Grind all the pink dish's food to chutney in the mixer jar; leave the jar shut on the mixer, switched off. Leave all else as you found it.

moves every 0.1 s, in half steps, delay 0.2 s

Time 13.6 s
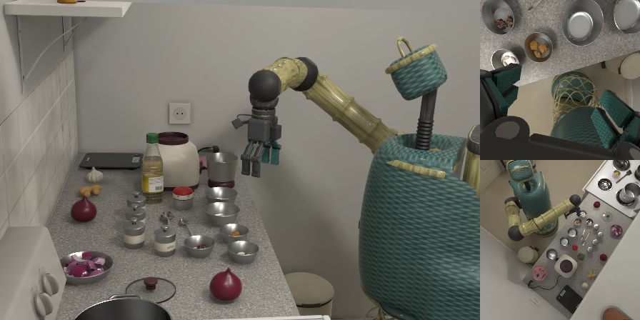C518 R520635635500600500544500590112e555587750

hold
R500496500
R500488500e500488500
R500476500e500474500
R501464499e500464500
R501456499e500460500
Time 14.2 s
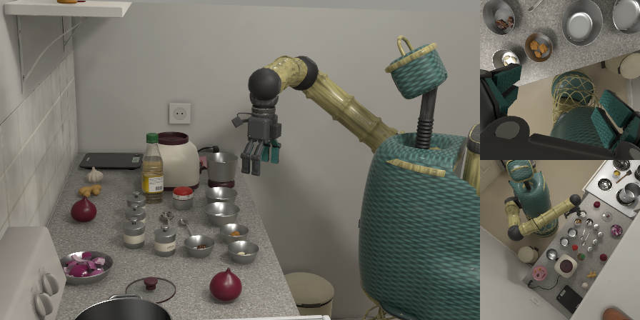C518 R520633635500600500544500590112e555586750

R500446500e501454499
R500450500e501454499
R500458500e500456500
R500458500e500456500
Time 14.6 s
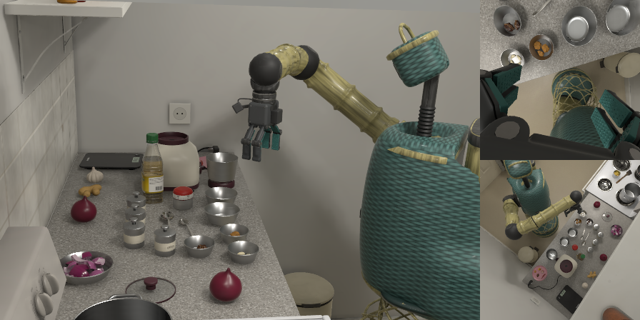C518 R520622635500600500544500590112e555577750

R500456500e500456500
R501456499e500458500
R500458500e500458500
R500458500e500458500
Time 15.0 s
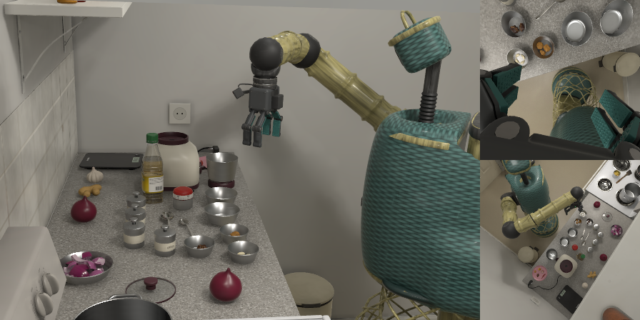C518 R520613635500600500544500590112e555568750

R500458500e500458500
R500460500e500460500
R500462500e500462500
R500462500e500462500
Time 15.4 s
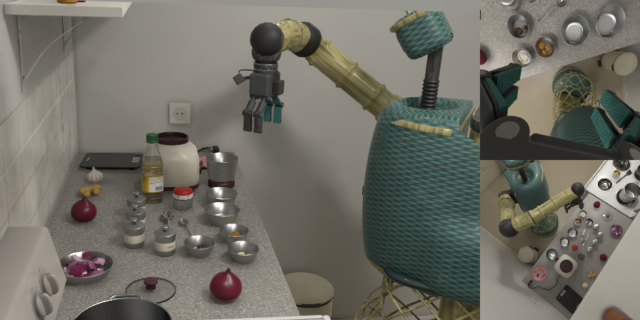C518 R520604635500600500544500590112e555558750

R501462499e500460500
R501460499e500460500
R500460500e500460500
R500468500e499464501
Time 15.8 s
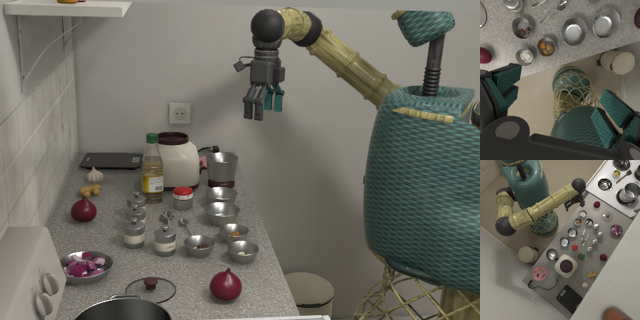C518 R520595635500600500544500590112e555550750

R500482500e497474503
hold
hold
R500498500
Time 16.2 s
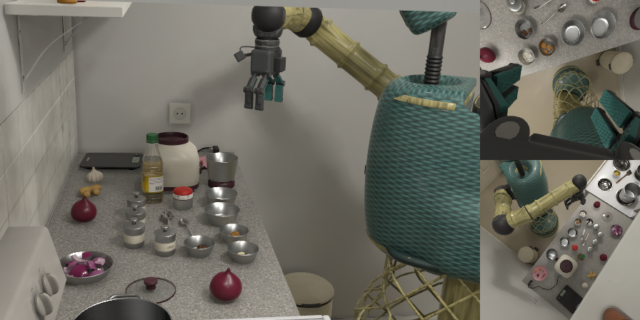C518 R520589635500600500544500590112e555542750

hold
hold
R496506501500508506500
R490512502500516508500
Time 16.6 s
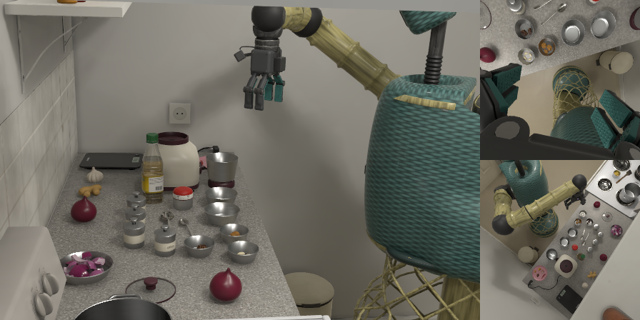C518 R520589635500600500544500590112e555542750

R486520503500524514500
R480526503500530520500
R479530505499536524500
R477532506498538525500
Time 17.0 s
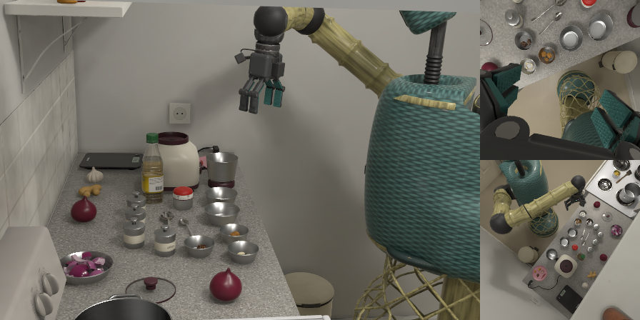C518 R517593636492600501556504583112e556540750

R475532506496536527500
R473532507495534528500
R473532510490534530500
R472530512489534531500
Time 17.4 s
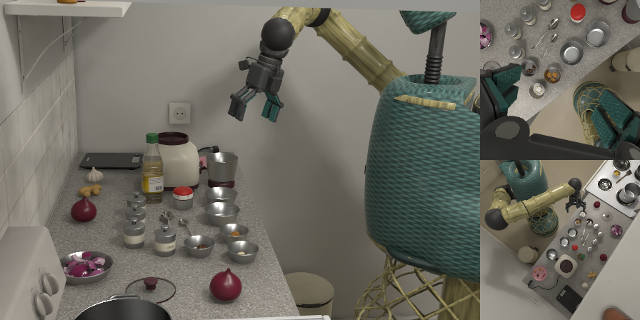C518 R512599637476597503573516566112e561534750

R473528513489532531500
R473528513488528533500
R473526516486526534500
R473526519484526537500
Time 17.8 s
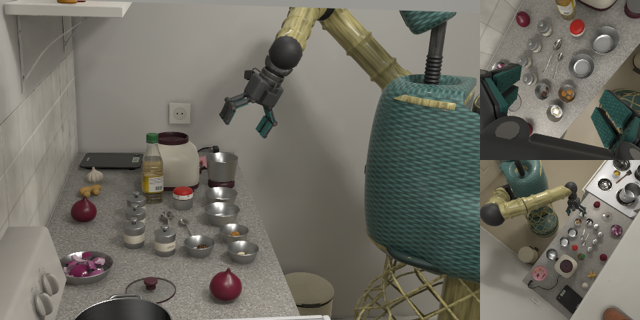C518 R506606639455589505581538544112e566528749

R475526520481522537500
R476524522481518537500
R475522526482516538500e496504504
R476522530481514540500
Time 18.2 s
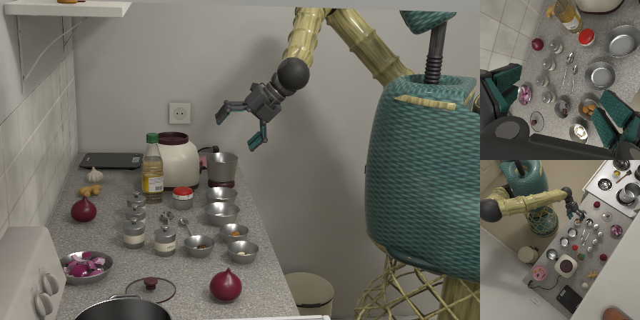C518 R500612643434575505574563522112e569524747

R478520531479508541500
R479516536479502541500
R481514540479496541500
R479510544481488540500
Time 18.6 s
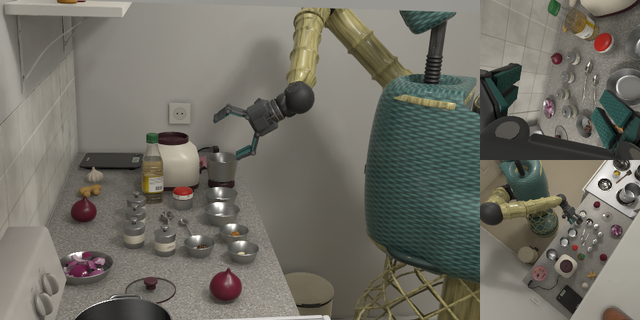C518 R494618650413550501550586503112e567526750

R479504550484480537500
R480498555488472536500
R477494561493466530500
R475492568499460521500
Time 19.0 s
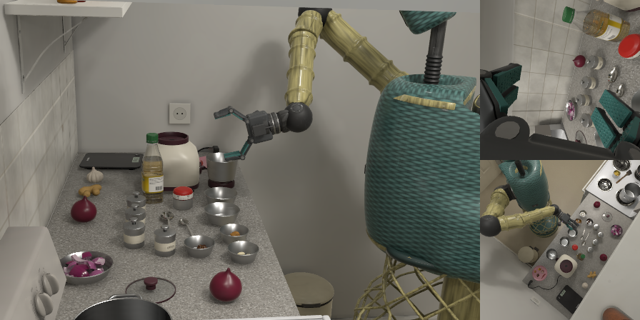C518 R490619660404523486524597493112e564538764

R476490577504456513500
R476490588509456503500
R479496596514458491500e612526612
R482502605517462483500e610518590
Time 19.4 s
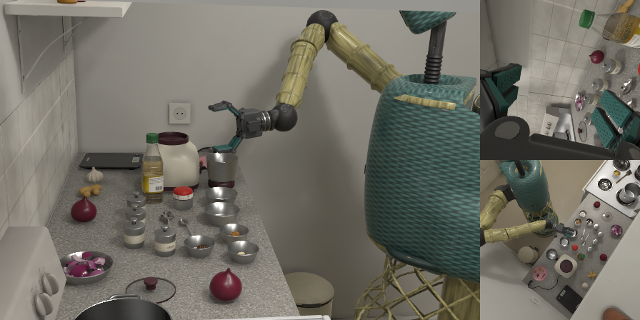C518 R484618675410510458513599498112e575551792

R487506613518468476500e603512572
R492512620519474469500
R497516623519480463500
R502520619519486460500
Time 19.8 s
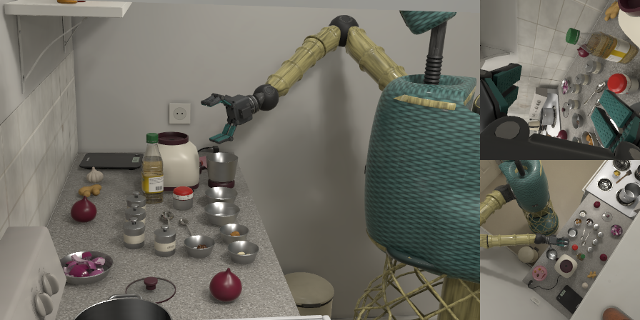C518 R481619698426528438525596514112e597556813

R504524616519490460500
R506528614521496459500
R509534614522500457500e508438463
R509536612523502459500
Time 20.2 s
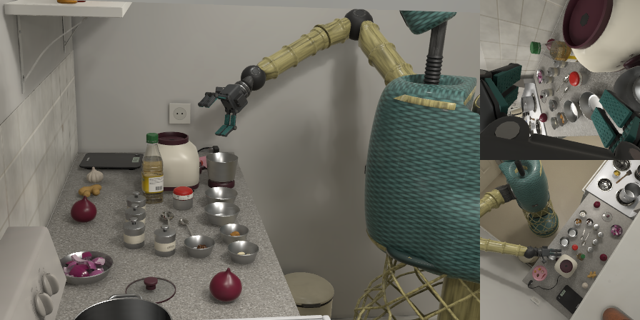C518 R482625724445556437549582530112e610550816

R509542609525506460500
R508546606528508460500
R507552599529508461500
R504556596532508464500e443464436
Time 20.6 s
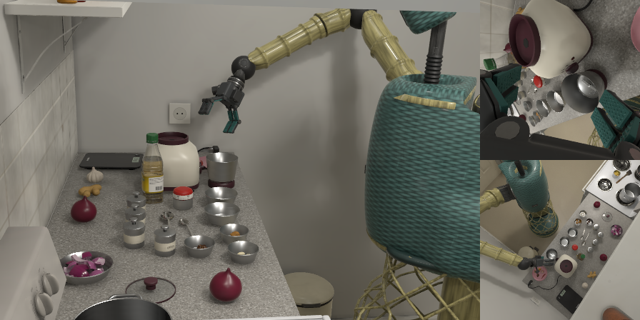C518 R484634749464579450571558540112e611539808

R503562595535508467500e434472433
R501564593538508470500e425478427
R500562583538506475500
R498558576538502478500
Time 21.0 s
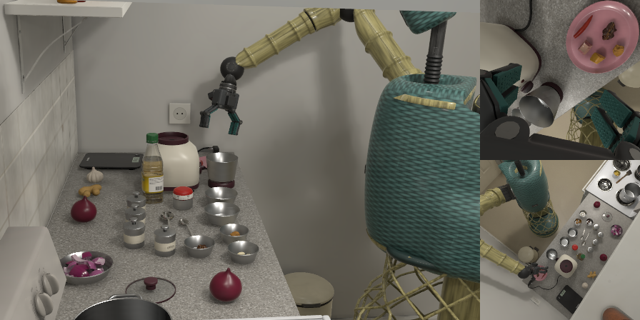C518 R485645768483593469584531545112e600532796

R497546561532500484500
R495532542524500490500
R496516521515500496500
R496504504
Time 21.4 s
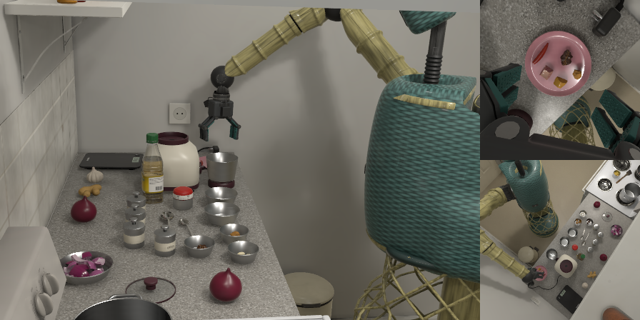C518 R486657786498600493588505548112e586531783

hold
R499500499
hold
hold
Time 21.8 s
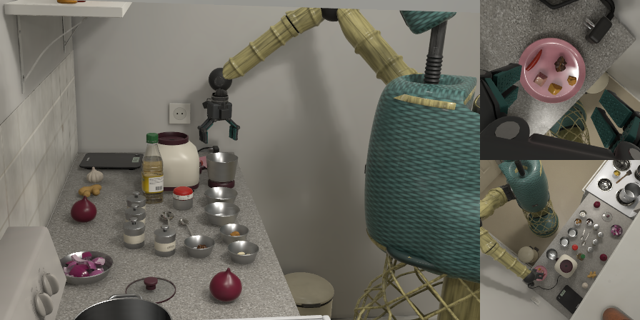C518 R485660789500600500588500548112e582531779

hold
R500500497
R500500497
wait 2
R501500496499490499460
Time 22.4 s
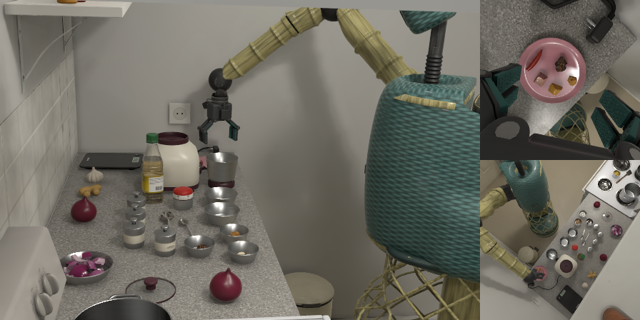C518 R485660788500600500588500548112e582531779

R501502493497480494460
R503504491497470492460
R503504491496462490460e499524524
R504502490496456490500e498526525
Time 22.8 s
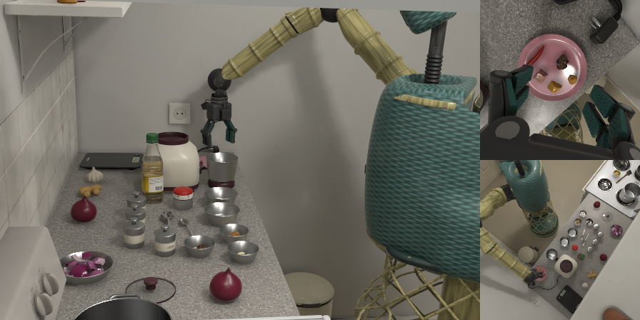C518 R485660787503600499582498557075e581532780

R506504489496454487500e492524520
R503502489496454487500e489524514
R503504489496454487500e489522511
R506504489496454487500e487522510
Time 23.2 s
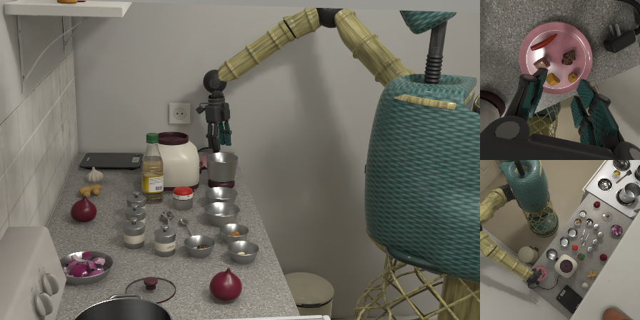C518 R486661786510599498562495578049e581537785

R504502490494454489500
R503504489494454489500
R504504490497454489500
R506504489497454489500
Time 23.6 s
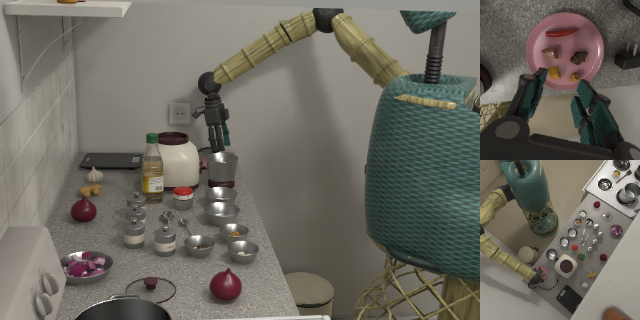C518 R487662783521598500526494596049e578541787

R506504489496454487500
R504504490496456487500e487518502
R501504490496458490500
R503502491497466492500
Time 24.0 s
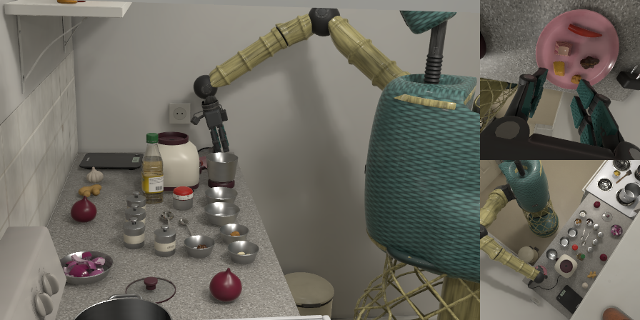C518 R488663781529596506491497600049e575544786

R504500493498476493500
R501500496499488496500
hold
hold
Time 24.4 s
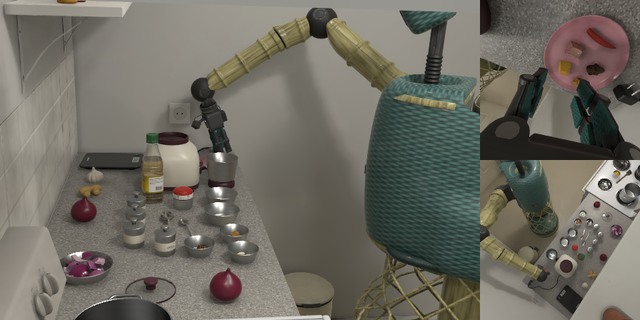C518 R489663779532594511468500595049e573546786

hold
hold
hold
R507514504500500500481
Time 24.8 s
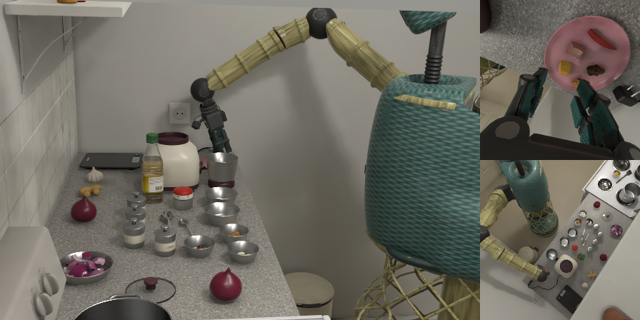C518 R489663779533594511468500595049e572547786

R516528507
R514540505
R507544504e493520510
R503540500e492522509
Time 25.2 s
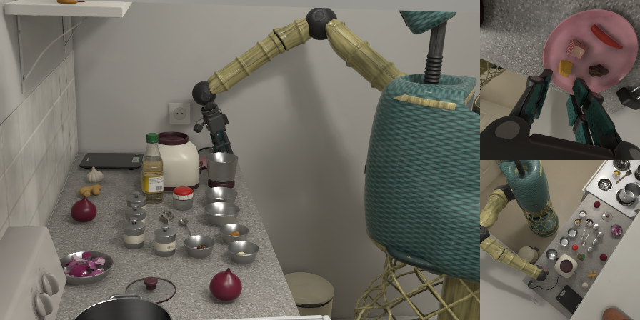C518 R491667780533594511468500595030e573548787

R501530499e493516504
R501516499
hold
hold
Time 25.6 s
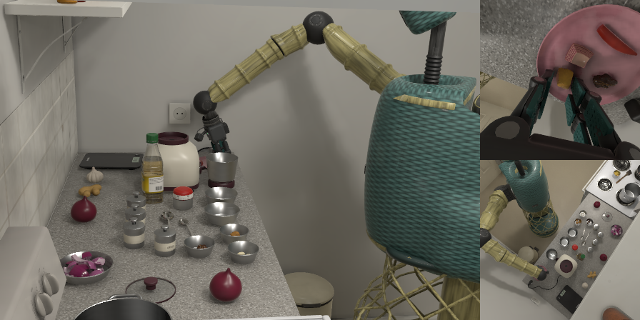C518 R491675781533594511468501595030e571552788

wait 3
R500498500
hold
R500498500
hold
hold
R500500500501500501491
hold
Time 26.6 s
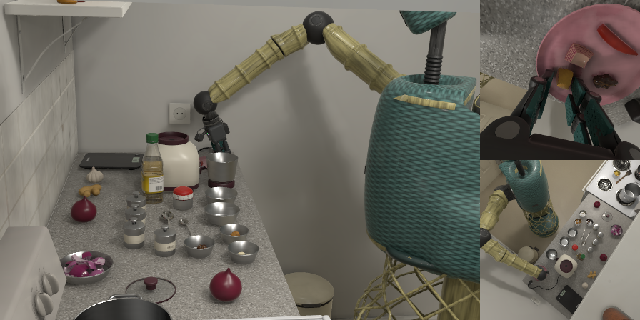C518 R491675781533594511468500595030e571552788

R500498500500500500500
hold
hold
hold
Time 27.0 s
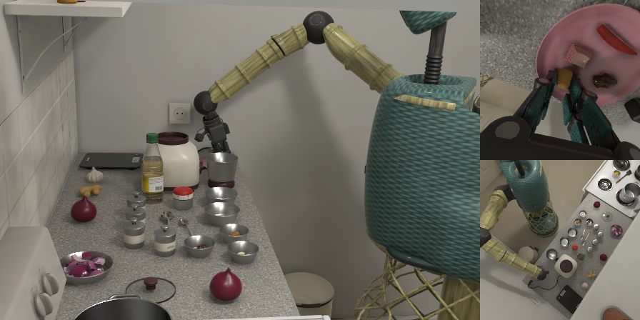C518 R491675781532594511468500595022e571552788

R500480497
R500458497
R500436492497502506500
R500422483497502511500e543456508
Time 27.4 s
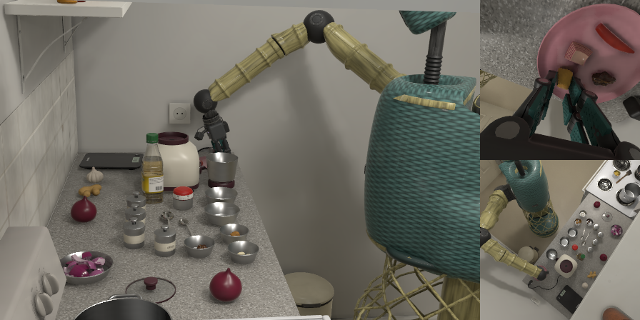C518 R491674781532594511468500595022e571551788

R498414476497504514500
R498418467496504516500
R496436449496504516500
R496458432495504514500e527468490
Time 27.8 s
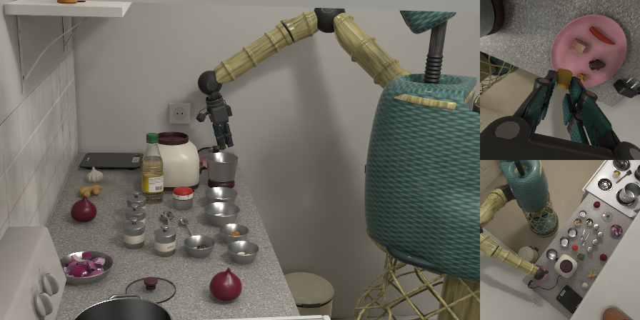C518 R491658778526596509470499595022e579541788

R496484418495504514500e511478486
R495498408496504513500e500480477
R497506402496502513500
R494506402496502513500
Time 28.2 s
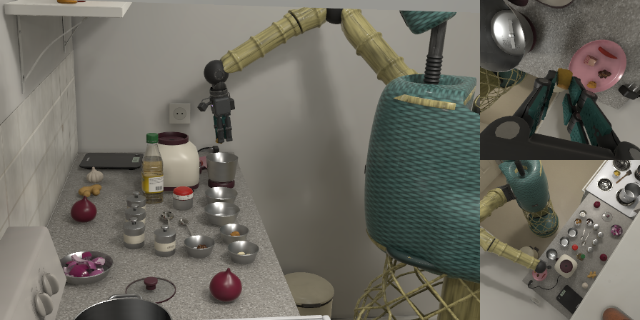C518 R490648764514599505473499596022e585533786

R496504407494504511500
R496506415494504511500e490488473
R498506431496502510500e491490477
R498502451497502506500e493492482
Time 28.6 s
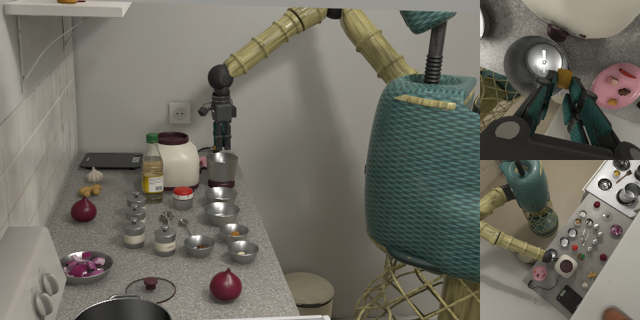C518 R490649741504600502476499597022e583529778

R500500475
R500500492499500501500
hold
hold
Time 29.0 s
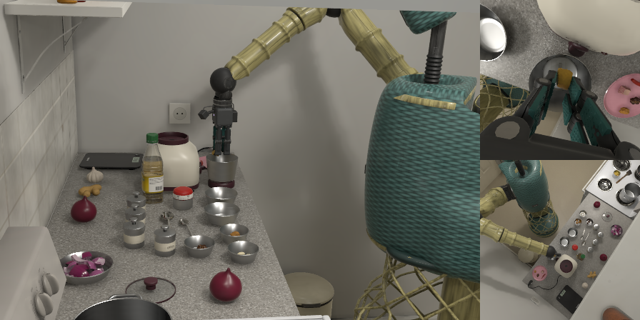C518 R490650732501600500477500597022e581527773

R501520501
R503542500
R504554501
R504548501
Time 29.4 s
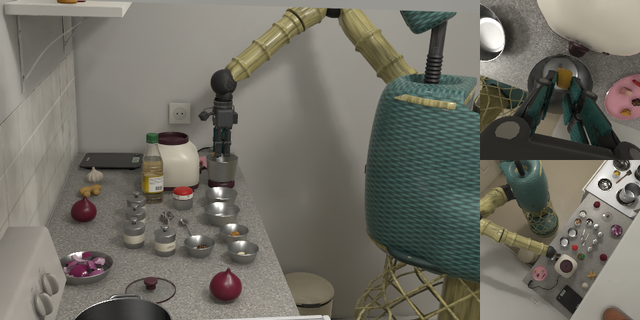C518 R490653732500600500476500597022e581527774

R504528499
hold
hold
hold
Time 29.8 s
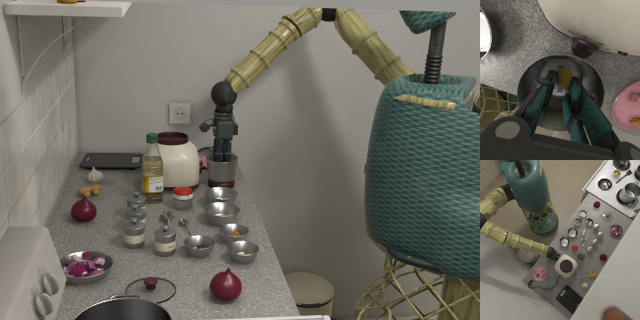C518 R490661732500600500476500597022e577530773

hold
R500500500500500500528
hold
hold
hold
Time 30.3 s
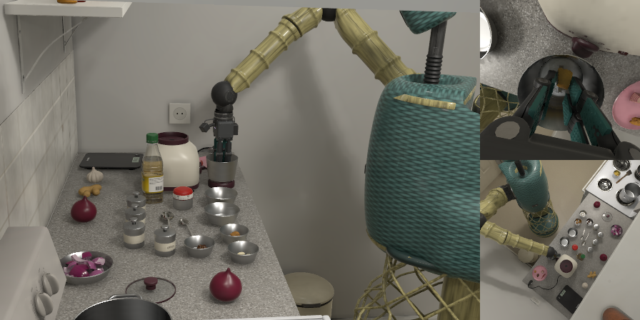C518 R491661732500600500476500597022e577530773

R500496500e503502506
R500480500501500499500e509496506
R501460501
R501440504501502496500
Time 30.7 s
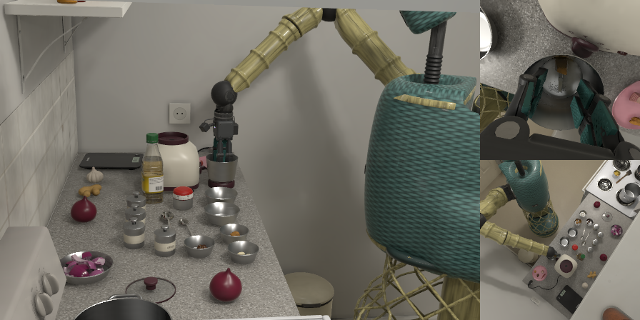C518 R491660732500600500476500597050e577530773

R502434510501502493500
R500450531501502490500
R501472554501502490500e514508525
R502494575503502489500e509518534
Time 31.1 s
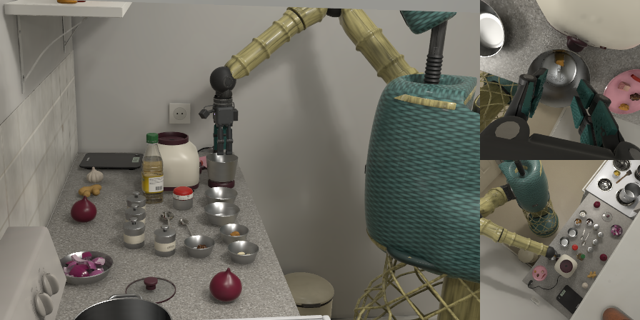C518 R491648734504600501477500597050e582526773

R504506590501504487500e505524535
R503510595503504486500e502526533
R503510598504504487500e500526531
R503510598504502487500e498526528
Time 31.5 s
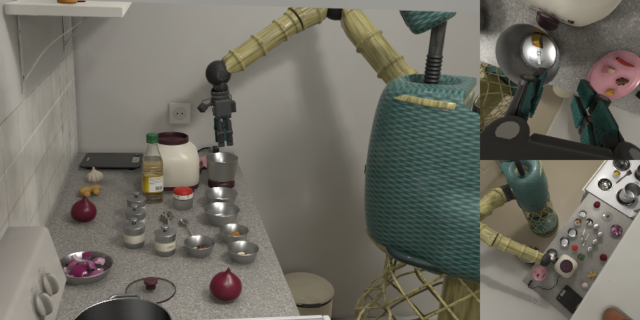C518 R491647751513599502480501598050e584529780

R503510598504502487500e496526527
R504518596504504487500e490530524
R503526592504504487500e486534520
R502544578504502487500e476540516
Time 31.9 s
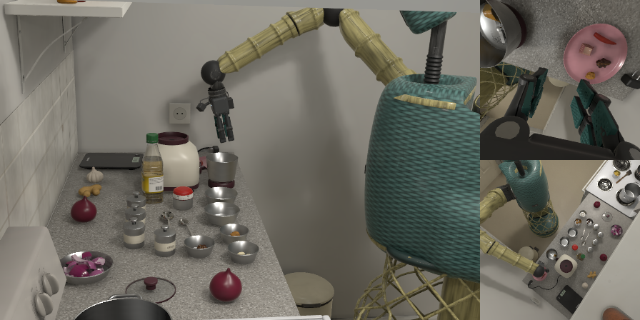C518 R492649773522597503482501598050e584536787

R502556561503502489500e472542512
R501554542503502491500e473538507
R500540525503502494500e479530505
R502520513
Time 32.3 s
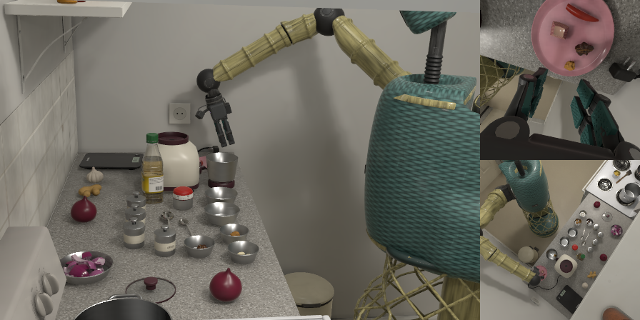C518 R492659789532595504484501599050e580544791

R501506504501500499500
hold
hold
R507514498500500500480
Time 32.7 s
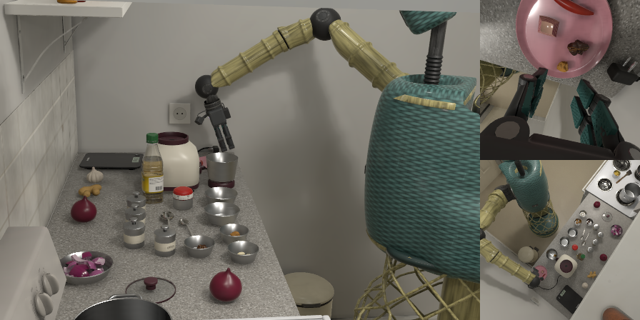C518 R492663792534594505485500599050e577548792

R514528500
R513540498
R507544498
R504540499
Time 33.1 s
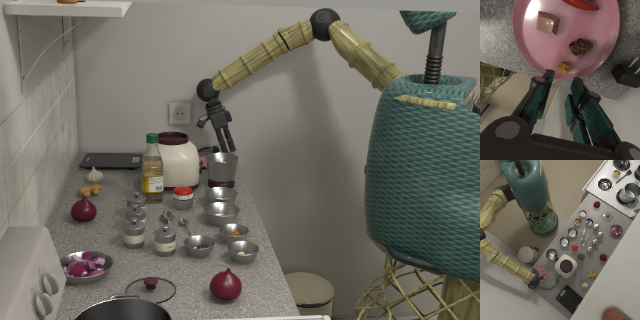C518 R494667792534594505485500599030e577549793

R503530500e493516507
R500514500e497510506
R500504500e500504503
hold
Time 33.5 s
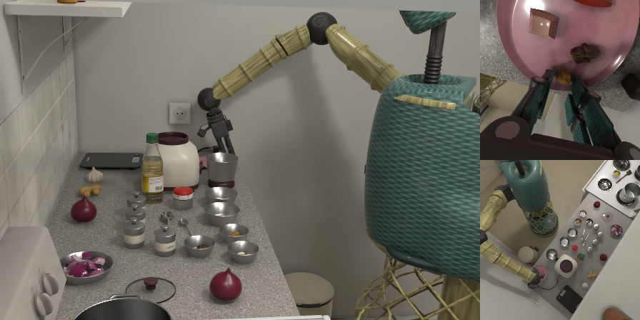C518 R495675792534594505485500599030e575553793

hold
R499498499500500500492
hold
hold
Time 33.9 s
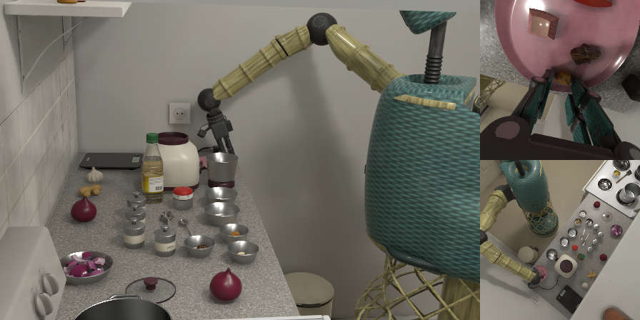C518 R495675792534594505485500599030e575553794

R501500499500500500497
hold
hold
R500500500500500500490
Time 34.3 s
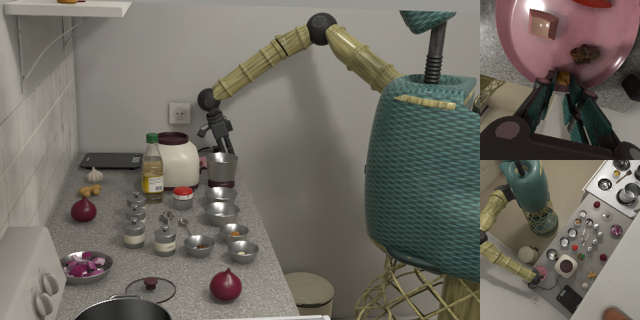C518 R495675792534594505485500599022e575553794

R500500500500500500490
hold
R500500500500500500510
hold
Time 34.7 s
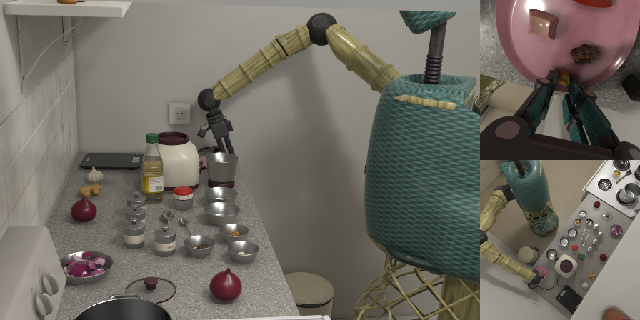C518 R495675792534594505485500599020e575553794

R500498500501500501497
R500498500501500501491
R500498497500500500500
hold
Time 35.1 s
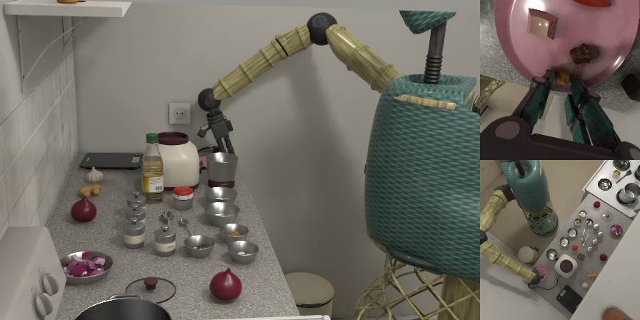C518 R495675792533594505485500599022e575553794

hold
hold
R501480499
R500458497499498501500
R498436493497488506500
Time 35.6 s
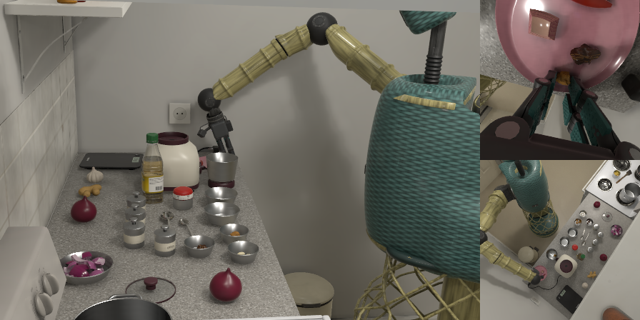C518 R495675792534594505485500599022e575553794

R500424486496480510500e540460505
R498420479494474511500e548458508
R497426472494472511500e544462506
R495438453493470513500
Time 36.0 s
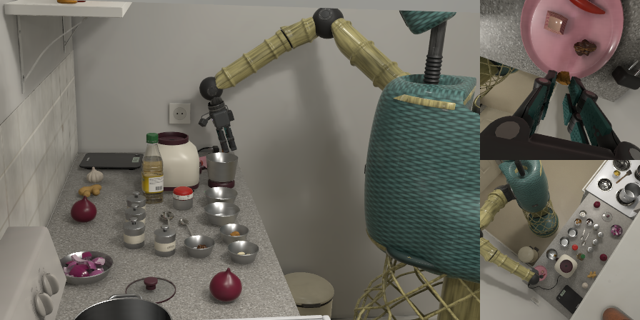C518 R494665791530595506479501598022e581546794

R495454436492470511500
R493474418492472511500
R493492407494476511500e501488487
R492502403496478510500e493492485
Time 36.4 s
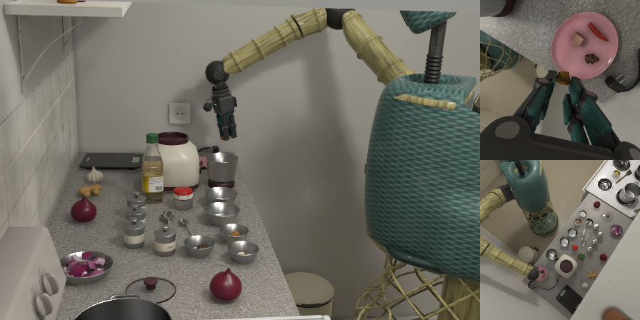C518 R494649780519598506456503590022e589538794

R492504400493478510500
R492504400493478510500
R493506401493480510500
R492506405494480509500e481498482
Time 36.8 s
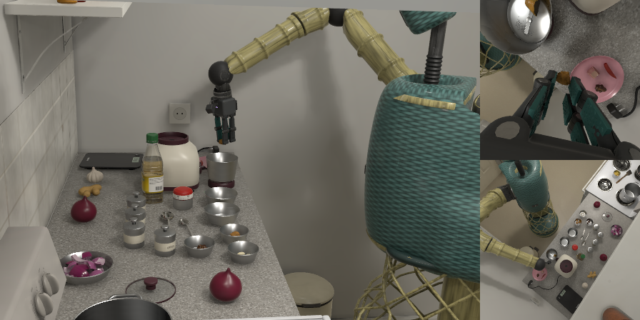C518 R492649759510599505440502580022e588535790

R493506412494482509500e481502485
R495504431496486507500e486500486
R498502448496488504500
R498500473
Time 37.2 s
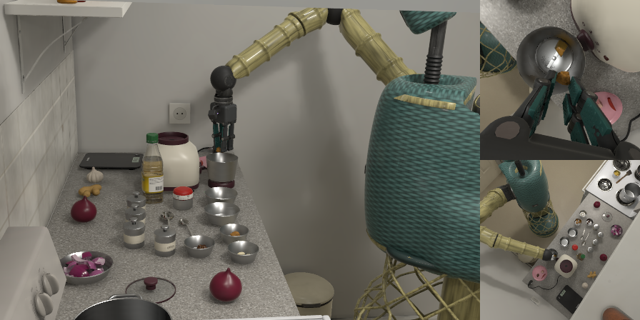C518 R491650739502600502429500570022e584534785

hold
R500500500499500501500
hold
hold
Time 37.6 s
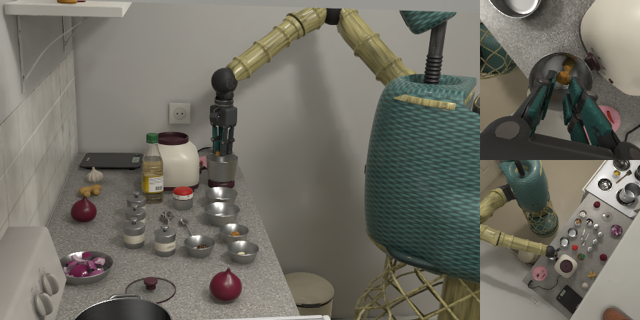C518 R491650732501600500425500566022e582534784

hold
hold
R500520500
R500540500
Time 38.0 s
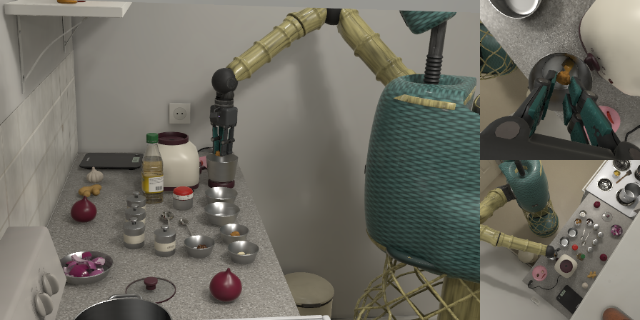C518 R491650732500600500425500566022e583534784

R500550500
R500546500
R501526499
hold
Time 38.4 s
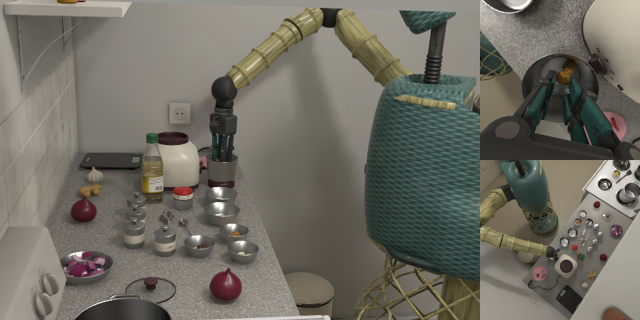C518 R491659732500600500425500566022e580537783

hold
hold
hold
R500500500500500500528
hold
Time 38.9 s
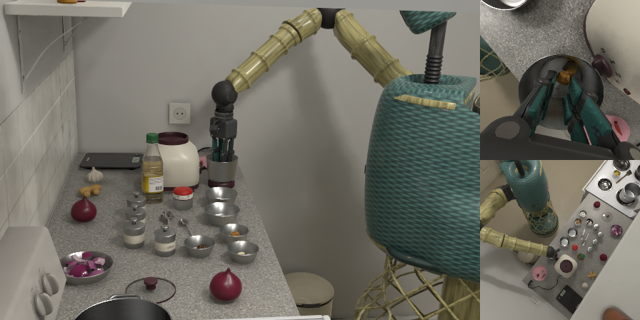C518 R491661732500600500425500566022e578538783

hold
hold
R499496499
R499476499500496500500e509496506
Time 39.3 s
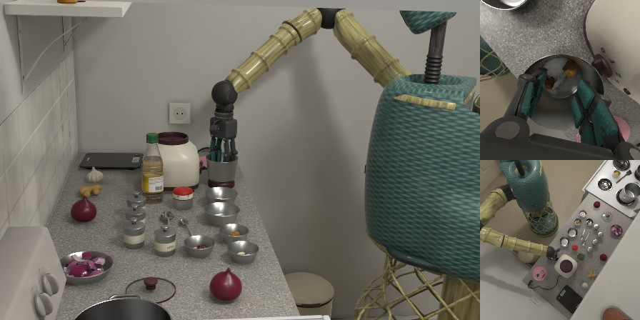C518 R491661732500600500425500566051e578538783

R500454500500492500500e519490510
R500438508500488500500e527486512
R497434520500484500500e531488517
R494454544500480500500e529504531
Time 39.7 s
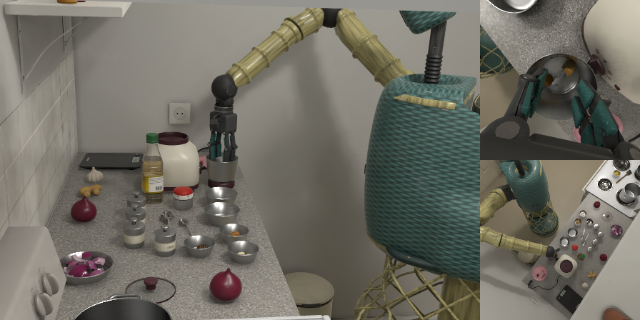C518 R490656732500600500423500564050e580536784

R490480568500476500500e523520542
R486502589501474499500e520534551
R484510602501470499500
R483512606500468500500
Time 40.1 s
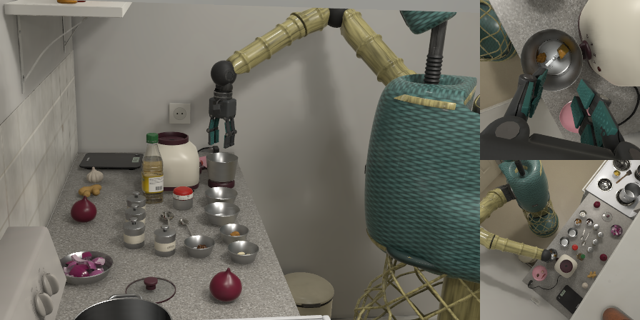C518 R489646744500600500413500549050e587537791

R484512605500470500500
R484520602501470501500e515546545
R484530599501468501500e510552544
R487550585501470499500e500552534
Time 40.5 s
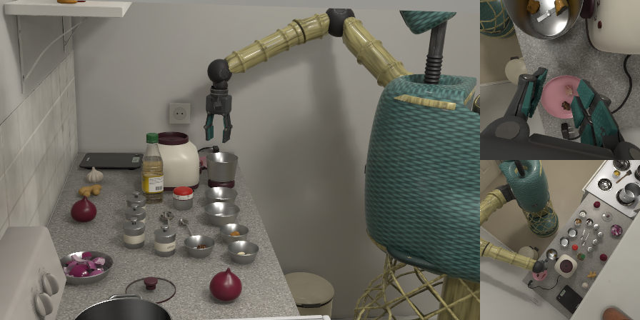C518 R485648767500600499404500528050e591546802

R490566565501476499500e492550526
R492566543501482501500
R496550527501486501500
R499526513
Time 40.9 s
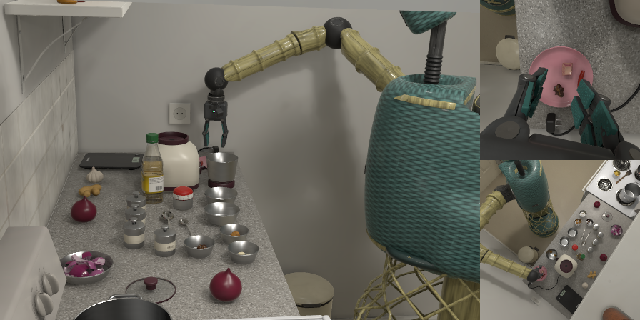C518 R482658783501600499400501509050e591558810

hold
hold
hold
hold
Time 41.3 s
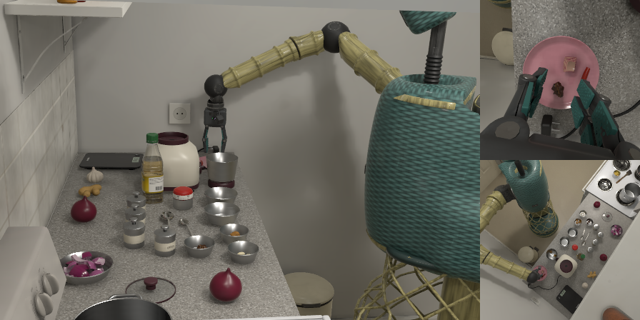C518 R481665787500600500400500503050e590562811

hold
R497512509500500500484
R496526516
R496540516
R497546511e490528507
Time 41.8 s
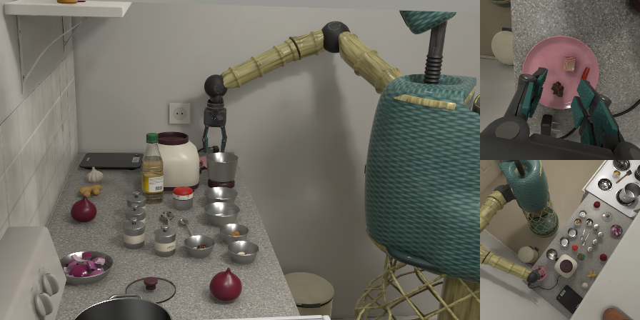C518 R481666787500600500400500503050e590562812

R500540503
R500528500
R501514499
hold
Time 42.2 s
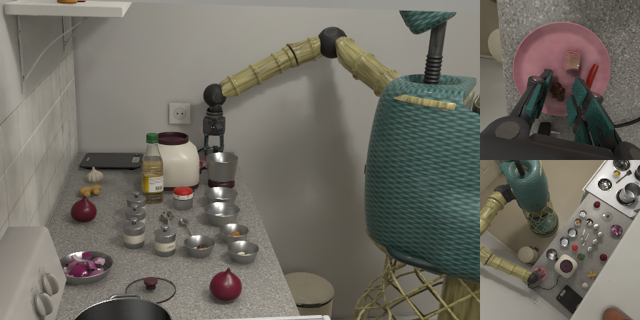C518 R481675790501600500400501503034e588567813

hold
hold
R499500499500500500493
hold
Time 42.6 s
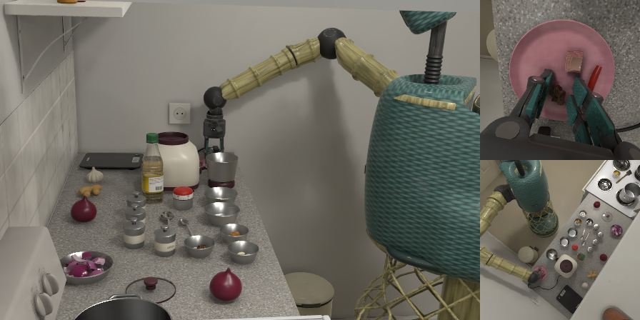C518 R481677790500600500400500503034e587568813

hold
hold
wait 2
R501476499
R501450496
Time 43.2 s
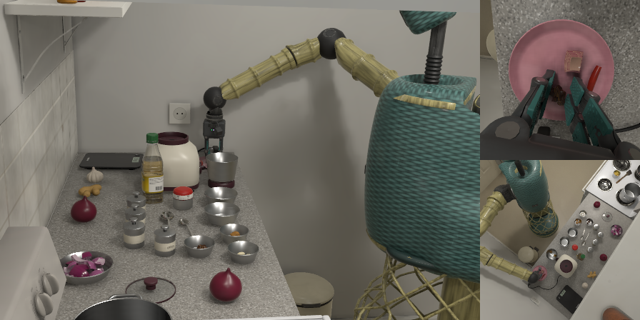C518 R481677790500600500400500503027e587568813

R501422490501498501500e520466497
R504406482e524460495
R505404469500498500500
R506410456
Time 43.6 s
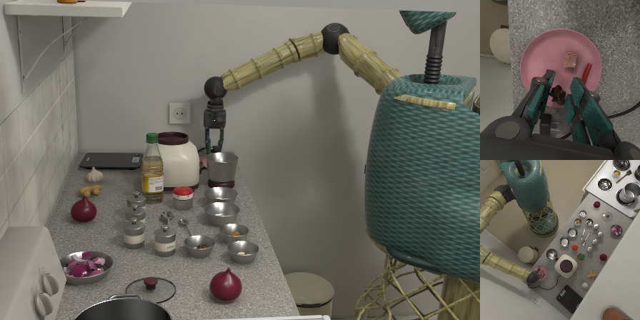C518 R481665789500600500400500502027e590563812

R509438433499498499500
R513464412e497470477
R514488399500498500500e487476476
R516500395500498500500e480478472
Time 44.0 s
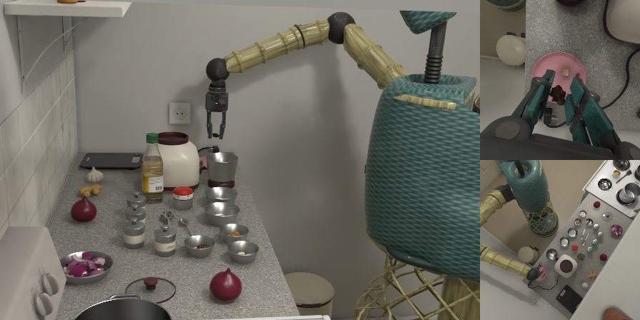C518 R483649777500600500400500501027e593553809

R517506391e476478468
R518506392499498499500e474480466
R516504395e473480462
R516506401500498500500e473482462
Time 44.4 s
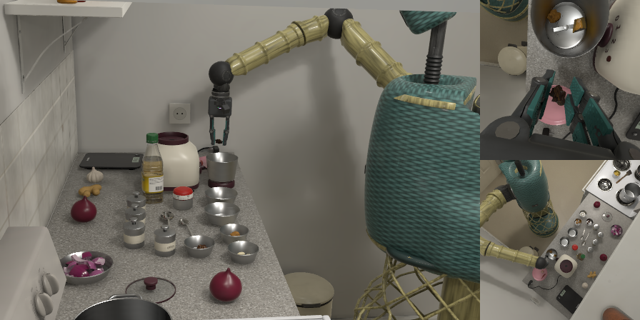C518 R487649754500600500400500500027e590548802

R513504418
R509502442
R505502469
hold
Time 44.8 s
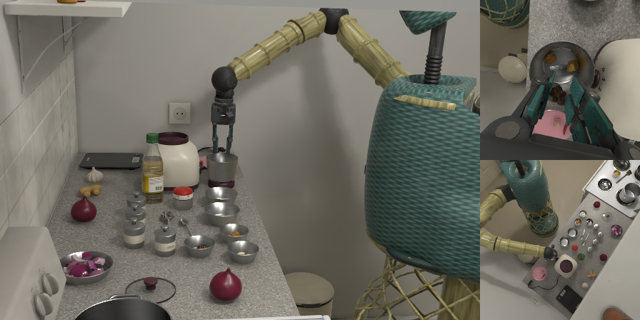C518 R490650736500600501400500498027e584543794

hold
hold
hold
hold
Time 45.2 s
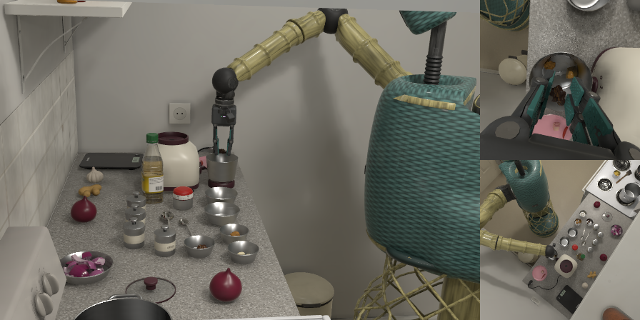C518 R491650732500600501400500498027e583542792

hold
R500520500
R497542500
R497552500e482524504
R497546500
R501526499
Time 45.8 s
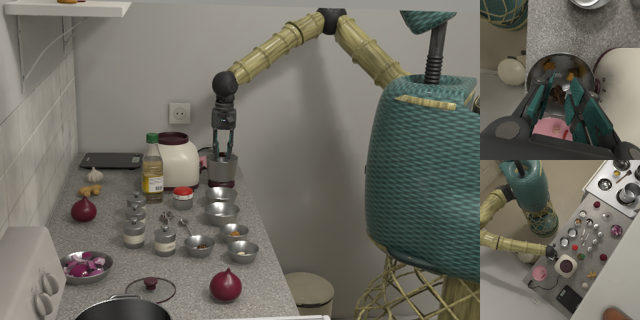C518 R491654732500600500400500498027e581544792

R501508499
hold
hold
hold
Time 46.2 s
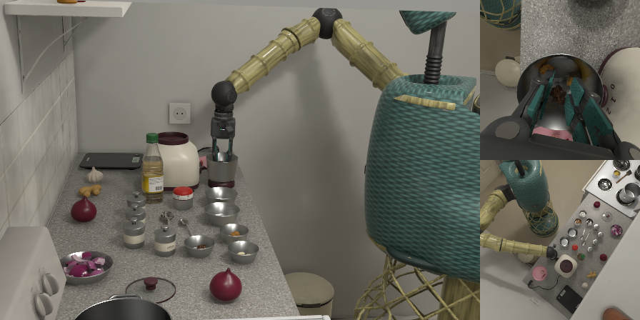C518 R490661732500600500400500498027e579547792

hold
hold
hold
R500500500500500500522
hold
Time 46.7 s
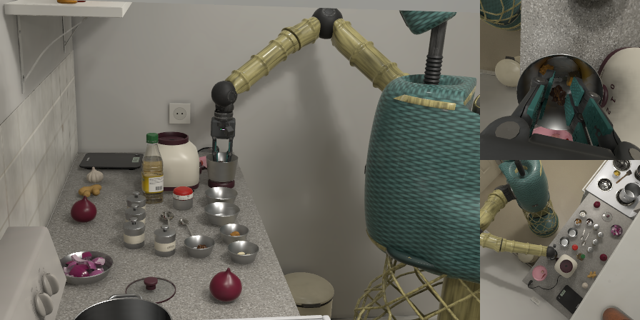C518 R490661732500600500400500498027e579547792

hold
hold
R500494500
R500474500
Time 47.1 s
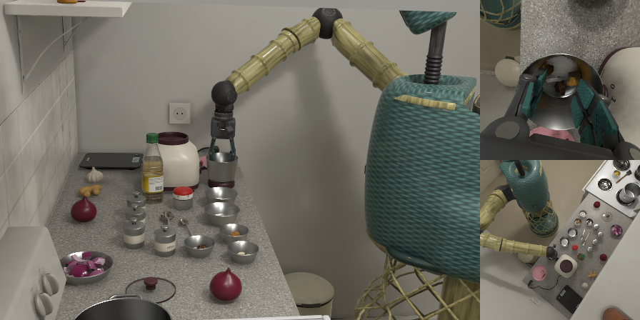C518 R490661732500600500400500498050e579547792

R500450500
R499434507503498500500e523476500
R495434520e524480504
R485458547504498499500e520492511
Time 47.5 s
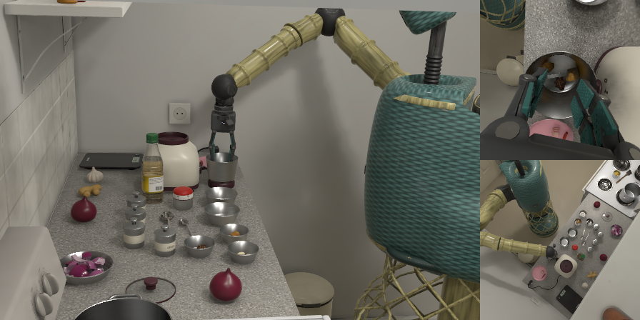C518 R490655732500600500400500498050e581545792

R477484572506498500500e513506518
R470502591506498500500e509516523
R469508601506500500500e506522523
R469512604507500501500e503526523
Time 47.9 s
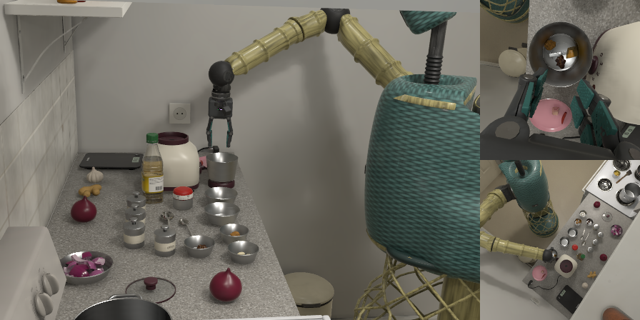C518 R486646744500600504400500496050e585543795

R467514602508498500500e500526520
R466516601508498500500e496528518
R467528597507498501500
R474550584507498501500
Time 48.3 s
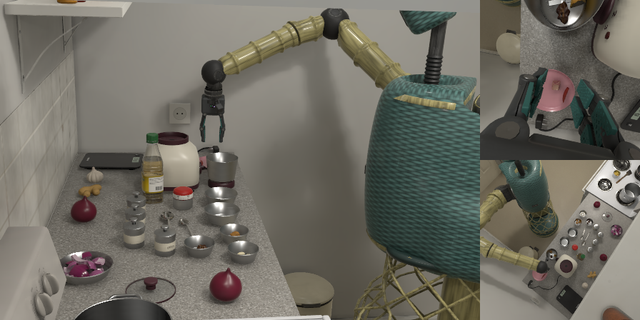C518 R479648767500600508400500495049e586548800

R481566565507498501500
R485562544
R490548527504498501500
R494524511
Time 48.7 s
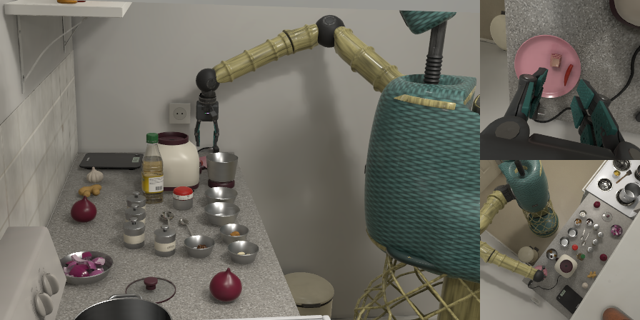C518 R474660784500599512400500494049e583556803

hold
hold
hold
R490518507500500500474e492518503
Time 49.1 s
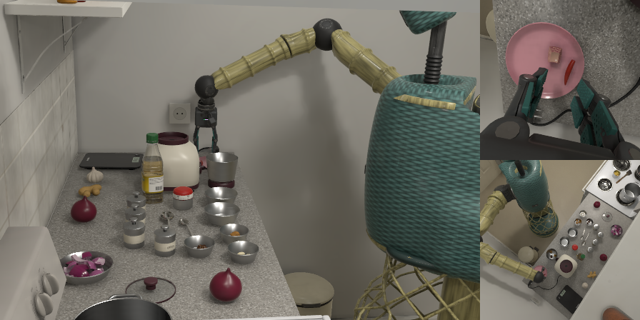C518 R473664786499599514400500493050e581559803

R483536514e482532504
R485546513e482530502
R493542507e486522500
R503530500e494514503
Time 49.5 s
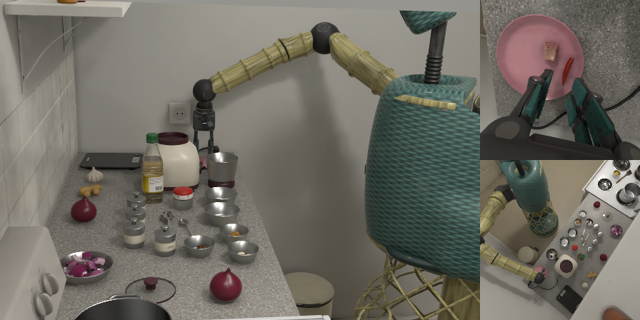C518 R471668788499599514400500493033e579562804

R510516498
R514510500
R514508500
R508504500
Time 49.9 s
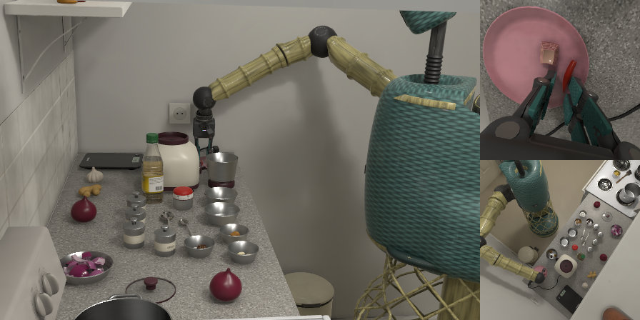C518 R471676789499599514400500493024e577566804

R503500500
hold
hold
R499500499500500500487
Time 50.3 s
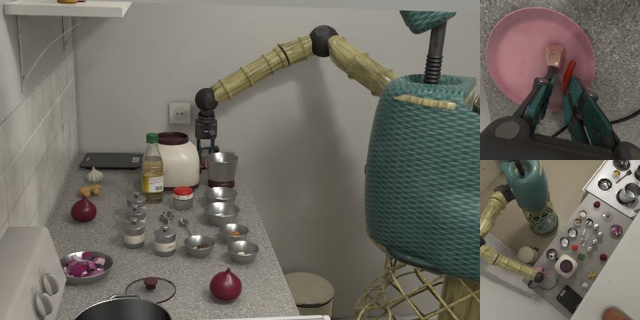C518 R473676789499599514400500493023e579565805

hold
hold
R501500499
hold
hold
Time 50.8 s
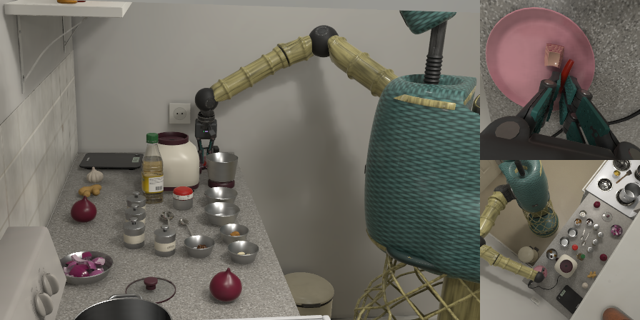C518 R473676789499599514400500493011e579565805

hold
R500498500500500500503
hold
hold
hold
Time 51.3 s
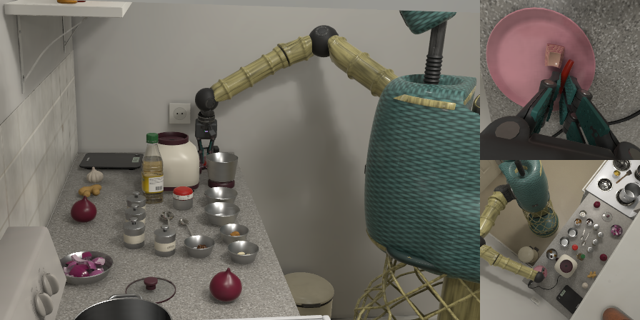C518 R473676789499599514400500493011e579565805

hold
hold
R500500500500500500496
hold
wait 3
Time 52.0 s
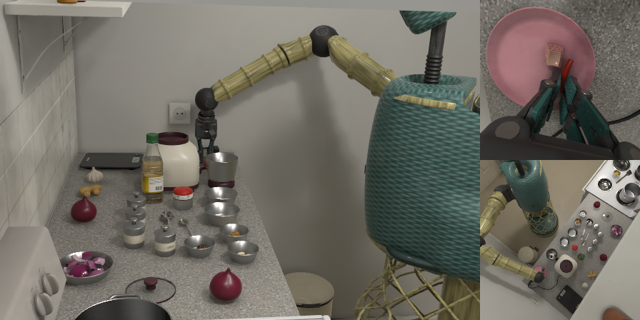C518 R473676789499599513400500493010e579565805

hold
R500476497
R501450496
R503422489497500500500e523468500
R505408480496498499500e527466501
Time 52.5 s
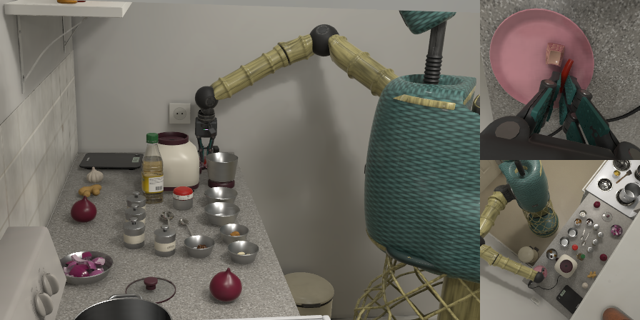C518 R473675789499599513400500493010e579564805

R510406470494498500500e527462498
R512414456493498499500e524462495
R519440435493498499500e515468490
R523468413493498499500e507474487
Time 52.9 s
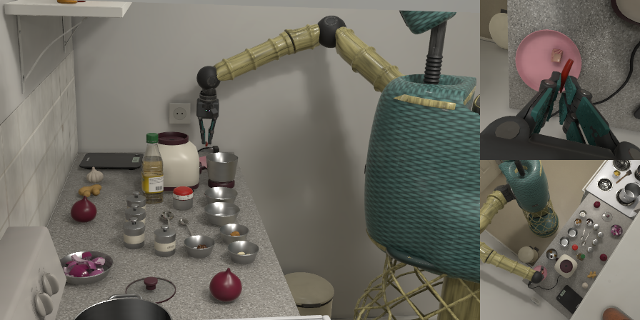C518 R474654784499599510400499492010e585556805

R528492402e500478483
R531502396496500499500e496480482
R531506394493498499500
R531506394493498499500
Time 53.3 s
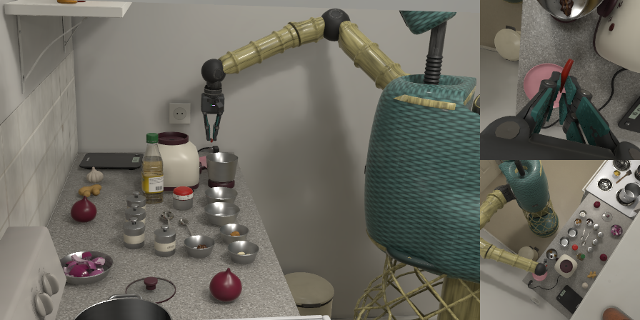C518 R479648768499600507400500491010e587550802

R530506398496498499500
R528506402494498500500e483488478
R523504419e487494485
R516504443496500499500
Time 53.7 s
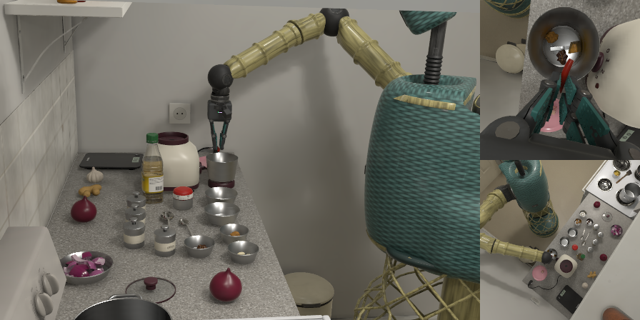C518 R487649743499600503401500489010e585545796

R510502470
R501500490
hold
hold
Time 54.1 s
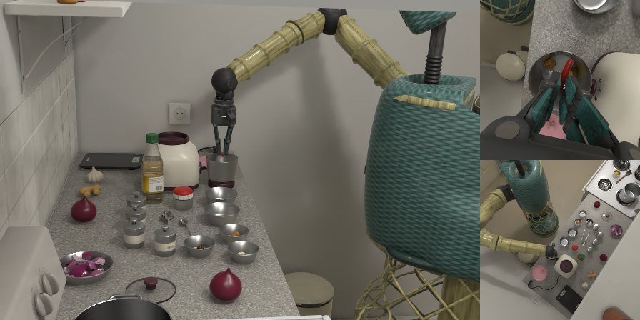C518 R490650732500600501401500489010e582544793

hold
hold
hold
R501520501
R500542503
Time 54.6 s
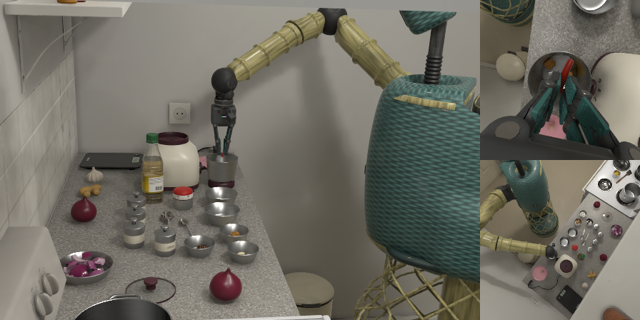C518 R490650732500600501401500489010e582544793

R499552504
R499548504
R501530501
hold
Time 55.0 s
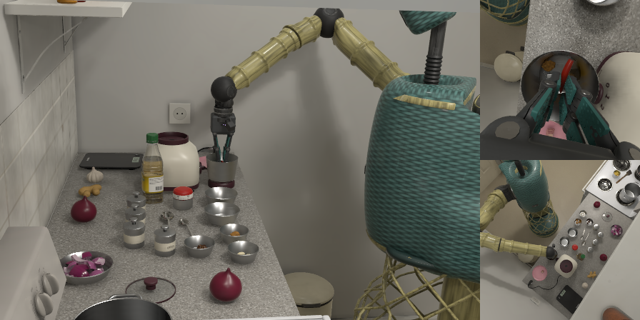C518 R490659733500600501401500489010e580546793

hold
R500498500
Re502506507
hold
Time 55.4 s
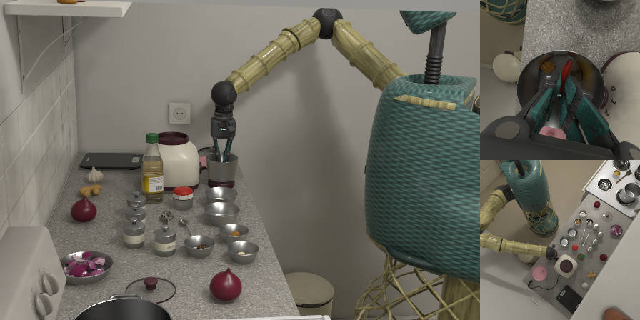C518 R490661733500600500401500489010e579548793

hold
hold
R500500497500500500540
hold
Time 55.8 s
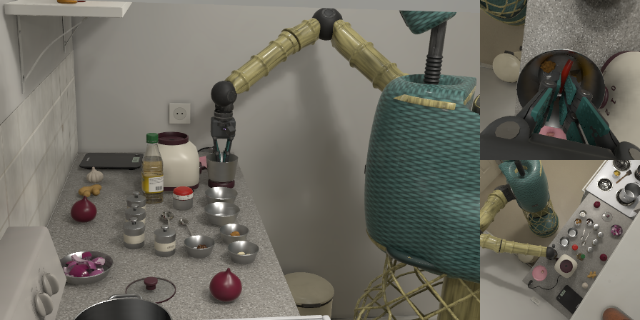C518 R490661733500600500401500489010e579548794

R500500500
hold
hold
hold
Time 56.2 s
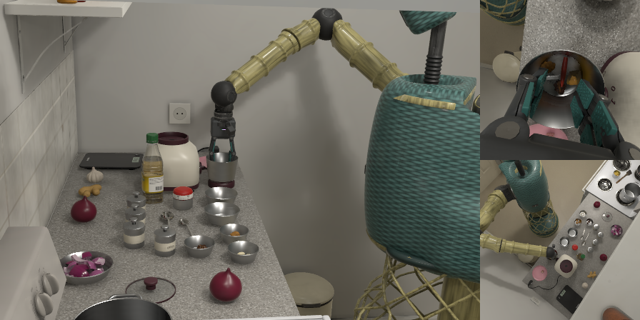C518 R490661733500600500401500489050e579548794

R500494500
R500474500
R500454500
R499438504
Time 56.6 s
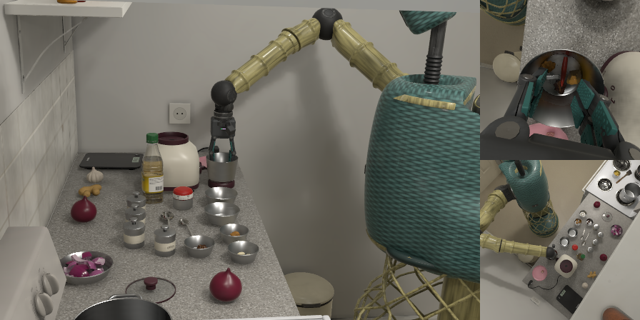C518 R490660733500600500401500489050e579548794

R496438516500498500500e526484508
R492456537e524498518
R487478560e520510525
R483498578500498500500
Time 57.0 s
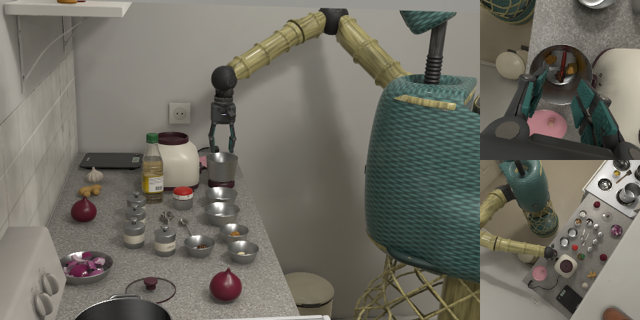C518 R490648736500600500401500488050e584544794

R479510591
R477514595500498500500
R477516595500498500500e510532532
R479524594e508538532
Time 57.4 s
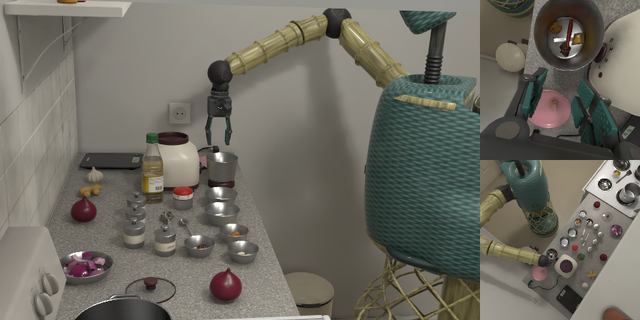C518 R485647754500600500401500487050e588547801

R481536585501498501500
R484556568
R487564551
R492558534501498499500
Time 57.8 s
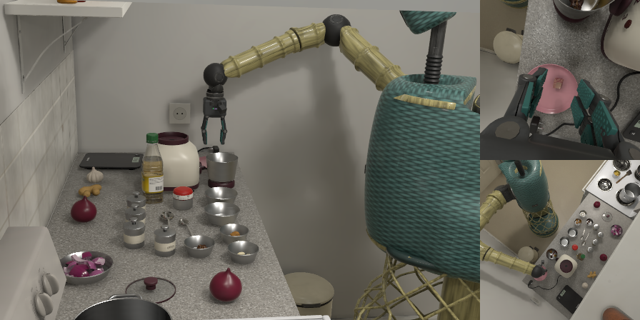C518 R481653771500600499401500486050e589555807

R496540521e493528510
R499520510e499516507
hold
R500498497
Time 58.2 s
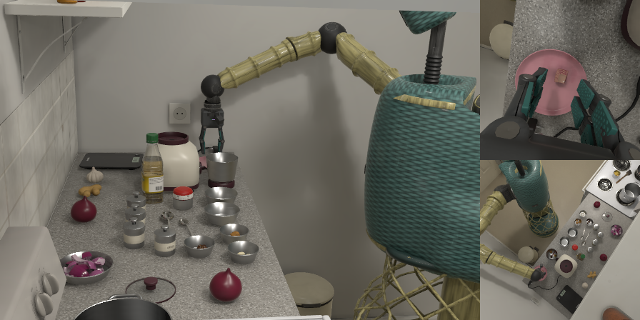C518 R479665780501600500401501485050e587562810

hold
hold
R497512506500494500481
R494524511500488500500
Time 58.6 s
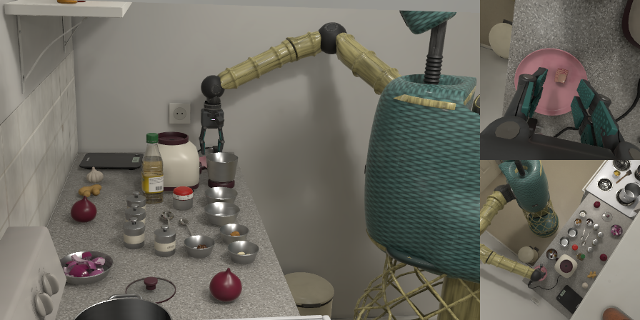C518 R479665780500600500401500485050e587563810

R493538510500488500500
R494546509500492500500
R497544503500496500500
R500532500
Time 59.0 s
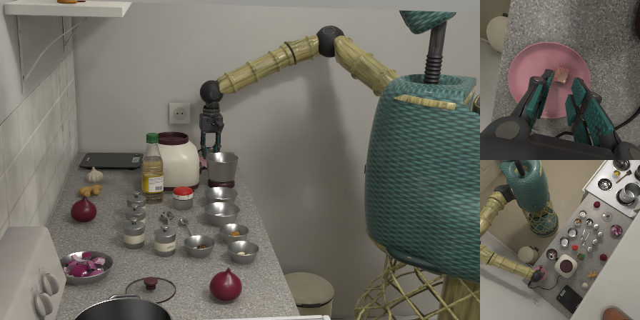C518 R478671782500600500402500478031e585566810

R500514500
hold
hold
R499500499501500501492
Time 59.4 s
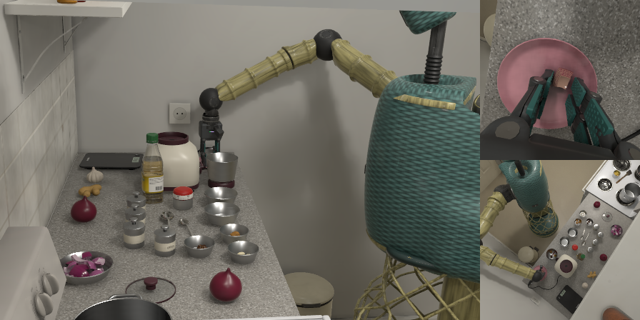C518 R478677783500600500403500477031e583569810

Re503508506
hold
hold
R501500499
hold
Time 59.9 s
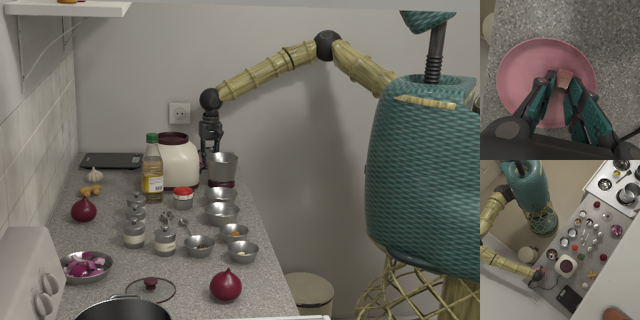C518 R477677783500600501403500477024e584570811

hold
hold
R500476500
R500452497500504500500
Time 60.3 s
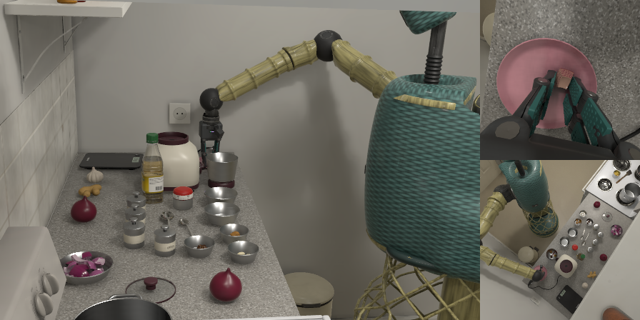C518 R477677783500600500403500477024e584570811

R503428491500514500500
R504418484500526500500
R505416477500534500500e517452486
R507422470499536499500
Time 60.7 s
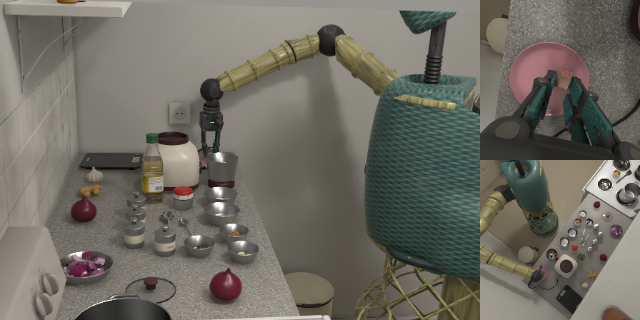C518 R478668782500600500402500482024e586565810

R511436457499536499500
R515454442500538500500
R519474421500538500500
R521490404500536500500e490462465
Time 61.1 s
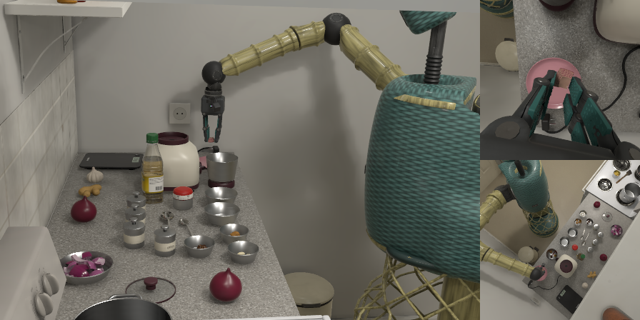C518 R480651774500600500401500512024e589554806

R523500399500534500500
R524504398499534499500
R524506398499534499500
R523506402500532500500
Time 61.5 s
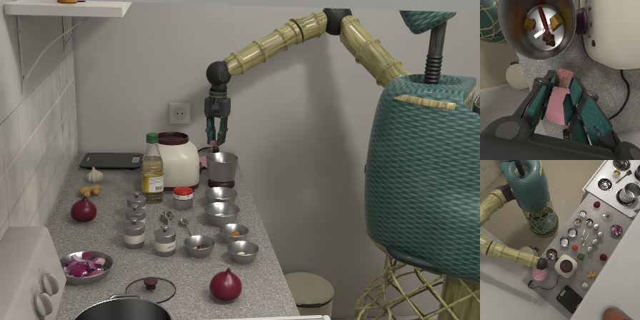C518 R484649756499600501406499535024e588544798

R519504421500524500500e484476462
R513502443497518500500e490486476
R508502472497510500500e496494487
hold
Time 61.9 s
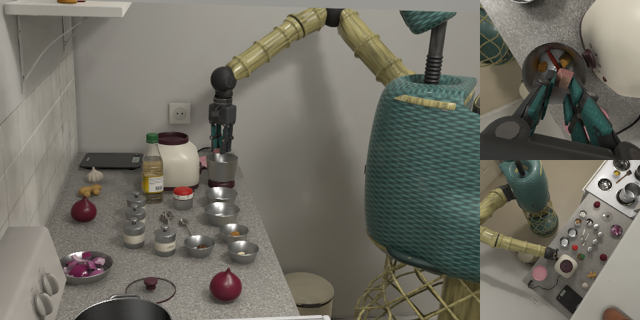C518 R490650734500600501418499557024e583536787

hold
R500500500
hold
hold
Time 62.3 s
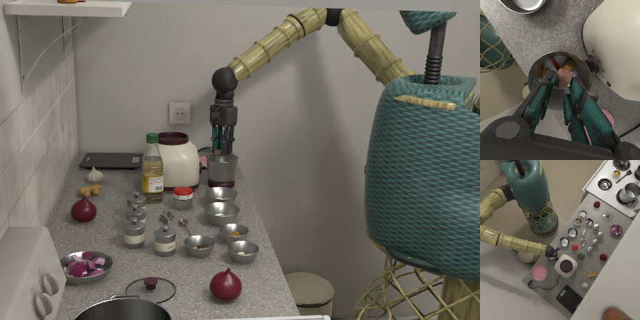C518 R490650732500600500419500559024e583535785

hold
R500520500
R501542499
R501554499
R500546497
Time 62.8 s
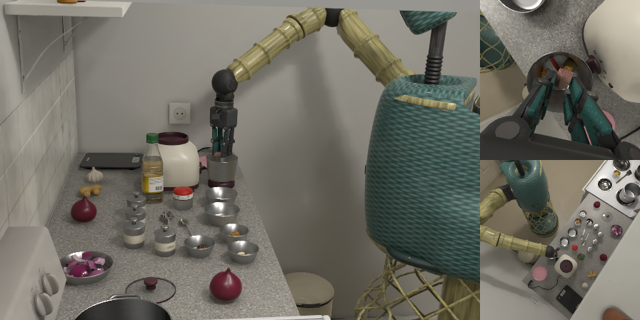C518 R490651732500600500419500559024e582536785

R501526499
R501508499
hold
hold
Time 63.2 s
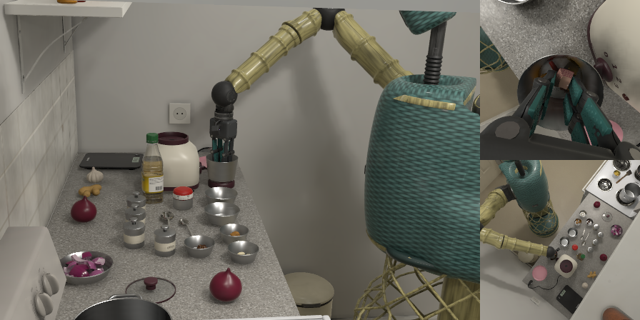C518 R491661732500600500419500559024e578539784

hold
hold
hold
R500500500500500500526
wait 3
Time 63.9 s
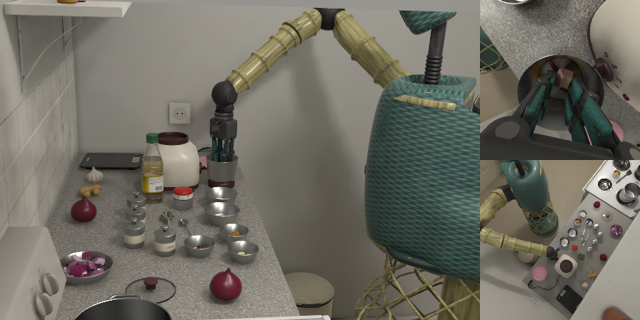C518 R491661732500600500419500559032e578539784

hold
R500492500500508500500
R500482500500520500500e506488497
R500470497500530500500e510480490
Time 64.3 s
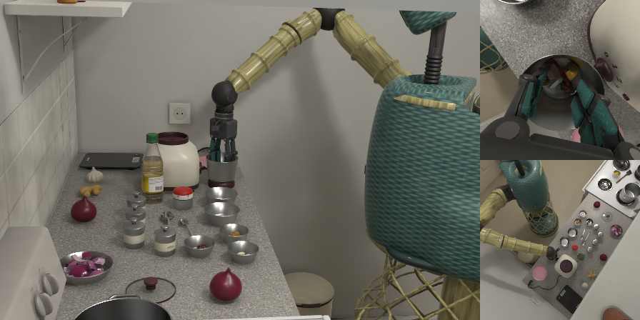C518 R491661732500600500420500560050e578539784

R501462499500538500500e514470483
R500464500500538500500
R500470500500532500500
R500482500500520500500
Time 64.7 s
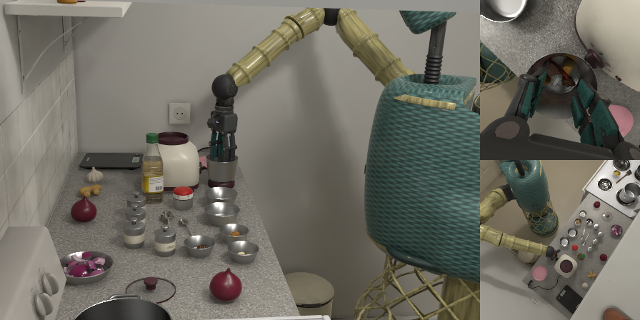C518 R491655732500600500434500575050e581534782

hold
hold
hold
hold
hold
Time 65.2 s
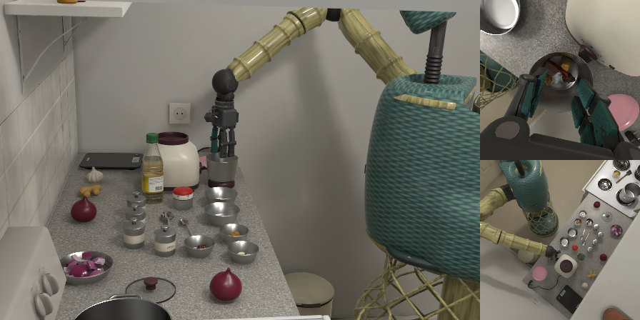C518 R491651732500600500447500585050e582531779

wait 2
R500500500500500500540
R500500500500500500540
R500500500500500500540
R499500499500500500537
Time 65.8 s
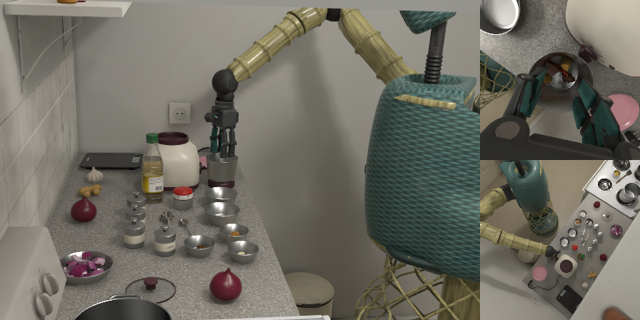C518 R491651732500600500446500584063e582531780

hold
hold
hold
hold
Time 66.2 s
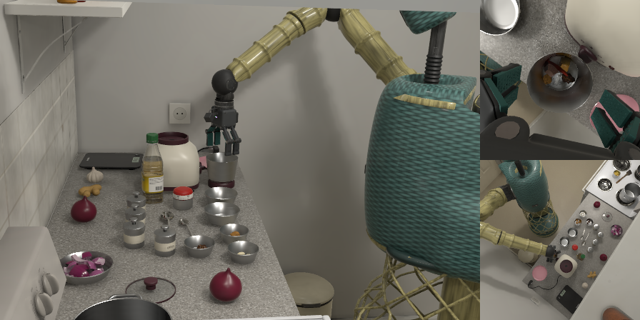C518 R490651732500600500446500584112e582531779

R501500499
R501512499
R500528500
R500540500
R499542499
R500540500e483520503
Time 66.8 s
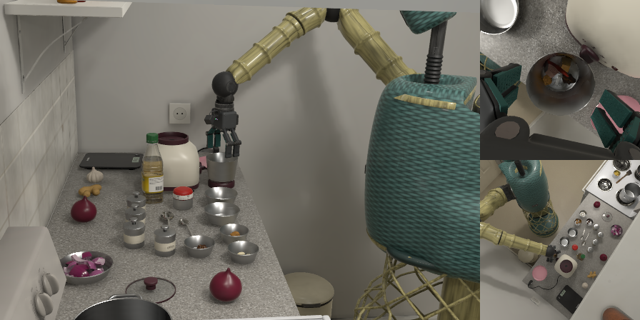C518 R491654732500600500446500584112e581532779

R500536500500500500500
R500526500
hold
hold
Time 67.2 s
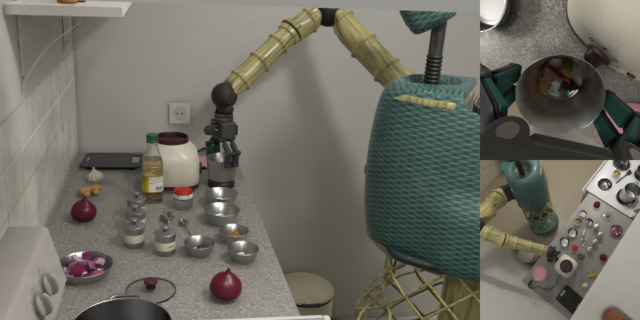C518 R491663732500600500446500584112e577536779

hold
hold
R500500500
R501500499500500500485
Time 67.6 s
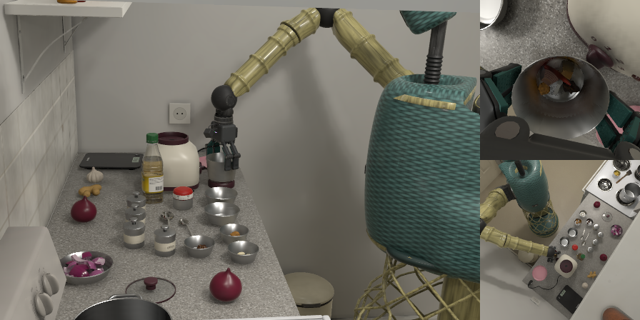C518 R491664732500600500446500584112e576536779

hold
hold
hold
hold
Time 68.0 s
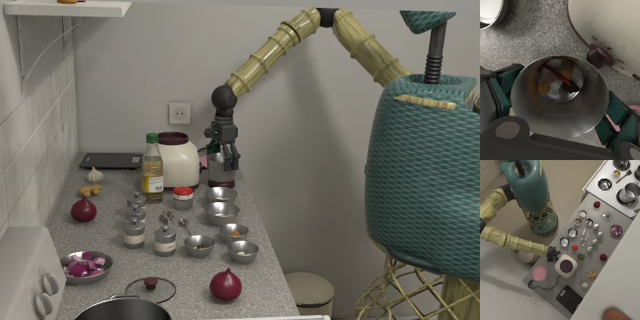C518 R491664732500600500446500584107e576536779

hold
R500490500
R500472500
R499446499
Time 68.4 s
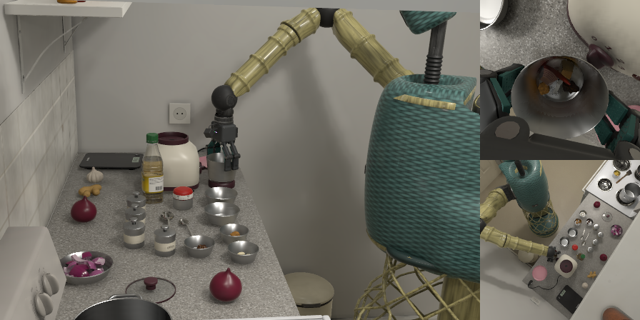C518 R491664732500600500446500584107e576536779

R500420500e533474504
R499406499e537472505
R493402499e534470500
R484400499e527472493
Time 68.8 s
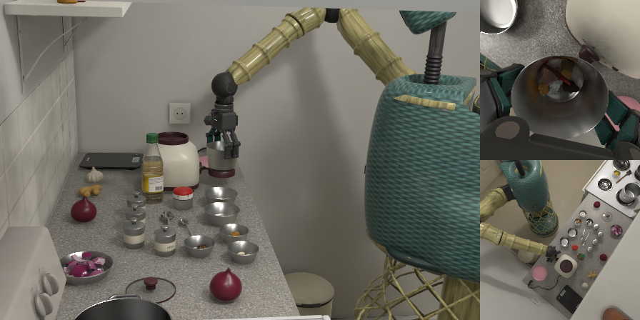C518 R490654732500600500446500584107e581532779

R477400495e518478490
R469406495e508482486
R459412493e497488480
R443424495
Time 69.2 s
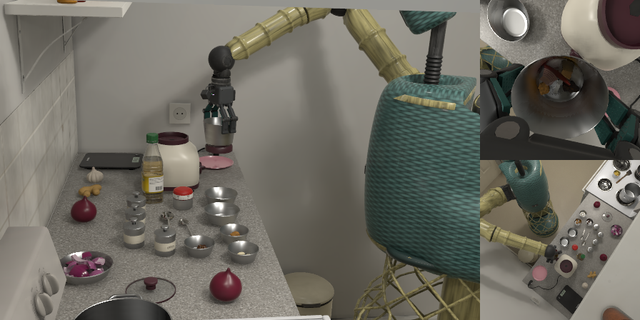C518 R487630732500600500446500584107e587526779

R426446493
R412470490
R404494487
R402506489e425546463
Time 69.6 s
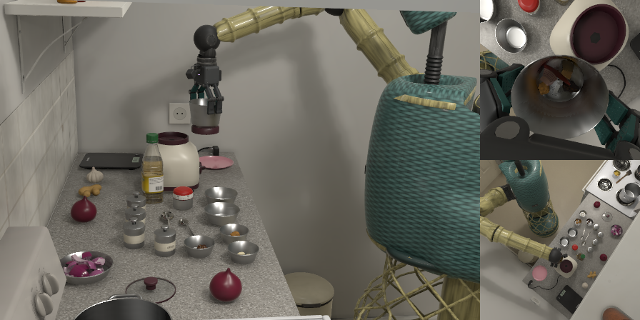C518 R473616730500600500446501584107e583525773

R407510490
R419510491
R438508492
R459504493
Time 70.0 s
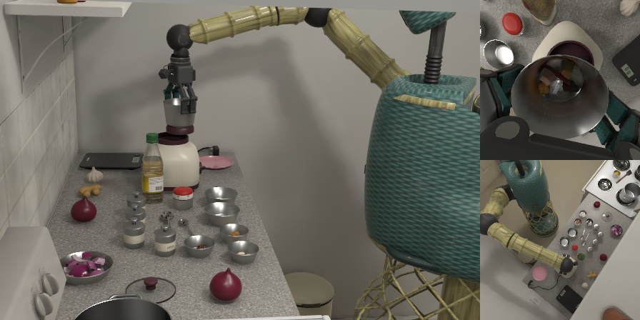C518 R452617728501600499446501584107e567535764

R483500497
hold
hold
hold
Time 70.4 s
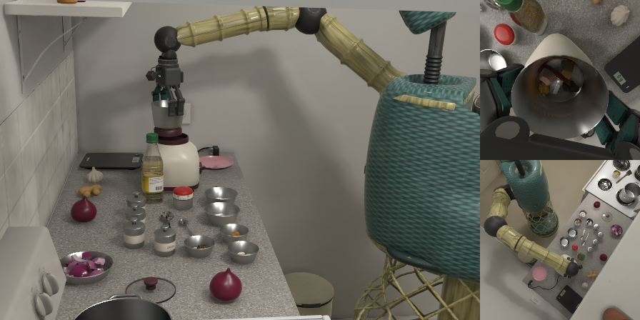C518 R445618727500600500446500584107e560540759

hold
hold
hold
hold
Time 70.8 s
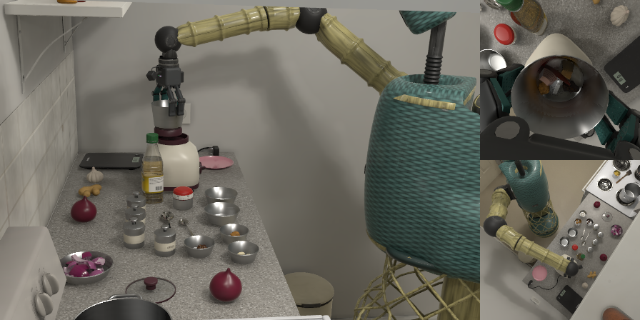C518 R445618727500600500446500584107e560540759

R503498500
R511504503
R520510505
R517516505
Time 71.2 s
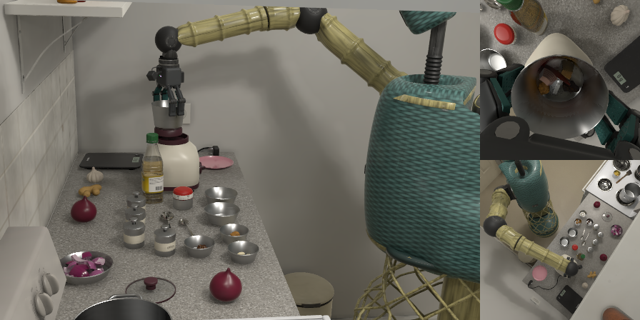C518 R445618727500600500446500584107e560540759

R509524503
R501526499
R500520497e494510506
R501508499
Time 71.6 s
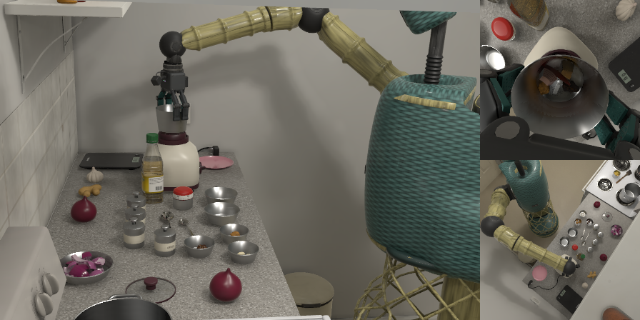C518 R448623728500600500446500584107e562539761

hold
hold
hold
hold
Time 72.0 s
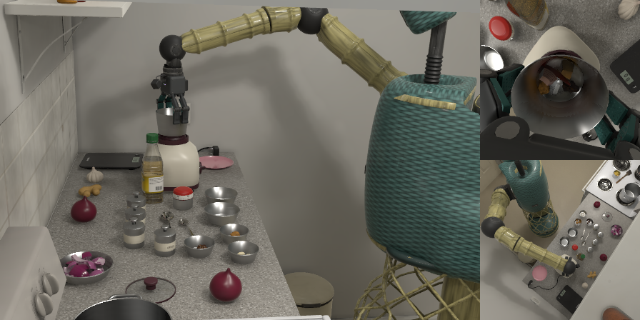C518 R448625728500600500446500584107e561541762

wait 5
R500498500
hold
hold
hold
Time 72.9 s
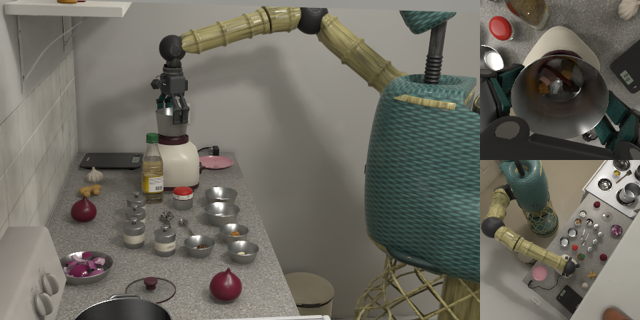C518 R448625728500600500446500584107e561541762

R500500500500500500510
hold
hold
hold
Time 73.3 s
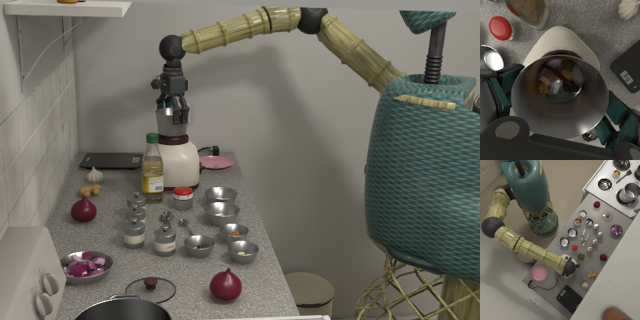C518 R448625728500600500446500584108e561541762

hold
hold
R501494499
R501476499
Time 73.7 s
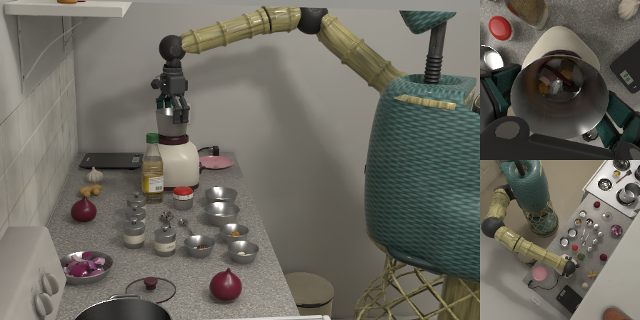C518 R448625728500600500446500584112e561541762

R501458499
R506448497
R518450493500502500500
R541464484500504500500
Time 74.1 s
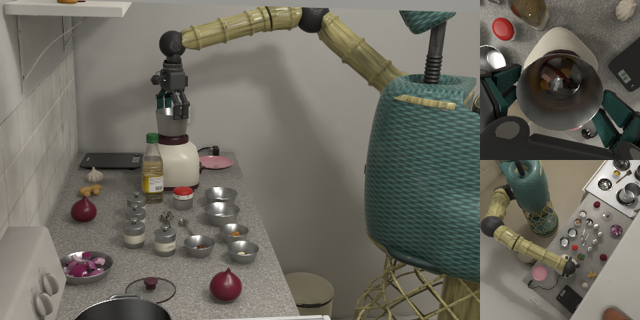C518 R448622728500600500446500584112e562539761

R565478477500506500500e547458515
R584488468500508500500e557454519
R594492463500508500500e562448513
R596494465499508499500e564450509
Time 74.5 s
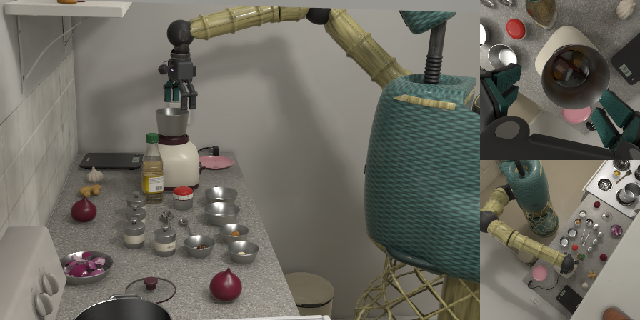C518 R457612725499600500449500586112e569531762

R589494466500508497500e557458508
R570496474500506497500
R548498480499504499500
R523500491
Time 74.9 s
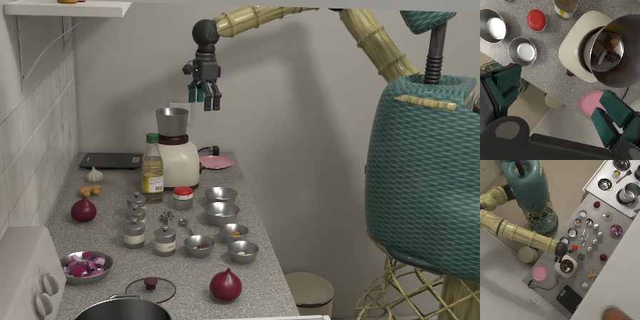C518 R477611717499600500454499589112e583520765

hold
hold
hold
R501498499
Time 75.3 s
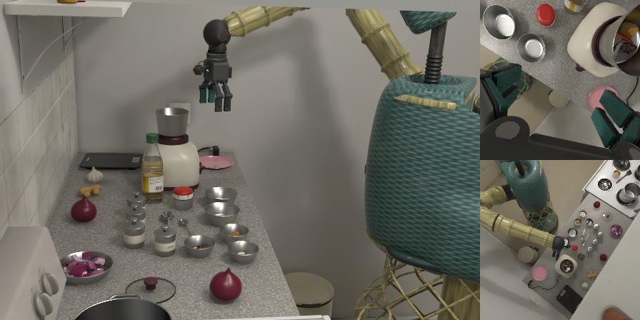C518 R484611715500600500456500590112e588517765

hold
B500500504
B500500513
B500500525
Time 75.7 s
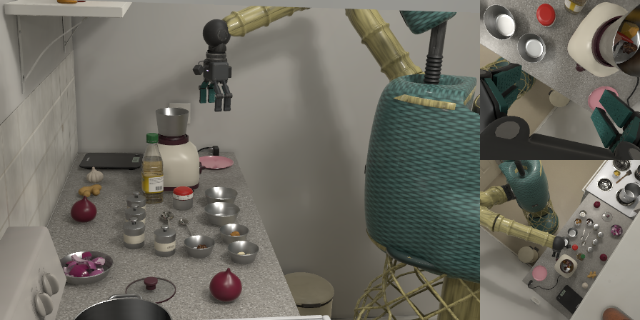C518 R484610715500600500456500590112e588517765

R497500494 B500500536
B500500546
B500500555
R500500497 B500500562
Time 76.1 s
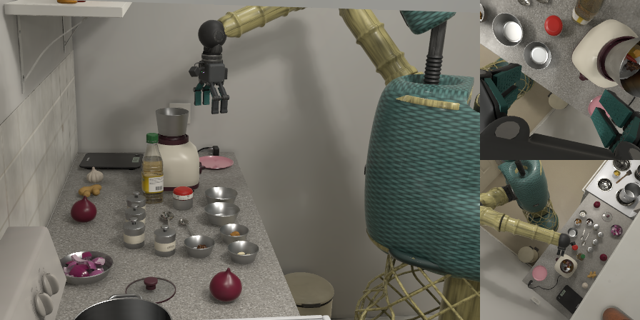C518 R480610704500600499450500586112e580517761

B500500568
B500500573
B500500576
B500500579
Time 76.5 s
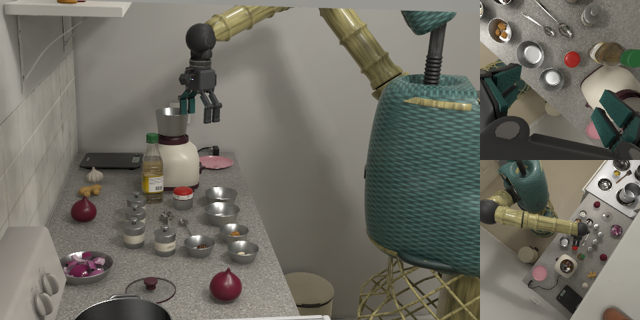C518 R474610671500600500435500576112e561517746

B500500579
B500500576
B500500572
B500500568
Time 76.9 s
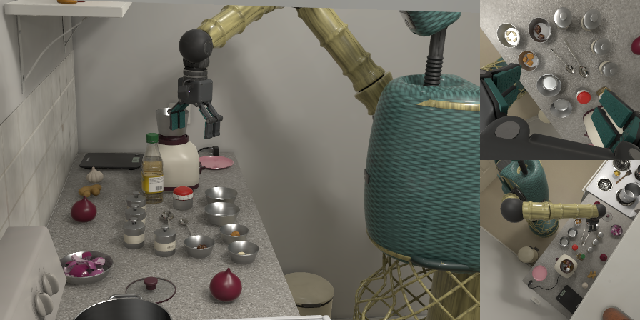C518 R474610635500600500420500561112e542517723

B500500561
B500500553
B500500545
R500500503 B500500535
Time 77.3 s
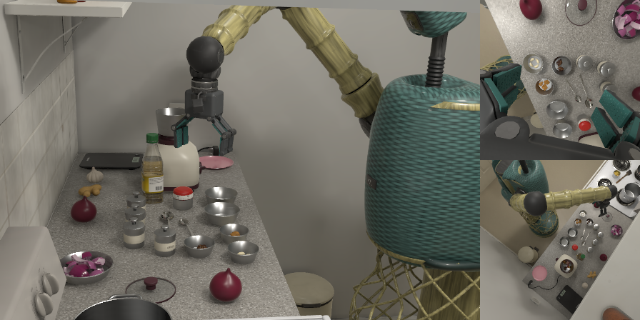C518 R482610598500600500409500542112e531517700

B500500524
B500500512
R499498504
hold
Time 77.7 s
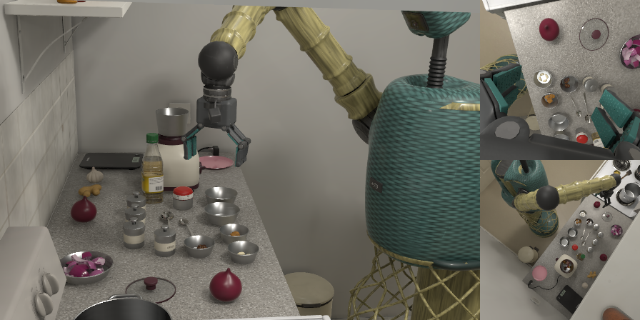C518 R491611577500600500405500530112e526517687

hold
hold
hold
R489514492500502500460
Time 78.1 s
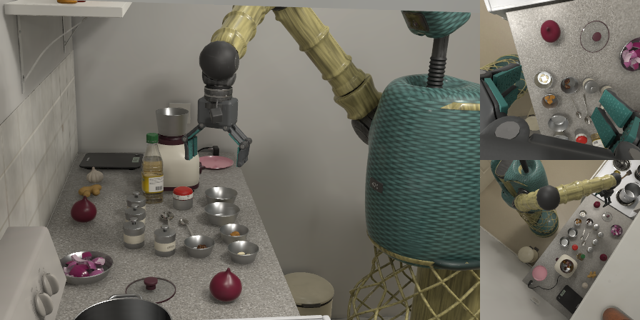C518 R491610577500600500404500529112e526517687

R477532483500504500460
R463552472500506500460
R454564464500506500500
R449570461500508500500e465548447
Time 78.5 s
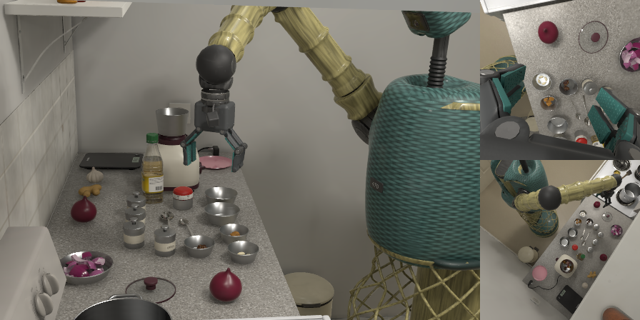C518 R489614575500600500405500531094e524519684

R447574460499508501500e464552448
R447576460499508501500e467554445
R447574460500508500500e468556444
R447574460500508503500e471560444
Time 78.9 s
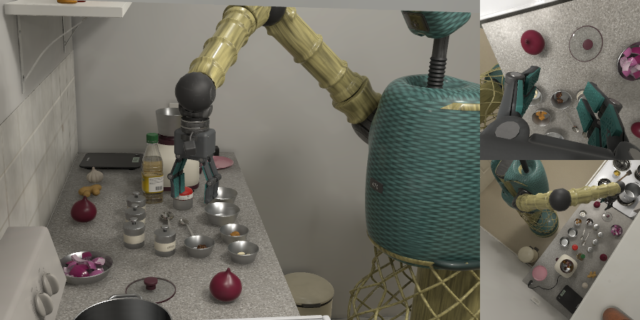C518 R478629567501600500407501536070e517529673

R444574460500510503500
R449572461499510501500
R451566464499508501500
R461554471499506501500
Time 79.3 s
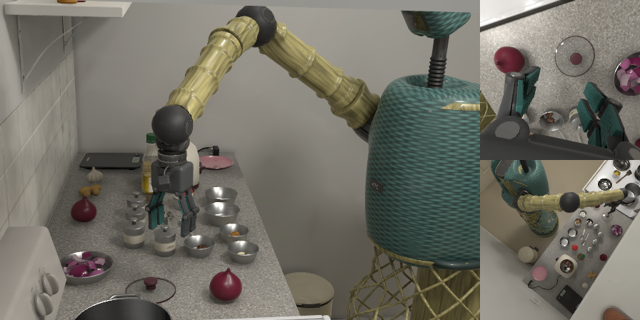C518 R466645558501600501409500542070e511542660

R473540479
R484520490
hold
hold
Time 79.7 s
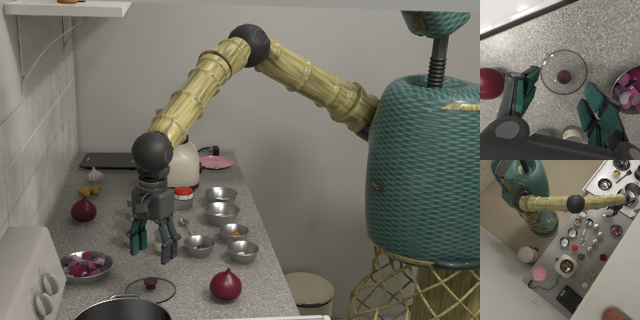C518 R458657551501600500411501546071e507554651

hold
R501500499
hold
R501500499
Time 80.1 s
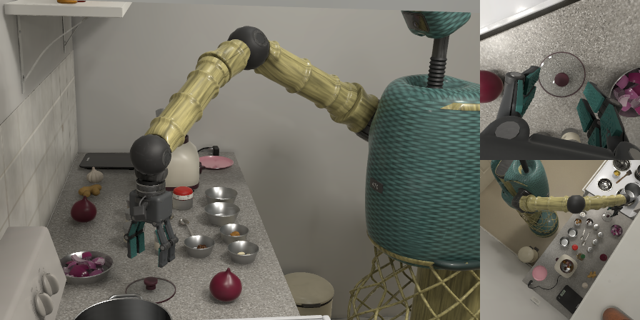C518 R457658551500600500411500546070e507554651

R501500499
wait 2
R499520504500502500479
R497540509
R499558510e484526502
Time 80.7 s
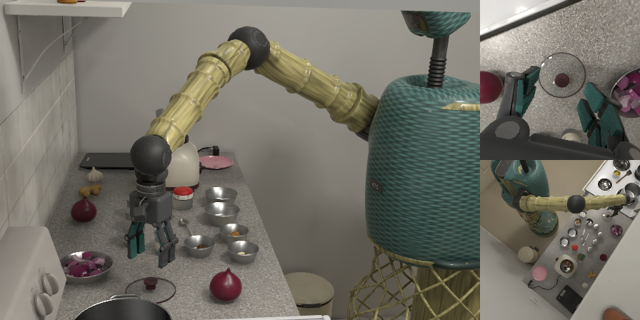C518 R457658551500600500411500546070e507555651

R499566510e483530500
R500558506e487528496
R499542501
R500522500
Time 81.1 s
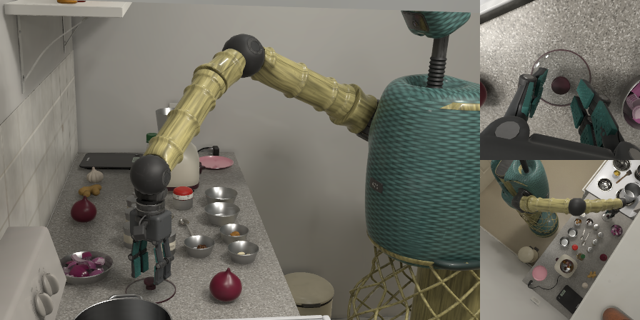C518 R457671553500600500412500547049e504560650

hold
hold
hold
hold
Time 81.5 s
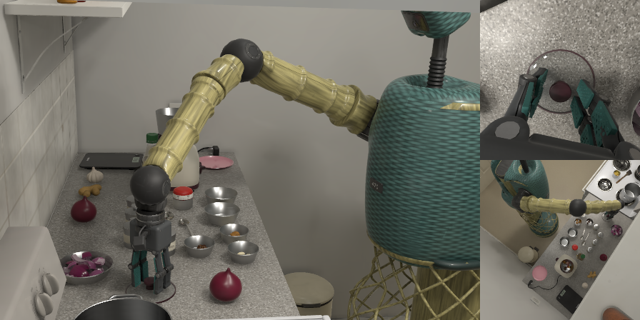C518 R457676553500600500412500547050e503563649

hold
R500498500500500500470
hold
hold
hold
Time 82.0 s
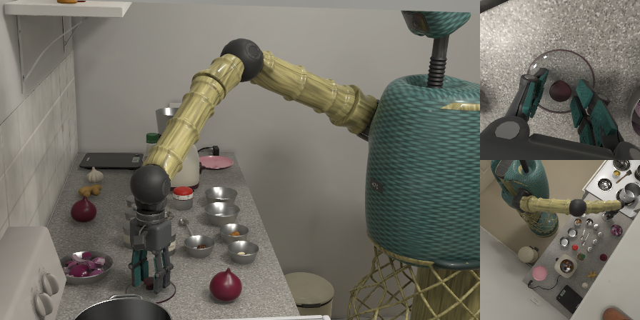C518 R457675553500600500412500547047e503563649

hold
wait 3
R501490501
R503470500
R501442499
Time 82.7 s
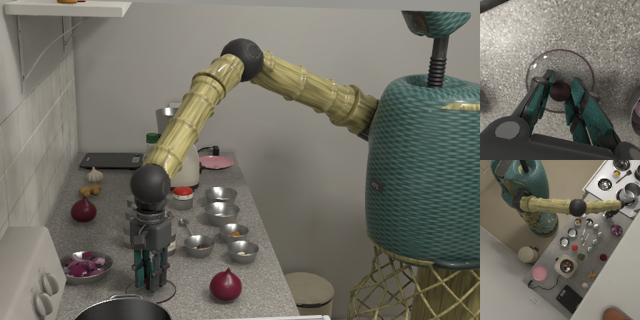C518 R457675553500600500412500547028e503562649

R500418500
R501398501500502500500e517454520
R506384503500506500500e521446521
R513378507500516500500e530436521
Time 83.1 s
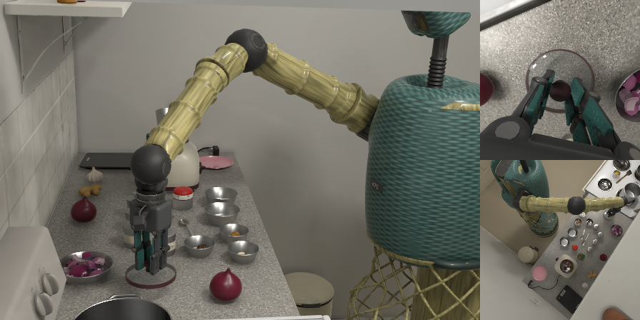C518 R457661553500600500412500547028e506556651

R524376512501530499500e538428521
R534380517501540499500e547426521
R537386516501546499500e551426519
R536396518501546499500e550432518
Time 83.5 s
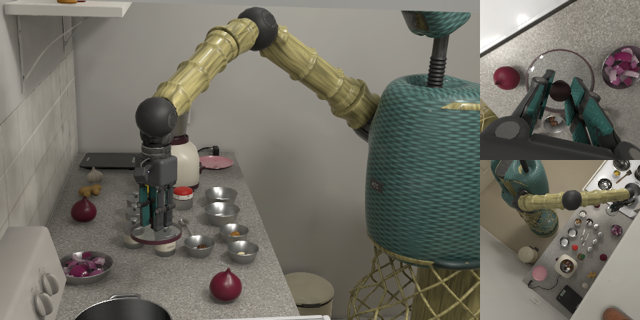C518 R461635555500600500421500561028e512542656

R531408517501540499500e547442515
R527426512500534500500e541454512
R521444510500526500500e531468508
R514464505501516499500
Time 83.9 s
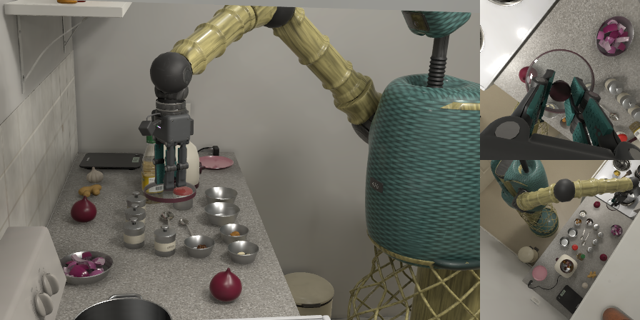C518 R467615558500600500441500581028e523527661

R504486501
R500498500
R500502500500500500500
hold
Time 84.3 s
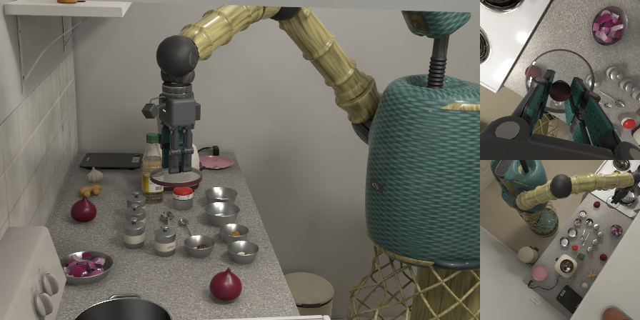C518 R470607560500600500452500588028e528522662

B499500497
B496500488
B492500474
R500496506 B489500461
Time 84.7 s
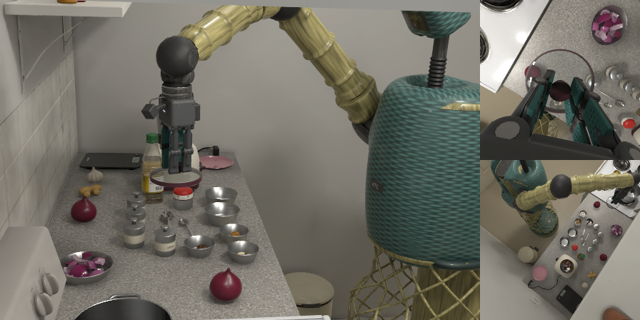C518 R470607561500600500453500588028e528522662

B485501449
R499498504 B482501439
B480501433
B478501428
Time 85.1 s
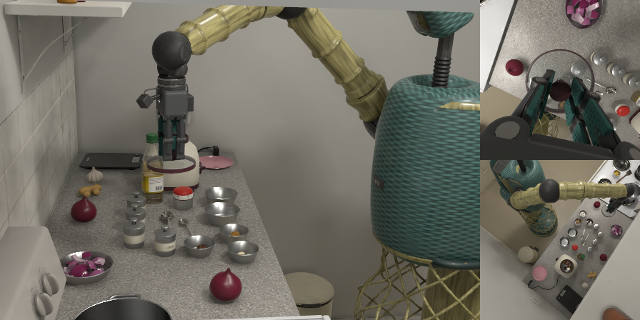C518 R465607582500600500463500593028e534522677

R503498500 B478502426
B478502426
R501498501 B479501432
B480501437
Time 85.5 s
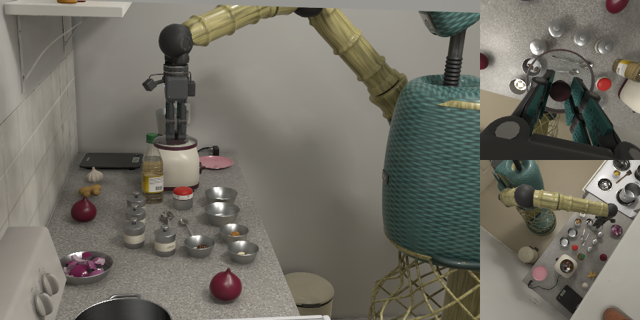C518 R462607626500600500484500599028e551522704

B483501445
R500500497 B486501455
B490501468
R497502494 B495500482
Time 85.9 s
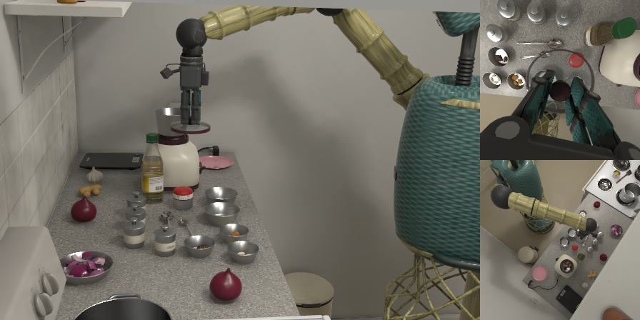C518 R470606668500600500505500600028e570522724

hold
R497502494
hold
hold
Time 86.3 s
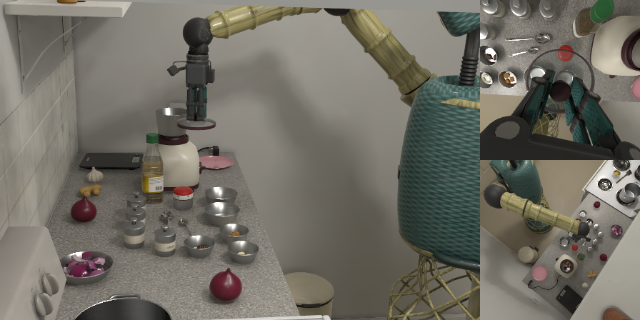C518 R472607676500600500509500600028e577522729

hold
hold
hold
hold
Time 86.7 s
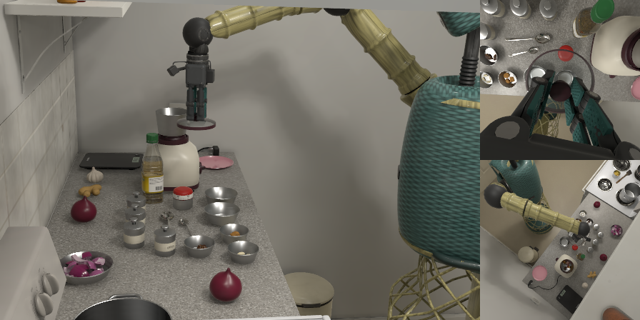C518 R472607676500600500509500600028e577522729

hold
R495496520500508500500
R485494541500518500500
R475492565500528500500
R470492582501534499500
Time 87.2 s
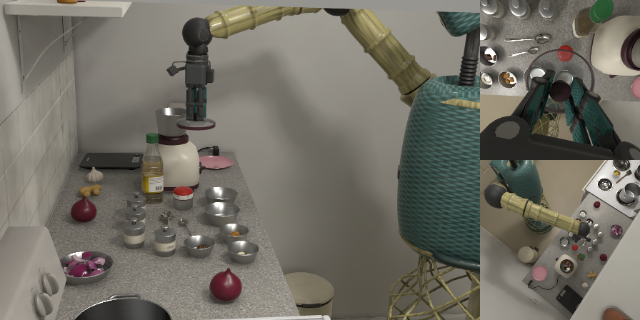C518 R472607676500600500510500600028e577522729

R464492591501536501500
R462494594501536501500e490516527
R462496597501534501500e486522528
R460500595501530501500e483524526
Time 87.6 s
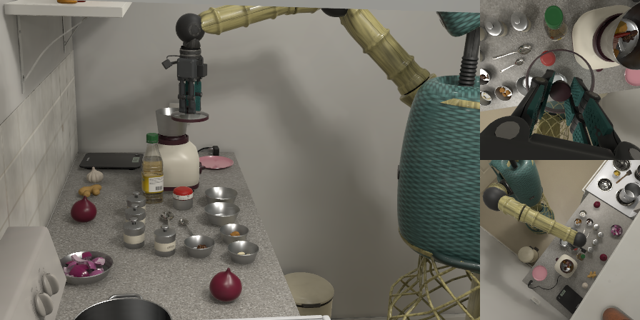C518 R465605694501600500535500594028e576524733

R462500591501524501500
R466498584500518500500
R473498568500514500500
R479498550501508501500
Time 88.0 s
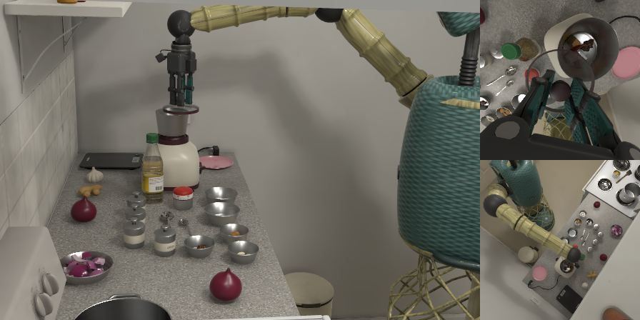C518 R456604715500600500555500583028e573529739

R488500524
hold
R501498499500500500500
hold
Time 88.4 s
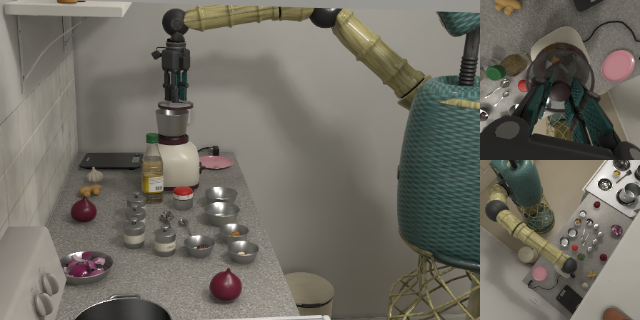C518 R451604726500600500561500580028e570533742

hold
hold
hold
hold
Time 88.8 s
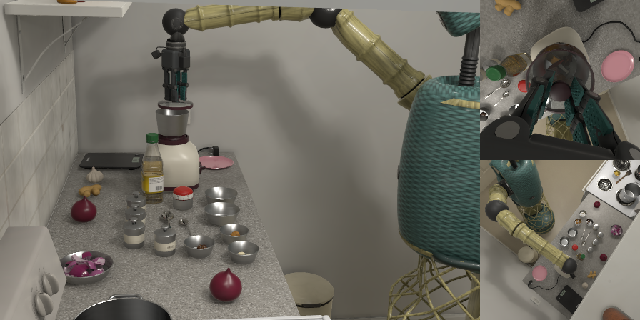C518 R451604726500600500561500580028e570533742

hold
R493508504
R486518506
R486526506
R490528504
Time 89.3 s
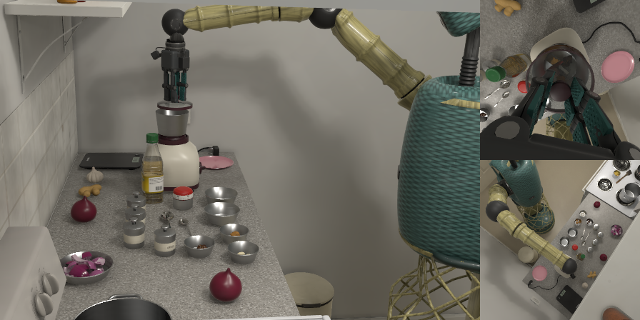C518 R451605726500600500561500580028e569534742

R497520503
R500516500
R501516499
R501522499
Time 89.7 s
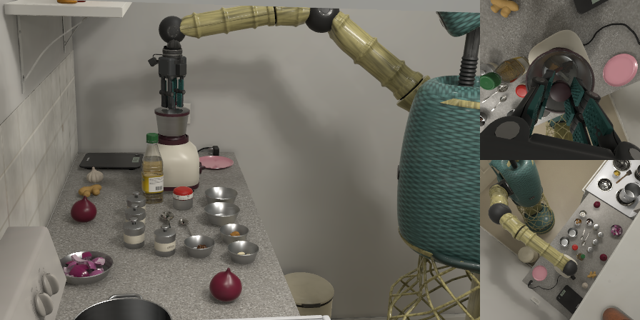C518 R448611727500600500561500580028e567537742

R500530500
R500536500
R499538499
R501534499
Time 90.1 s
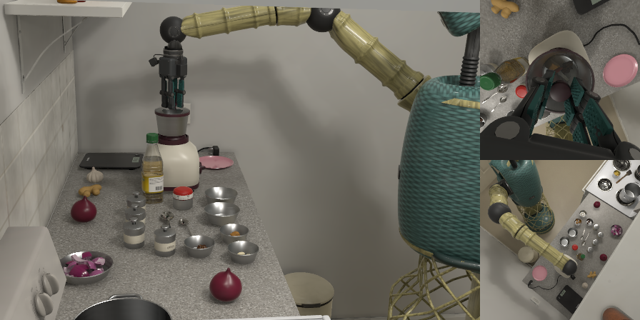C518 R449611727499600500561500580028e567537742

R501520499e497508509
R500506500
R501502499
hold
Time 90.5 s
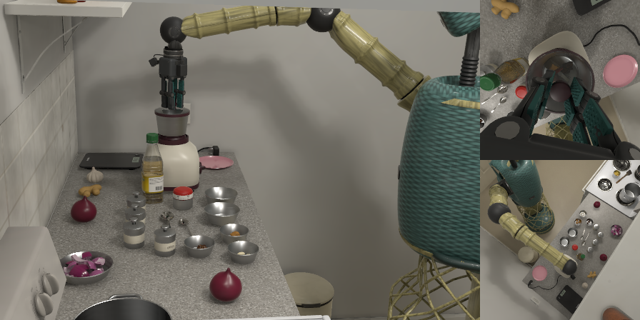C518 R448611727499600500561500579028e567537743

R501502499
hold
hold
hold
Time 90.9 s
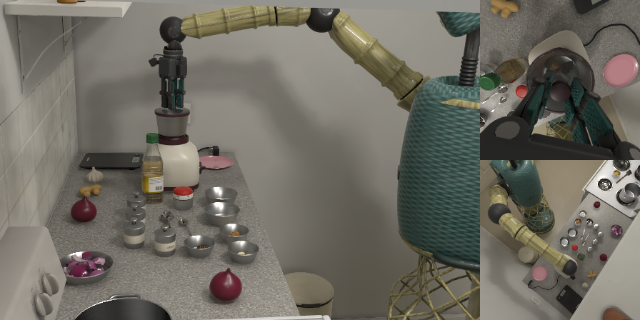C518 R448611727499600500561500579028e567537743

hold
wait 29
R500502500500500500522
hold
hold
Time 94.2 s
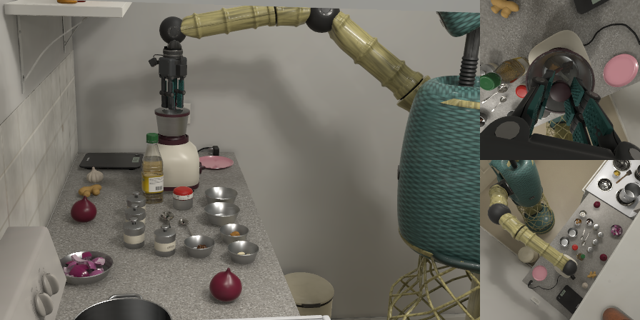C518 R448611727500600500561500579028e567537743

hold
hold
R501500499
R501488499
R500468500
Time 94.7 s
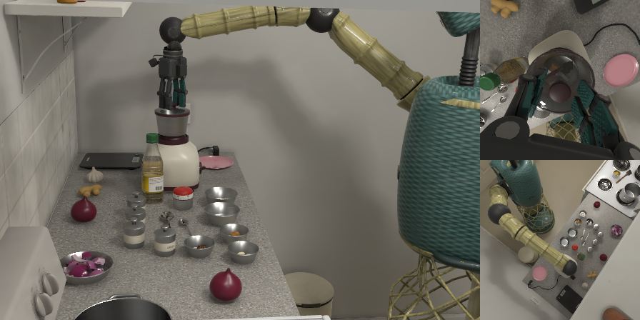C518 R448611727500600500561500579050e567537743

R504454504
R510454510501498504500
R522470527502494513500
R536492549500488520500
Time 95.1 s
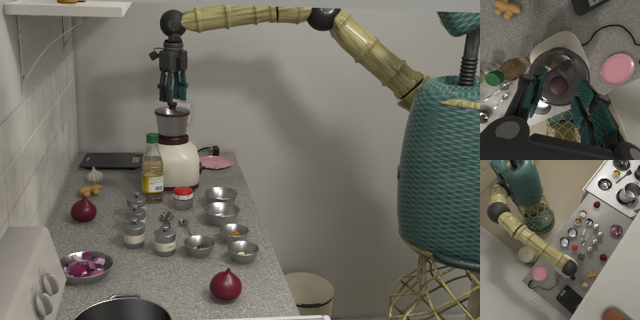C518 R449605728500600500561500579050e568536742

R548510566502484527500e587444582
R555522576503484531500
R553532577505486532500
R549540576506486531500
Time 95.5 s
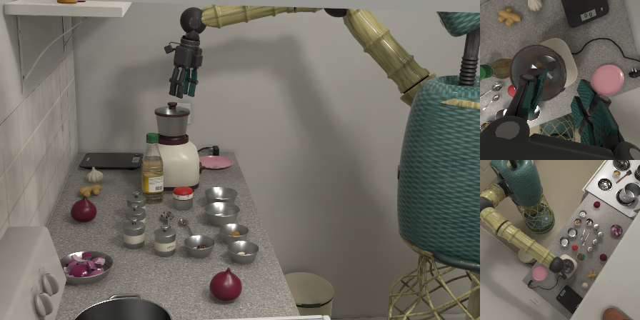C518 R456603738485599501554507584050e582525753

R546548573507486530500e573482565
R543556573509488528500e564488557
R542558572510490527500e554490542
R539558569510490527500e543490528
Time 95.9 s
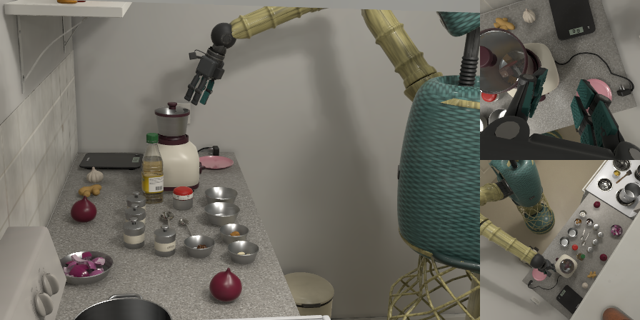C518 R466612754462592502541515590050e600518770

R536562569510488527500
R536564569512488525500
R536566572512488525500
R538566567512488525500
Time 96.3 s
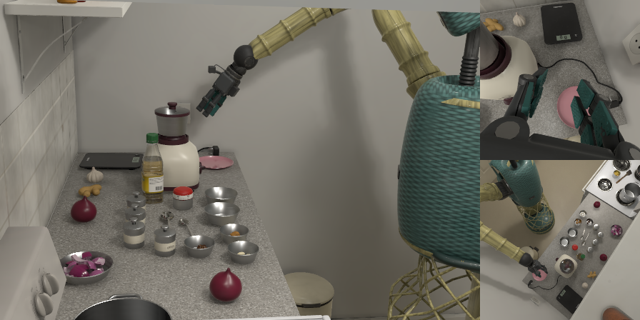C518 R476627772441581504528516595050e610516777

R538564565512488525500
R536562566513488527500
R536560569513486527500
R538560570513484527500
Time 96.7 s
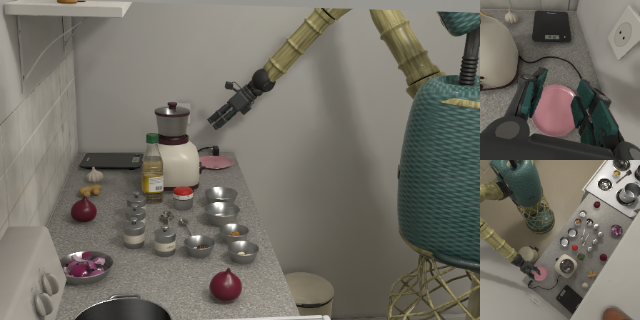C518 R484642788426568504516513598050e605513766

R541560573513484530500
R541556567512484528500
R535548556509484525500
R527536543507488521500
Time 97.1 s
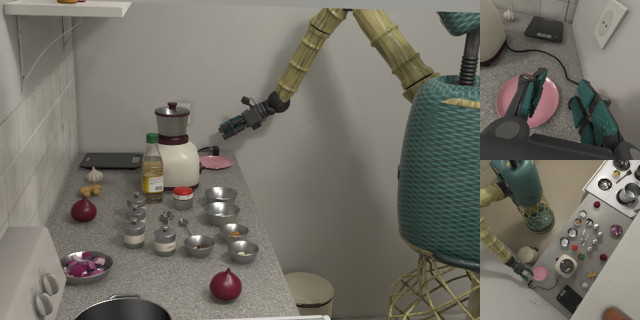C518 R493655803414551499502505600050e594520766

R520522528506492514500
R507508510
R501498499
hold
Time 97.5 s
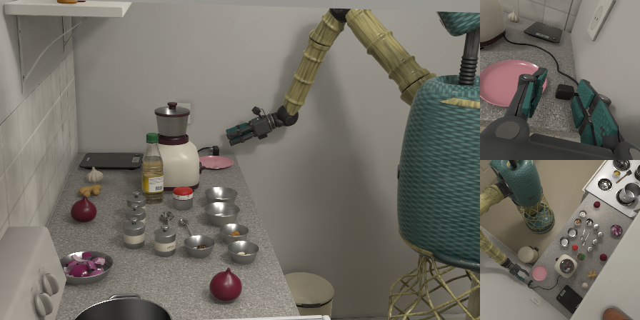C518 R498662812408539494493500600050e592531781

hold
hold
hold
R497498500
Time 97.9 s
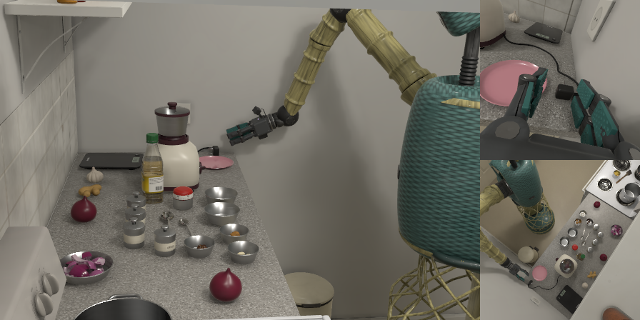C518 R498662812408539494494500600050e593531781

hold
hold
hold
R492518506500500500497
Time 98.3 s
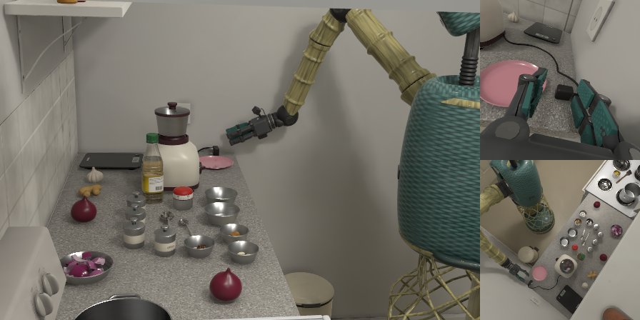C518 R498661812408539494494500600050e593531781

R483536514
R475550520
R472550520
R475536512
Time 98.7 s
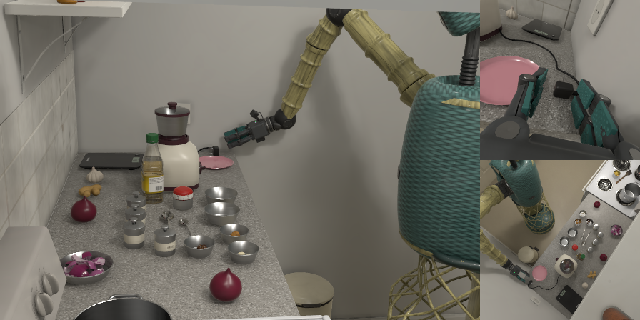C518 R495667814408539494493500600050e590535783

R476518502
R476510499
R479510499
R489508500
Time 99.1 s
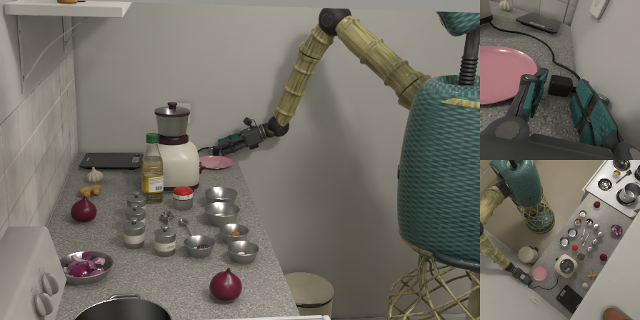C518 R490674817408539494493500600047e585544786

R497502500
hold
hold
hold
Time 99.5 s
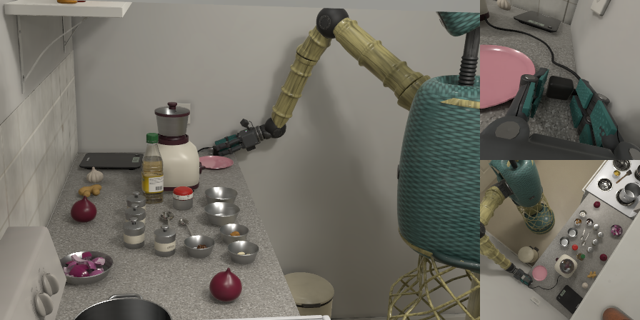C518 R487675817408539494494500600047e583546785

hold
R500500500500500500473
hold
hold
hold
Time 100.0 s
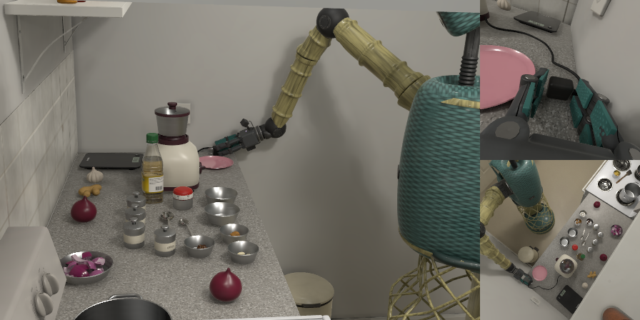C518 R487675817408539494494500600044e583546785

hold
hold
R500488494
R501470487
R503450480499502501500
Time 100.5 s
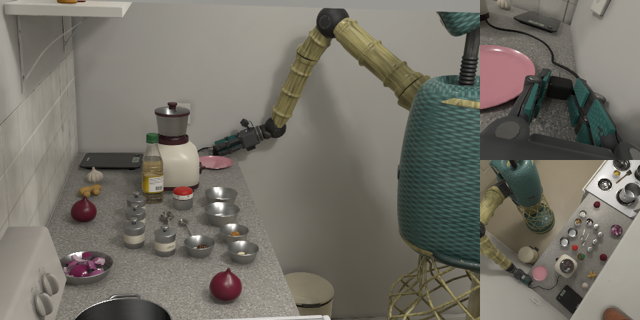C518 R487675817408539494494500600040e583546785

R501436473496504504500
R494440475489508509500
R484460485482516516500
R477476492475522523500
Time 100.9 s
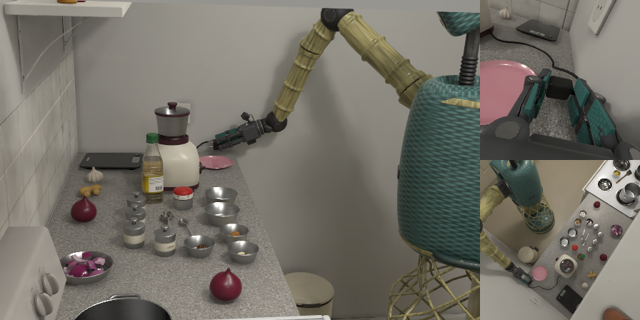C518 R487666813408538495495502600040e587538782

R474482495469526526500
R474480492468528527500
R477478489466530529500
R479480490466528529500e495528520
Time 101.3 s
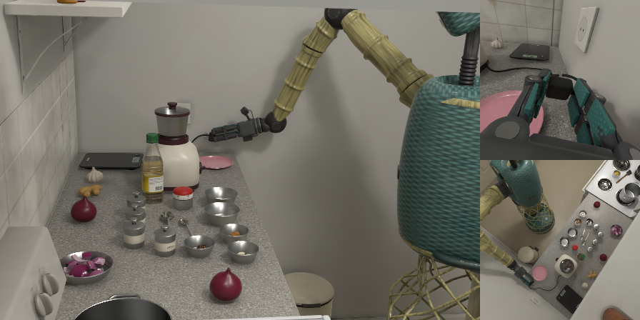C518 R483659811403524504509520598040e589538785

R477482492466528529500e492528517
R477482495468530527500e492530520
R479482493468530527500
R480482492469528529500
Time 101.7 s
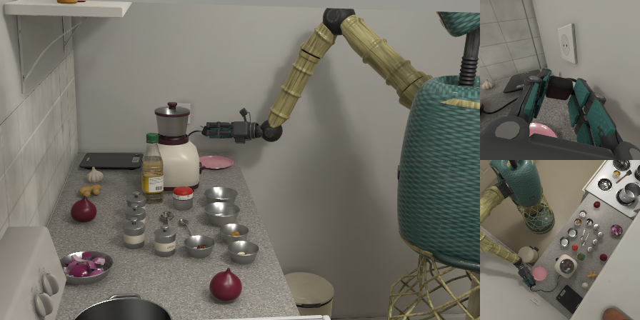C518 R477655809403507522523547585040e589544790

R480482492469528529500
R479482493468528527500
R479482493468530527500
R479482493468530527500
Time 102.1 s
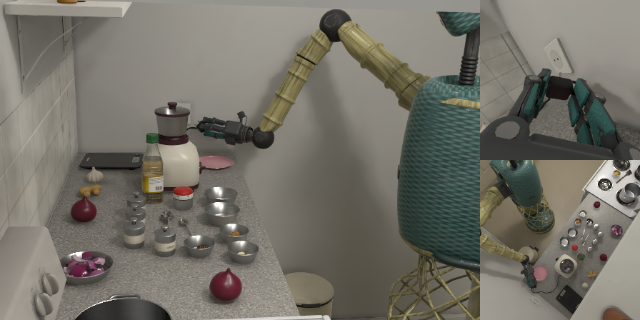C518 R474652808408497540527568568040e587551794

R479484490468528527500
R477482492469528529500
R477482492469528529500
R477482492468528527500
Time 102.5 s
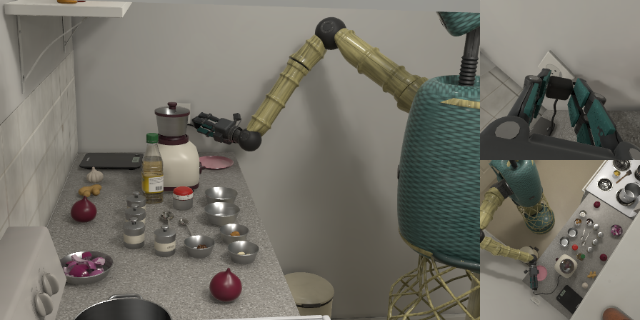C518 R469648806421493561524588541040e583558796

R477480492469528526500
R480482492473524524500
R483486492479518519500
R490492496486512512500
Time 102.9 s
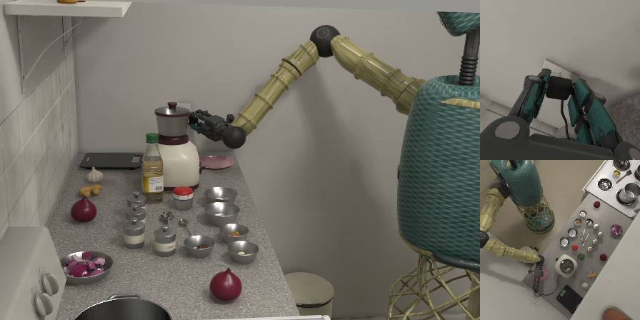C518 R464645805438496578511598514040e579565796

R497494497
hold
hold
hold
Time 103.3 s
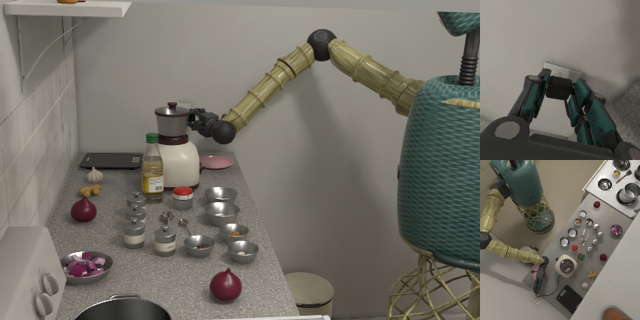C518 R461642804449501586500600499040e576568795

hold
R500498500501500501500
hold
hold
R499500499
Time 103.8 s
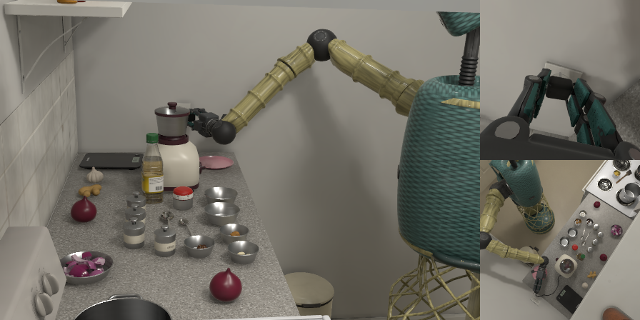C518 R461642804448500586500600500040e576568795

R484500502494500500500
R468500505489500500500
R458500509484500499500
R456502510484498499500
R469498515
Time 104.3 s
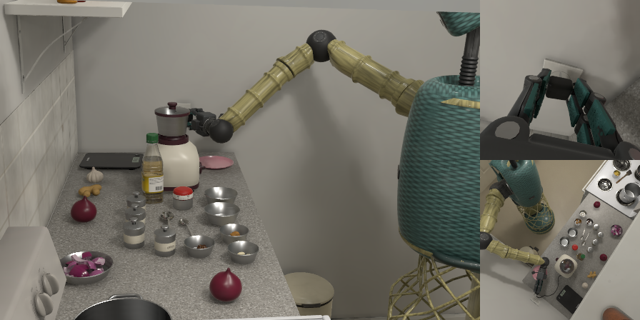C518 R458642804448503586500600497040e575569794

R485498519496500501500
R493498518497500500500
R499498516
R499498516
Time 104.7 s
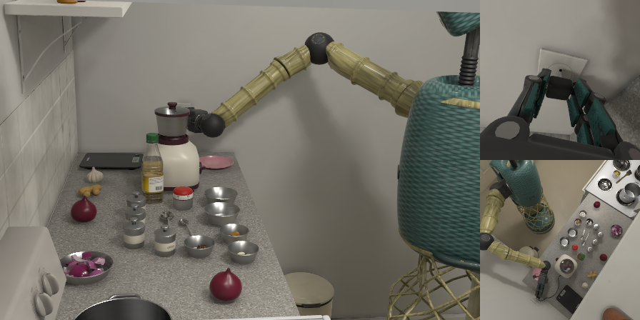C518 R450643808449510585500599488040e574571794

R497498517
hold
hold
R497500509
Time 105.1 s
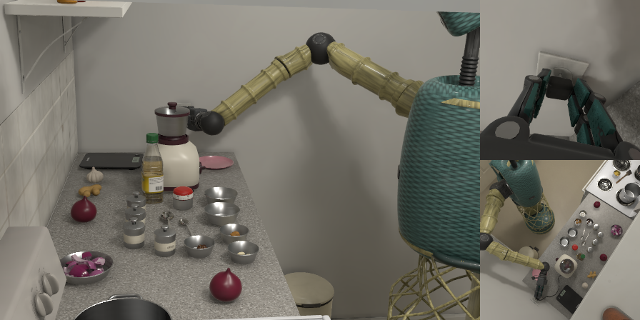C518 R450643810448512585501599487040e575571796

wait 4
R496500518503504503500
R495500528504508501500
R495500534504510501500
R496502538503510503500
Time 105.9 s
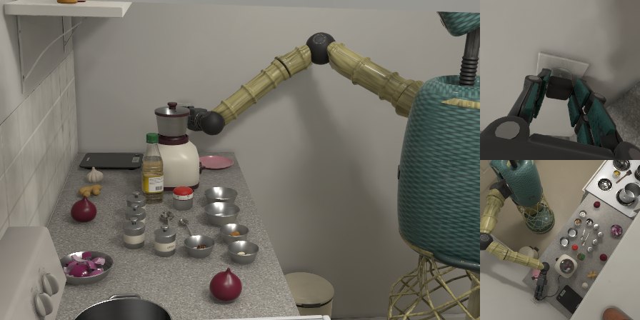C518 R450643811448512585501599487040e575571795

R495502545503510503500
R494502552503510503500
R495502554501510504500
hold
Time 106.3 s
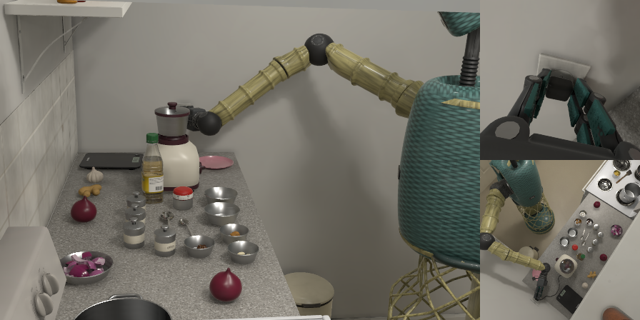C518 R449643812452511587502599489039e573572794

R496502544500504506500
R499502533
R500502523499502504500
R502502513499502504500
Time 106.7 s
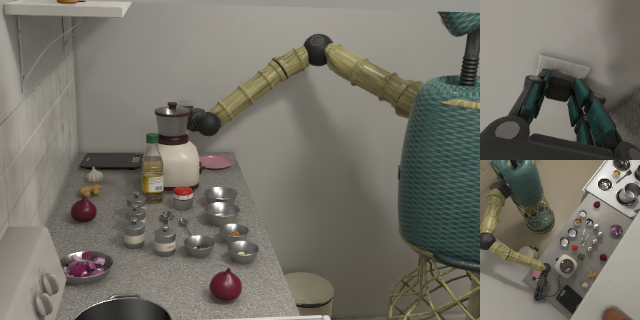C518 R449643812453510588502599490039e573572794

R502502510
hold
hold
R502502510
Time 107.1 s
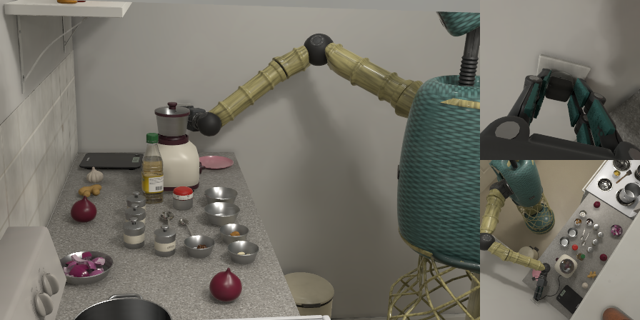C518 R449643812452510587502599490039e574572794

R500502508
hold
hold
R500500500500500500500
hold
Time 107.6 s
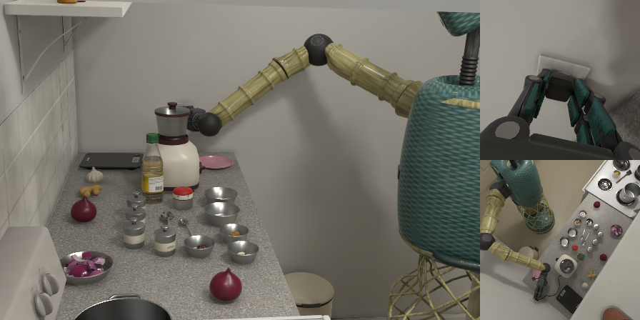C518 R449643812452509587502600490039e573572794

hold
hold
hold
R500500500499500501513
hold
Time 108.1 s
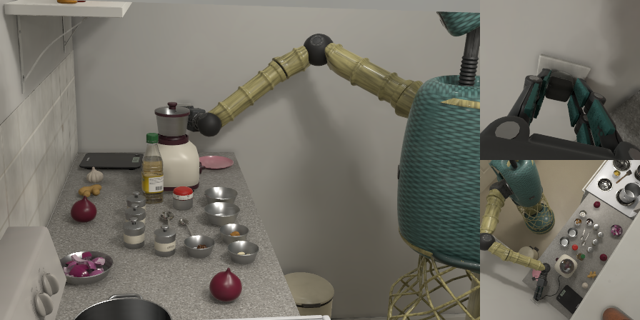C518 R449643812452509587502600491039e573572793

hold
R499498499500500500500
hold
R503500500
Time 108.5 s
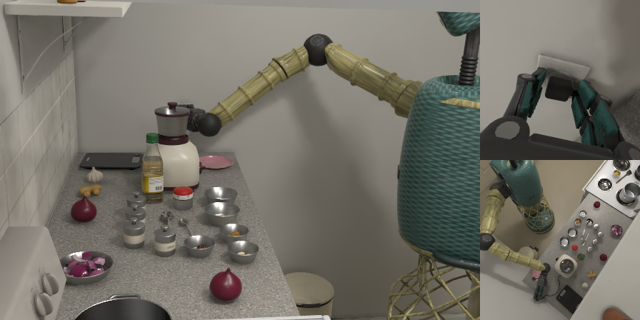C518 R449643812452509587502600490052e573572793

R503500497
R503498491497498503500
R503498483496496504500
R505498477496494501500
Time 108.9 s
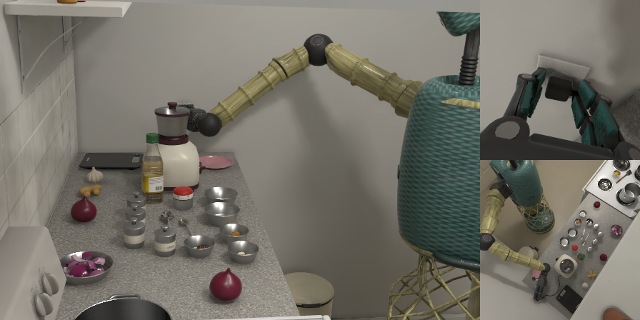C518 R449643812452509587501599490052e573572793

R504500479499494499500
hold
hold
hold
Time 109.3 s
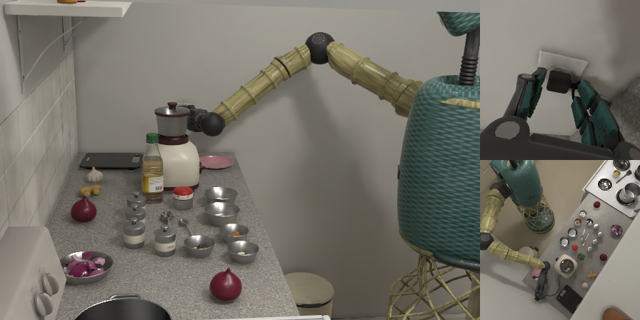C518 R450643808448511585501599488052e575570794

hold
R500498497
hold
R500498497
hold
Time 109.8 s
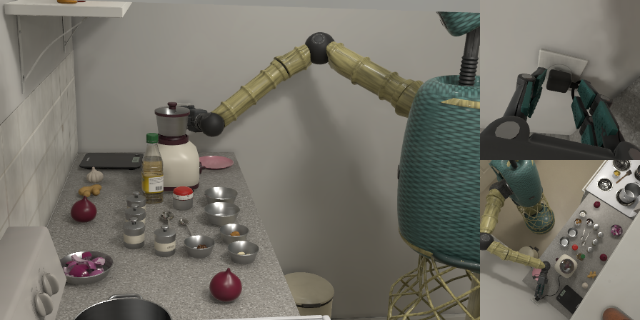C518 R450643808448511585501599488052e574570794

hold
R500498497
hold
hold
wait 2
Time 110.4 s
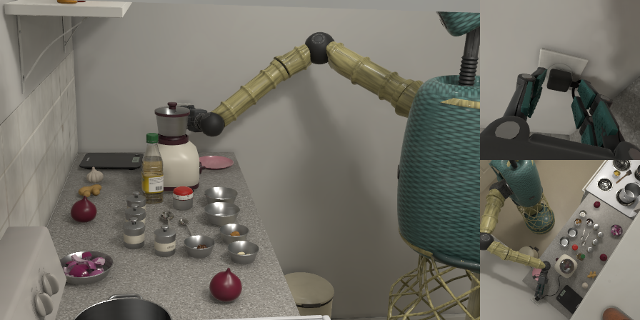C518 R450643808448511585501599488052e574570794

R501500499500500500460
R501500499500500500460
R500498500500500500460
R500498500500500500473
hold
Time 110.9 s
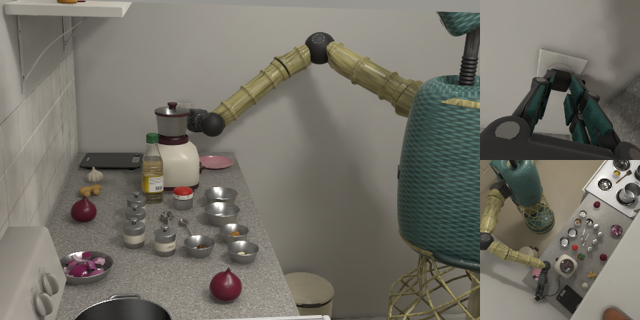C518 R450643808448511585501599488026e574570794

hold
R499500499
R486502497507500501500
R472504495514500503500
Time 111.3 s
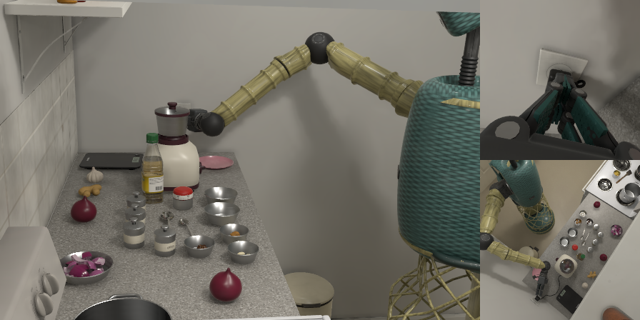C518 R450643808448511585501599488000e574570794

R466506498517500503500
R472504503514500503500
R485502513
R492500523503500500500
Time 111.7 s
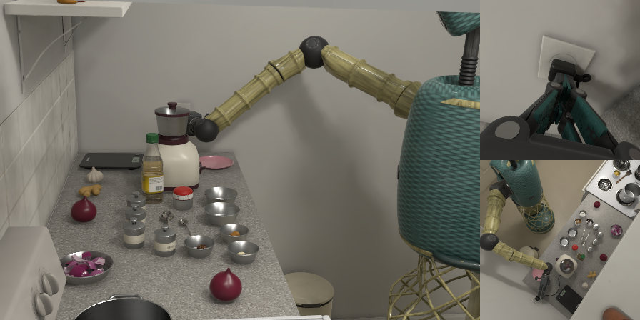C518 R444644807448502586499600497000e569573790

R492498531
R491498538
R491498547
R491498555
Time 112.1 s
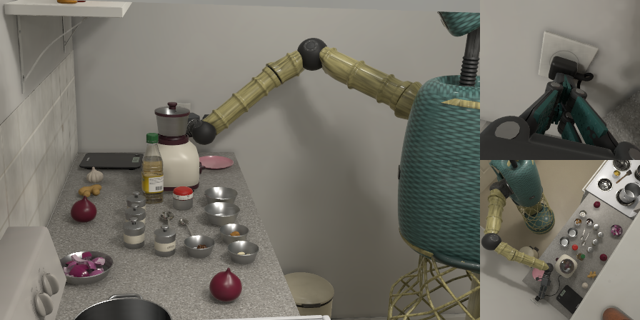C518 R443644808449500586499600500000e567575788

R491498555
hold
R493498535
R495498520
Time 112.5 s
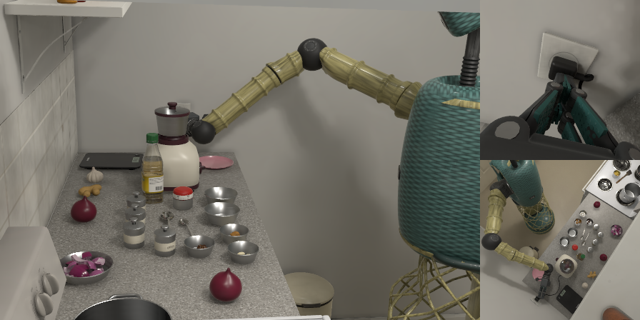C518 R443644809450500586500600499000e567576788

R499498507
R500498494
R500498492
R500498492
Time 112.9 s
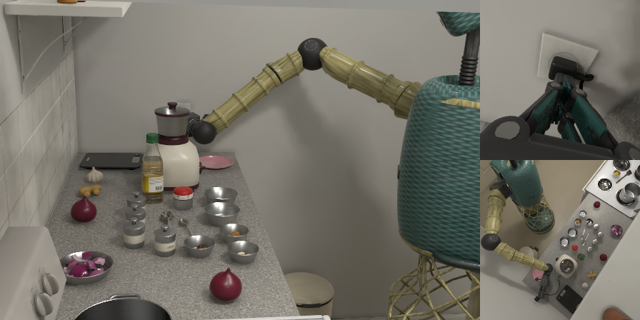C518 R443644809449500586499600500000e568575788

hold
R497498494
hold
R503500500
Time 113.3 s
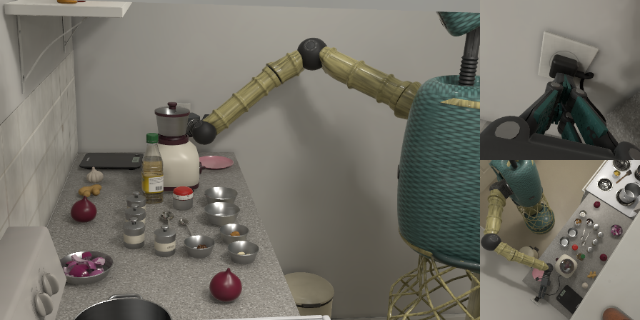C518 R443644808448500586499600500000e567575788

hold
hold
hold
hold
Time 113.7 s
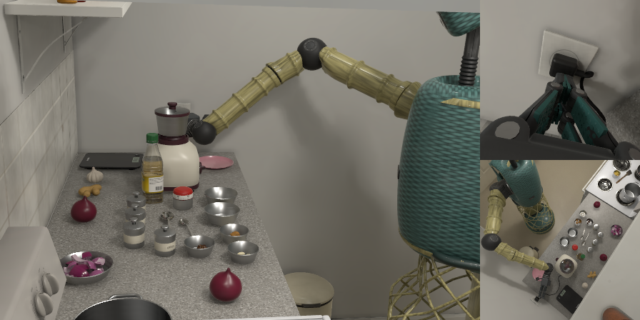C518 R443644807448500586499600500000e567575787

R518490490500498497540
R537482480501498490540
R546472475505496474540
R549472472507492459528
R549472470508488452500
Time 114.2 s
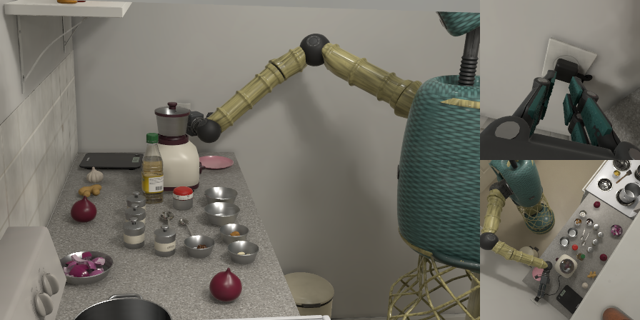C518 R448642805447502585505600501037e570571789

R548472468508486452500
R546474467511486452500
R543478467512484450500
R539480466513482452500e540442494
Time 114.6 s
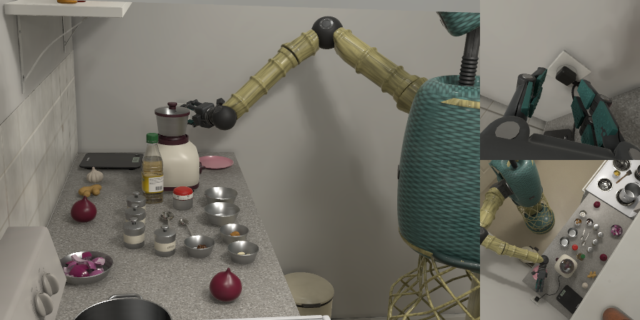C518 R459636798442516580538592510052e579556790

R538482464515480453500
R535486464518478456500
R529488464519476457500
R525492463521476459500
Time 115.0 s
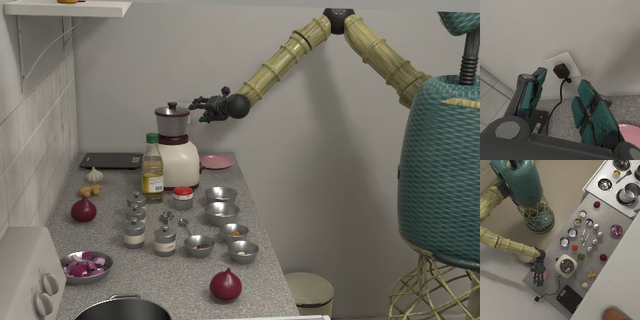C518 R468632791439528574565571527052e588543788

R522496460519474460500
R519500460522472463500
R518504459524472464500
R514508457525472466500
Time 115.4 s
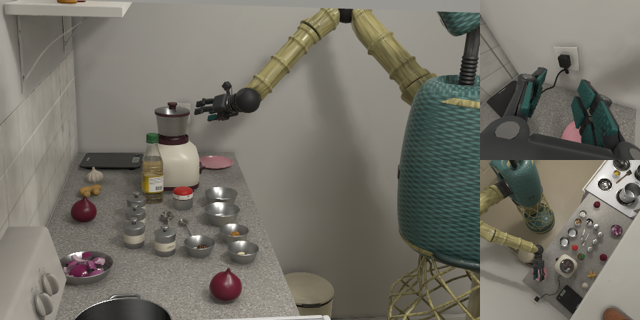C518 R473631783434536566575543551052e593532783

R512512456526470470500
R512516456528468471500e498478465
R509520456529468473500e492484462
R506526456532468476500e485486455
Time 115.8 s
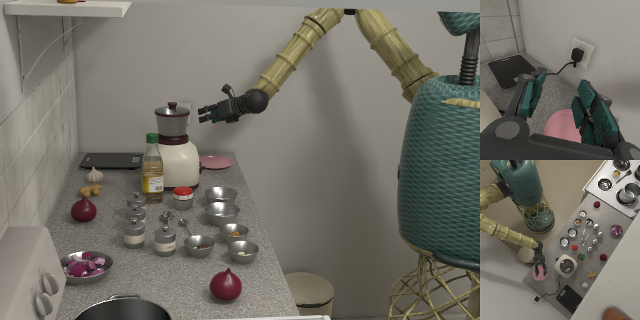C518 R477633774429539558567512573052e595524774

R506528453534468477500e481490454
R508532452534468480500e477492452
R509536453535468481500e471498449
R509540450537468483500e467504448
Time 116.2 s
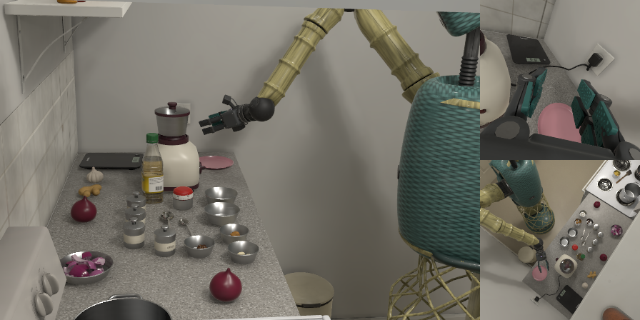C518 R478639764423539550547481587052e592521765

R509542450538468487500
R513546449539470488500
R515550447541470490500
R516552446541470492500
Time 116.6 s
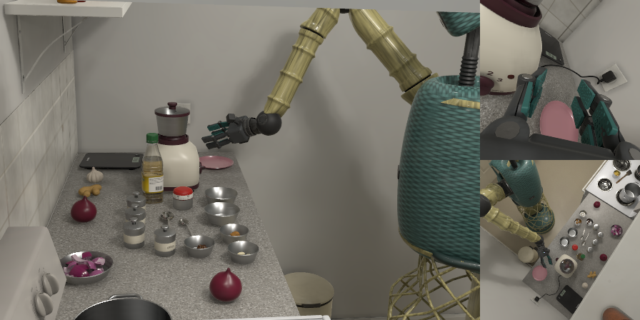C518 R481648753416535541521452585052e585522754

R519552446541470495500e445534436
R522552449541472498500e445540433
R523552450538476501500e445544430
R522544457533480501500
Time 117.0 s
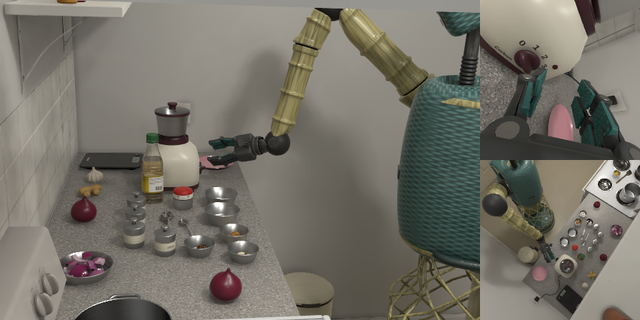C518 R485659742409528531501427568052e574527738

R517530469524484501500
R510516484513492501500
hold
hold
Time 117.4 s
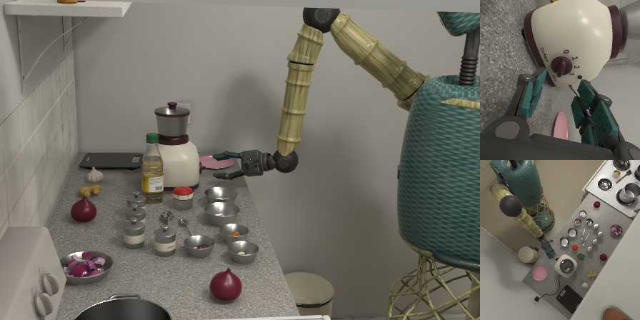C518 R489667733405521523493414550052e564536725

R499498499500500500500
hold
R500500500
hold
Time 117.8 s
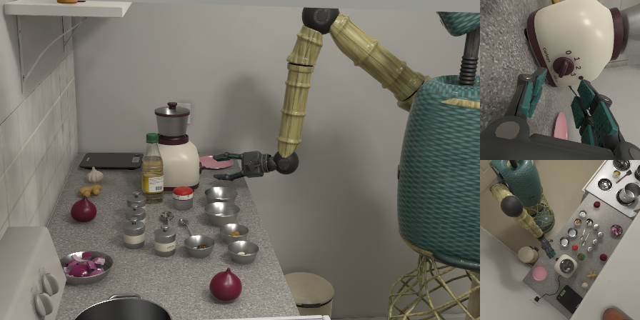C518 R489668733405521523493413550052e564537724

hold
hold
hold
hold
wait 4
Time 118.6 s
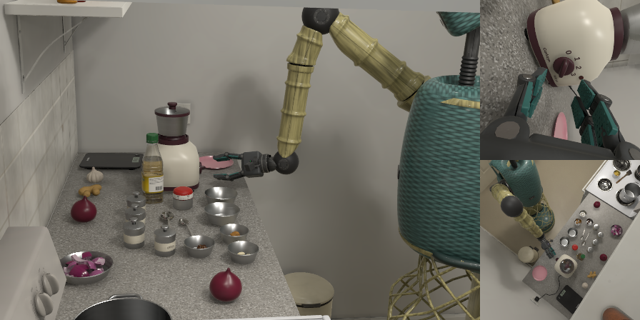C518 R489668733405521523493414550052e564537724

R480500500500500500472
R460500498
R459500496
R469500495
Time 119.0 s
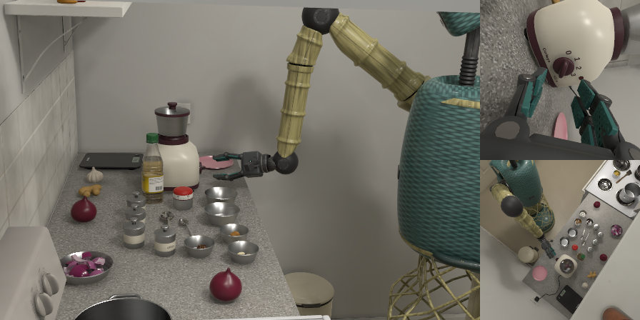C518 R487668733405521523493414550047e563537724

R483500497
hold
hold
hold
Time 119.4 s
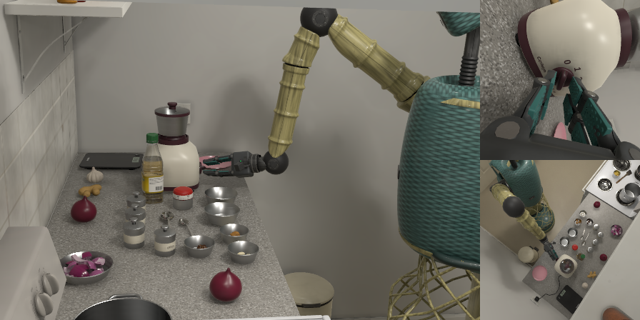C518 R480668733405521523493414550024e562538722

hold
hold
hold
R501500501
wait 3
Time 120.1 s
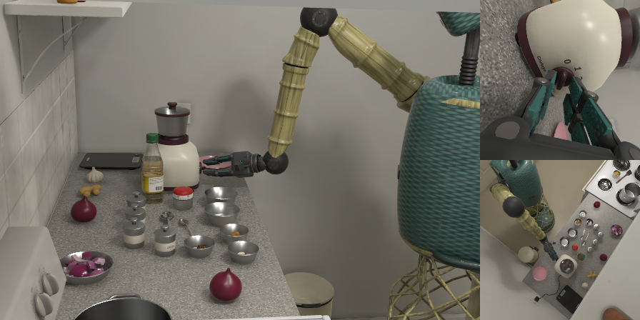C518 R480668733405521523493414550024e562538723

hold
R500500500500500500483
hold
hold
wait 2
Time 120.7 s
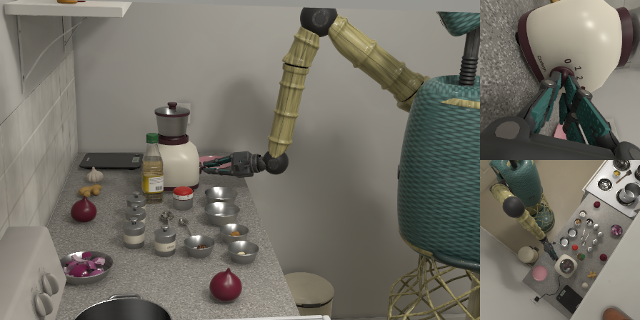C518 R480668733405521523493414550008e562538723

R500498500500500500497
R500498500494500500504
R500498500477500497500
R500498500462500496500e525484586
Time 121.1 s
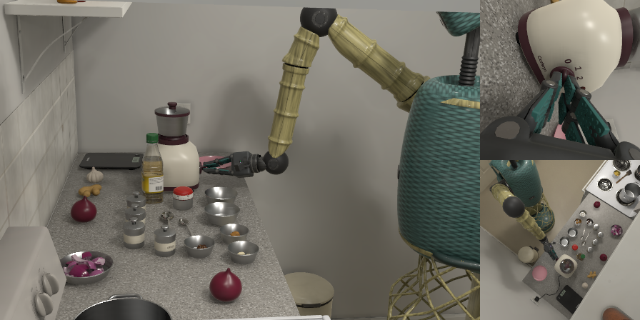C518 R481668733405521523493414550008e562538723

R500498500452500495500
R499498501448500494500
R499498501445502494500e543500631
R499498501445502494500
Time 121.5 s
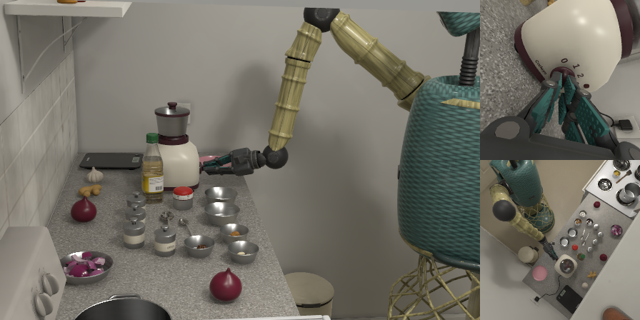C518 R481668733406530516490429569008e567536738

R499498501445500494500
R499498501445500494500
R500498503443502492500
R500498503443502492500e557560634
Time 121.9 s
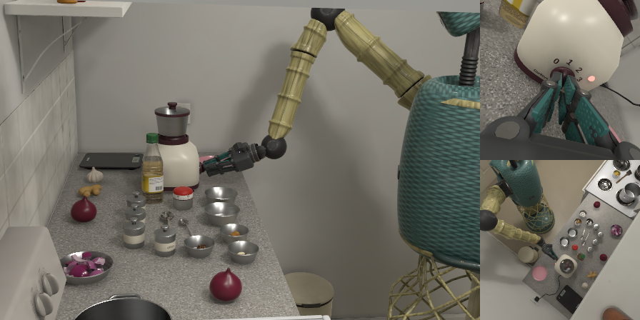C518 R481668733408539502486463592008e576538766

R500500503445500494500
R500500503448500494500
R500500503452502495500
R500500503460502495500
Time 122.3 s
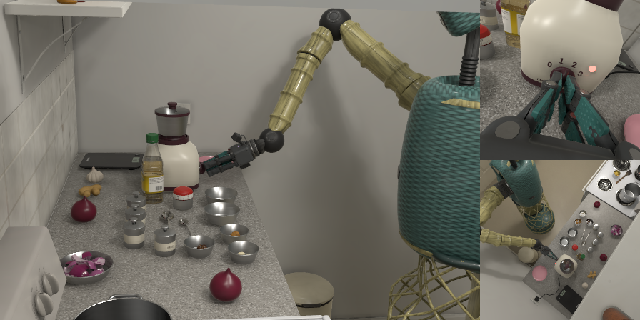C518 R481668733411542484485505599007e587551795

R500500503477500497500
hold
hold
hold
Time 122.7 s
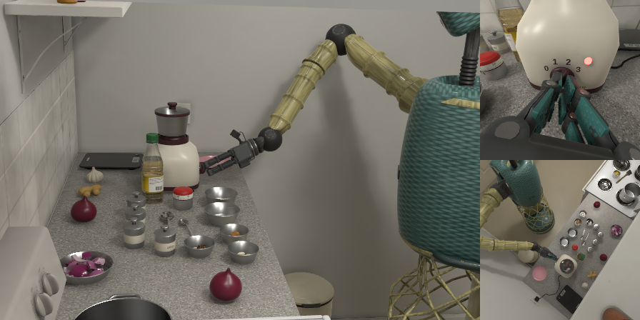C518 R481668733412540473486532594007e596564811

R500500503500502500500
hold
hold
hold
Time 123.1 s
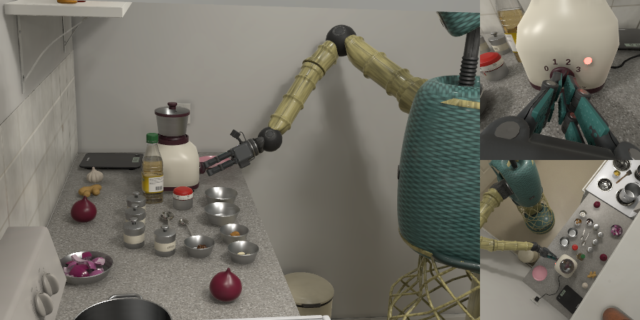C518 R481668733412540473486533593007e596565811

R500500503
hold
hold
hold
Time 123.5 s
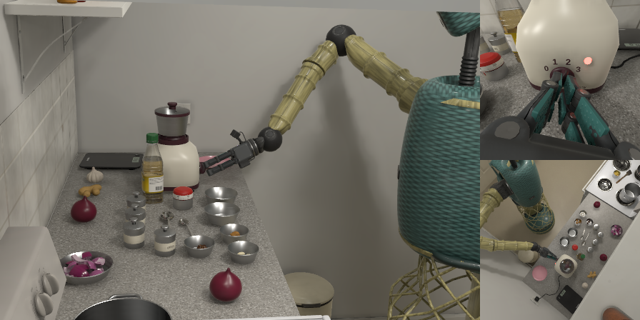C518 R481668733412540473486533593007e596565811

hold
hold
hold
hold
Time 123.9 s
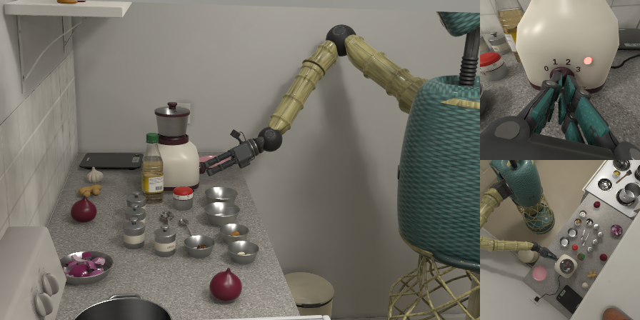C518 R481668733412540473486533593007e596565811

hold
hold
hold
hold
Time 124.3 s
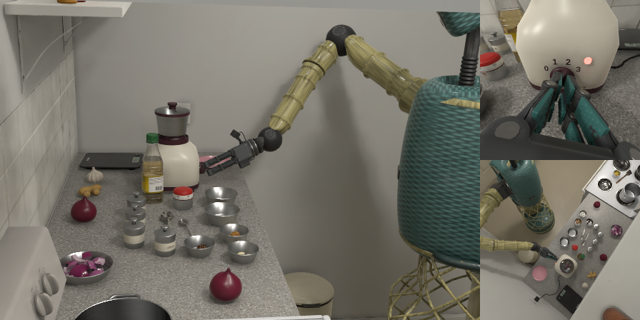C518 R481668733412540473486533593007e596565811

hold
hold
hold
hold
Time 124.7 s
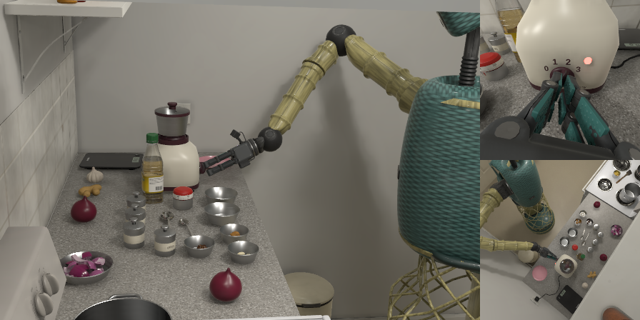C518 R481668733412540473486533593007e596565811

hold
hold
hold
hold
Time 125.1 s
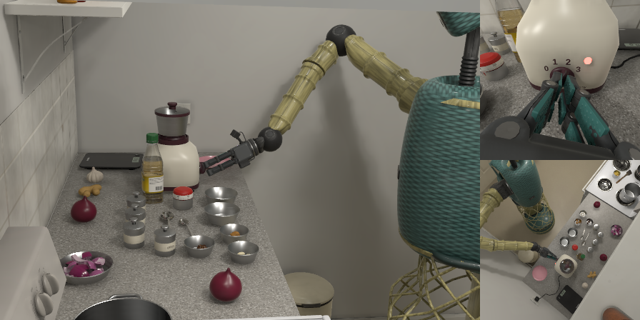C518 R481668733412540473486533593007e596565811

hold
hold
hold
hold
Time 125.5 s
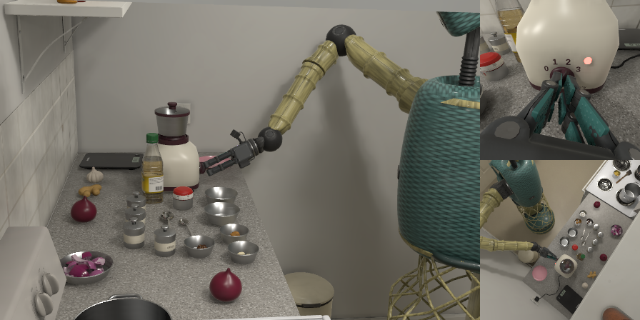C518 R481668733412540473486533593007e596565811

hold
hold
hold
hold
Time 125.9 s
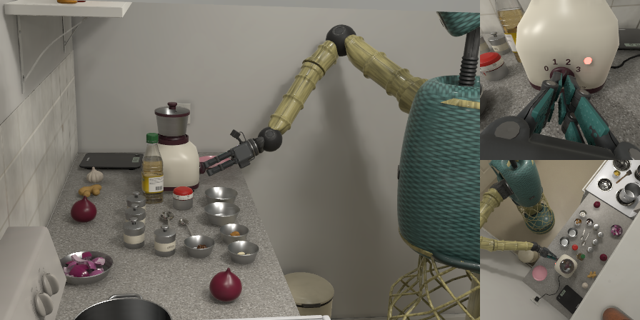C518 R481668733412540473486533593007e596565811

hold
hold
hold
hold
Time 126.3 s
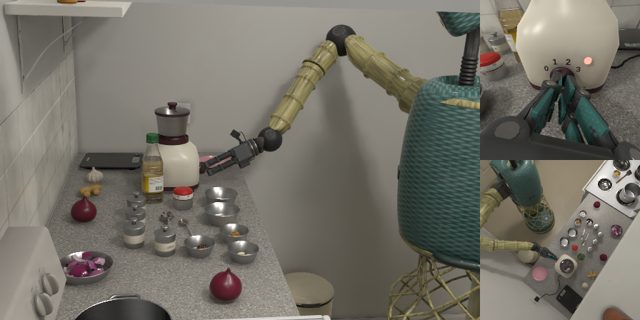C518 R481668733412540473486533593007e596565811

hold
hold
hold
hold
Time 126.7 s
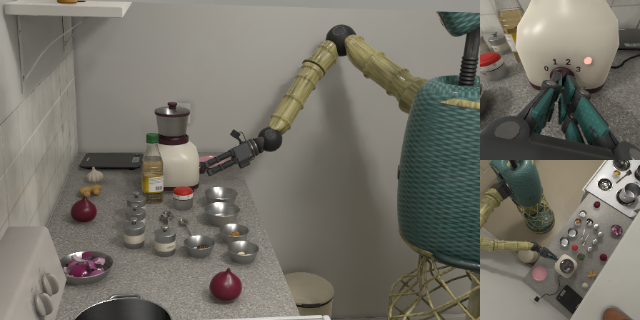C518 R481668733412540473486533593007e596565811

hold
hold
hold
hold
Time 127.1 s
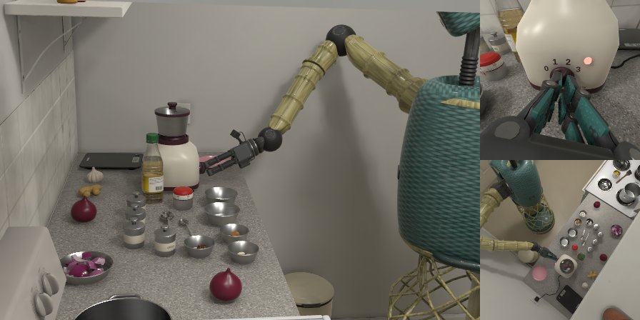C518 R481668733412540473486533593007e596565811

hold
hold
hold
hold
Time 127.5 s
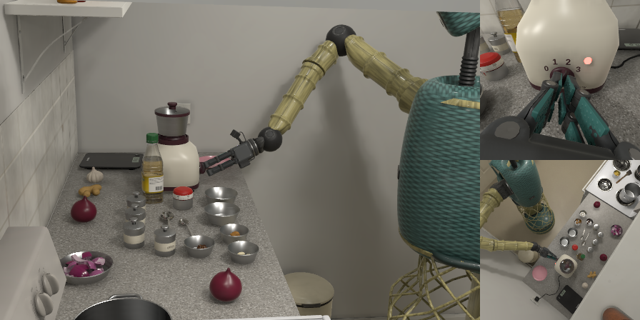C518 R481668733412540473486533593007e596565811

hold
hold
hold
hold
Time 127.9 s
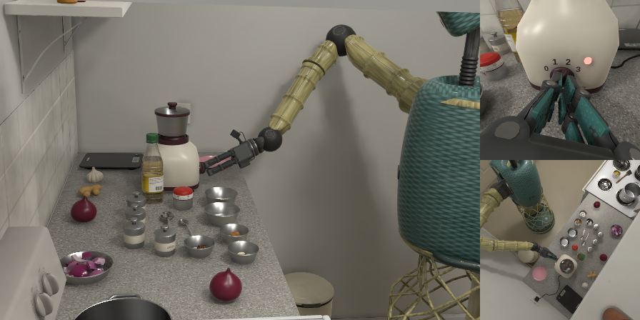C518 R481668733412540473486533593007e596565811

hold
hold
hold
hold
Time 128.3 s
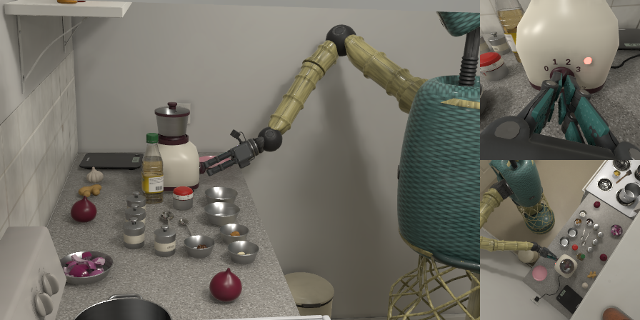C518 R481668733412540473486533593007e596565811

hold
hold
hold
hold
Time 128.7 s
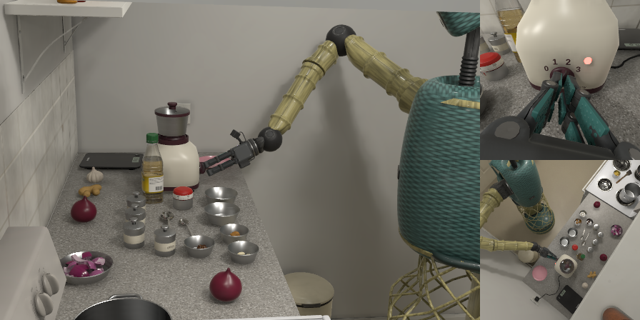C518 R481668733412540473486533593007e596565811

hold
hold
hold
hold
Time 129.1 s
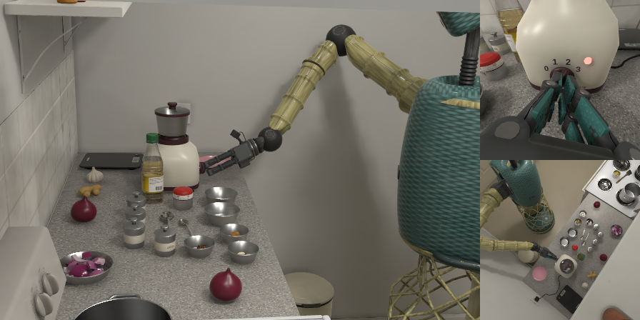C518 R481668733412540473486533593007e596565811

hold
hold
hold
hold
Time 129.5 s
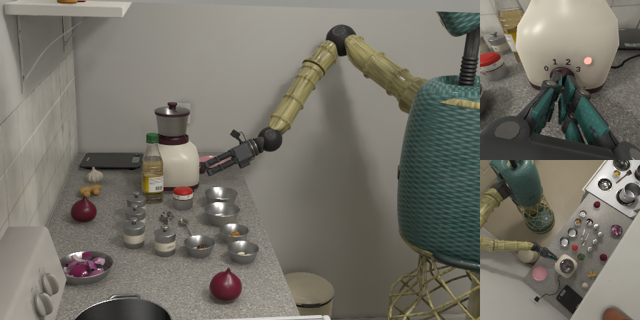C518 R481668733412540473486533593007e596565811

hold
hold
hold
hold
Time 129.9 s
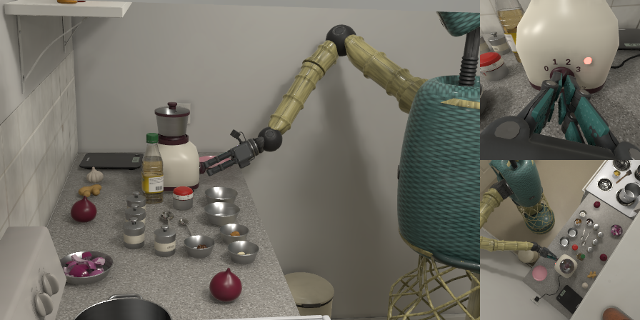C518 R481668733412540473486533593007e596565811

hold
hold
hold
hold
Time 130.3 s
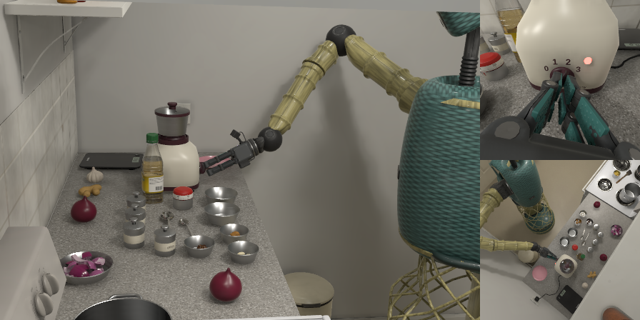C518 R481668733412540473486533593007e596565811

hold
hold
hold
hold
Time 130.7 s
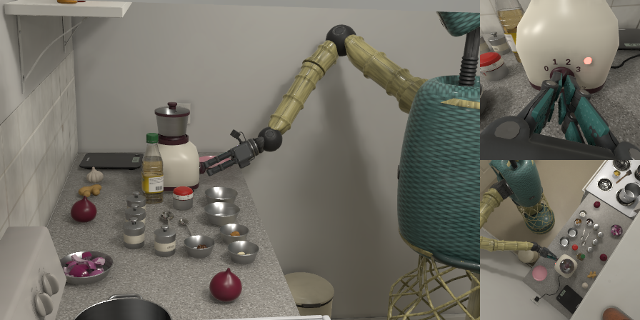C518 R481668733412540473486533593007e596565811

hold
hold
hold
hold
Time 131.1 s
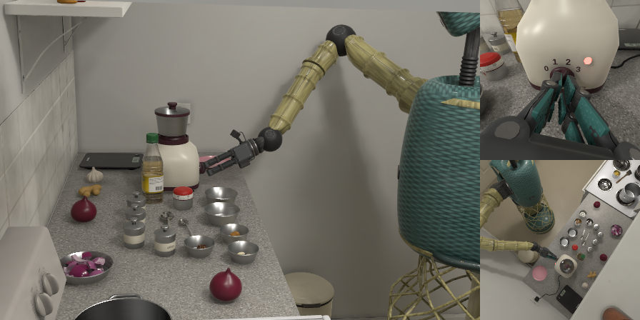C518 R481668733412540473486533593007e596565811

hold
hold
hold
hold
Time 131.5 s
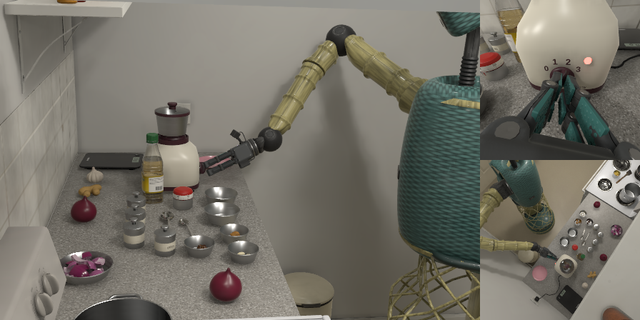C518 R481668733412540473486533593007e596565811

hold
hold
hold
hold
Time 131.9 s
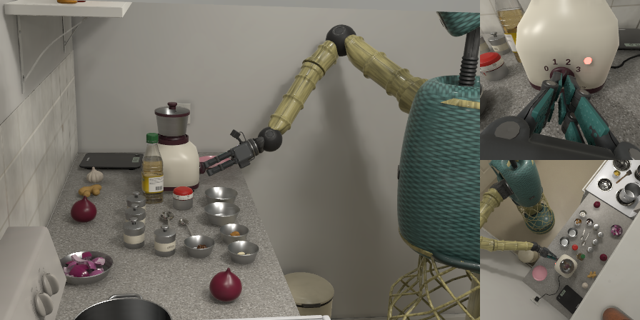C518 R481668733412540473486533593007e596565811

hold
hold
hold
hold
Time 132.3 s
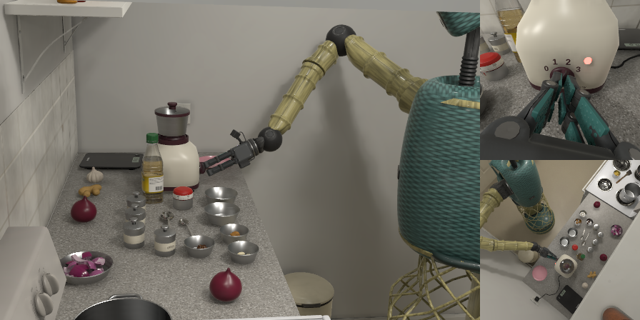C518 R481668733412540473486533593007e596565811

hold
hold
hold
hold
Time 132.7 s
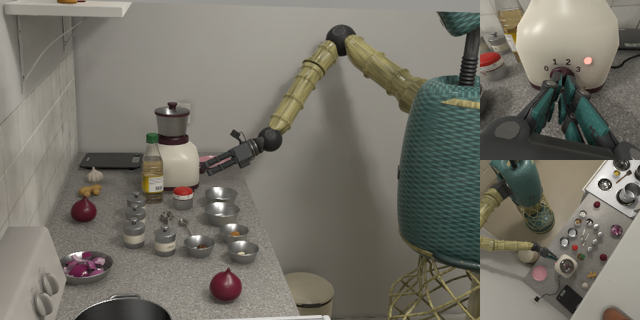C518 R481668733412540473486533593007e596565811

hold
hold
hold
hold
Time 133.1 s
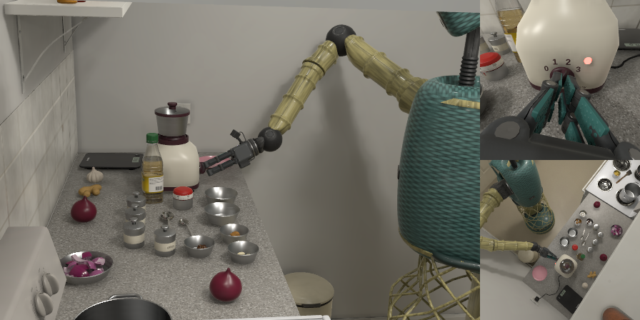C518 R481668733412540473486533593007e596565811

hold
hold
hold
hold
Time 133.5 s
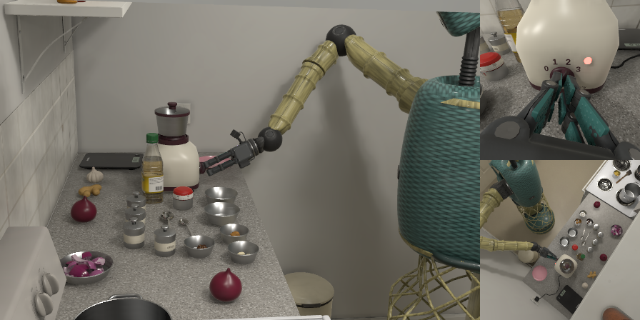C518 R481668733412540473486533593007e596565811

hold
hold
hold
hold
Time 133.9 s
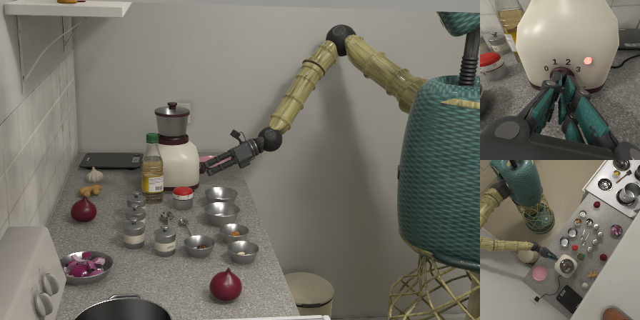C518 R481668733412540473486533593007e596565811

hold
hold
hold
hold
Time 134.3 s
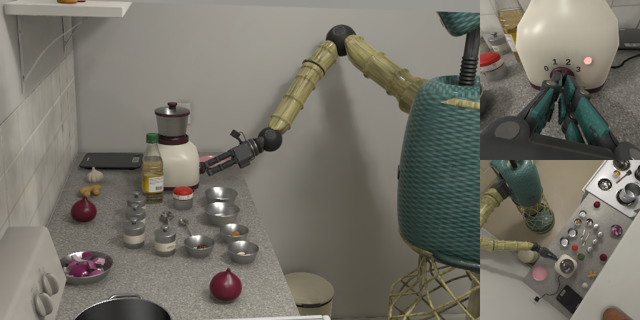C518 R481668733412540473486533593007e596565811

hold
hold
hold
hold
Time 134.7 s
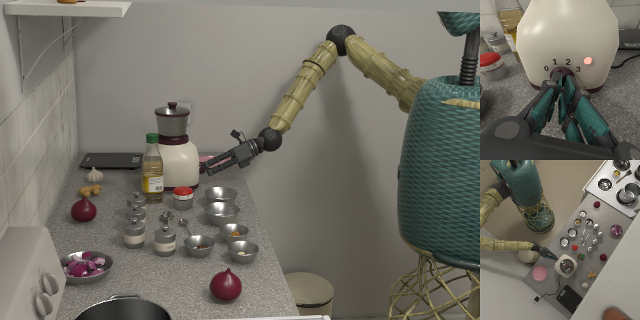C518 R481668733412540473486533593007e596565811

hold
hold
hold
hold
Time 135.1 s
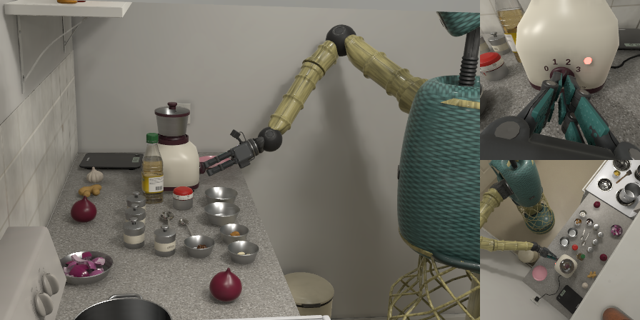C518 R481668733412540473486533593007e596565811

hold
hold
hold
hold
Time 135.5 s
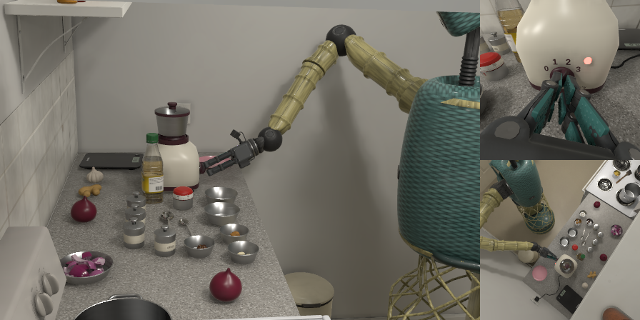C518 R481668733412540473486533593007e596565811

hold
hold
hold
hold
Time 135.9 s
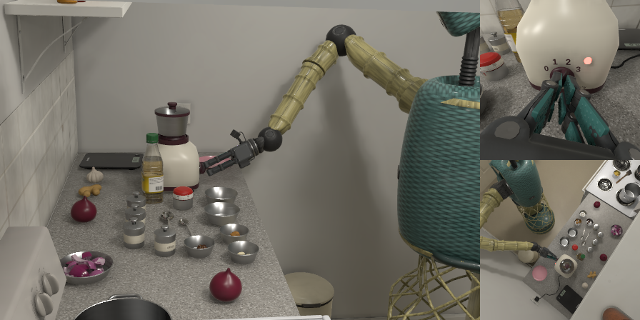C518 R481668733412540473486533593007e596565811

hold
hold
hold
hold
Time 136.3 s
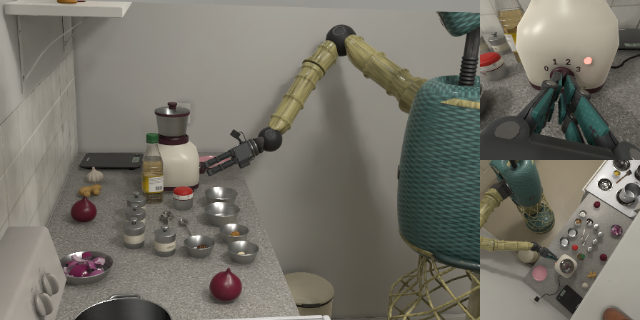C518 R481668733412540473486533593007e596565811

hold
hold
hold
hold
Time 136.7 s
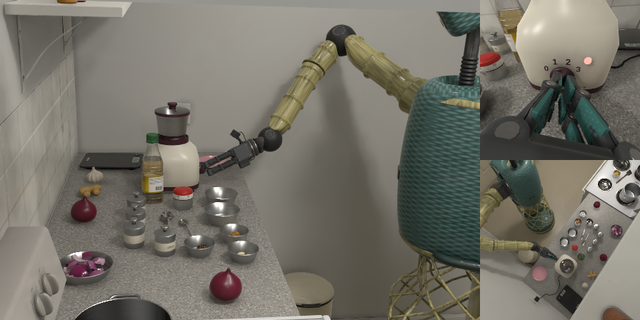C518 R481668733412540473486533593007e596565811

hold
hold
hold
hold
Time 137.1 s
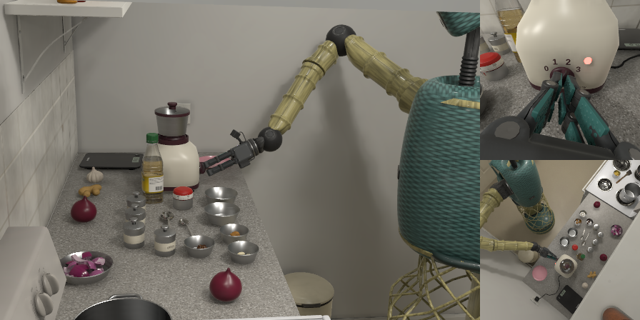C518 R481668733412540473486533593007e596565811

hold
hold
hold
hold
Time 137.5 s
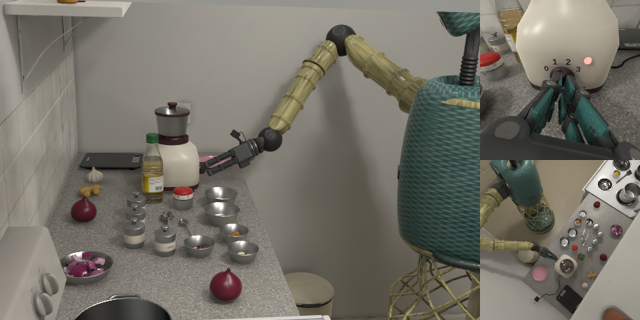C518 R481668733412540473486533593007e596565811

hold
hold
hold
hold
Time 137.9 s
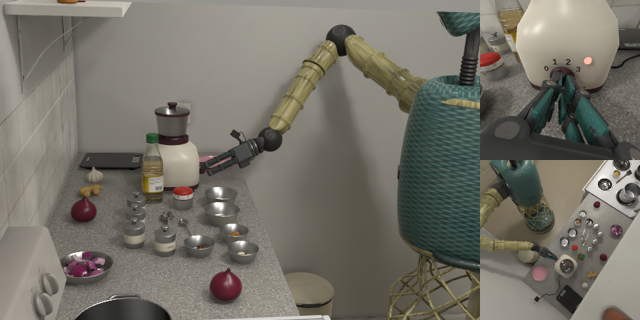C518 R481668733412540473486533593007e596565811

hold
hold
hold
hold
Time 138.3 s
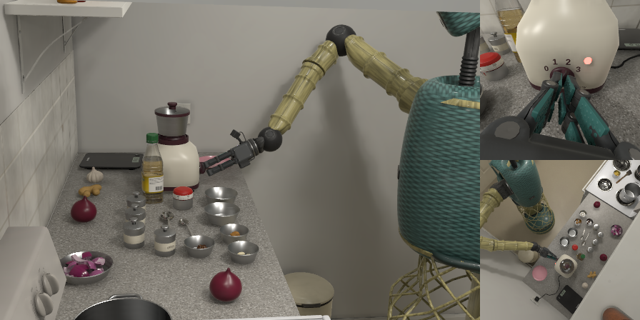C518 R481668733412540473486533593007e596565811

hold
hold
hold
hold
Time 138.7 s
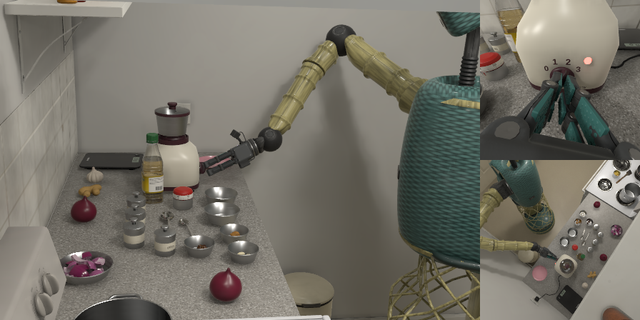C518 R481668733412540473486533593007e596565811

hold
hold
hold
hold
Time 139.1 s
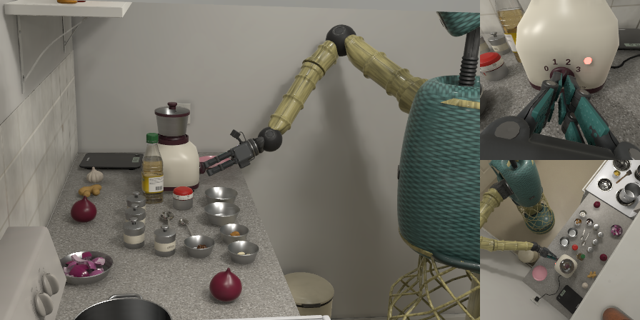C518 R481668733412540473486533593007e596565811

hold
hold
hold
hold
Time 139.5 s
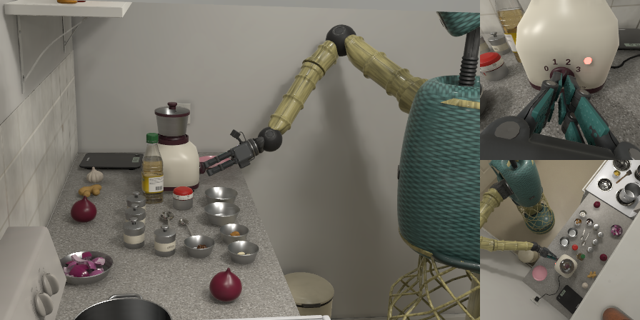C518 R481668733412540473486533593007e596565811

hold
hold
hold
hold
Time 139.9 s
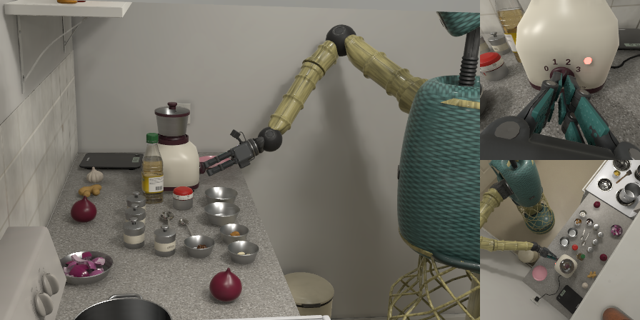C518 R481668733412540473486533593007e596565811

hold
hold
hold
hold
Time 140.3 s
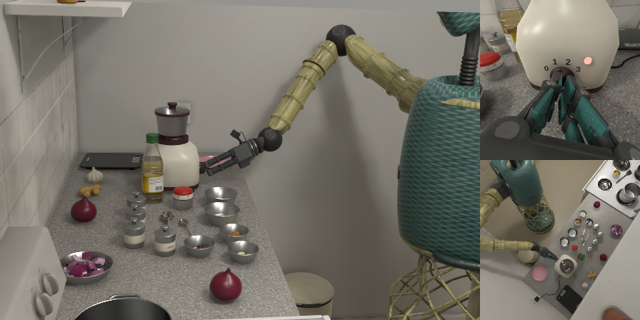C518 R481668733412540473486533593007e596565811

hold
hold
hold
hold
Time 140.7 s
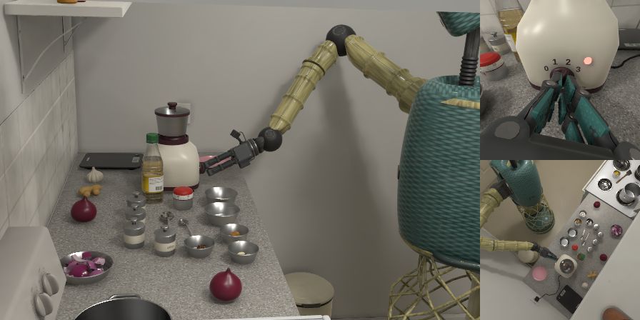C518 R481668733412540473486533593007e596565811

hold
hold
hold
hold
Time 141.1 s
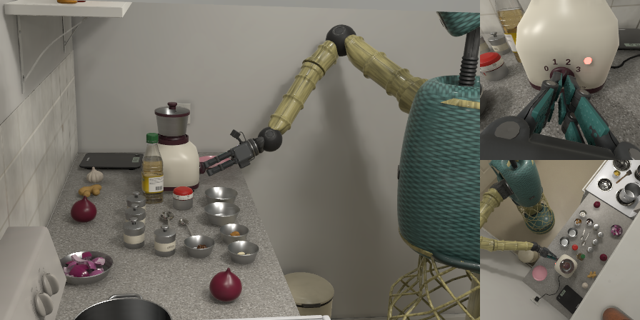C518 R481668733412540473486533593007e596565811

hold
hold
hold
hold
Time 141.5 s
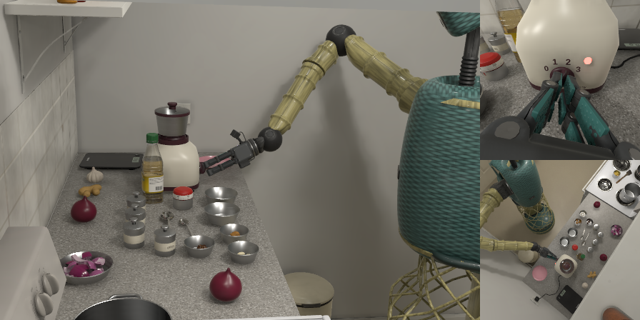C518 R481668733412540473486533593007e596565811

hold
hold
hold
hold
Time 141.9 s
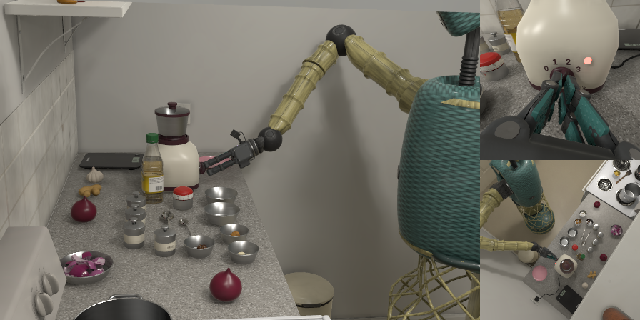C518 R481668733412540473486533593007e596565811

hold
hold
hold
R499500501516502501500
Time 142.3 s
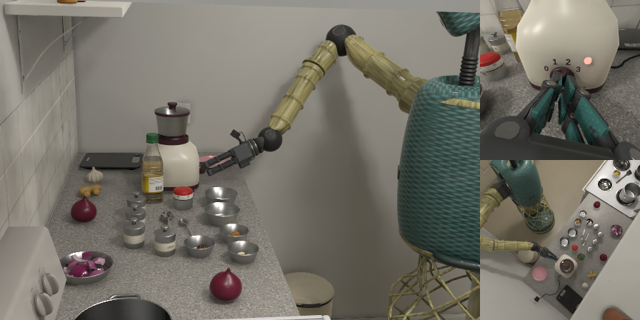C518 R481668733412540473486533593007e596565811

R499500501533502504500
R499500499545500505500
R499500499550500506500e451424399
R499500499552500506500
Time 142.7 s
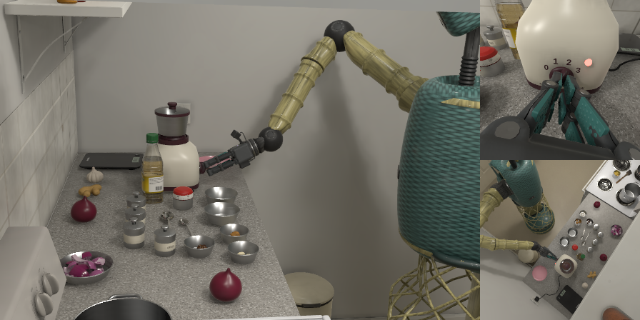C518 R481668733411541478486521597007e592558804

R497500500552500506500
R497500500551500505500
R497500500551500505500e452460380
R497502500552500506500
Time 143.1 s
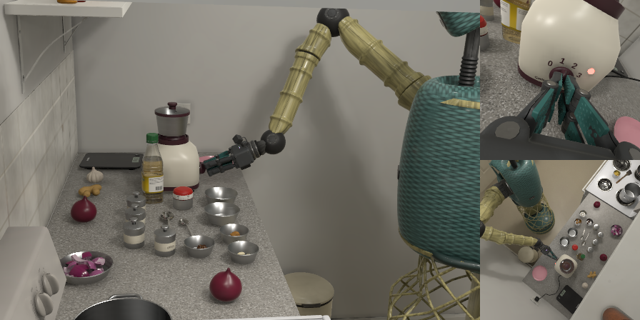C518 R481668733409541492486488598007e581543780

R497502497552500506500
R496502499551500505500
R496502499552500504500
R496502499552500506500
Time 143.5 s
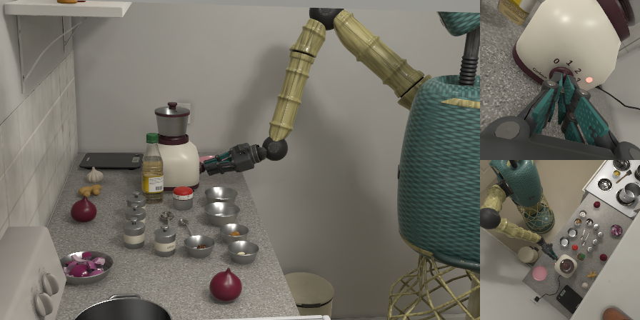C518 R481668733407535509489447584006e572536754

R496502499551502505500e465516387
R496502499547502504500
R494502500540500505500
R494502500524500504500
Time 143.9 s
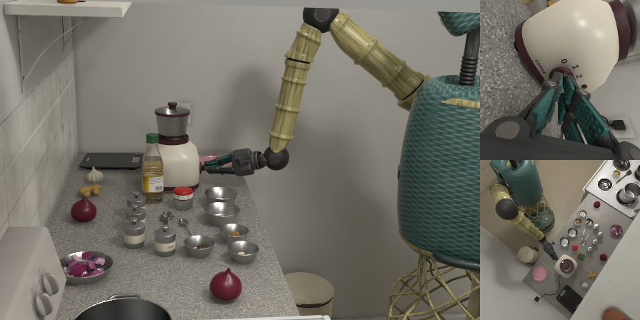C518 R481668733405524521492419558006e564537729

hold
hold
hold
R499500499500500500500
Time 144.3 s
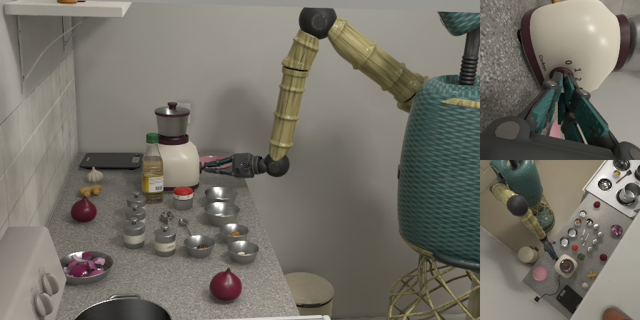C518 R481668733405518525494410543006e561540717

hold
hold
R499500499
R500500500
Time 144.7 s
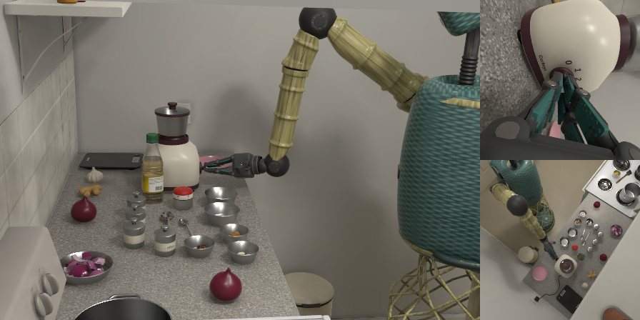C518 R481668733405518525494410543006e561540717

hold
hold
hold
R500500500500500500540
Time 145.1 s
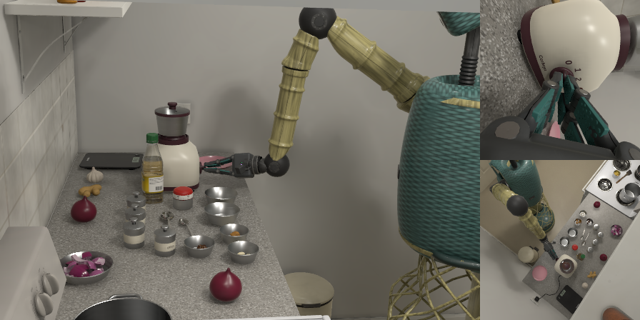C518 R481668733405518524494410543006e561540717

R500500500500500500540
R500500500500500500540
R501500499500500500540
R501500499500500500530
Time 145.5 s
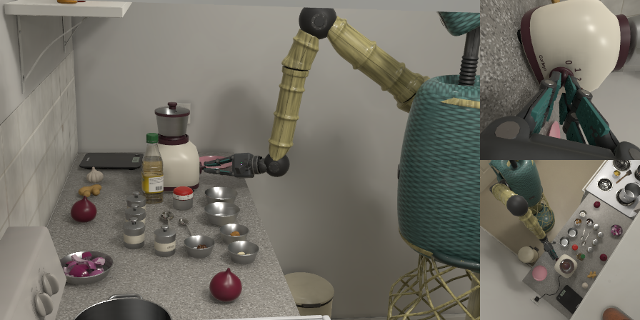C518 R481668733405518524494410543020e561540717

hold
hold
R507500501
R518500504501502499500
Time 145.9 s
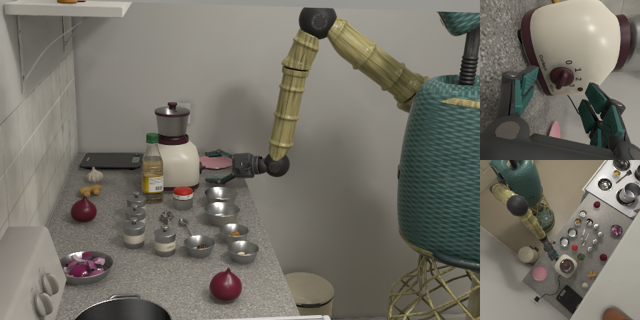C518 R481668733405518524494410543075e561540717

R533498507
R547498506
R558488509
R567474509
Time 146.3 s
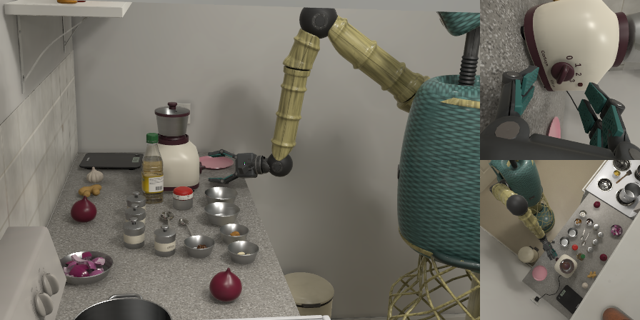C518 R485668734405518525494410542075e562539717

R568460508e533460509
R562454508e537456511
R550458506e535458507
R537468505
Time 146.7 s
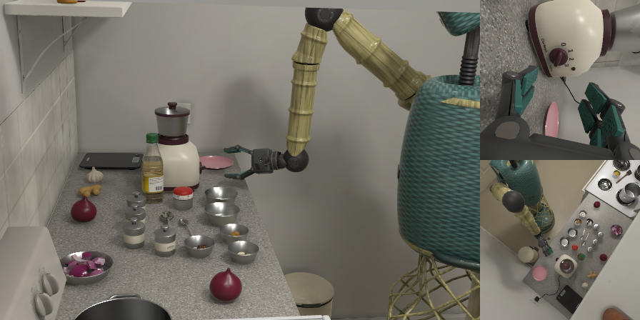C518 R499663736405518525494410542075e566533718

R523480503
hold
hold
hold
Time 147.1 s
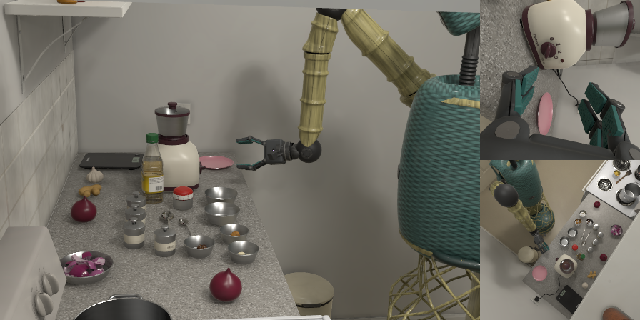C518 R508656737405518525494410542075e573525719

hold
R501498499500500500537
hold
hold
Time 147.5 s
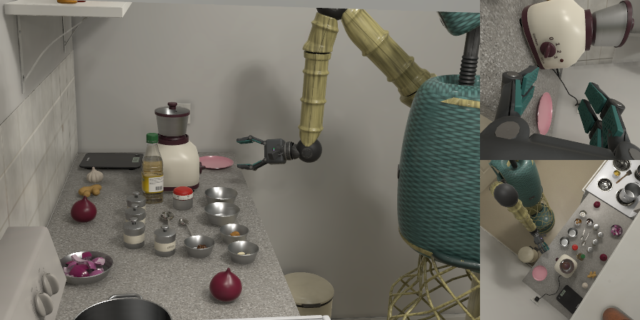C518 R508656737405518525494410542075e573525719

hold
hold
hold
hold
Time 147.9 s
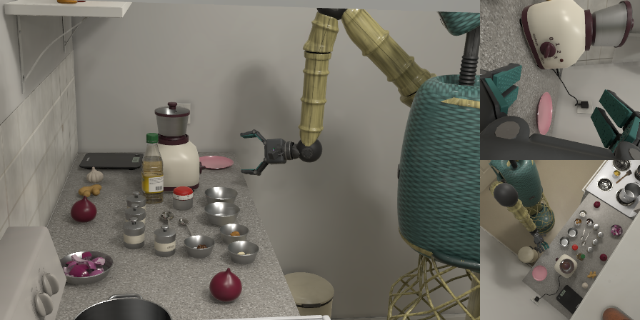C518 R508656737405518525494410542112e573525719

hold
hold
hold
hold
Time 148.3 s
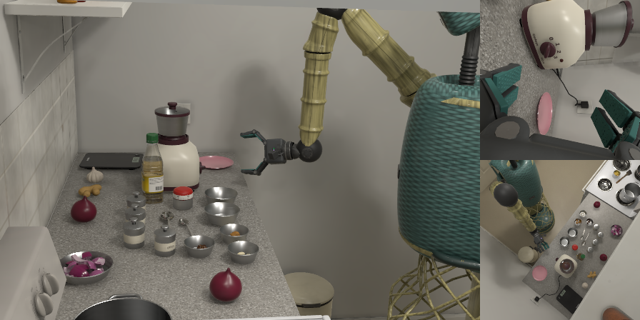C518 R508656737405518525494410542112e573525719

hold
hold
hold
hold
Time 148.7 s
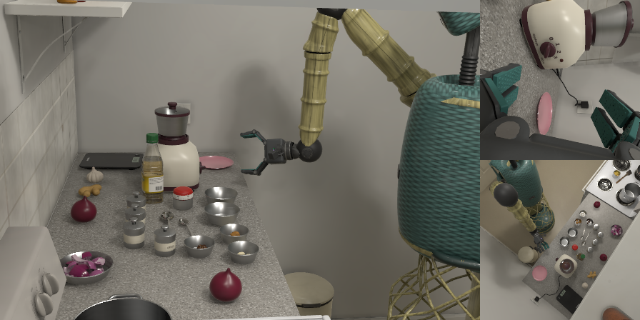C518 R508656737405518525494410542112e573525719

hold
hold
hold
hold
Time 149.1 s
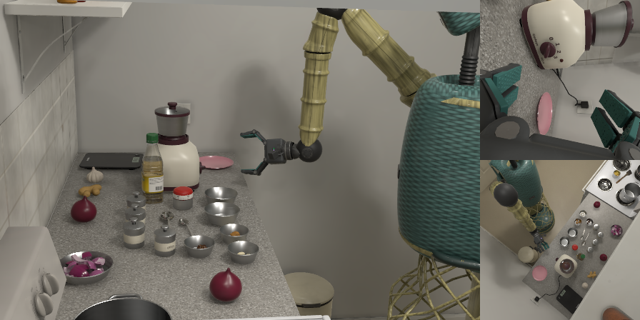C518 R508656737405518525494410542112e573525719

hold
hold
hold
hold
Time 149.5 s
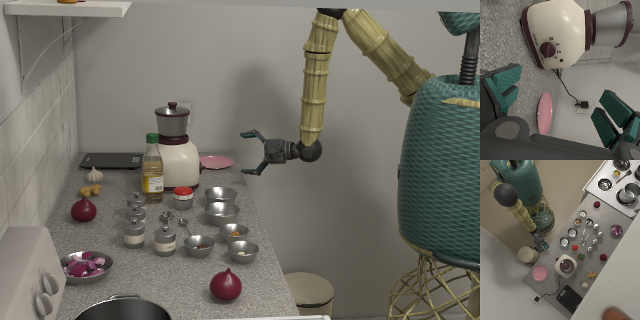C518 R508656737405518525494410542112e573525719

done
